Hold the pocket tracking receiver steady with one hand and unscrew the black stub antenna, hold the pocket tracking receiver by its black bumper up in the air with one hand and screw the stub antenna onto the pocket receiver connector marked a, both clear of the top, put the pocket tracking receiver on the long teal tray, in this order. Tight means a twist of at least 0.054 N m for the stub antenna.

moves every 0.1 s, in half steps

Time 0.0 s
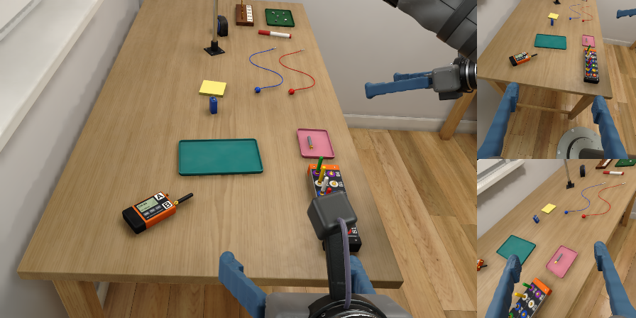C542 R590609443436553556572516567124e561534391 L520592311496564577600504502124e503585187

hold
R485506493500494500500
R463514482503486500497
R433524468504474501500
R408534455506464502494
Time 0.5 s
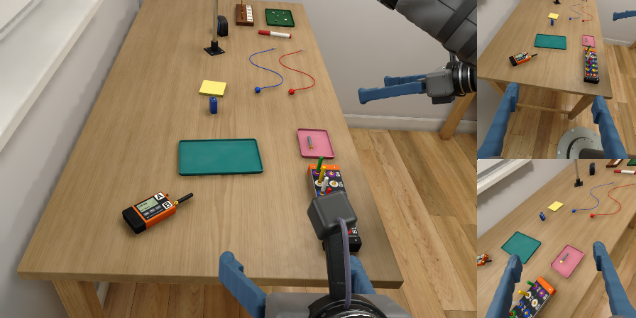C542 R586611440433552553568516571121e560534390 L520592311496564577600504502124e503585187

R391540446506458502500e467522468
R384542446507454501496
R380544447506452499500
R380544450504452501497
R378546453504452501500
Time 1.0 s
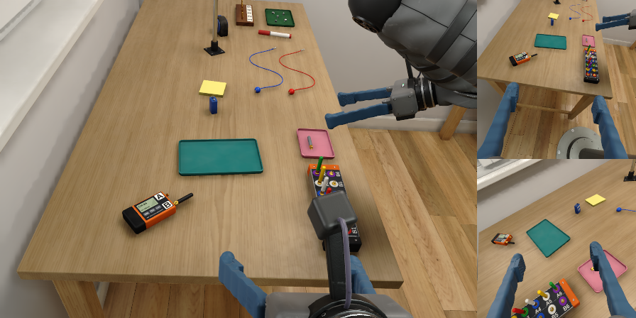C542 R560620429418549529540512591111e552539382 L520592311496564577600504502124e503585188

R378546456504452501497e460544448
R377546461503452500500e461550447
R377546466502452501497e465552451
R377544473500454500500
R377544479500454500497
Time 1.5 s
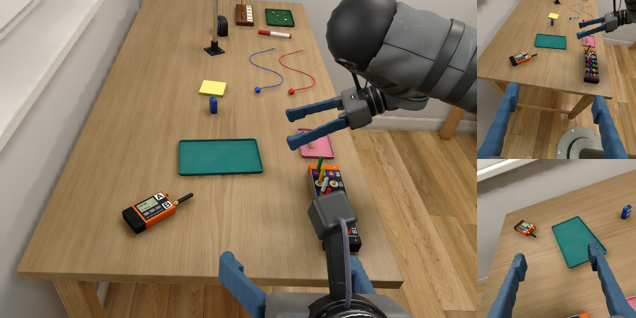C542 R535629422413549501507511599102e545549373 L520592311495564577600504503124e503585188

R376544483500454500500
R375542488500454500496
R377540486501454498500e490562487
R376538483503454497497
R381536474505454497500
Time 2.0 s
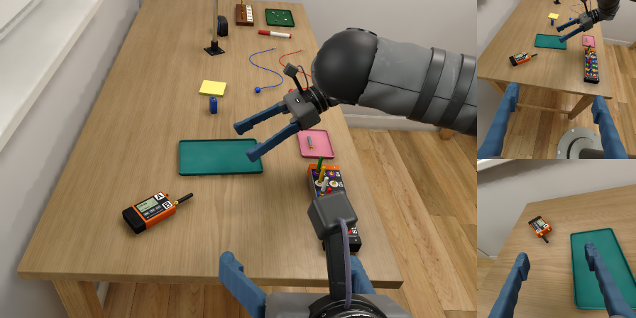C542 R510638419418550472474511596095e543560369 L520592311495564577600504503124e503585187

R384532464510454498497
R389530452513456497500
R391526441517458496497
R400524436517460496500
R411522435518464494497
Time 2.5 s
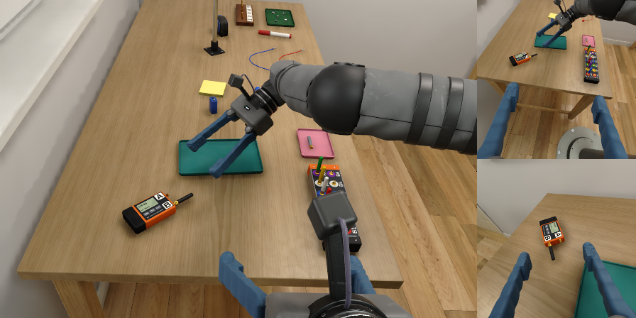C542 R488643408431555453446504584087e542570365 L520592311496564577600504503124e503585188

R428518440515470494500
R443514450513478497500
R461510465510484498500
R480506481506492499500
hold
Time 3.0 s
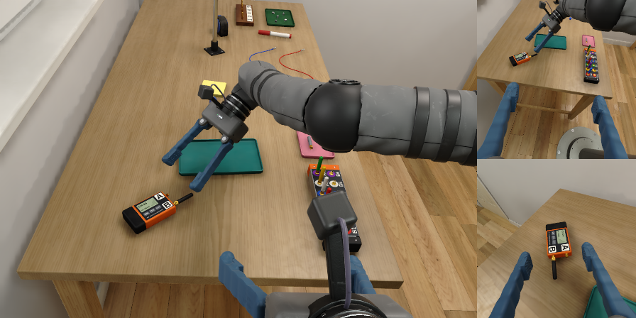C542 R479646400439560448435500576086e541574360 L520592311496564577600504502124e503585188

hold
hold
R497502500500500500497
R489516494
R482534488
R469552477
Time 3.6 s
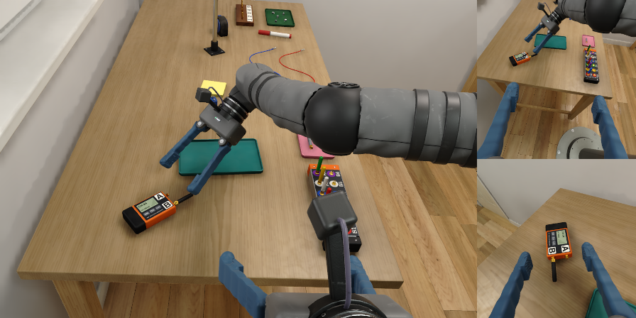C542 R478648399440560448435500576086e541576360 L520592311496564577600504502124e503585187

R462562471500502500500
R457560467
R460554467
R465544471
R472532477
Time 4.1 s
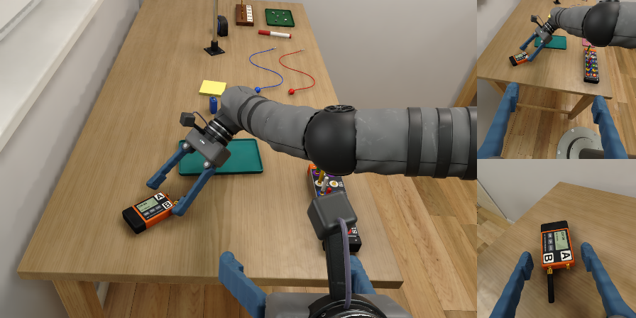C542 R470659393440560448435500576083e543585359 L520592311496564577600504502124e503585187

R482520485
hold
hold
R500500500500500500460
R500500500500500500460
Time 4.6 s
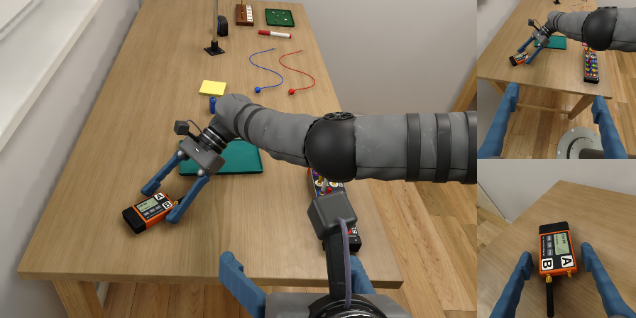C542 R468662391439560448435500576083e543587358 L520592311496564577600504502124e503585187

R500500500500500500460
R500500500500500500460
R500500500500500500460
R500500500500500500490
R500500500500500500490
R500500500500500500490
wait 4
R502476501 L489516514501504498500
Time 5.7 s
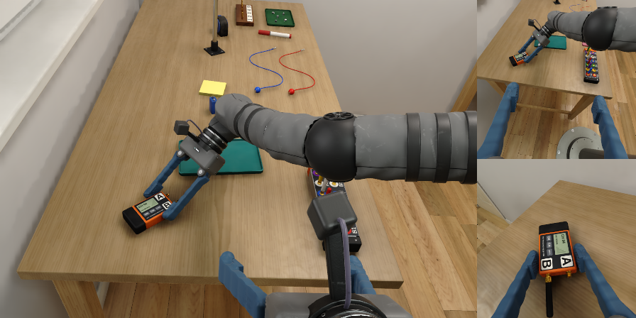C542 R468662391439560448435500576059e543587358 L520592311496564577600504502124e503585187

R505456497500496500500 L473534530501508498495
R520444488500484500500 L456556550503514497500
R539452475500470500500 L445568561503518497489
R555470468500458500500 L438578568504520495500
R563486461500452500500 L433584572504520495495
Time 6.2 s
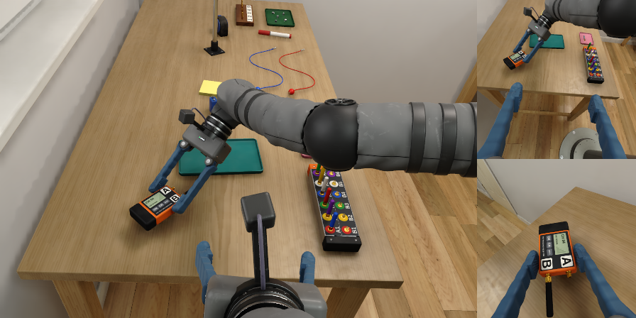C542 R474653388448561440424499565059e541580357 L511603321506563578600501491109e503592192

R569496461498450499500 L432586573505520497500
R569500461498450499500 L432586573505518497494
R566502464498452499500 L430586572505516497500
R562504466498454499500 L431588570504514498495
R553502471498460499500 L431588570506512499500
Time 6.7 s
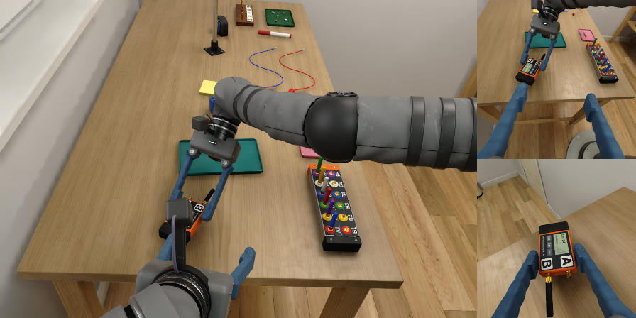C542 R487653380470561426407500538059e542579361 L497621336518560578598499479097e503600204

R543502476500468500500 L433586569504510501494
R527500486 L438580563504508501500
R514500493500490500500 L444572555504506501495
L455560546
L465546536502502501500
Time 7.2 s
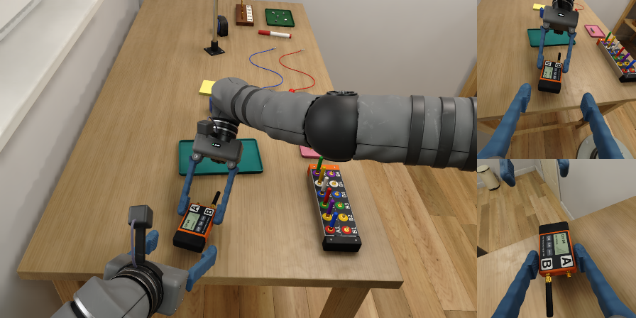C542 R491654378479561424404500527059e542579361 L485636348523558579596499473087e503606219

L478528523502500501500
hold
hold
hold
hold
L504516511500500500497
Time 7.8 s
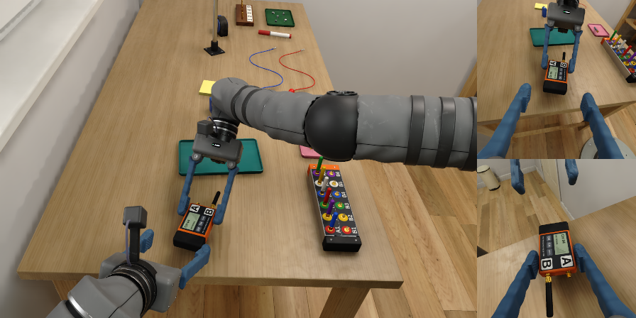C542 R491654378479561423404500527059e542579361 L483638350522557579596500473087e504607222

L506534524
L511554540
L515562551
L515562554
L515556554
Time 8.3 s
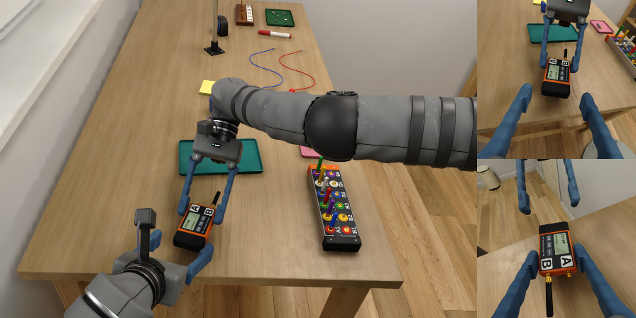C542 R491654378479561424404500527059e542579361 L485648357523557579596500472084e506610230

L513544547
L512532539
R500500500499500502500 L508518525
hold
hold
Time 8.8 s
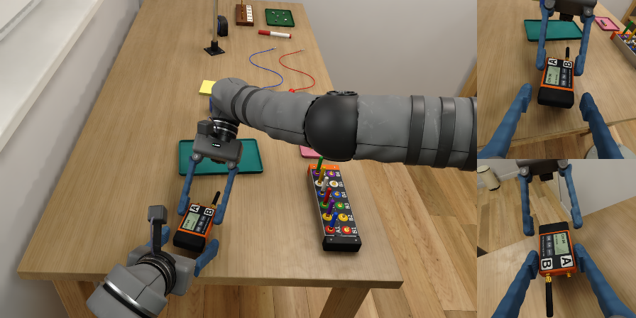C542 R491654378479561423404500527059e542579361 L487654364523557579596500473084e508613237

L500500500500500500460
L500500500500500500460
L500500500500500500460
hold
L500500500500500500460
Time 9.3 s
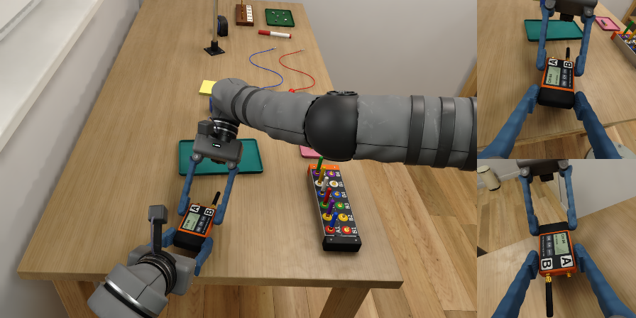C542 R491654378479560423404500527059e542579361 L487654364522557579596500473059e508613237

L500500500500500500490
L500500500500500500490
L500500500500500500490
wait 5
R500500500500500500517
hold
hold
hold
L500498500
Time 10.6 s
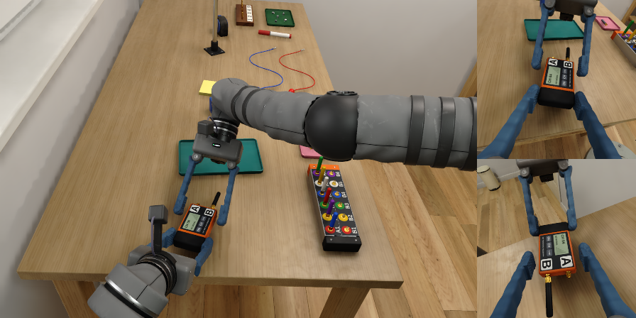C542 R491654378479560423404500527076e542579361 L487654364522558579596500473059e508613237

hold
R504490511
R509474533
R515462554505500504500 L498500499500498500500
R520460563514498509500 L496502499500496500500
R514472558523494516460e495486491 L490504497500490500500
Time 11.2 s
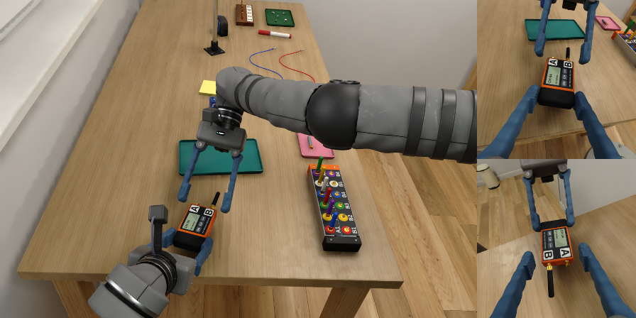C542 R493649384478562425404498527076e543576365 L487654364522558579596500474059e508613237

R505486548532490521460 L487508494500484500500
R495502537535484524460 L482510493500478500500
R485508534537480528500 L481512492500474500500
R479510532535478529500 L478514492500474500500
R476510532533480530466 L478514492502474501500
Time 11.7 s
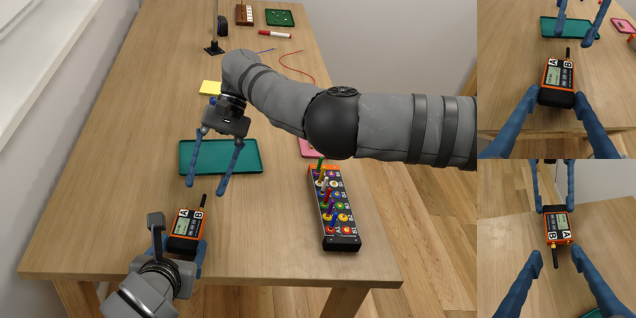C542 R492648393473574438404476513038e541578360 L484657363510558581599500488059e510615233

R477508528528484526500 L481510495502478501500
R482506524523488522500 L487508494502482501500
R488504518517492517500 L491504498500488500500
hold
hold
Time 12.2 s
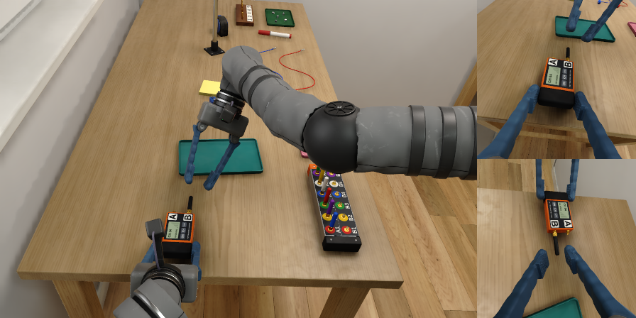C542 R489649397467578447408461500028e541581357 L481658362500558581600500499059e511617231

hold
hold
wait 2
R493516489
R487532479500500500496
R481548469
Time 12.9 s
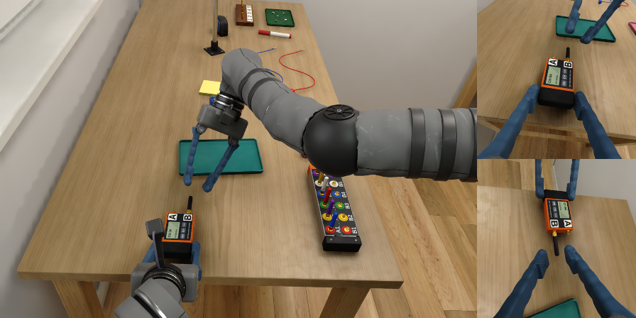C542 R488651396467578447408461500028e541583356 L481658362500558581600500500059e511617231

R478550467499500502492
R481546469
R483538473
R490524481
hold
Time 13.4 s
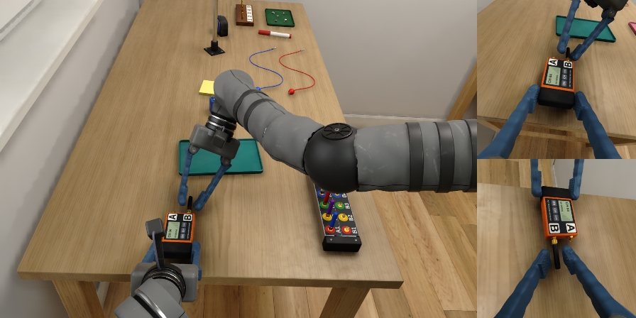C542 R484660391467578447408461500020e542588353 L481658362500558581600500500059e511617231

hold
R500502500500500500480
hold
hold
hold
hold
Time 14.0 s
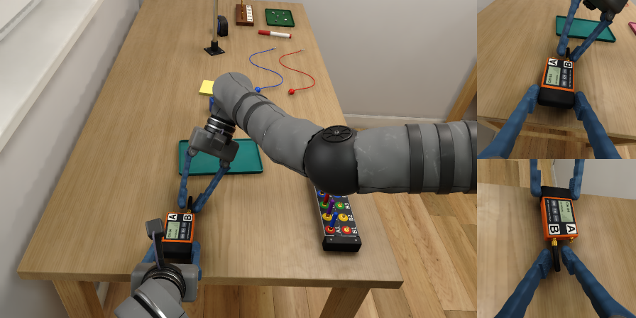C542 R484661390467578447408460500008e543589353 L481658362500558581600500500059e511617231

hold
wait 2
R500504500 L500504500
R500508500 L500510500
R500514500 L500514500
R500516500 L500514500
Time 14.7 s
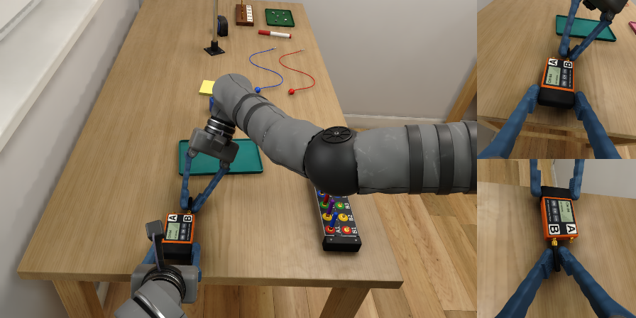C542 R484662390467578447408461500007e543589353 L481659362500558581600500500059e511618231

R500516500 L500510500
R500514500 L500506500
R500516500
R500518500 L498502499500500500500
R500522500
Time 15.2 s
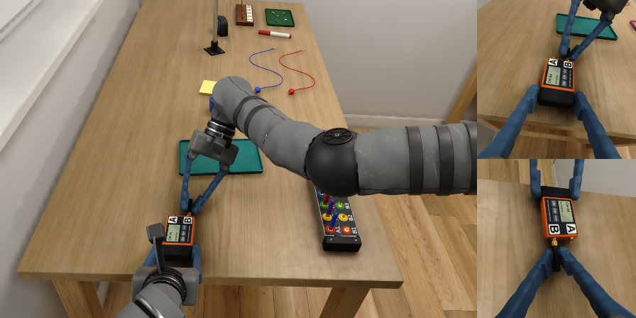C542 R484663390467578447408460500007e543590354 L481661362500558582600500500059e512618232

R500524500
R500526500
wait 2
R500524500
R502524501499502502500
R503524500500502513500 L501502498
R506522499500502528500 L506502499
R509522502501500540500 L508502499
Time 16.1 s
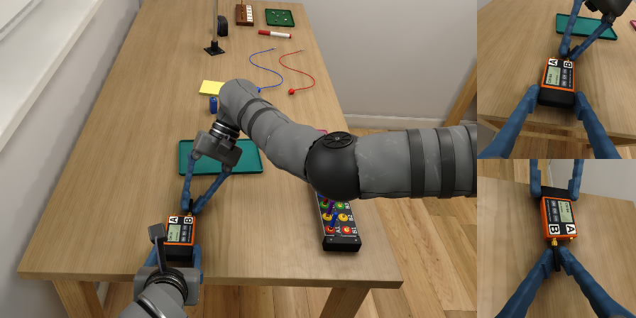C542 R484663390459574447412452500007e543591352 L482661362499558582600501500059e512619231

R512522502500500544500 L508502499
R513524500501500545500 L508502499
R514524501501500545500 L508502499
R516524500500500544500 L511502499
R517524501500500544500 L511502499
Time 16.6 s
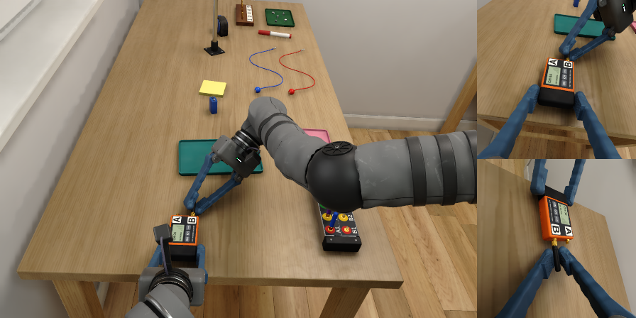C542 R485662390439559447430428500007e543593350 L483661362499557582600501501059e512619231

R517526501500502544500 L511502499
R518524500500502541500 L510502498
R516522500498502527500
R511518499 L504504498
R507512501
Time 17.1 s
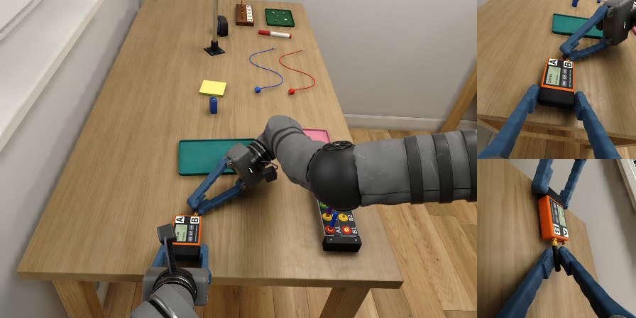C542 R487661390425540447453412500007e545595352 L485661362499557582600500501059e513620230

R506508499
R506506499
hold
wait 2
R504494501 L503492500
R506486499498500499519 L503482500
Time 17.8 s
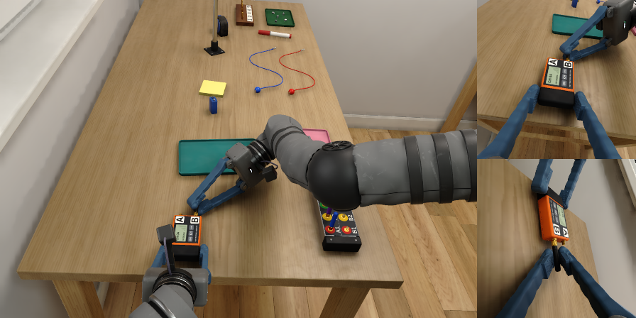C542 R487661390426541447452412500007e544595352 L485660362500557582600500500059e513620230

R504484501 L501480498
R500486500
hold
hold
hold
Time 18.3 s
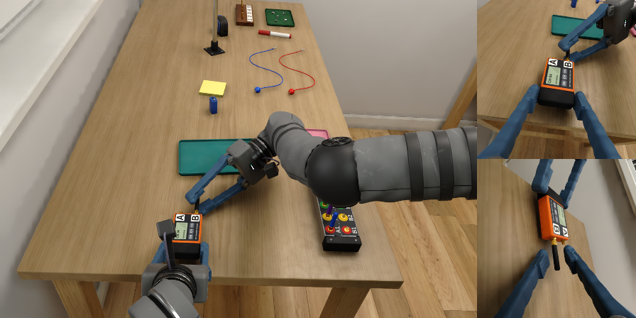C542 R487659390426541447452412501026e544593352 L485658362500558581600500500059e512618230

R503498503
R518486512
R535470526
R552456538
R559450541
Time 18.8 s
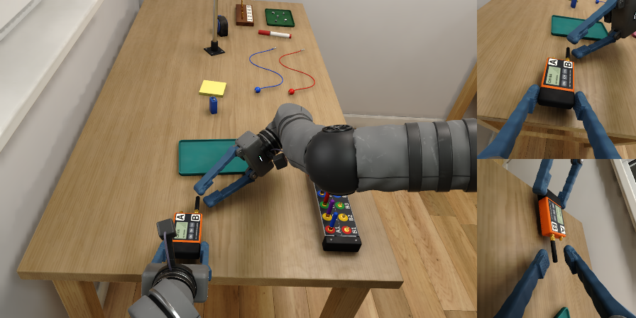C542 R493654394425541447452412501026e543589354 L485658362500558581600500500059e512618230

R556452539
R546460533
R530476520
hold
hold
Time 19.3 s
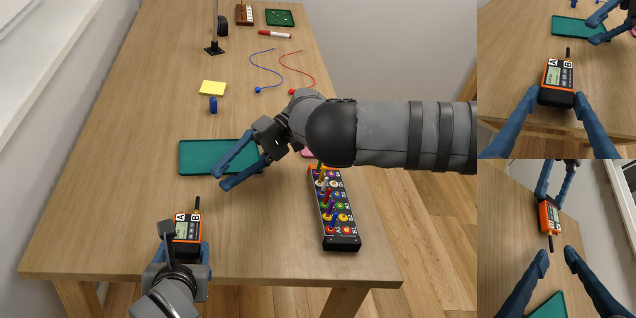C542 R500648399426541447452412501026e543582361 L485658362500558581600500500059e512618230

hold
hold
R499490502492502494500 L500478500
R498478506485506487500 L499456502503502500500
R496466507474510478500 L498428506506508499500e486480499
R495458509468512473500 L495414509511516499500
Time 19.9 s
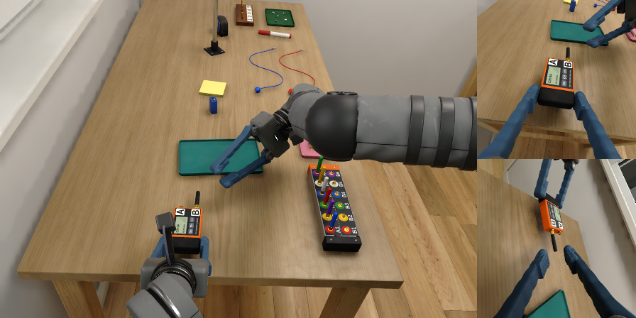C542 R500645400427541446447416508026e542579362 L485653362501557582600500499059e510617229

R495454509465512471500 L494414513517526498500
R494452511463512469500 L494422516521532499500
R493452512463514469500e501456521 L494436516524536502500
R491452514463514469500e503458521 L495444519526536503500
R489452514464516468500 L494454516526536503500
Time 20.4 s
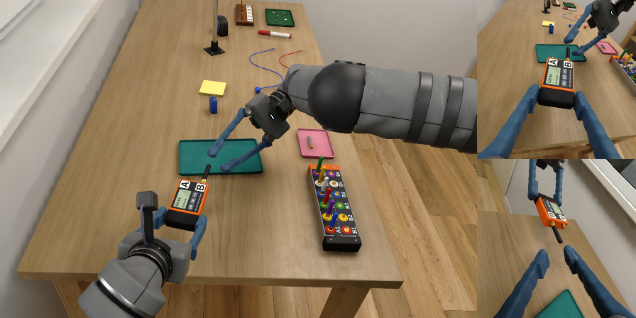C542 R499636402430542442433434533026e542569366 L484638365519546587597502478059e507612233

R487452513464516468500 L493460515526536503500
R487454513467516465500 L493462512526536503500
R492454509471514463503 L493464512526534503500
R507454495469510462500 L492468509524532502500
R525452479467506465500 L494470508522528502500
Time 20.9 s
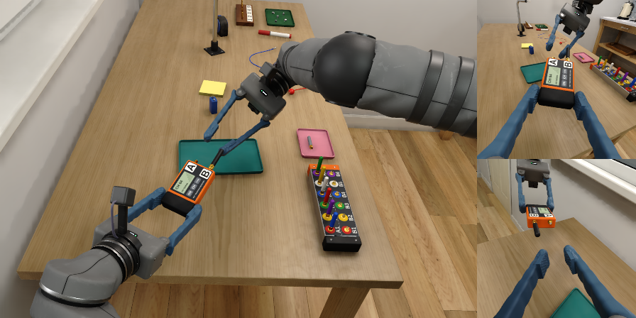C542 R497627404435545439424461553026e543560369 L482631368540532586589509455059e507608245

R538450469461502468500 L495476506517524501500
R542450468459502471500 L498480506513518500500
R540452471461500475500
R536456475464500478500
R528464479470500480500 L500496500502502501500
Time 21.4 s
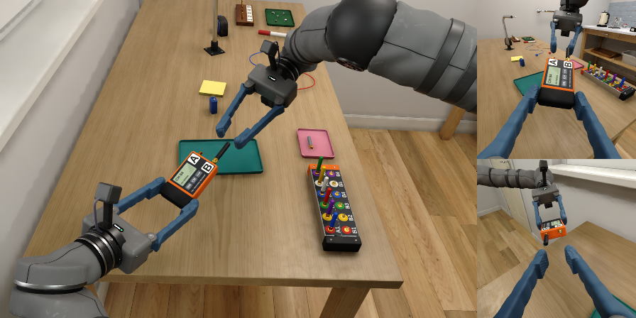C542 R504617398442540429421492561029e546548373 L482627369550525583583514446059e507602254

R521472484476500485500
R513482490485500490500
hold
hold
L498500499501500498500
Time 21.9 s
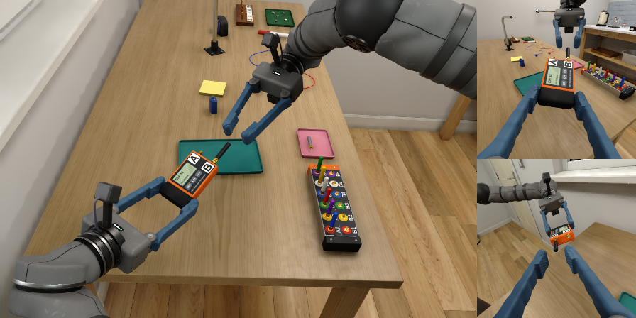C542 R507613396444536425421504561029e548543376 L482627369550525583583515446059e507601255

hold
L500500500
hold
R494504492
R482512478
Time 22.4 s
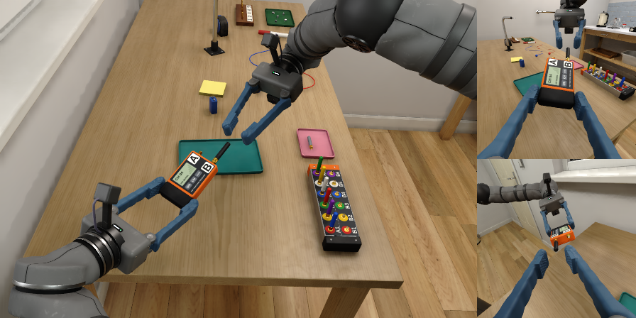C542 R507614396444536425421504561029e548544376 L482627369550524583583514446059e507601255

R472518461499498502495
R464524452
R464522452499500502491e477522455
R468520458500500500500
R477516468
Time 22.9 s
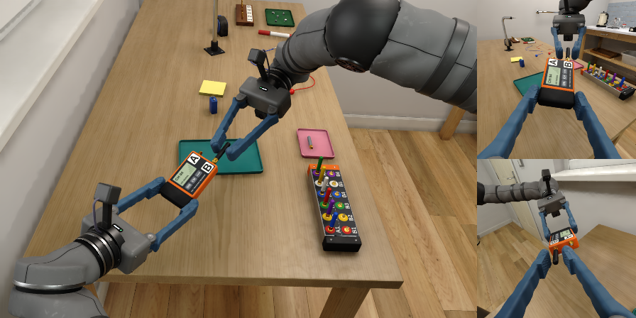C542 R501617388445535425420504560020e544547369 L482627369550524583583514446059e507601255

hold
R494504492
hold
R498500499500500500480
hold
hold
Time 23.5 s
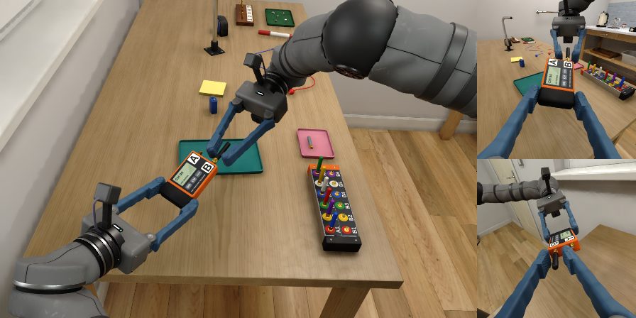C542 R499619386445535424420504560020e543548366 L482627369550524583583514446059e507601255

hold
hold
hold
hold
hold
R500500500524486533500
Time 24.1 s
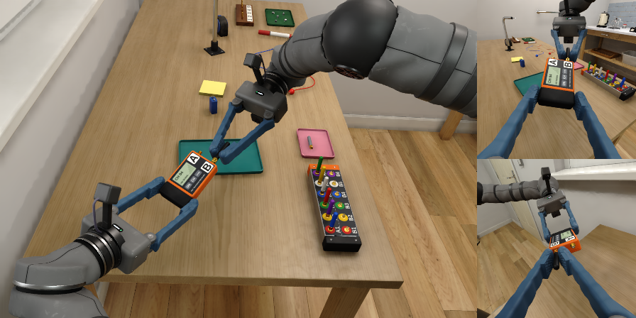C542 R499619385445536424420504560007e543548366 L482627369550524583583514446059e507602255

R500500500549470566500
R500500500568456593500e496510492
R502500501575452601500e498506499
R500500500577450605500e500500503
R500500500578450606500e502500501
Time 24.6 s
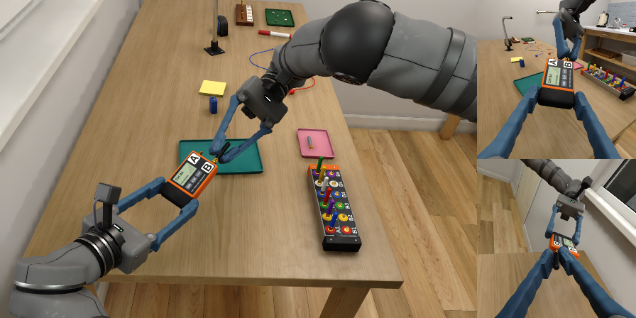C542 R499619386444535425429433521007e542550365 L482627369550524583583514446059e507602255

R500500500578448606500e500502500
R500500500580448607500e498502499
R503500500580448607500e498502499
R501500498578450606500e498500499
R503500500578450606500e498500499
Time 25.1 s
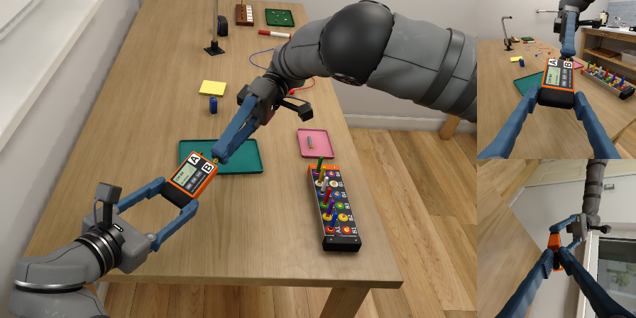C542 R499619385445535424498409459007e542550365 L482627369550525583583514446059e507601255

R500500500578450606500e500500500
R502500501581450606500e500498500
R500500500581450606500e500498500
R500500500580450607500e500498500
R500500500578450606500e500500500
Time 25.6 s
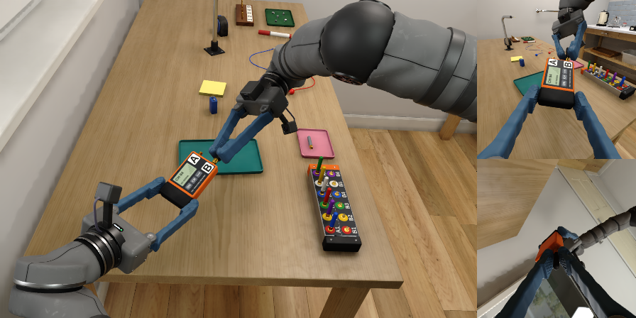C542 R499618385445535424568467435007e542550365 L482627369550525583583514446059e507601255

R502502501578450606500e498502499
R502502501578450606500e500504497
R500502500580450607500e500502497
R500500500580450607500e500502497
R500500500580450607500e500502497
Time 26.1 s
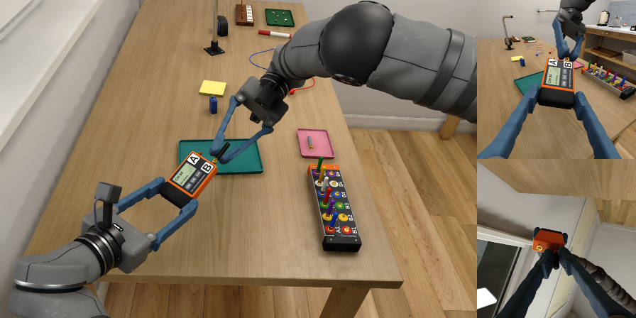C542 R499619385445535425577555469007e542550365 L482627369550525583583514446059e507601255

R500500500580450607500e497508495 L501498498501502498500
R500500500578450606500
R500500500575452601500
R500500500554466573500
R499502502531480541500
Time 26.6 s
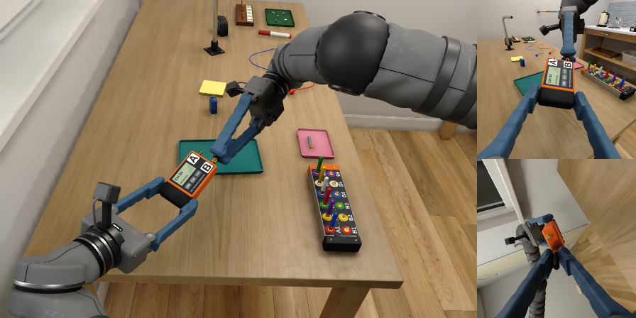C542 R499619385445535424529593522007e541553363 L482627369550525583583514446059e507601255

R499500502
hold
R500500500502500501500
hold
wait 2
R499500502500500500511
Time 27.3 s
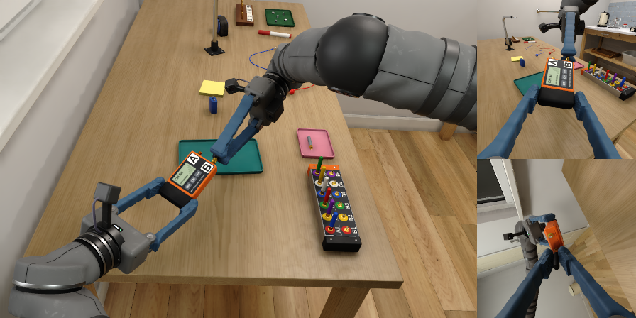C542 R499619385445535424522594528007e541553363 L482627369550524583583514446059e507601255

hold
hold
R500500500
hold
hold
R500500500476516467500
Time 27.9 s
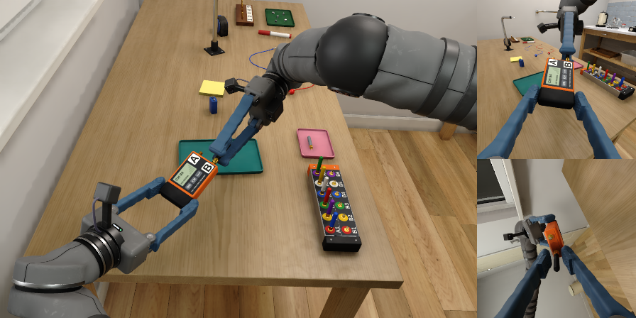C542 R499619386445535424522594528018e541553363 L482627369551524583583514445059e507601255

R500500500451532434500
R500500500430544406500
R502500501423548395500
R502500501421550391500
R500500500421550391500
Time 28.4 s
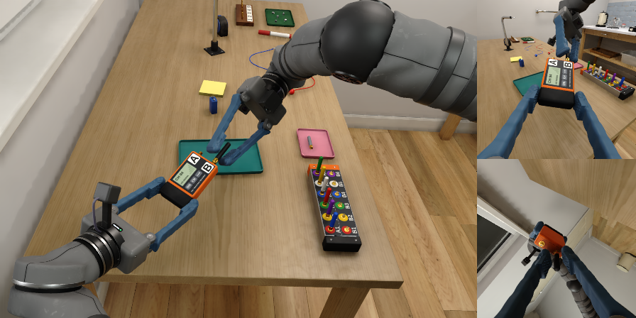C542 R499619386445535424571567479018e543549366 L482627369551524583583514445059e507601255

R500500500423550392500
R500500500422550394500
R500500500420550393500
R500500500421550391500
R500500500421550391500
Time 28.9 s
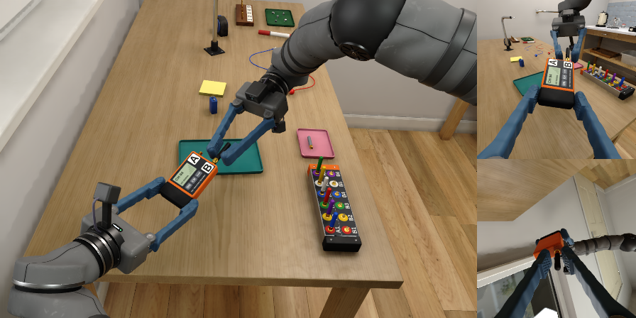C542 R499619386445535424575481436018e546543371 L482627369551524583583514445059e507601255

R500500500421550391500
R500498500420550393500e515478520
R502500501420550393500e510486513
R500500500420550393500e505492507
R500500500420550393500e502498501
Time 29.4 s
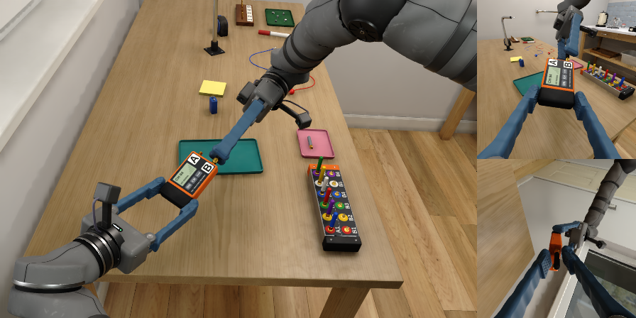C542 R499619386445535425509413452018e548539374 L482627369551524583583514445059e507601255

R500500500421550391500e498500499
R500500500421550391500e500498500
R500500500420550393500e500498500
R500500500420552393500e500500500
R500500500420552393500e498502499
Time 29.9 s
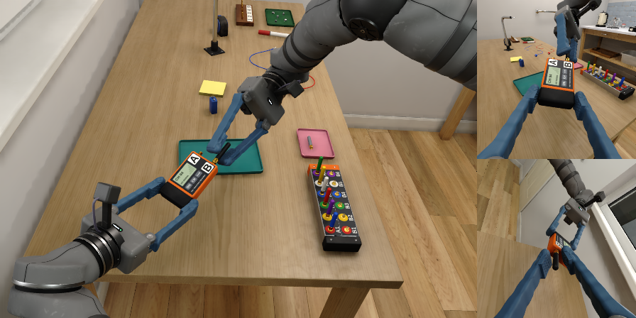C542 R499619386445535424435425512018e548539374 L482627369551524583583514445059e507601255

R500500500420552393500e500500500
R500500500420550393500e502500501
R500500500420550393500e500500500
R500500500420550393500e500500500
R500500500425548396500e502498501
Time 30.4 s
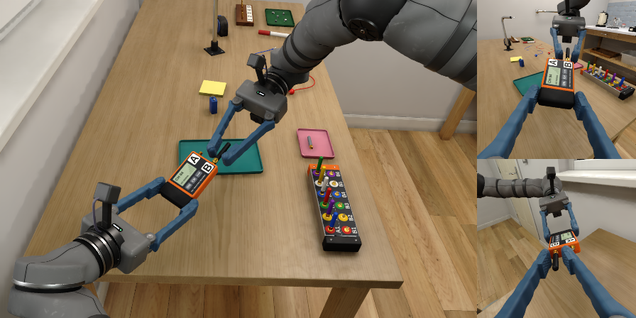C542 R499619386445535424418497558018e548539374 L482627369551524583583514445059e507601255

R500500500446536424500e502496501
R500500500469520456500
hold
R500500500495502496482
hold
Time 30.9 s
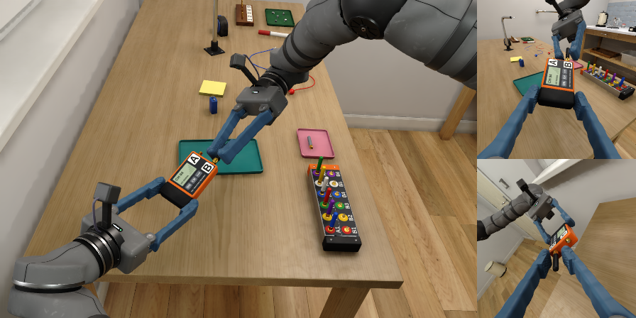C542 R499619385445536424439546565018e549539375 L482627369551524583583514445059e507601255

hold
hold
hold
hold
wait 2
R502500501524486533500
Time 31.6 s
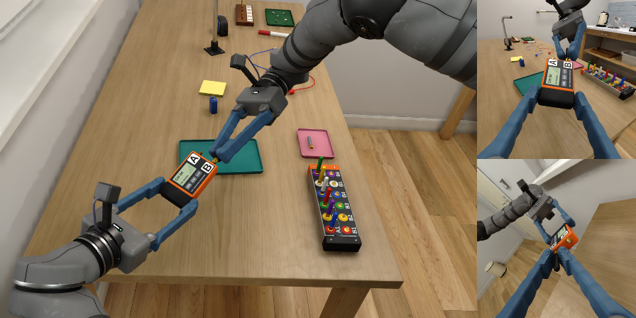C542 R499619385445535424439545565007e549539375 L482627369550524583583514446059e507601255

R502500501549470566500
R500500500570456594500
R500500500576452602500
R500500500578450606500e480530471
R500500500580450607500
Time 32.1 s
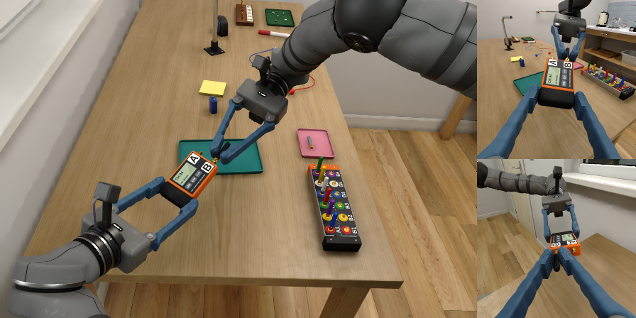C542 R499619385444535425417476550007e546542371 L482627369550525583583514446059e507601255

R500500500580448607500
R500500500580448607500
R500500500580448607500
R500500500580448607500
R500500500580448607500
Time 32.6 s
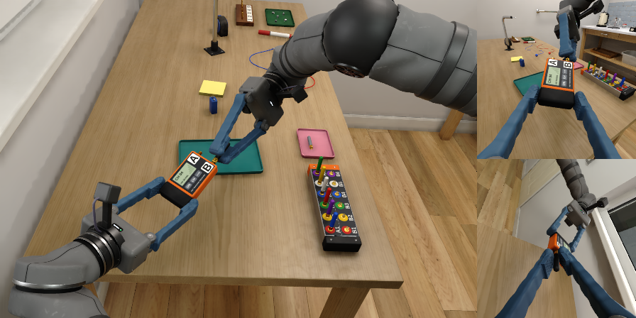C542 R499619385445535425455411491007e543548366 L482627369550524583583514446059e507601255

R500500500580448607500e496512492
R500500500580450607500e498504499
R500500500580450607500e502498501
R500498500580450607500e500498500
R500500500580448607500e500500500
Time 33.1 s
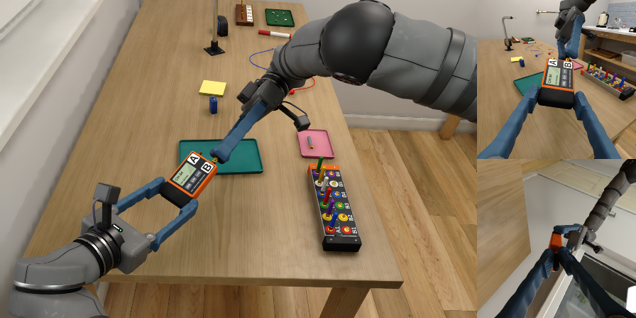C542 R499619385445535425535428440007e542550365 L482627369550524583583514446059e507601255

R500500500580448607500e500502500
R500500500580448607500e498502499
R500500500580450607500e498502499
R500498500580450607500e498500499
R500500500580450607500e500500500
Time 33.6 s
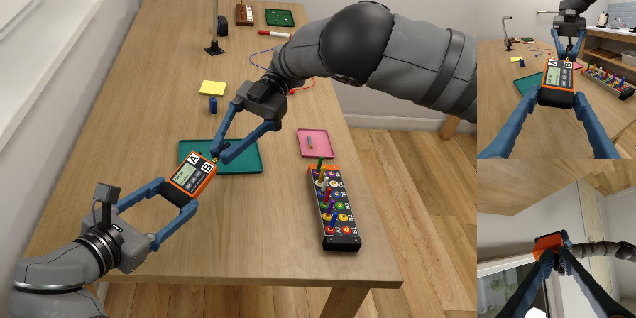C542 R499619385445536425582511444007e542550365 L482627369550524583583514446059e507601255

R500500500580448607500e500500500
R500500500580448607500e500500500
R500500500580448607500e498508496
R500500500580448607500
R500500500575452604512
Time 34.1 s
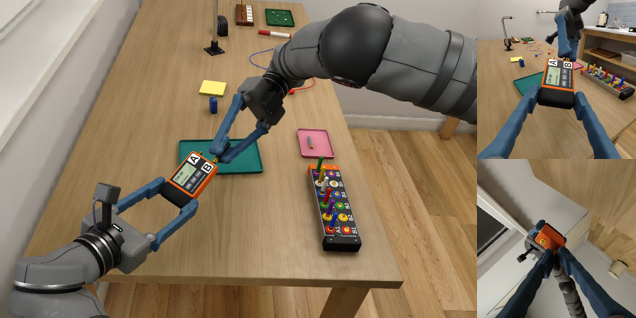C542 R499619386445536425555584500007e542551364 L482627369550524583583514446059e507601255

R500500500554464576500
hold
R500500500513492516500
R500500500500500500500
R500500500476516467500
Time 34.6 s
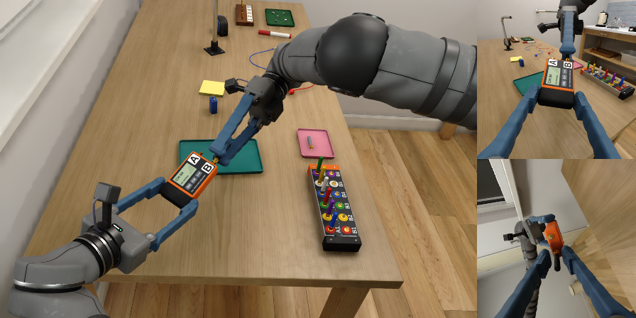C542 R499619386445536424523593528019e541553363 L482627369551524583583514445059e507601255

R500500500451532434500
R500500500433544408500
R500500500425548396500
R500500500422550394500
R500500500420550393500
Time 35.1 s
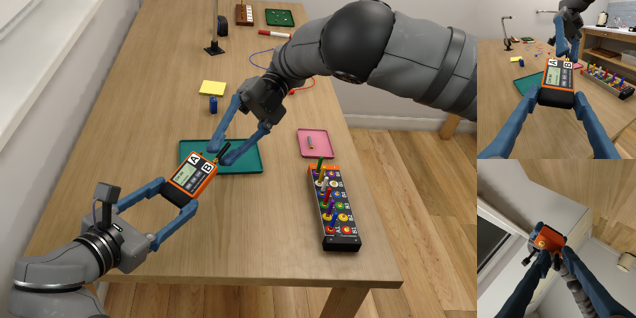C542 R499619385445535424572566478019e543549366 L482627369551524583583514445059e507601255

R500500500421550391500
R502500501421550391500
R500498500421550391500
R500500500421550391500
R500500500420550393500
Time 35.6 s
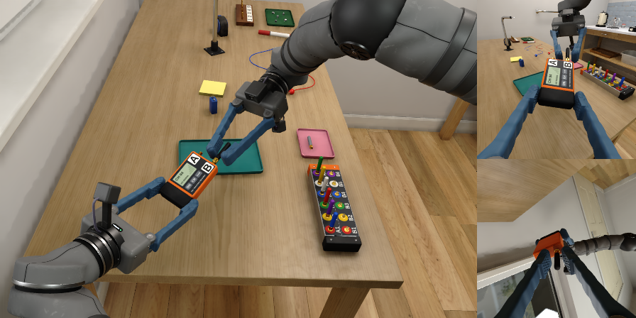C542 R499619385445535424574480436019e546543371 L482627369551524583583514445059e507601255

R500500500420550393500
R500498500422550394500e513478519
R500500500421550391500e510486510
R500500500421550391500e503492503
R500500500421550391500e500498500
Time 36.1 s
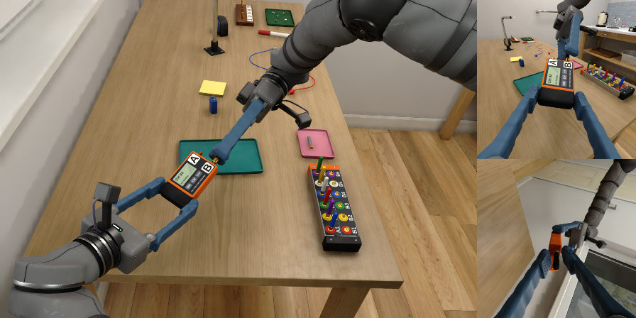C542 R499619385445535424509412453019e548539374 L482627369551524583583514445059e507601255

R502500501420550393500e498500499
R500500500420552393500e500500500
R500500500420552393500e502500501
R500500500420552393500e500500500
R500500500420550393500e500502500
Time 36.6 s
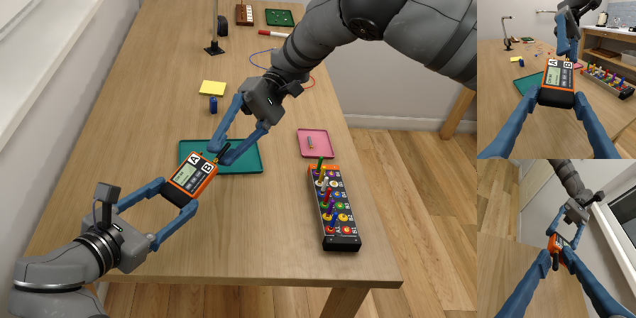C542 R499619385445535425440420506019e548539374 L482627369551524583583514445059e507601255

R500500500419550391500e500500500
R500500500419550391500e502500501
R500500500420550393500e500500500
R500500500421552391500e498500499
R500500500425548396500e502498501
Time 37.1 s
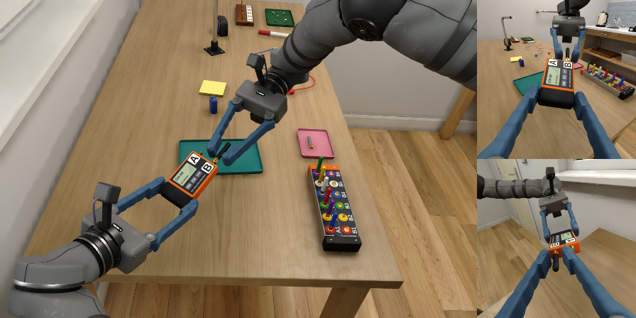C542 R499619386445535424421507561019e548539374 L482627369551524583583514445059e507601255

R500500500446536424500e502496501
R500500500468520458500
hold
R500500500497502495481
hold
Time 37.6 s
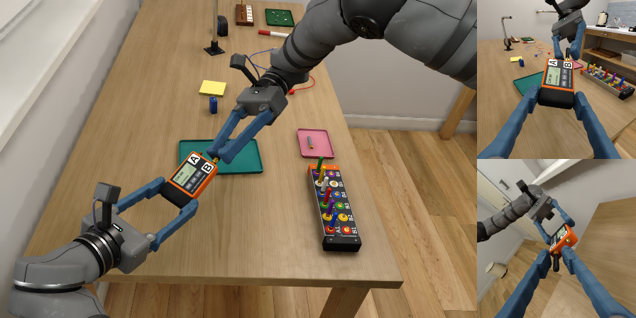C542 R499619386445535424440546565019e549539375 L482627369551524583583514445059e507601255

hold
hold
hold
hold
R502500501523484535500
R502500501549468569500
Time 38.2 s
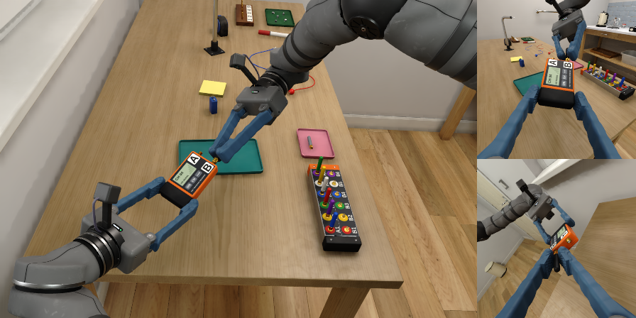C542 R499619385445536424438543566007e548539375 L482627369550524583583514446059e507601255

R500500500569456596500
R500500500575452604500
R500500500578450606500e480530471
R500500500580448607500
R500500500580448607500
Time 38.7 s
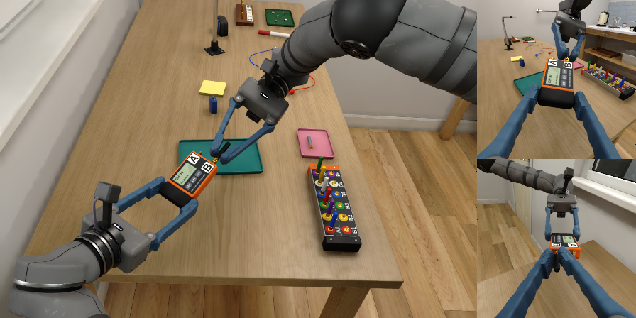C542 R499619386445535425418460541007e545544370 L482627369550525583583514446059e507601255

R500500500580448607500
R500500500580450607500
R500500500580450607500
R500500500580448607500
R500500500580448607500e495512493
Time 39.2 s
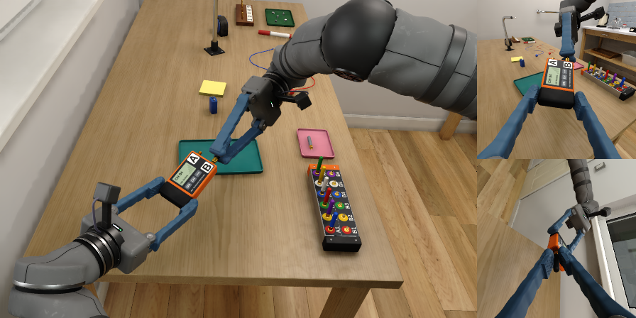C542 R499619385445535425469407479007e542549365 L482627369550524583583514446059e507601255

R500500500580448607500e498504499
R500500500580450607500e502498501
R500498500580450607500e500498500
R500500500580448607500e500500500
R500498500580448607500e500500500
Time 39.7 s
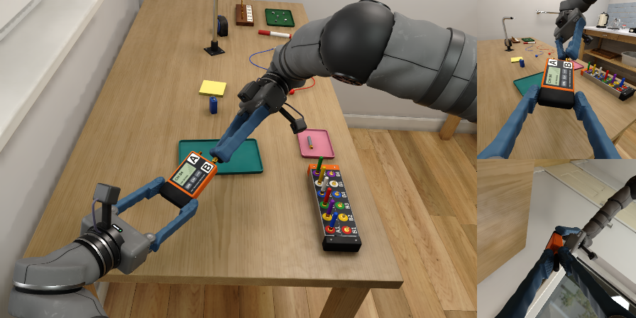C542 R499619385445535425549440436007e542550365 L482627369550524583583514446059e507601255

R500500500581448609500e500502500
R500500500579450609500e498502499
R500500500579450609500e498502499
R500500500580448607500e500500500
R500498500581448609500e500500500
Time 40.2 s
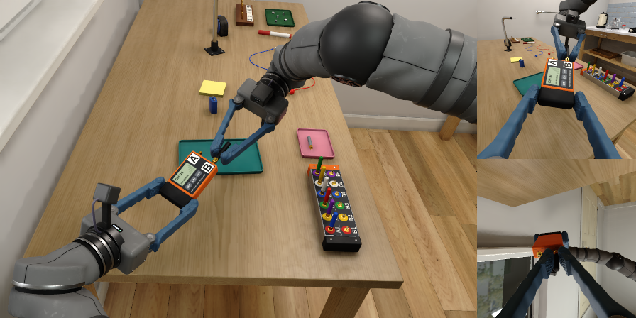C542 R499619386445535425583528452007e542550365 L482627369550524583583514446059e507601255

R500498500581448609500e500500500
R500498500580448607500e497506495
R500500500580450607500
R500500500575452604512
R500500500554464576500
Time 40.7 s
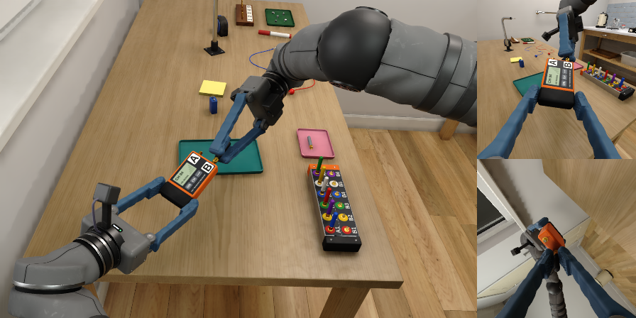C542 R499619386445536425541590512007e542552363 L482627369551524583583514445059e507601255

hold
R500500500513492516500
R501500498498500499500
R500500500476516467500
R500500500451532434500
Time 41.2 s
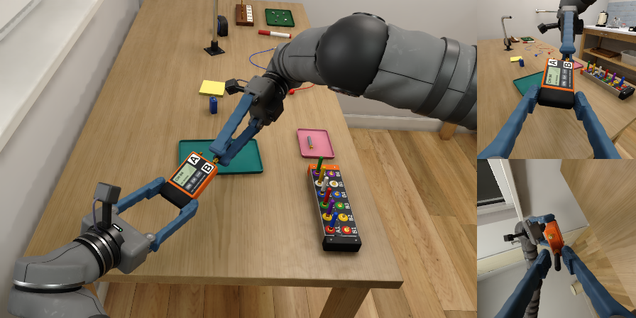C542 R499619386445535424527593524019e541553363 L482627369551524583583514445059e507601255

R500500500433544408500
R500500500425548396500
R500500500422550394500
R500500500420550393500
R500500500421550391500
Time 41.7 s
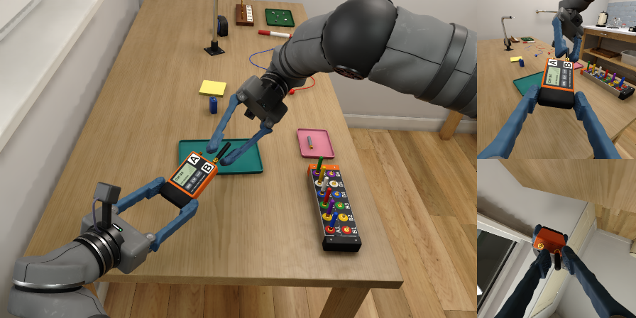C542 R499618385445535424575559472019e543548367 L482627369551524583583514445059e507601255

R500500500421550391500
R500500500421550391500
R500500500421550391500
R502500501420550393500
R500500500420550393500
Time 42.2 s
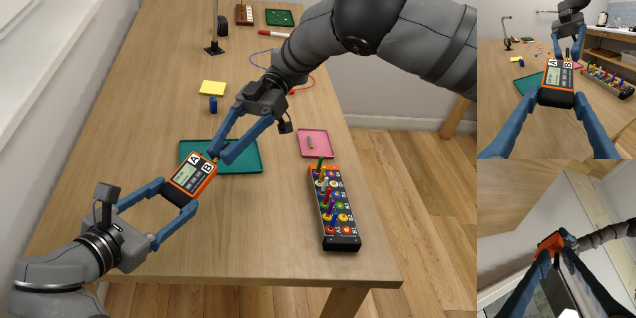C542 R499619385445535424565462435019e546542372 L482627369551524583583514445059e507601255

R500500500422550394500e515480520
R500500500421550391500e510486510
R500500500421550391500e505492504
R500500500421550391500e500498500
R500500500420550393500e498500499
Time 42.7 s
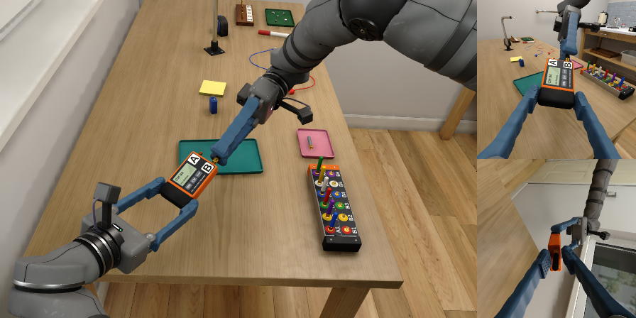C542 R499619385445535425492408463019e548539374 L482627369551524583583514445059e507601255

R500500500420550393500e500500500
R500500500420552393500e502500501
R500500500420552393500e500500500
R500500500420552393500e498500499
R500500500420550393500e500500500
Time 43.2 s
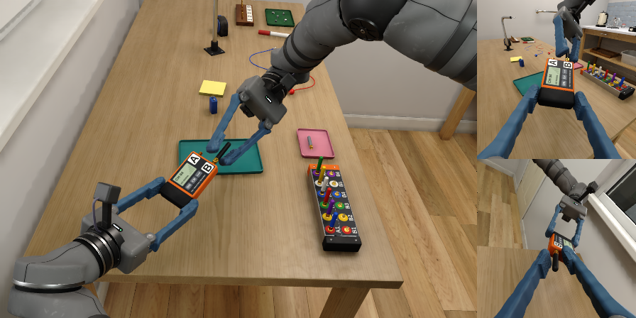C542 R499619386444535425426438525019e548539374 L482627369551524583583514445059e507601255

R500500500419550391500e502500501
R500500500419550391500e500500500
R500500500420552393500e498500499
R500500500425548396500e502498501
R500500500446536424500e502496501
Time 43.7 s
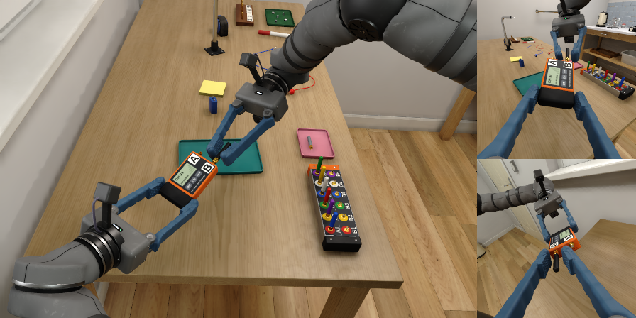C542 R499619385445535425428525565019e548539374 L482627369551524583583514445059e507601255

hold
hold
R502500501495502496481
hold
hold
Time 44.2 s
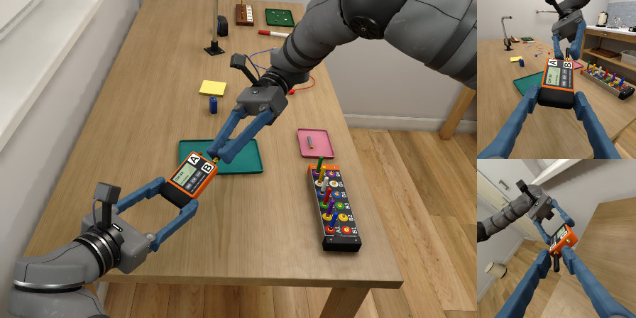C542 R499619386445535424440546565019e549539375 L482627369551524583583514445059e507601255

R501500498500500500500
hold
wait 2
R500500500
hold
hold
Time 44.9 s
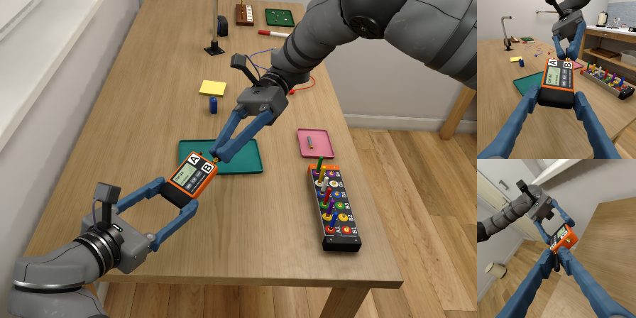C542 R499619386445535425440546566007e549539375 L482627369551524583583514445059e507601255

R500500500524484533500
R500500500549468566500
R500500500570456594500
R500500500578450603500
R500500500578450606500e482530472
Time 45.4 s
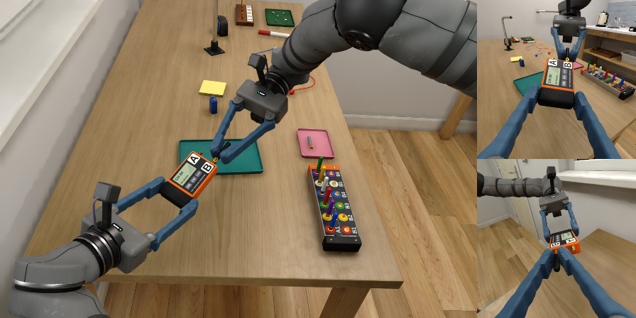C542 R499619386444536425419495558007e547541372 L482627369550524583583514446059e507601255

R500500500580448607500e482532475
R500500500580448607500e484532476
R500500500580448607500e485530477
R500500500580448607500e487530479
R502500501580448607500
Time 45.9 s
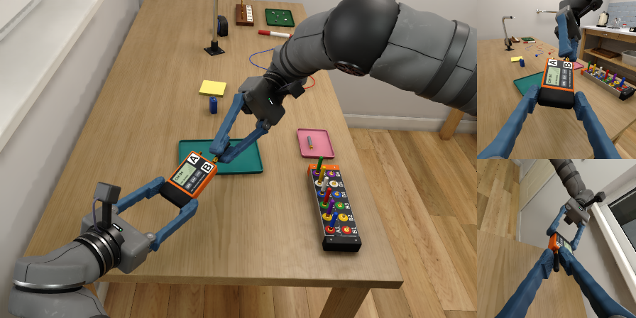C542 R499619386445536425448415498007e543547367 L482627369550524583583514446059e507601255

R502498501580448607500e492520488
R502498501580448607500e497510495
R500500503580448607500e500504500
R499500502580450607500e502500501
R500498503579450609500e500498503
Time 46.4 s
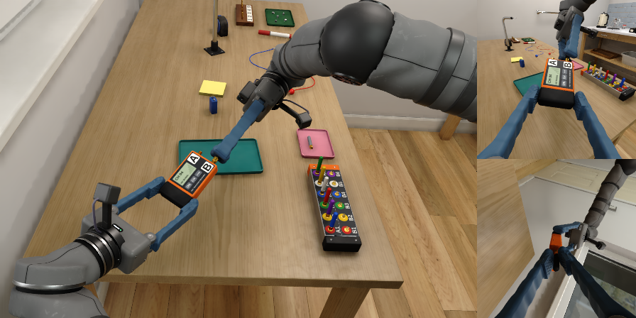C542 R499619386445536425527422444007e542550365 L482627369550524583583514446059e507601255

R502498501579450609500e502498501
R502498501580448607500e502498501
R502498501580448607500e502498501
R502498501580448607500e502498501
R502498501580450607500e502498501
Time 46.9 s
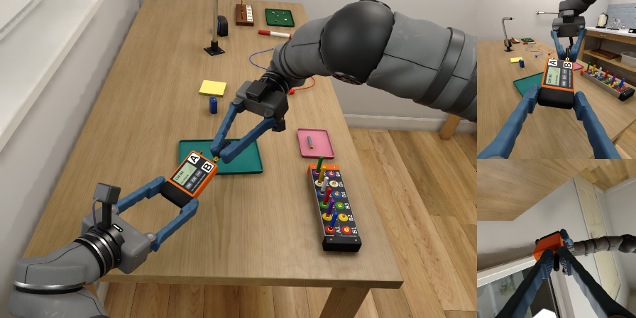C542 R499618386445535424581501441007e542550365 L482627369551523583583514446059e507601255

R502498501580450607500e500500500
R502498501580450607500e500502500
R502498501581448609500e500502500
R502498501581448609500e498508499
R502498501581448609500
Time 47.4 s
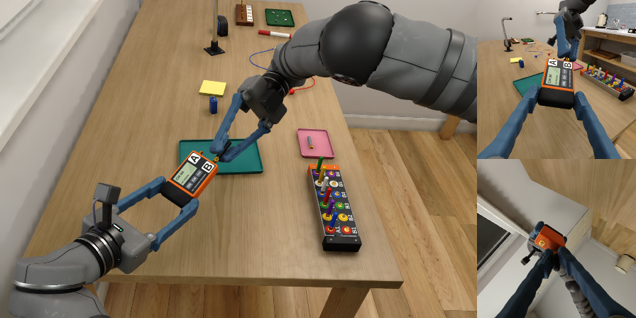C542 R499618386445536425561579493007e542550365 L482627369551523583583514446059e507601255

R502500501575450604500
R502500501555464574500
R503500503530480543500
hold
hold
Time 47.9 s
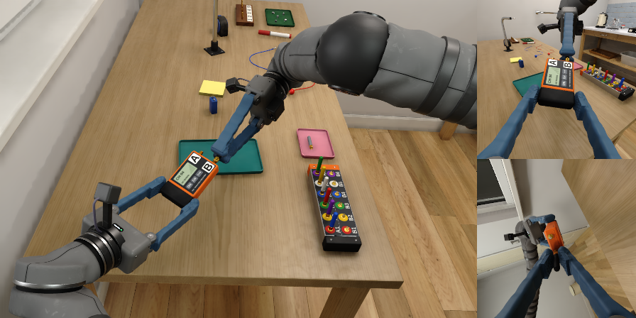C542 R499618386445535425522594527007e541553363 L482627369551524583583514445059e507601255

hold
hold
R500498503498500499511
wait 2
R502500501
hold
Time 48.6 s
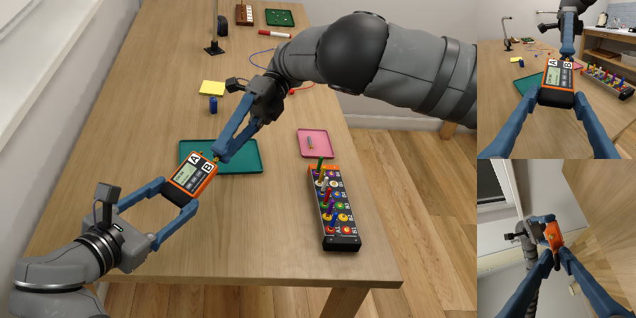C542 R499618386445535424522594528017e542553364 L482627369550524583583514446059e507601255

hold
R500500500487508481500
R500500500464524449500
R500500500443538419500 L500498500
R500500500428546402500
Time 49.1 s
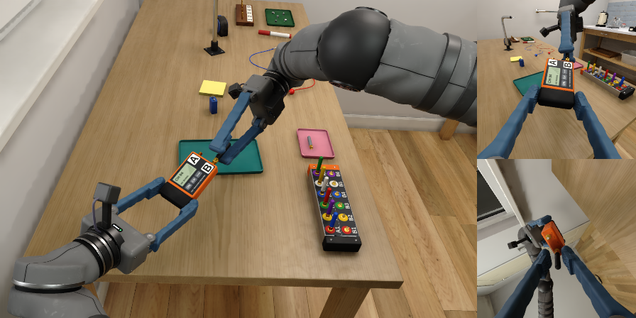C542 R500618386445535424543590510018e542551365 L482627369551524583583514445059e507601255

R500500500422550394500
R498500499420550393500
R498500499421550391500
R501500498421550391500
R500500500421550391500
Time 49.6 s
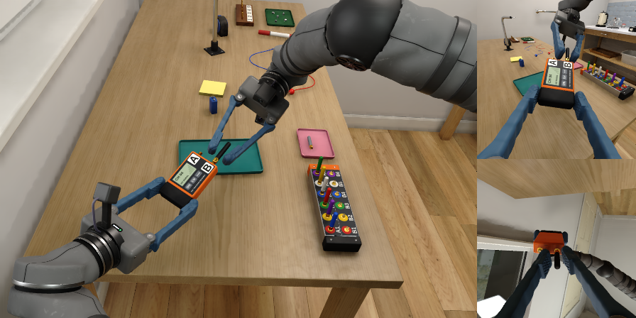C542 R499618386445535424583535456018e544546369 L482627369551524583583514445059e507601255

R500500500421550391500
R498500499420550393500
R498500499422550394500
R500500500423550392500
R500500500421550391500e510484513
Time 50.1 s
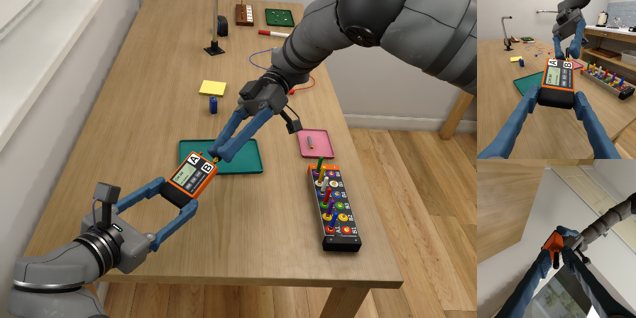C542 R499618386445535424554446435018e548540374 L482627369551524583583514445059e507601255

R500500500421550391500e503494505
R501500498420550393500e500498500
R501500498420550393500e500500500
R501500498420552393500e500500500
R498500499420552393500e500500500
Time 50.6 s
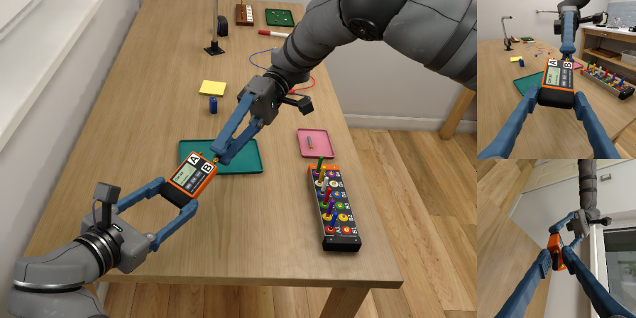C542 R499618386445535424468407480018e548539374 L482627369551524583583514445059e507601255

R498502499420552393500e500500500
R498502499419550391500e502500501
R500502500419550391500e500502500
R500500500419550391500e498502499
R500500500421550391500e498500499
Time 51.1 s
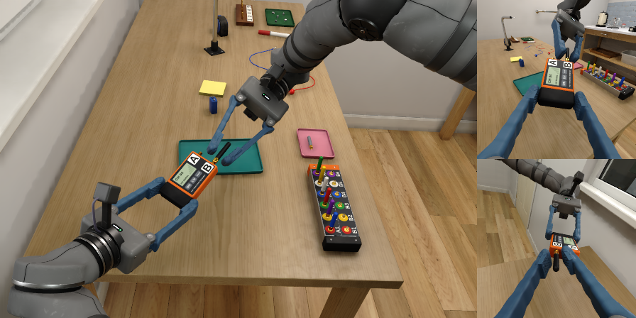C542 R499619386445535424418462542018e548539375 L482627369551524583583514445059e507601255

R500500500421550391500e500498500
R498500499421552391500e500498500
R500500500435544410500e502498501
R500500500458528442500
R500500500
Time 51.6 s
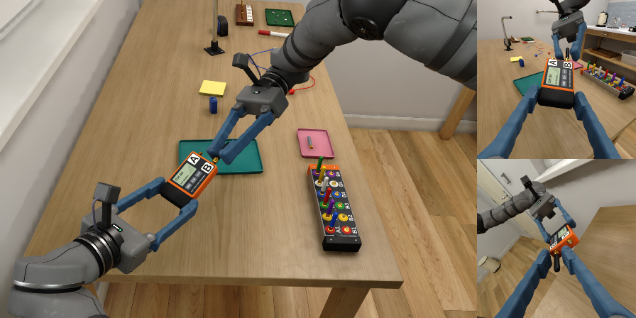C542 R499619385445536425437542566018e548539375 L482627369551524583583514445059e507601255

hold
R500500500498502499481
hold
hold
hold
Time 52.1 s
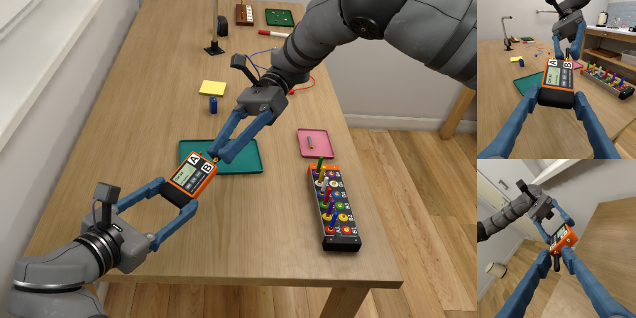C542 R499619386445536425440546566018e549539375 L482627369551524583583514445059e507601255

hold
hold
hold
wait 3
R500500500523484532500
R500500500547470565500
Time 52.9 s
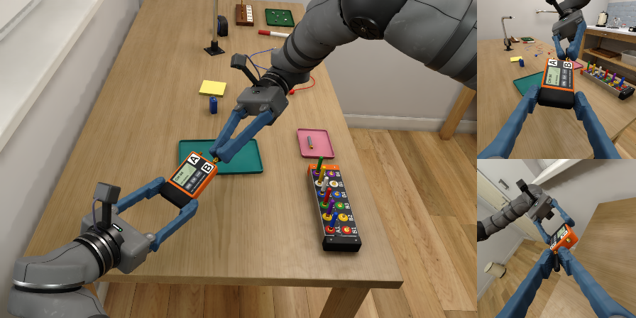C542 R499619386445536425438543566007e548539374 L482627369551524583583514445059e507601255

R500500500565456590500
R500500500573452600500
R500500500576450602500
R500500500576450602500e482530472
R500500500575450604500e482532472
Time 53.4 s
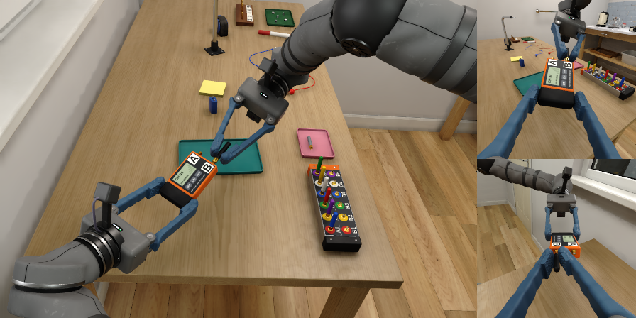C542 R499619386445536425417471547007e545543370 L482627369550525583583514446059e507601255

R500500500575450604500
R500500500577450605500
R500500500577452605500
R500500500577452605500
R500500500576450602500e495512491
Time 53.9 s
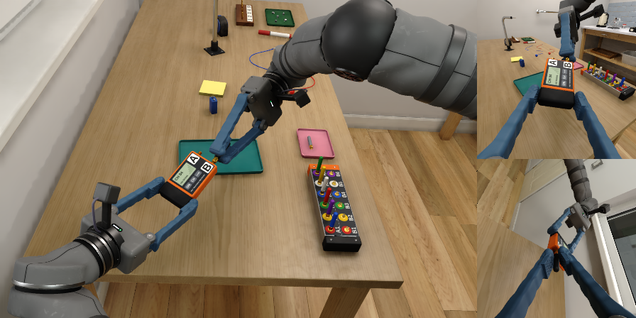C542 R499619386444535425464408484007e543549365 L482627369550524583583514446059e507601255

R500500500576450602500e498504496
R500500500578450603500e498500499
R500500500577452605500e498500499
R500500500577452605500e500500500
R500500500577450605500e500498500
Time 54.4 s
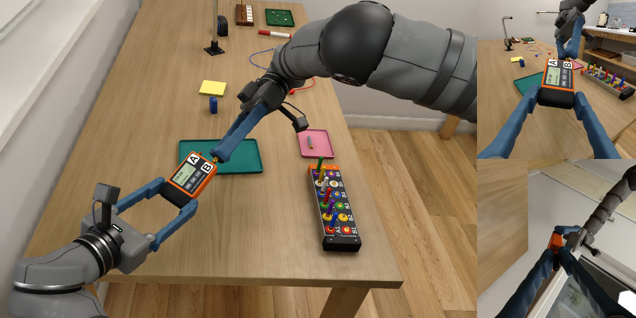C542 R499619386445535425541433438007e542550365 L482627369550524583583514446059e507601255

R500498500578450603500e500498500
R498498499578450603500e500498500
R498498499572454598500e500500497
R498500499552466572500
R500500500
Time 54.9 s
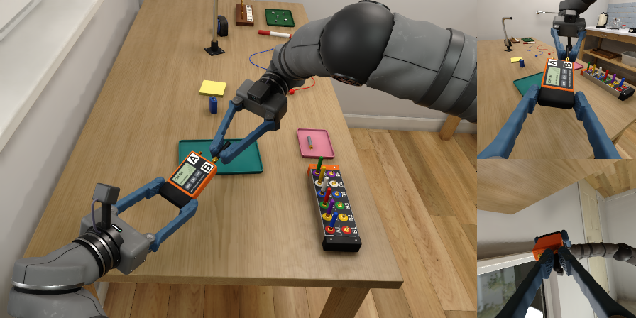C542 R499619386445535425582504442007e542550365 L482627369550524583583514446059e507601255

R500500500513492516500
hold
hold
hold
R500500500520486529500e500498503
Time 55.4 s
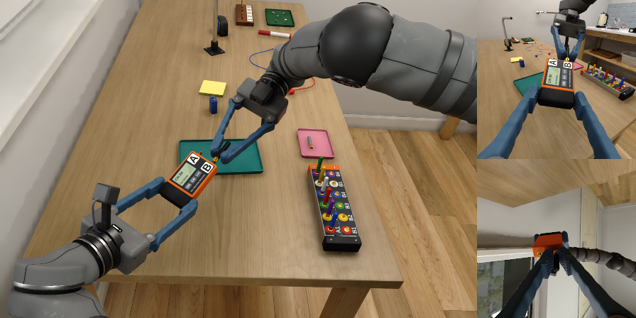C542 R499619386445536425583519448007e542551365 L482627369550524583583514446059e507601255

R500500500541474557500e502498504
R502498501559462580500e502496504
R502498501564458586500e502496501
R502498501567458589500e500502500
R503498503565458590500
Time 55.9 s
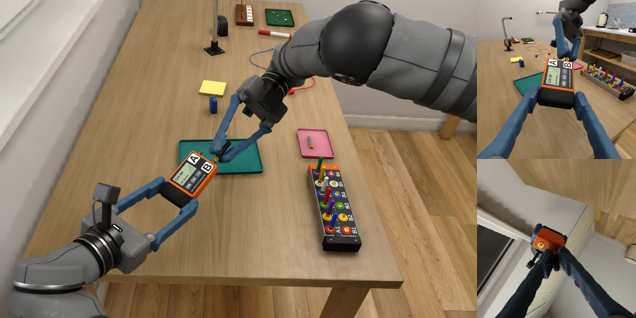C542 R499618386445535424569570482007e542550365 L482627369551524583583514446059e507601255

R503498503567458592500
R503498503564460586500
R502500501547470562500
hold
hold
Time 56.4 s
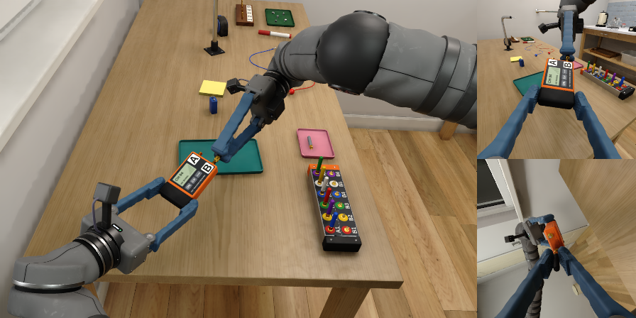C542 R500618386445536425525593526007e541553363 L482627369551524583583514445059e507601255

R500500500502498504500
hold
hold
R502498504
R502496510498502496500
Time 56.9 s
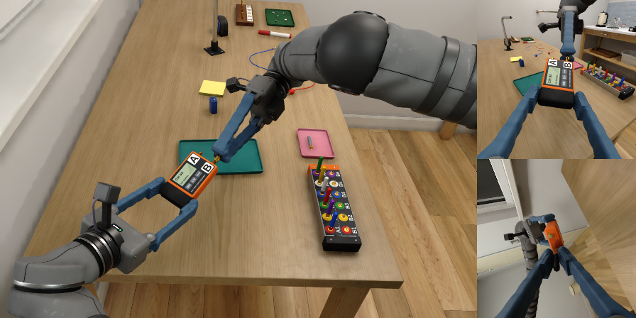C542 R500618386445535424523594527007e542553364 L482627369551524583583514445059e507601255

R500494516484510479500
R495494519469520456500
R489496517454530439500
R483496514449534430500
R481498513448534428500
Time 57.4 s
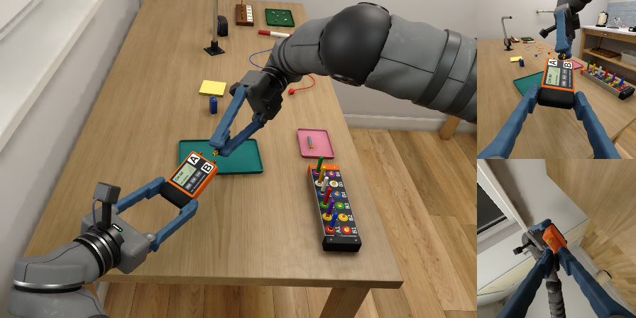C542 R498617389445535424551586503007e543551368 L482627369551524583583514445059e507601255

R481498513448534428500
R480498512448534428500
R481498510448534428500
R482500503448534428500
R486502499451534431500
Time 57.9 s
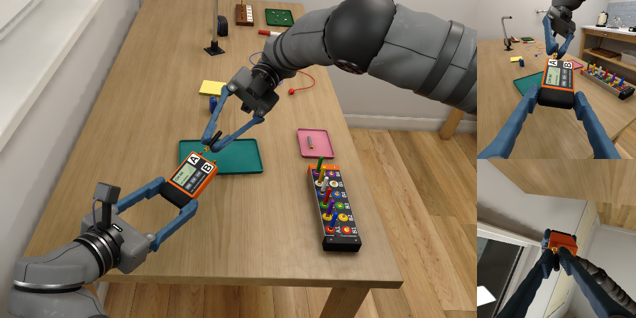C542 R494617391445535424581545462007e545549372 L482627369551524583583514445059e507601255

R491504498464524449500
R497502497480514471500
hold
hold
hold
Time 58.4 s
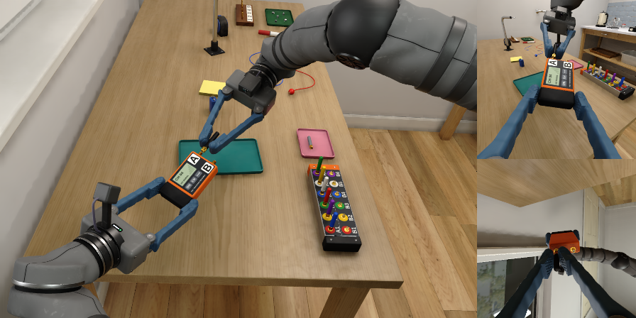C542 R493617391445536425583519448007e545548372 L482627369551524583583514445059e507601255

hold
R498500499
R497502497
R495502496
R495502496
R497502495
hold
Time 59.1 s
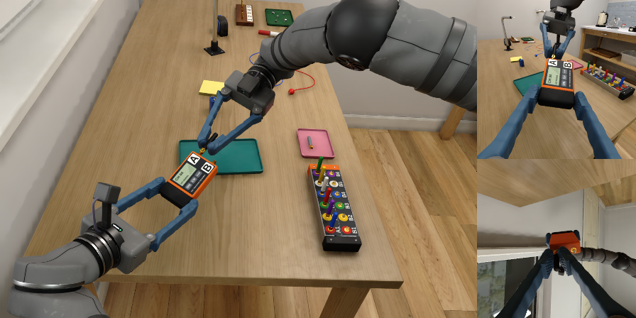C542 R493618390445536425583519448007e545548372 L482627369550524583583514446059e507601255

R498502496
hold
hold
R498500499
hold
hold
R498500499
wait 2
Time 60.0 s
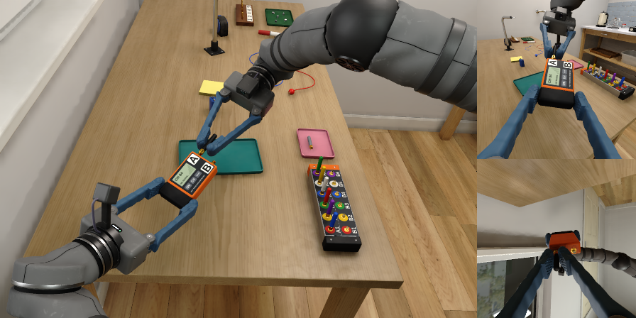C542 R492618390445536425583519448007e545548371 L482627368550524583583514446059e507601255

R498502499476514467500
R498502499451530436500
R498502499432542410500
R498500499427548400500
R497500497425548396500
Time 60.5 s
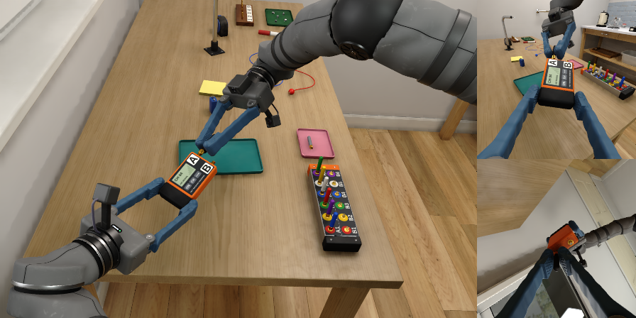C542 R492618390445535424564460435007e547546374 L481627368550524583583514446059e507601255

R498500499425550396500e508484509
R498500499425550396500e503494503
R498502499425550396500e498500496
R498502499425548396500e500500500
R498502499422548397500e500500500
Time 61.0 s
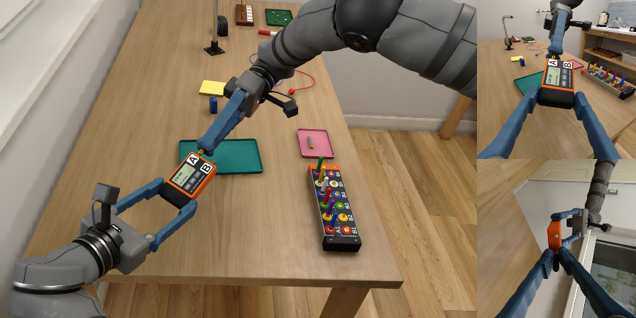C542 R492618390445536424493408461007e548544376 L481627368550525583583514446059e507601255

R500502497422550397500e500500500
R500500497423550395500e500500497
R497500497425550396500e498500496
R497500497425548396500e498502496
R497502497424550398500e498504496
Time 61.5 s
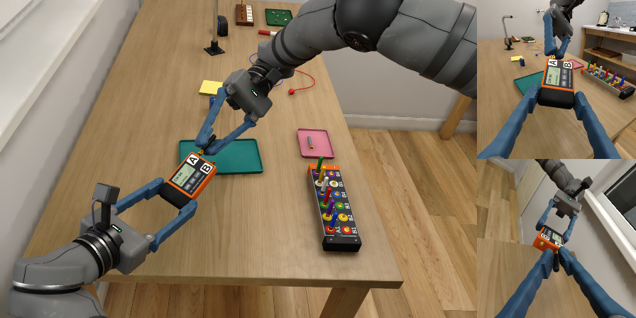C542 R492618390445536424432428515007e548544376 L481627368550525583583514446059e507601255

R498502499424550398500e500502500
R500502497422550397500e498500499
R500502497423550395500e498500499
R498502499425548396500e498500499
R500500500426548398500e498500499
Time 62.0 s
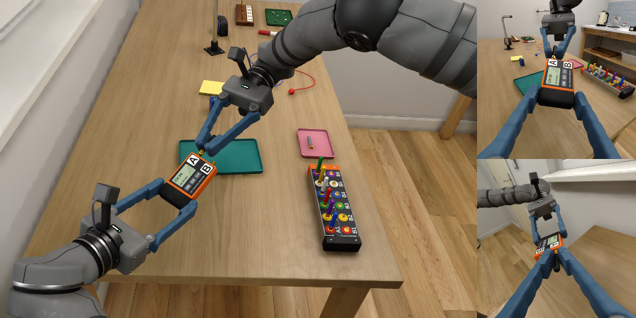C542 R492618390445536424424517563007e548544376 L481627368550525583583514446059e507601255

R502500501427548400500e500500500
R502500501427548400500e503498503
R502500501427548400500e507490511
R500500503427548400500e512486517
R502498504427548400500e516482521
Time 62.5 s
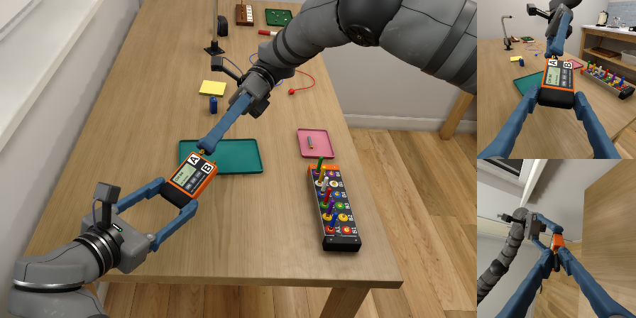C542 R492618390445535424482584552007e549543377 L482627369551525583583514445059e507601255

R502498504431546404500
R503500503449532430500
hold
hold
hold
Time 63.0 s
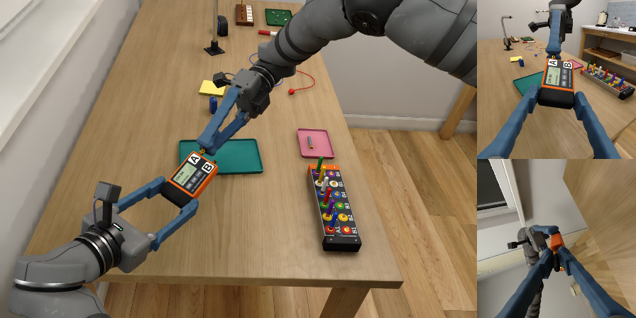C542 R493618390445535424523594527007e551540380 L482627369551525583583514445059e507601255

hold
hold
R502498501500502500512
hold
hold
R500500503
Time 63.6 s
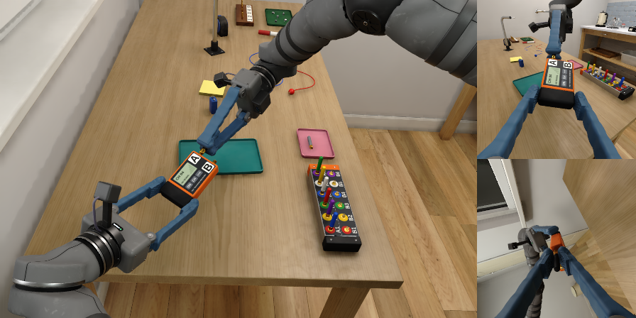C542 R493618390444535425524594526009e551540380 L482627369551524583582514445059e507601255

hold
hold
R500500500513490519500
R498500499537476549500
R500500497559462580500
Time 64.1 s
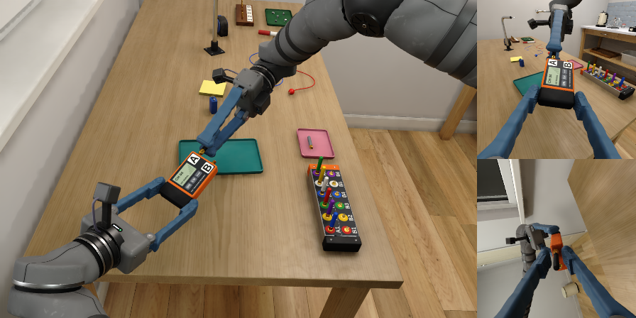C542 R493618390445535425508592537019e551540380 L482627369551524583583514445059e507601255

R498500499572454598500
R501500498578450606500
R500500500580448607500e480526473
R500500500580448607500e479528472
R498500499579448609500
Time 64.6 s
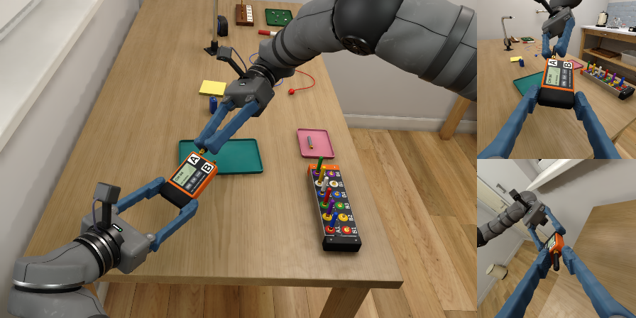C542 R493617390445536425436540566019e547544375 L482627369551524583583514445059e507601255

R498502499579450609500
R498502499579450609500
R500502497579450609500
R500500497580448607500
R500500500580448607500
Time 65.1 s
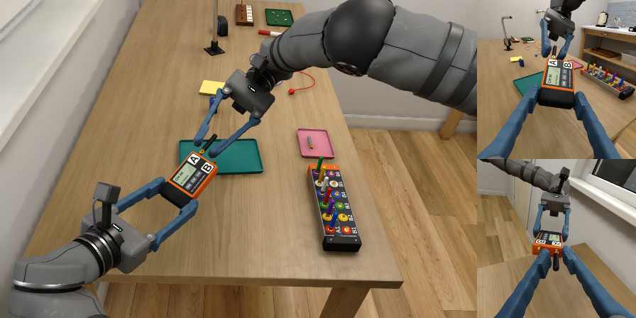C542 R493618390445536425421450535019e544550371 L482627369551524583583514445059e507601255

R500500500580448607500e488532480
R500500500579448609500e490530481
R500502500579448609500e493522486
R498500499579448609500e497510495
R498500499579450609500e498502499
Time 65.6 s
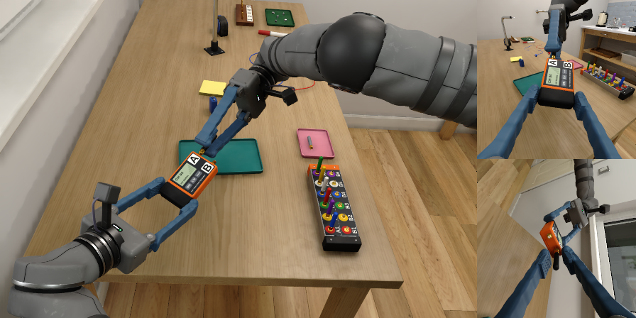C542 R492618390445536424471407477019e543555367 L482627369551524583583514445059e507601255

R500500497579450609500e500500500
R500500500580450607500e500498500
R500500500580448607500e500500500
R500500500580448607500e500500500
R500500500581448609500e500500500
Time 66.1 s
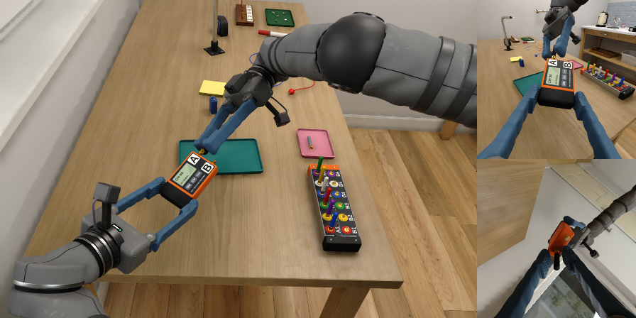C542 R492618390445535424550442436019e543555367 L482627369551524583583514445059e507601255

R500500500580450610500e498500499
R500500500580450610500e498502496
R500500497580450607500e498502496
R500502500567458589500e500502497
R500500500544472557500
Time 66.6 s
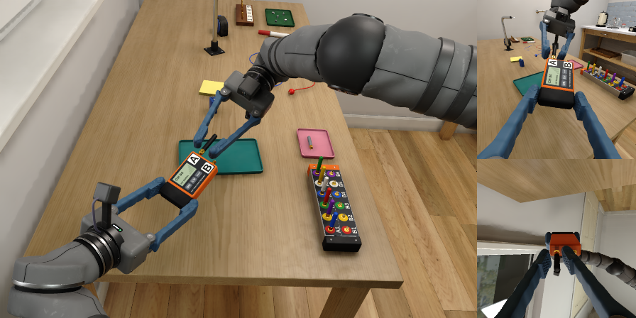C542 R492618390445535424583528452019e542555367 L482627369551524583583514445059e507601255

hold
R500500500
R500500500502500504481
hold
R500500500
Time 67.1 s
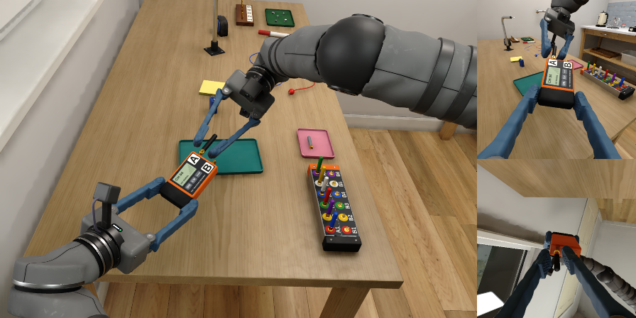C542 R492618390445535425581543460019e542555367 L482627369551524583583514445059e507601255

hold
hold
hold
R500500500487508481500
R500500500462522448500
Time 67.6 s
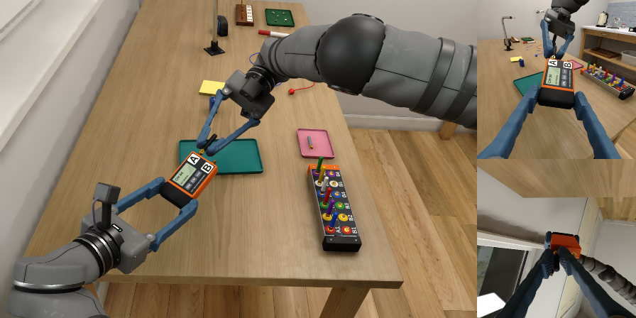C542 R492618390445535425582538457007e542555367 L482627369550524583583514446059e507601255

R500500500440538419500
R500500500427546400500
R500500500423550395500
R500498500422550394500
R500500500420550393500
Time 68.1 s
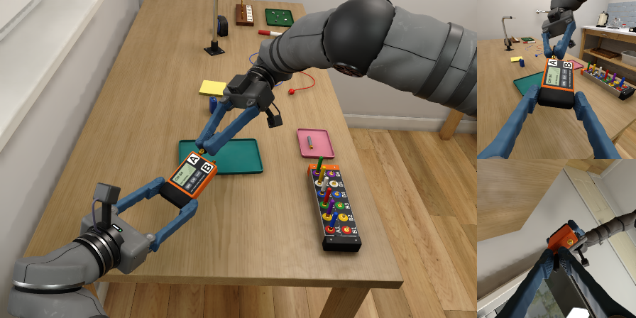C542 R492618390445535424561456435007e544550371 L482627369550524583583514446059e507601255

R500500500420552393500
R499500502421552391500
R499498502421552391500
R500500500421550391500e513480519
R500500500420550393500e510488513
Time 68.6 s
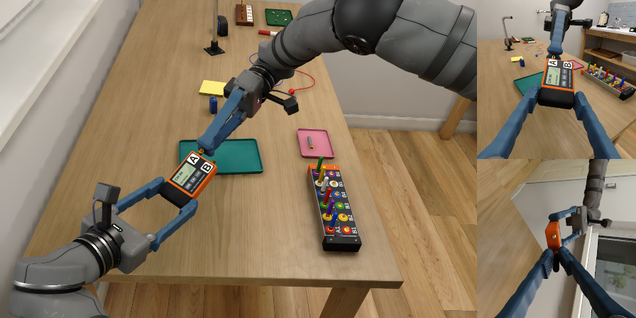C542 R492618390445536424485407467007e547544375 L482627369550524583583514446059e507601255

R500500500420552393500e505496507
R499500502420552393500e502500501
R499500502421552391500e500500500
R500500500420552393500e502498501
R500500500420552393500e502498501
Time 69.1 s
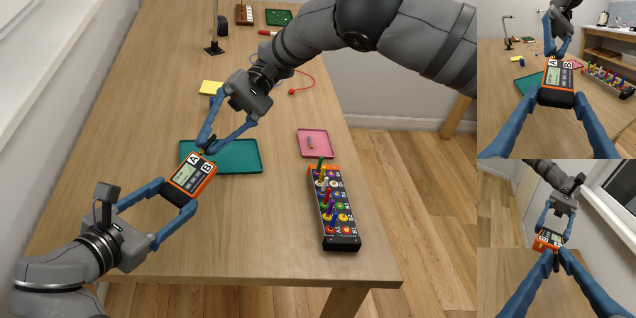C542 R492618390445536424423444530007e548544376 L482627369550525583583514446059e507601255

R502500501420552393500e502498501
R502500501420552393500e502500501
R499500502420552393500e502500501
R500500500420552390500e500502500
R500500500420552390500e500502500
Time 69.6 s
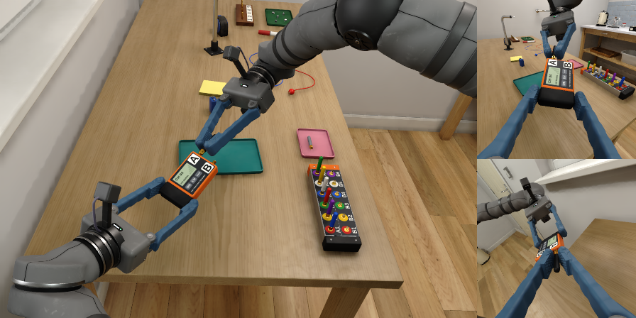C542 R492618390445535424427524564007e548543376 L482627369550525583583514445059e507601255

R500500500421552391500e502500501
R500500500420552393500e506492508
R500500500420552393500e513486516
R500500500420552393500e516482521
R500500500435542410500
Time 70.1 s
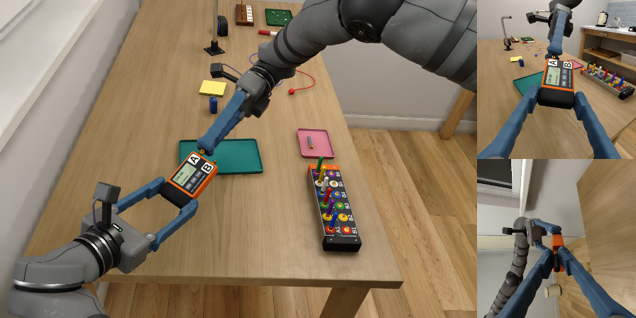C542 R492618390445535424504592540007e550542378 L482627369551524583583514445059e507601255

R502500501458526442500
hold
hold
R500500500498502496500
hold
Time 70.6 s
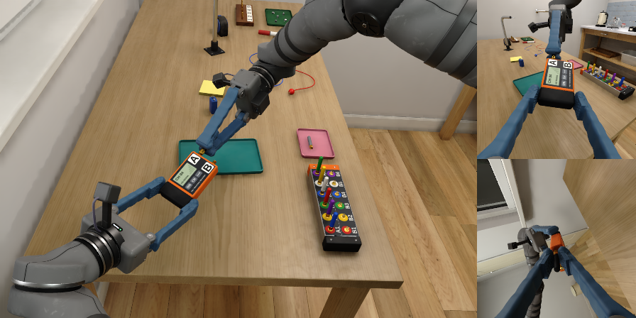C542 R492618390445535424524594526007e551540380 L482627369551524583583514445059e507601255

hold
R500500500500500500511
hold
hold
hold
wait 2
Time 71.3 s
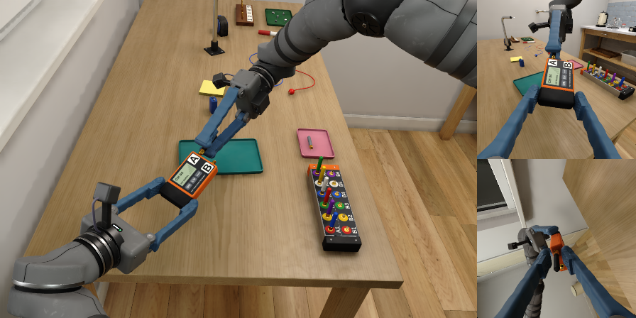C542 R492618390445535424524594526018e551540380 L482627369551524583583514445059e507601255

R500500500505498507500
R500500500526484534500
R500500500549470566500
R500500500567458592500
R500500500576452602500
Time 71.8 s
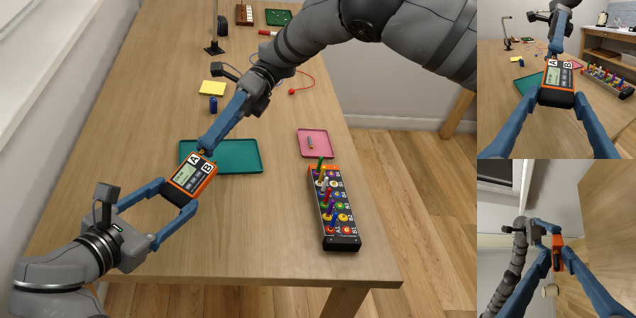C542 R492618390445535425485585551018e550541378 L482627369551524583583514445059e507601255

R500500500578450606500e480526473
R500500500580448607500
R498500499580448607500
R500502500579448609500
R500500500579448609500
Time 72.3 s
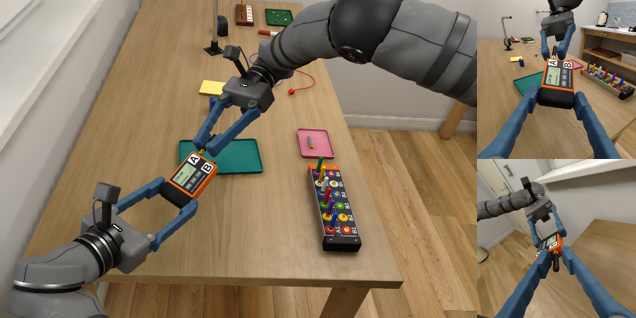C542 R492618390445536425423513562018e546546373 L482627369551524583583514445059e507601255

R500502500579448609500
R500500500579450609500
R500500497579450609500e486532476
R501500498579450609500
R500500497580448607500
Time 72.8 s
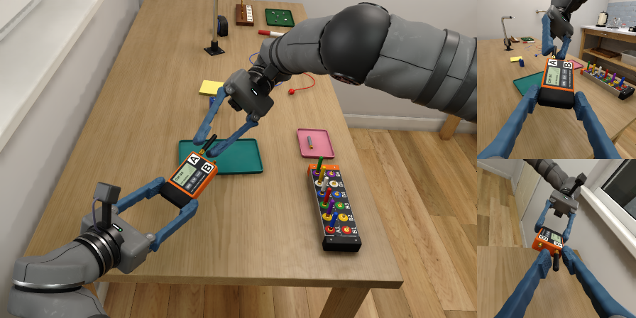C542 R492618390445535425432429517018e543552369 L482627369551524583583514445059e507601255

R500500500580448607500e495520488
R500500500580448607500e497510495
R500500500579450609500e500504500
R500502500579450609500e500502500
R500500500580450607500e500500500
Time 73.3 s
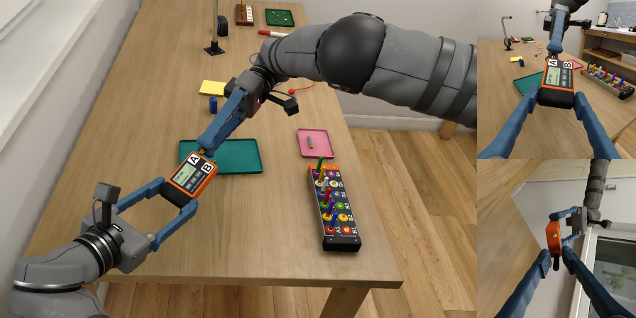C542 R492618390445535425504410456018e543555367 L482627369551524583583514445059e507601255

R500500500580448607500e500500500
R500500500580448607500e500500500
R500500500581448609500e498502499
R500500500580450610500e498502499
R500500500580450610500e500500497
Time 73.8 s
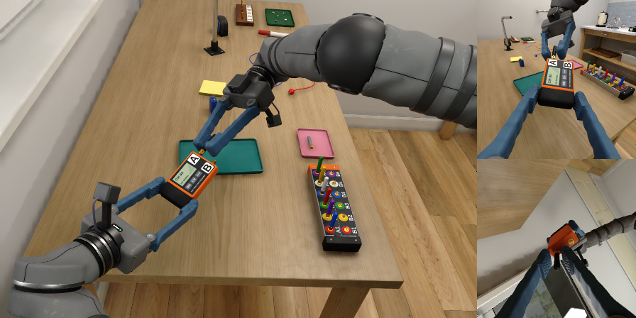C542 R492618390445535424568466435018e543555367 L482627369551524583583514445059e507601255

R500500500580450607500e500500500
R500500500576452602500e500498500
R500500500555464574500e500498500
hold
hold
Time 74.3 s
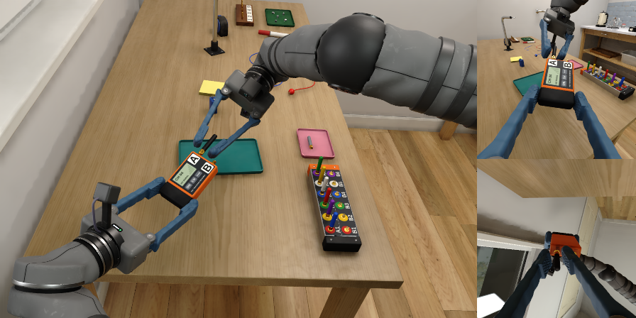C542 R492618390445535424582541460018e543555367 L482627369551524583583514445059e507601255

R500500500503498505482
hold
hold
hold
hold
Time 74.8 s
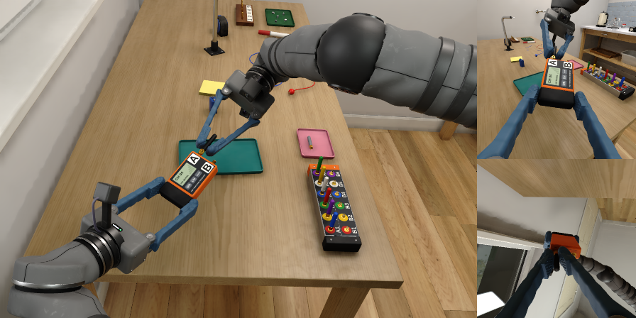C542 R492618390445535424581543460007e543555367 L482627369550524583583514446059e507601255

hold
R500500500497502495500
R500500500476516467500
R500500500451532434500
R500500500433544408500
R502498501425548396500
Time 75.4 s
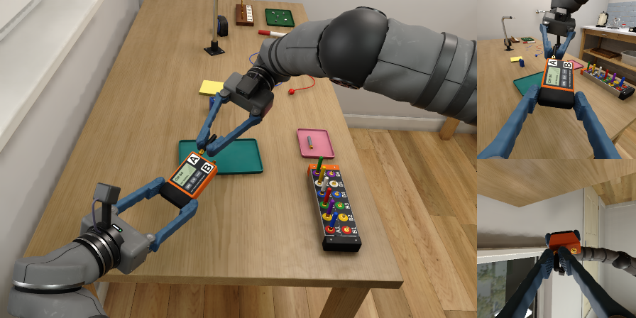C542 R492618390445535425582509444007e543553369 L482627369550524583583514446059e507601255

R500498500422550394500
R500500500420550393500
R499500502420552393500
R499500502421550391500
R500500503421550391500
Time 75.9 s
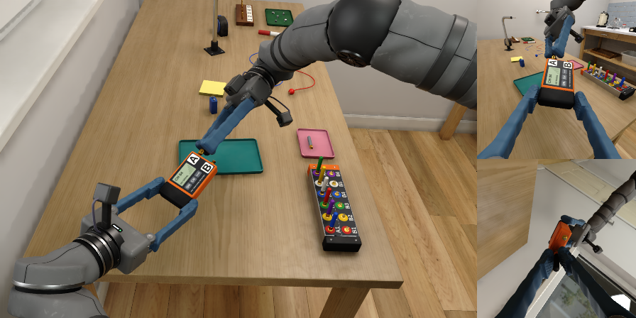C542 R492618390445535424534427441007e546547373 L482627369550524583583514446059e507601255

R502500501421550391500
R502500501421552391500e511482515
R500498500421552391500e505490507
R500500500420552393500e502496501
R499500502420552393500e500500500
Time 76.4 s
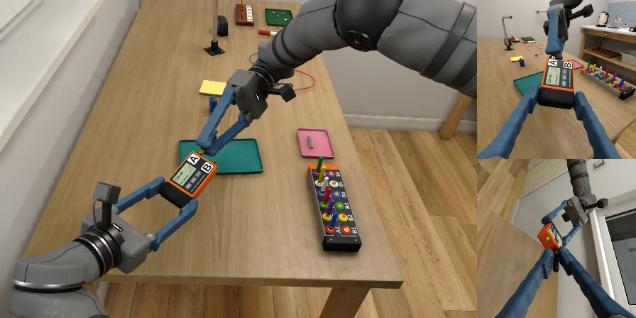C542 R492618390445536424454412492007e548543376 L482627369550524583583514446059e507601255

R499500502420552393500e498500499
R499500502421552391500e498502499
R500500500421552391500e500500500
R502500501420552393500e500500500
R502500501420552393500e500500500
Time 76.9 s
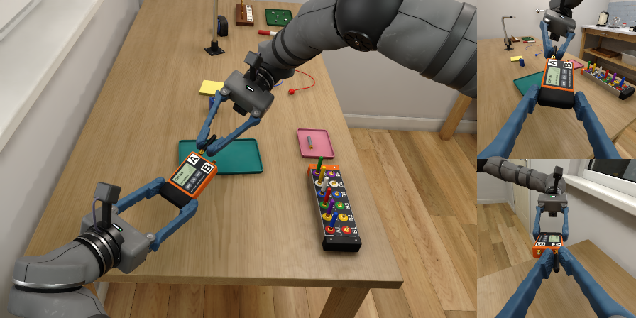C542 R492618390445536424416478550007e548543376 L482627369550525583583514446059e507601255

R502500501420552393500e500502500
R500500500420552393500e500500500
R500500500421552391500e502500501
R500500500420552390500e506492508
R499500502420552390500e511486515
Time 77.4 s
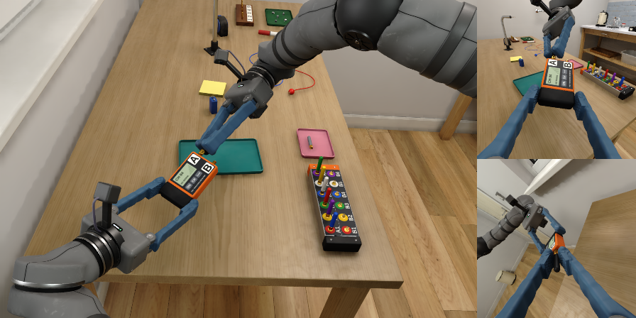C542 R492618390445535424456565562007e548543376 L482627369551525583583514445059e507601255

R499500502420552393500e516482521
R500500500426548398500e516482521
R502500501445536426500e513486516
hold
R502500501488508483500
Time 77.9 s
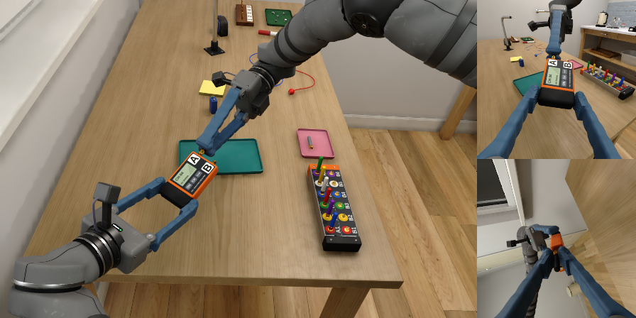C542 R492618390445535424521594528007e551540380 L482627369551524583583514445059e507601255

hold
R500500500
hold
R500500500500500500500
R500500500500500500511
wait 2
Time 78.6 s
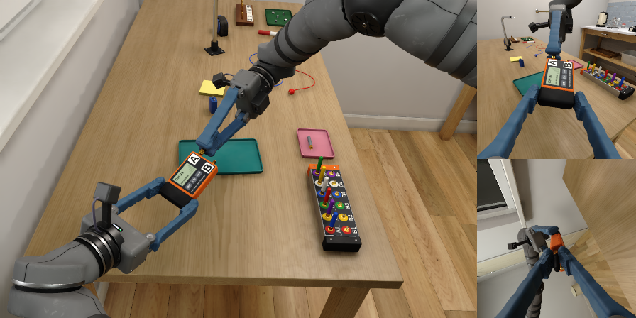C542 R492618390445535424524593526008e551540380 L482627369551524583583514445059e507601255

hold
hold
hold
R500500500513492519500
R500500500536476551500
R500500500559462580500
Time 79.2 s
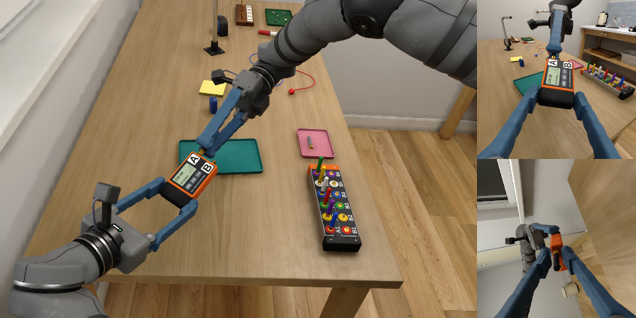C542 R492618390445535424508592537018e551541380 L482627369551524583583514445059e507601255

R500500500572454598500
R500500500578450606500
R500500500580450607500
R500500500579450609500e482526472
R498500499579450609500
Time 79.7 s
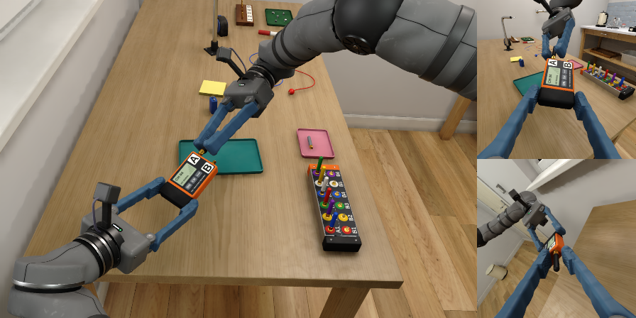C542 R492618390445536425436540566018e547544375 L482627369551524583583514445059e507601255

R500502500579448609500
R500500500580448607500
R500500500580448607500
R500500497579448609500
R501500498579448609500
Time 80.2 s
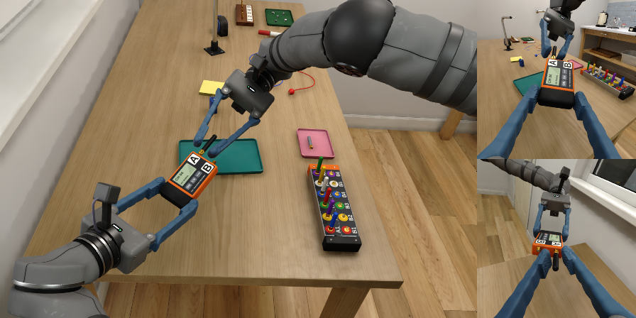C542 R492618390445536424420450534018e544550370 L482627369551524583583514445059e507601255

R500500500579450609500e488532477
R500500500579450609500e488530480
R500502500580450607500e493522486
R500500500580448607500e497510495
R500500500580448607500e498502499
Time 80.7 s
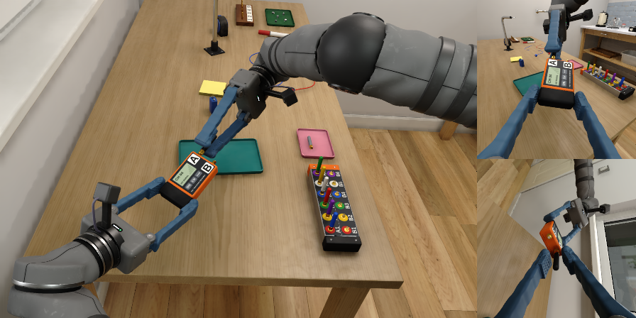C542 R492618390445536425471407477018e543555367 L482627369551524583583514445059e507601255

R500500500579448609500e500500500
R500500500579448609500e500500500
R500500500579450609500e500500500
R500500500580450607500e500498500
R500500500580450607500e500498500
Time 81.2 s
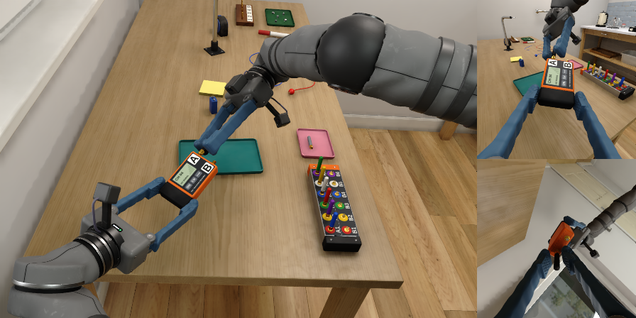C542 R492618390445535424556449435018e543555367 L482627369551524583583514445059e507601255

R500500500581448609500e500498500
R500500500581448609500e500502497
R500500500581448609500e500502497
R500500500565458590500e500502497
R500500500542474558500e498500499
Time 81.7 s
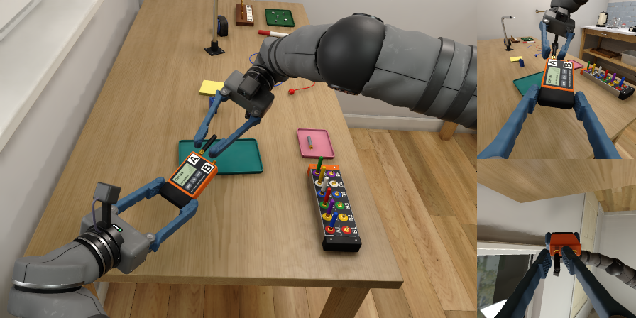C542 R492618390445536424583534456018e543555367 L482627369551524583583514445059e507601255

R500500500
hold
R498500499502498501482
R500500500
R500500500500500500500
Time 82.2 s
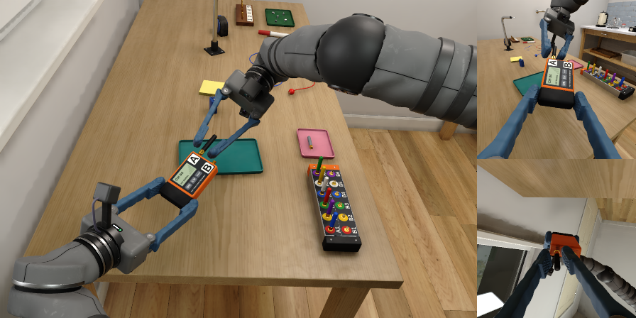C542 R492618390445536424582542461018e542555367 L482627369551524583583514445059e507601255

hold
hold
hold
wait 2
R500500500487508481500
R500500500463524451500
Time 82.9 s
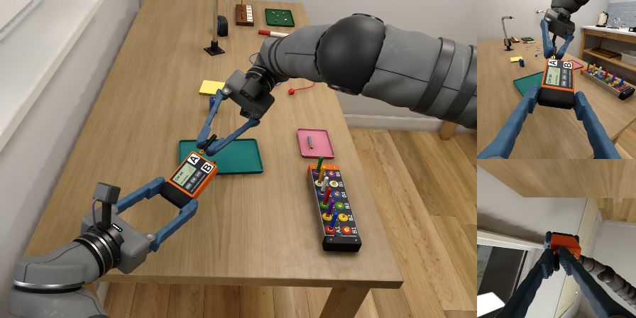C542 R492618390445536425582541459007e542555367 L482627369550524583583514446059e507601255

R500500500441538420500
R500500500428546402500
R500498500422550394500
R500498500420550393500
R500500500420552393500
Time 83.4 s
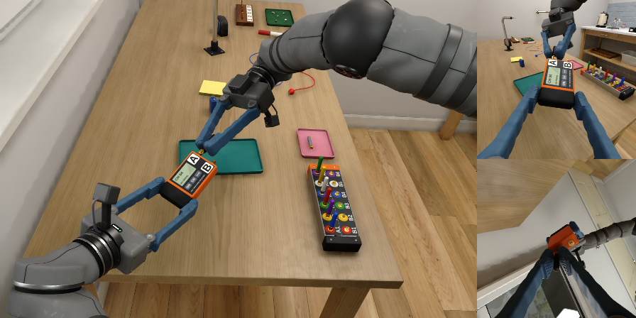C542 R492618390445535424566464435007e544550371 L482627369550524583583514446059e507601255

R499500502420550393500
R500500500421550391500
R499500502421550391500
R500500500421552391500e512480517
R499500502420552393500e507488511
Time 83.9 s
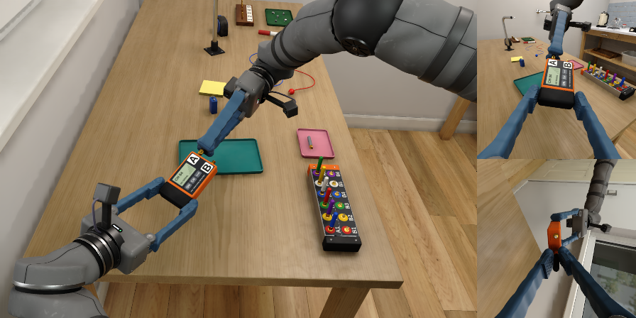C542 R492618390445535424493408462007e547544375 L482627369550524583583514446059e507601255

R502500501420552393500e503494503
R502500501420552393500e500500500
R502500501421552391500e503496503
R499500502421550391500e503496503
R499500502420552393500e502498501
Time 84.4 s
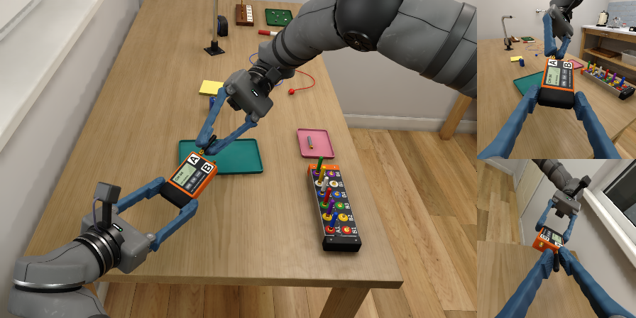C542 R492618390445536424426437524007e548543376 L482627369550525583583514446059e507601255

R499500502420552393500e500500500
R500500500420552393500e500500500
R500500500420552393500e500500500
R500500500420552393500e498500499
R500500500421552391500e498500499
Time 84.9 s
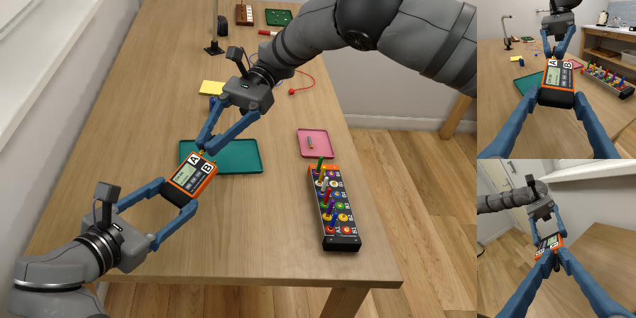C542 R492618390445535424427524564007e548543376 L482627369550525583583514445059e507601255

R500500500420552390500e502498501
R500500500420552390500e506492508
R502500501420552393500e513486516
R502500501420552393500e516482521
R502500501435542410500
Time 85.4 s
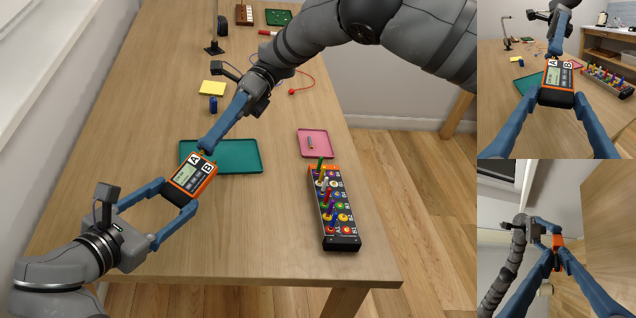C542 R492618390445535424496589545007e550542378 L482627369551524583583514445059e507601255

R500500500458528442500
hold
hold
hold
hold
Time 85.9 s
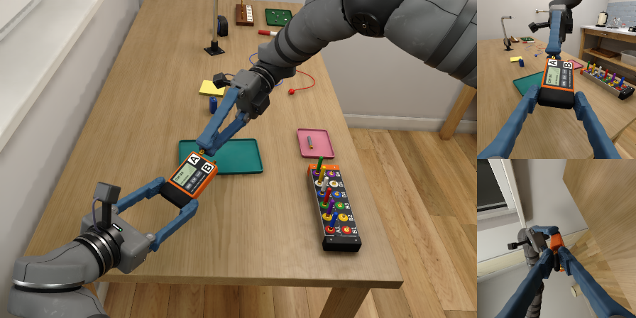C542 R492618390445535425524594526007e551540380 L482627369551524583583514445059e507601255

R500500500500500500512
hold
hold
hold
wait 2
R500500500503496505500
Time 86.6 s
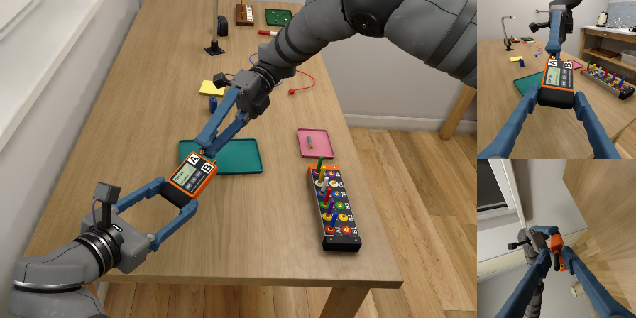C542 R492618390445535425524594526019e551540380 L482627369551524583583514445059e507601255

R500500500524484533500
R502500501549468566500
R500500500567458592500
R500500500576452602500
R500500500578450606500e480524473
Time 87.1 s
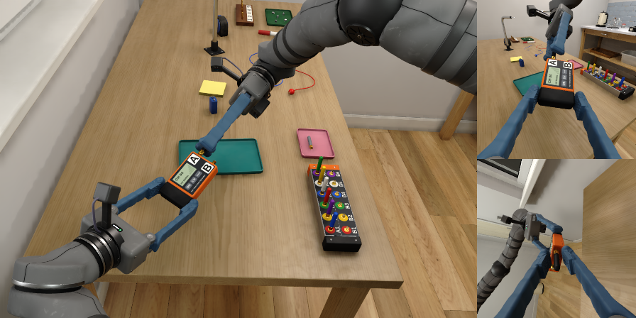C542 R492618390445536425470576558019e549542377 L482627369551524583583514445059e507601255

R500500500580450607500e480528473
R498500499579448609500e482528475
R498500499579448609500e484528476
R498500499579448609500
R500500500579450609500
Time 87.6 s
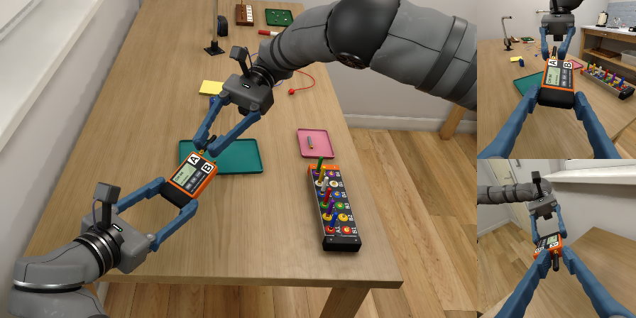C542 R492618390445536424418494557019e545548372 L482627369551524583583514445059e507601255

R501500498579450609500
R500500500580450607500
R500502500580448607500
R500500500580448607500
R500502500579448609500
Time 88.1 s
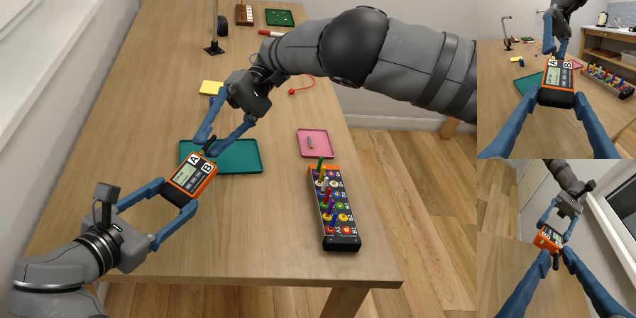C542 R492618390445536425442418503019e543553368 L482627369551524583583514445059e507601255

R500500500579448609500e496514492
R500500497579448609500e498506496
R501500498580450607500e500498500
R500500500580450607500e500498500
R500500500580450607500e500498500
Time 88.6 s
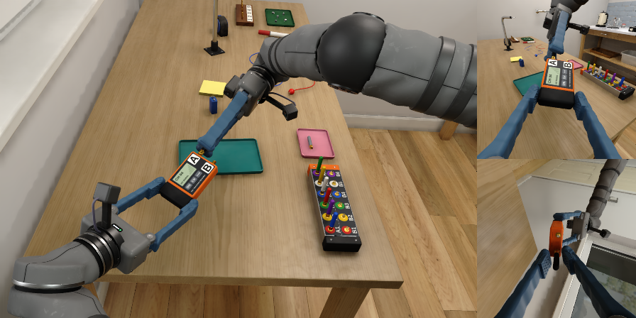C542 R492618390445535425512414451019e543554367 L482627369551524583583514445059e507601255

R500500500581448609500e500500500
R500500500581448609500e500502500
R500500500580448610500e498502499
R500500500579450609500e498504499
R500500500580450607500e500502500
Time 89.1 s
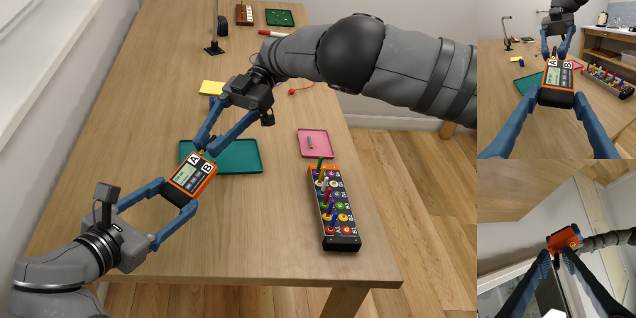C542 R492618390445535424579494439019e543555367 L482627369551524583583514445059e507601255

R500500500576452602500e500498500
R500500500555464574500
hold
R500500500512492517500
R500500500503498505481
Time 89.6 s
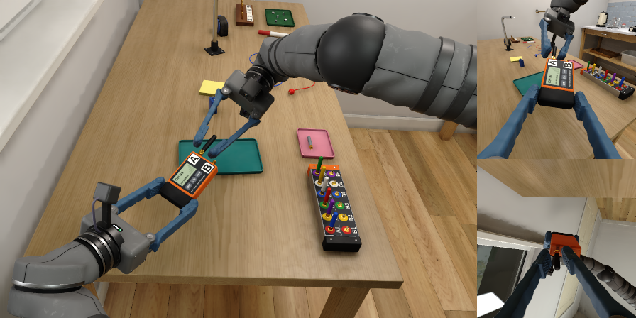C542 R492618390445535424582542460019e543555367 L482627369551524583583514445059e507601255

hold
hold
hold
hold
hold
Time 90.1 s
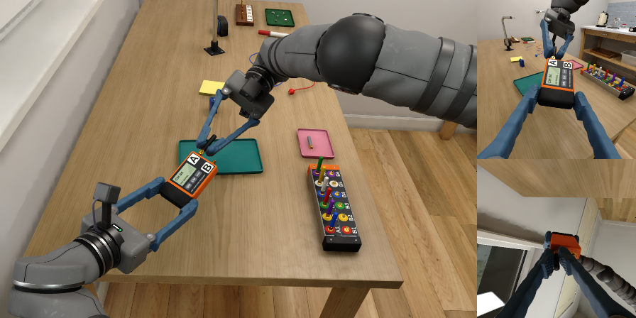C542 R492618390445535424581542461007e543555367 L482627369550524583583514446059e507601255

R500500500497504495500
R500500500474516466500
R500500500450532432500
R500500500432544407500
R500498500423550395500
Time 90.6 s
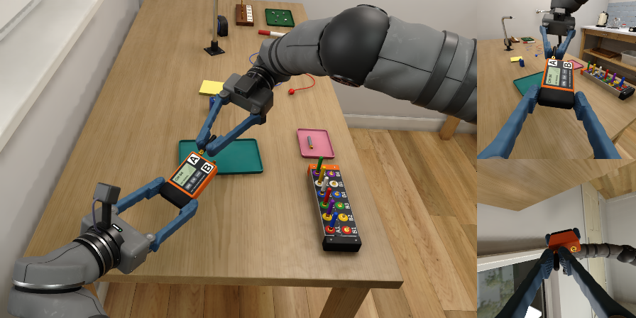C542 R492618390445535424581499441007e543553369 L482627369550524583583514446059e507601255

R500498500420552390500
R502500501418552388500
R502500501418552388500
R500500500418552388500
R499500502420552390500
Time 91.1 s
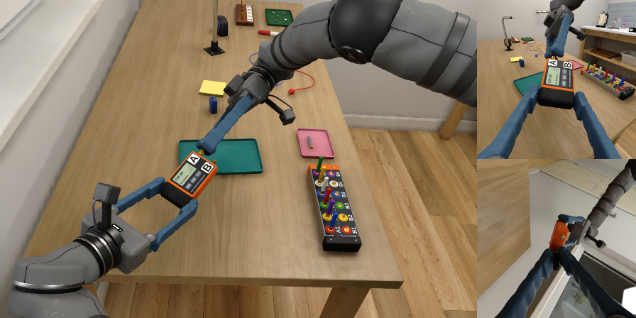C542 R492618390445535424523419446007e546547373 L482627369550524583583514446059e507601255

R499500502420552390500
R499500502420552390500e511484515
R500500500418552388500e503494505
R500500500418554388500e500500500
R500500500418554388500e500500500
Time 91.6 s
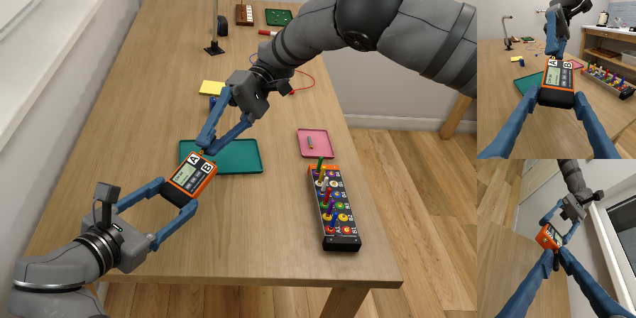C542 R492618390445536424443418503007e548544376 L482627369550525583583514446059e507601255

R500500500418554388500e500498500
R500500500418552388500e500500500
R500500503417552390500e500502500
R500500503417554390500e502500501
R502500501418554388500e502498501
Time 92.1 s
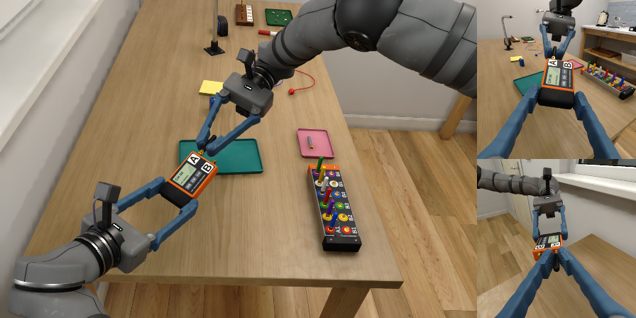C542 R492618390445535424418496557007e548544376 L482627369550525583583514446059e507601255

R500500500420552390500e498498499
R500500500427548400500e500498500
R500500500436542411500e498500499
R500500500441538420500e502496501
R500500500444536423500e505492507
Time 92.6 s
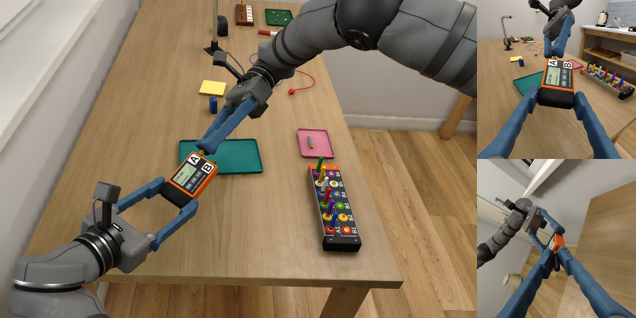C542 R492618390445535424460569561007e548543376 L482627369551525583583514445059e507601255

R499500502445536426500e508488512
R500500500445536426500
R500500500445536426500
R502500501449534430500
R502500501462524448500
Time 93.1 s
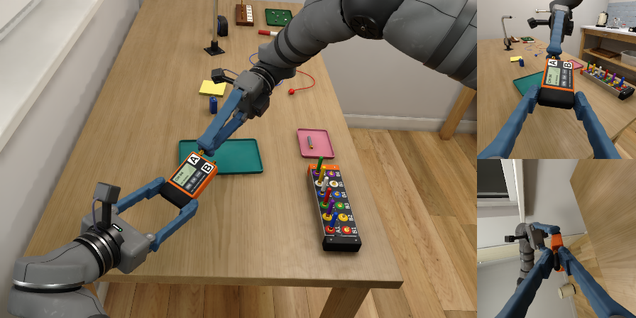C542 R492618390444535425515593533007e550541379 L482627369551524583583514445059e507601255

hold
R500500500492504488500
R500500500
hold
hold
R500500500500500500517
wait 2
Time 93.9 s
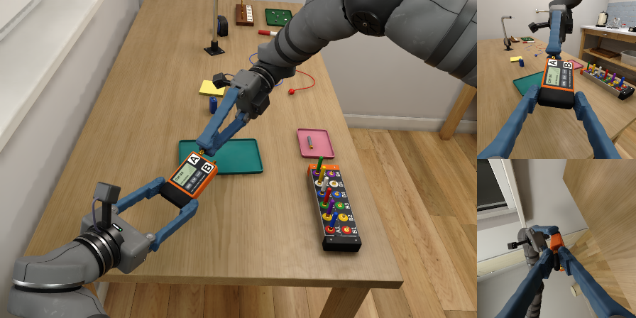C542 R492618390445535424523594526007e551540380 L482627369551524583583514445059e507601255

hold
hold
hold
R500500500517494514500
R500500500545480540500
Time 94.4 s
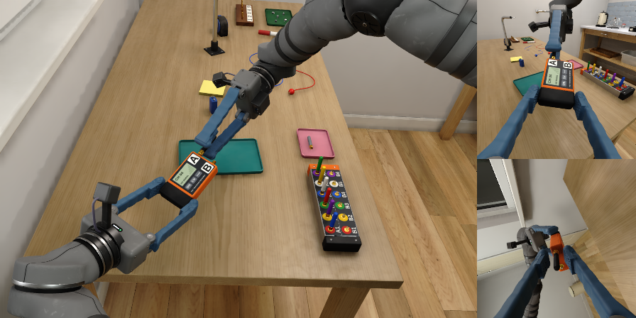C542 R492618390445536425520593531024e551540380 L482627369551524583583514445059e507601255

R500500500573468566500
R498500499589464581500e464498421
R498502499594464591500e464504415
R497500500596468595500e465510419
R497500500593470598500e472516433
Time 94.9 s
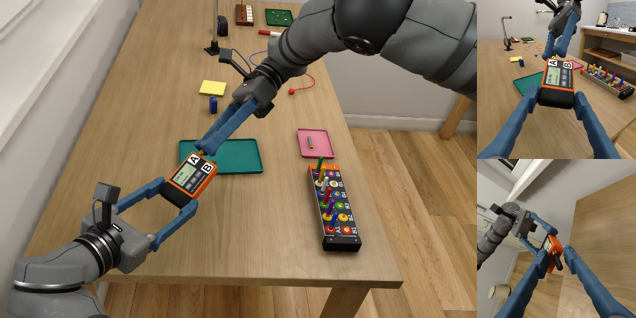C542 R492618390437545437462553576024e545540366 L482627369551524583583514445059e507601255

R497500500591474601500e480522452
R497500500588476604500e485530477
R498500499584476609500e493536505
R500500500570480591476
R500500500544488560500
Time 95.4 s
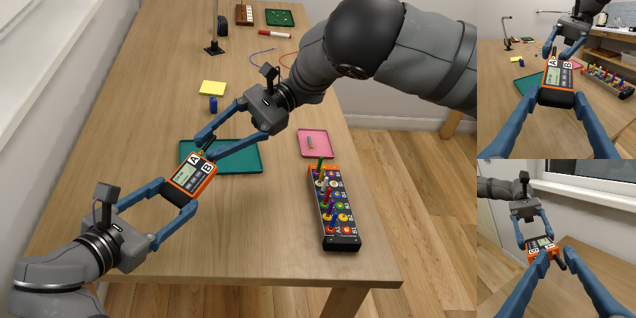C542 R492618390420527447440470575023e542545361 L482627369550524583583514445059e507601255

hold
hold
hold
hold
hold
hold
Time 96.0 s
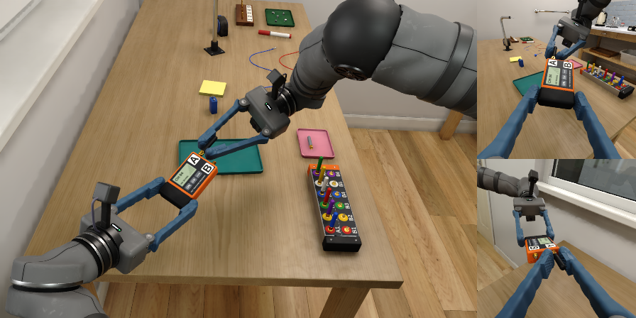C542 R492618389420524446441462571009e542547363 L482627368551525582582515445059e507600256

R497500503474520468500
R497500503451534436500
R497500503433548408500
R499500502425554399500e495454434
R497500503423556395500
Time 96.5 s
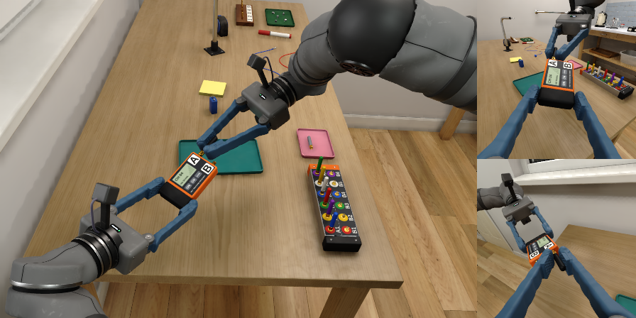C542 R492618389424542450449509585009e541541355 L482627368551524583582514445059e507601256

R497500503425558394500
R497500503425558394500
R497502503429556397500
R499502504452544424500
R499502504
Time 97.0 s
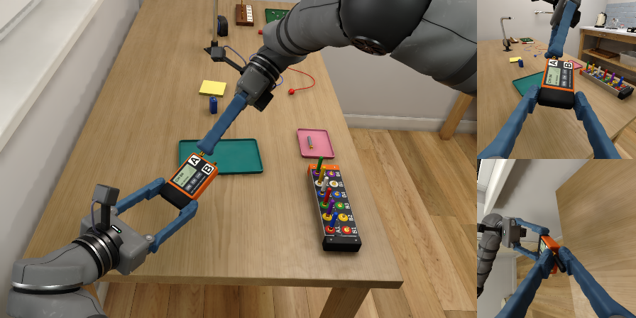C542 R492618389444561444500567574009e543534356 L482627368551524582582514445059e507601256

R500502503494516479500
hold
hold
hold
hold
R500500500500500500500
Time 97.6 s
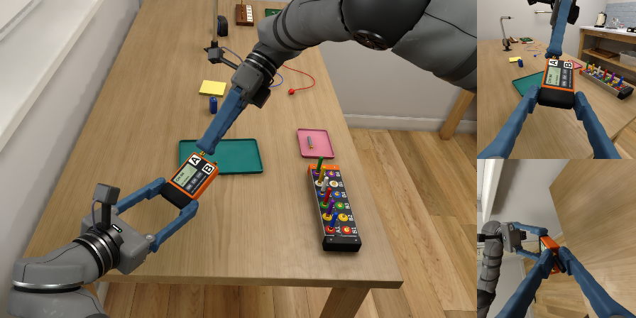C542 R492618390448563443513572568009e544534357 L482627368551524582582514445059e507601256

hold
hold
hold
R500500500500500500500
hold
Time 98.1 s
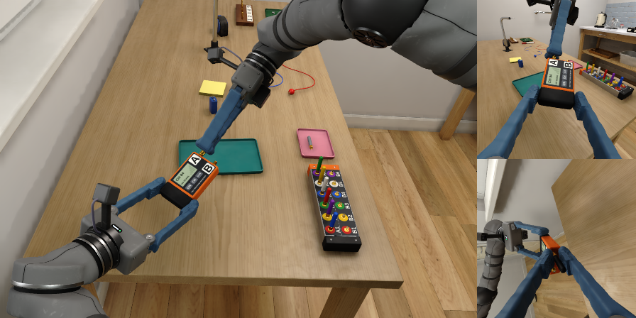C542 R492618389447562442512573567009e544534359 L482627368551524582582514445059e507601256

hold
hold
hold
R500500500500500500500
hold
hold
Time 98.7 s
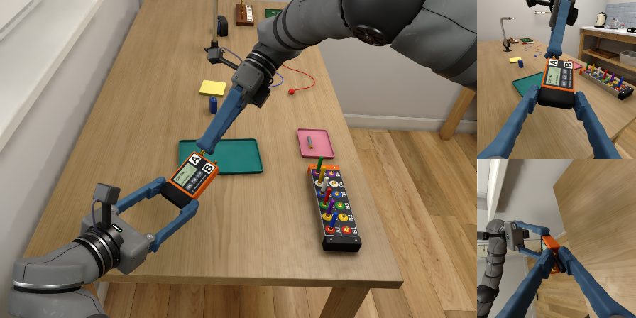C542 R492618390447560440510574566008e545534360 L482627369551524583582514445059e507601256

hold
R500500500501500498518
hold
hold
hold
R500500500503502500500
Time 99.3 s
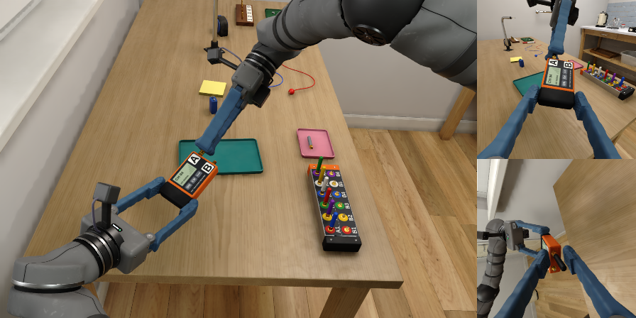C542 R492618390448560440510575566023e545534360 L482627369551524583583514445059e507601255

hold
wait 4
R502500501
hold
hold
R500500500500500500540
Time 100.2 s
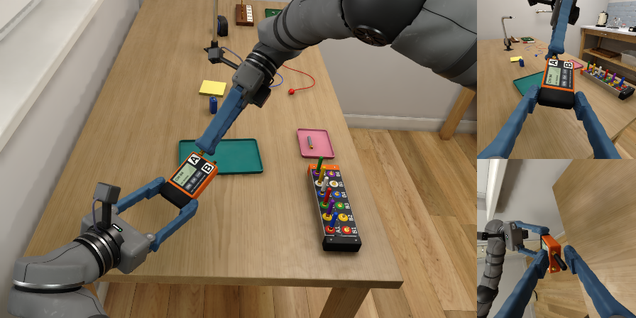C542 R492618390447561441511574567026e544534359 L482627369551524583583514445059e507601255

R500500500500500500540
R500500500500500500540
R500500500500500500540
R500500500500500500539
hold
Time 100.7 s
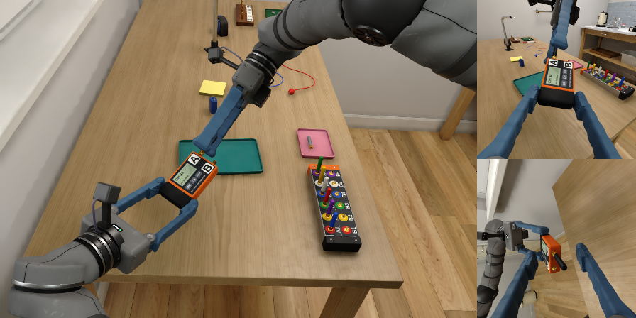C542 R492618390447561441511574567066e544534360 L482627369551524583583514445059e507601255

hold
hold
R502500504503492505500 L502500501
R510498513509472518500 L502498507496498502500
R518500528517452532500 L507496516490498502500
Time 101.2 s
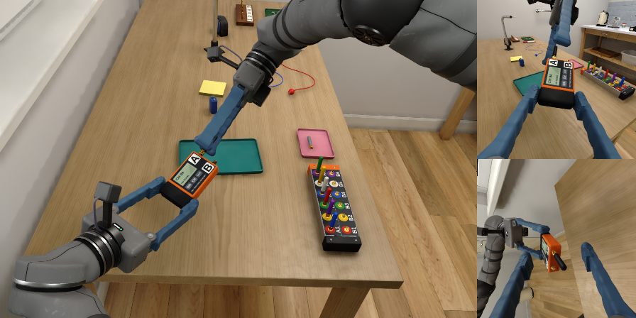C542 R493617390448561440506573568084e545534361 L482627369550525583583514446059e507601255

R527502546524440543500 L513494529483498504500
R531508560527436549500 L517492540478496505500
R530510564526438553500 L522492549474496507500
R528512560527440556500 L524488556470496509500
R525510554526444560500 L526488560467496509500
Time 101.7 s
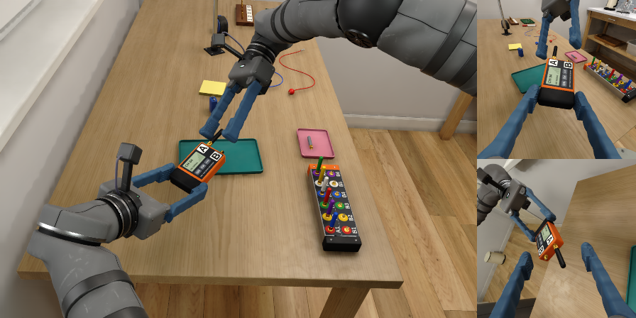C542 R499619402458556429449550570084e549542377 L486625378547541578584508446059e506596260

R521506546526448563500 L526488560467496509500
R519502539527452564500 L524490556470494509500
R516498531529456563500 L519490549472494508500
R512496523527464556500 L515492538479496506500
R509494515522474542500 L511494527486498504500
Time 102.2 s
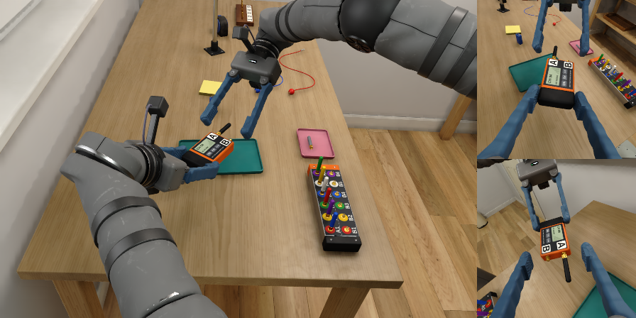C542 R502619409458552425416509553084e553549386 L490624388542558570585502447059e509584272

R504496508514484524500
hold
R500500500502498504500
R500500500
L500498500500500500500
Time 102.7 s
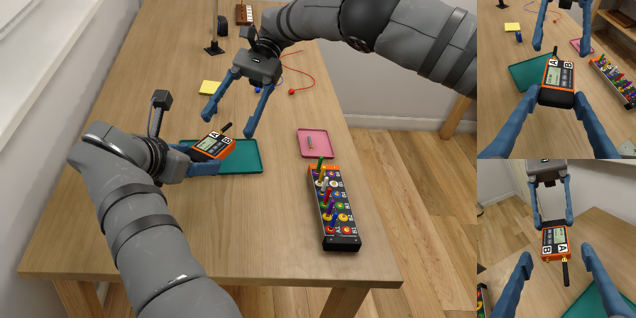C542 R502619410458552426413500549084e553549386 L491624389542560568585501447059e510582275

hold
R495506491
R488516477
R480524465
R476528460
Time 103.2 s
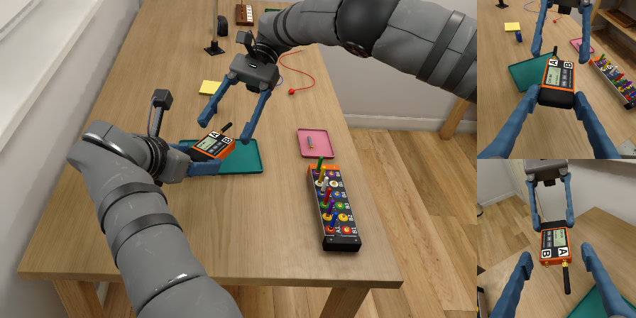C542 R500621406458552426413500549084e551549384 L491623389541560568585501447059e510582276

R479528462
R483524468
R488516477
hold
hold
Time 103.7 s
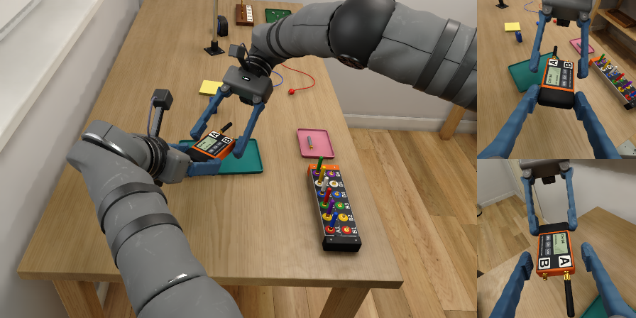C542 R497625401458552426413500549084e548552379 L491623389541560568585501447059e510582276

R500500500503500500460
R500500500503500500460
R500500500500500500460
R500500500500500500500
hold
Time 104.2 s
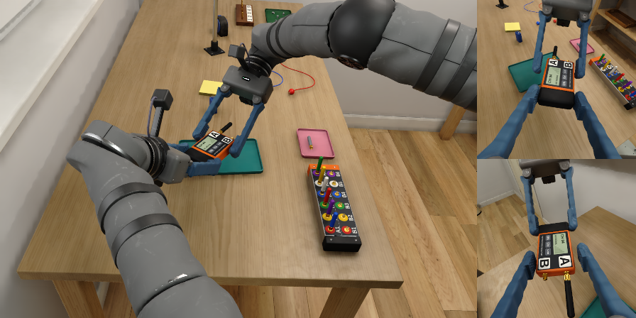C542 R497625401458553426413499549060e548551379 L490623390541560569585501448059e510582276

R500500500500500500460
R499500502500500500490
R499500502500500500490
R500500500500500500490
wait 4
L501500498500500500527
hold
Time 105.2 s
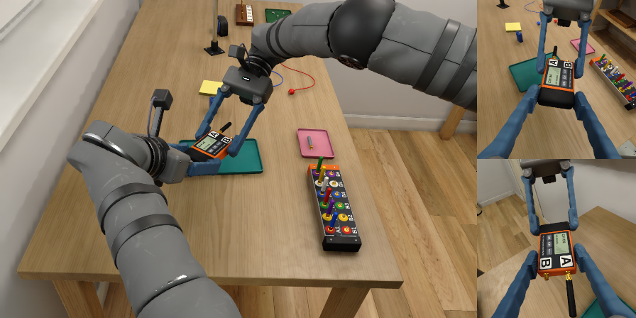C542 R498625401458553426413500549059e548551379 L491623390541560569585501448060e510582275

hold
hold
hold
hold
R499500502500504500500 L495494493
R498504506500512500500 L485478474
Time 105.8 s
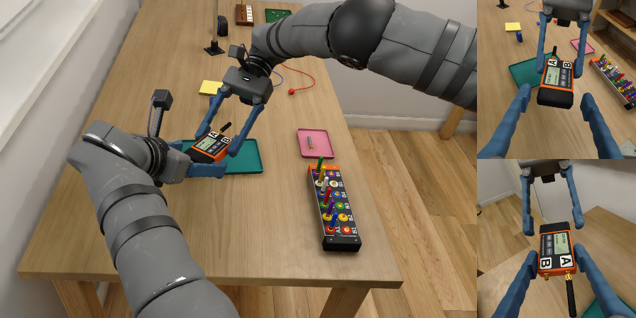C542 R497625401457553427413500550059e548551379 L490623389541560569585501448086e510582275

R495510509501522498500e486500476 L475458451
R494516511501534498500 L472444430
R493522512501540498500 L477438418
R490528515503546500500 L487440412
R491534521504548498500 L495446415
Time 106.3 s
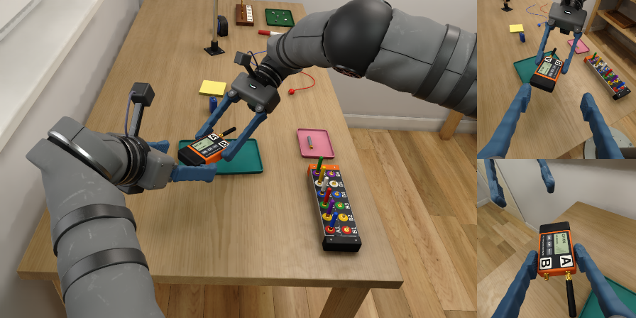C542 R496629403441554440429499570059e545551372 L486612375540560569586502448086e501581259

R492544535504548498500 L502458426
R496554551503548497500 L502470444
R502562577501548498500 L503482468
R508564594501548498500
R513564610501548498500
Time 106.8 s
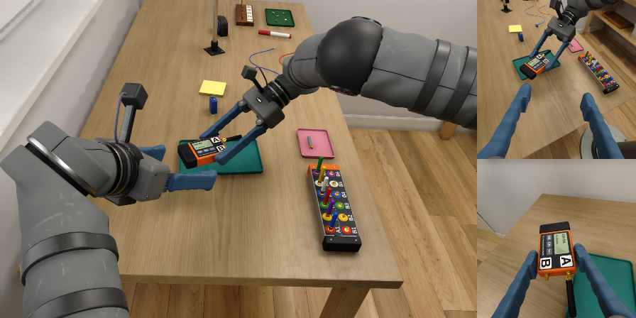C542 R495640416425555463455499589059e543557370 L486607366541560569585502448086e497581248

R516562612500548500500 L501500498
R517556608500544500500
R516548594500538500500
R513536578500532500500
R510524557500524500500
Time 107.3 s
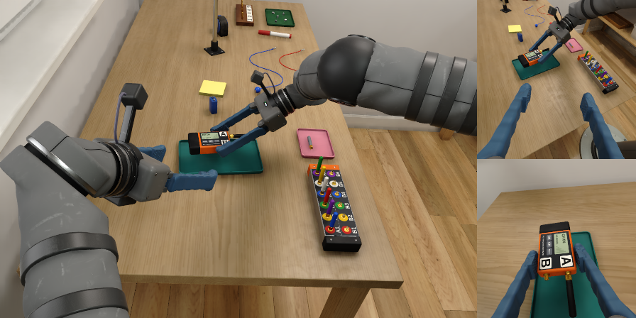C542 R498650436418555484481500598059e547566377 L486607366541560569585501448086e497581247

R506514534
hold
hold
hold
hold
R501514498
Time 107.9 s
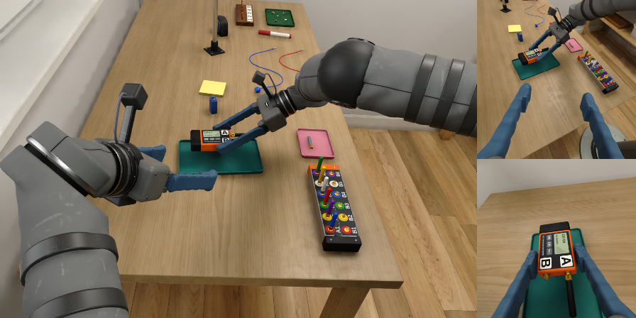C542 R499652439418556488485500599059e547568378 L486607366541560569585501448086e497581248

R500530497
R501542496
R500546497
R500540497
R501534498
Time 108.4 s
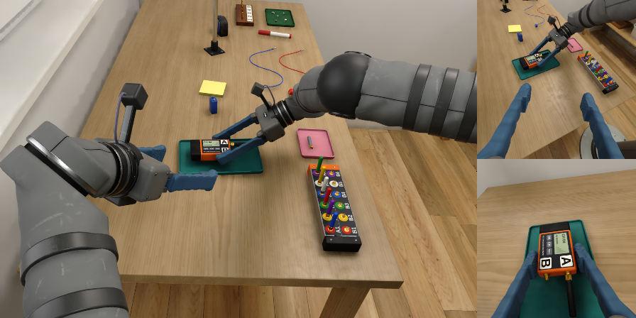C542 R499660438418555487485500599059e548573379 L486607366541560569585501448086e497581248

hold
R502510501
hold
hold
hold
R500500500
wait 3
R500500500500500500510
hold
hold
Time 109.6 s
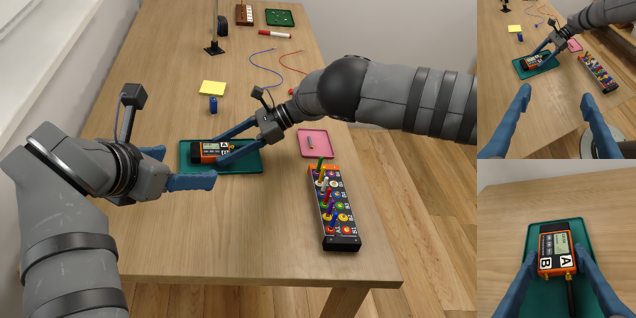C542 R499661438418555488485500599062e549575379 L486607366541560569585501448086e497581248

hold
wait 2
R504492501
R513470503
R523440503500500500503
R533410504
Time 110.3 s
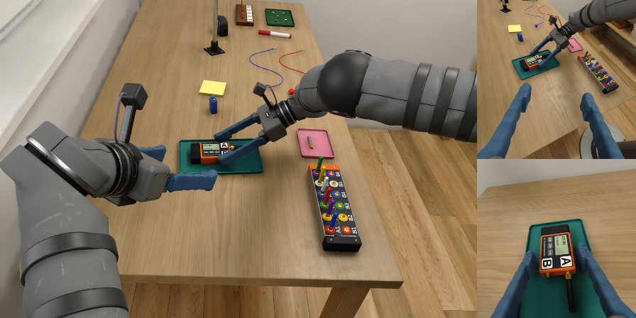C542 R501657438418555488485500599069e548572379 L486607366541560569585501448086e497581248

R537392505500500500511
R537388505
R536398504
R529416503
R522438502
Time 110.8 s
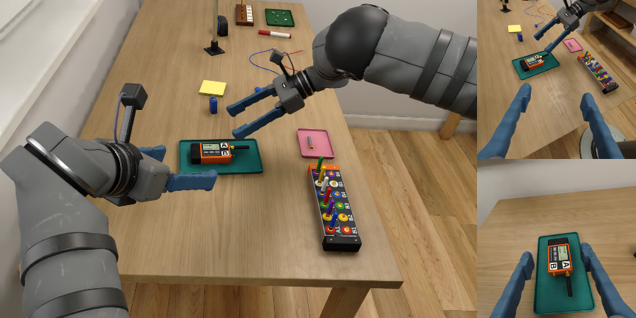C542 R508637439418556488486499599080e548555379 L486607366541560569585501448086e497581248

R512462502
hold
hold
hold
hold
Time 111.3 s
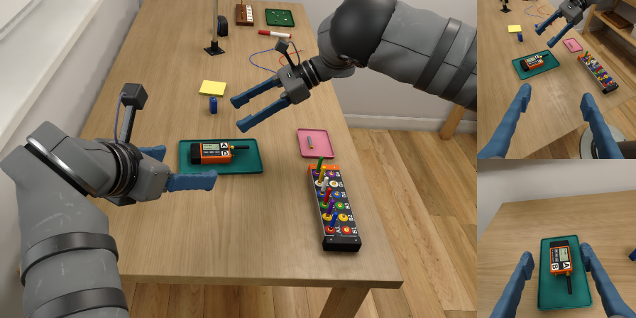C542 R509632439418555488485500599080e548551379 L486607366541560569585501448086e497581248

hold
hold
hold
hold
hold
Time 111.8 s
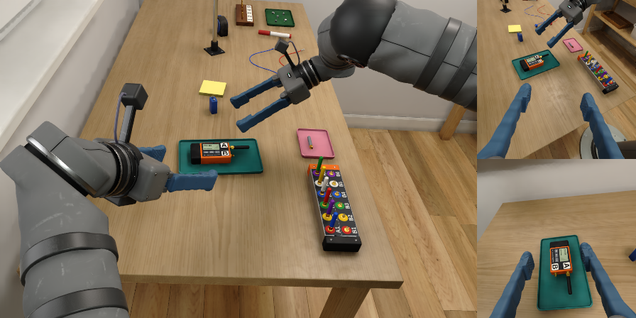C542 R509632439418555488485500599080e548551379 L486607366541560569585501448086e497581248

done
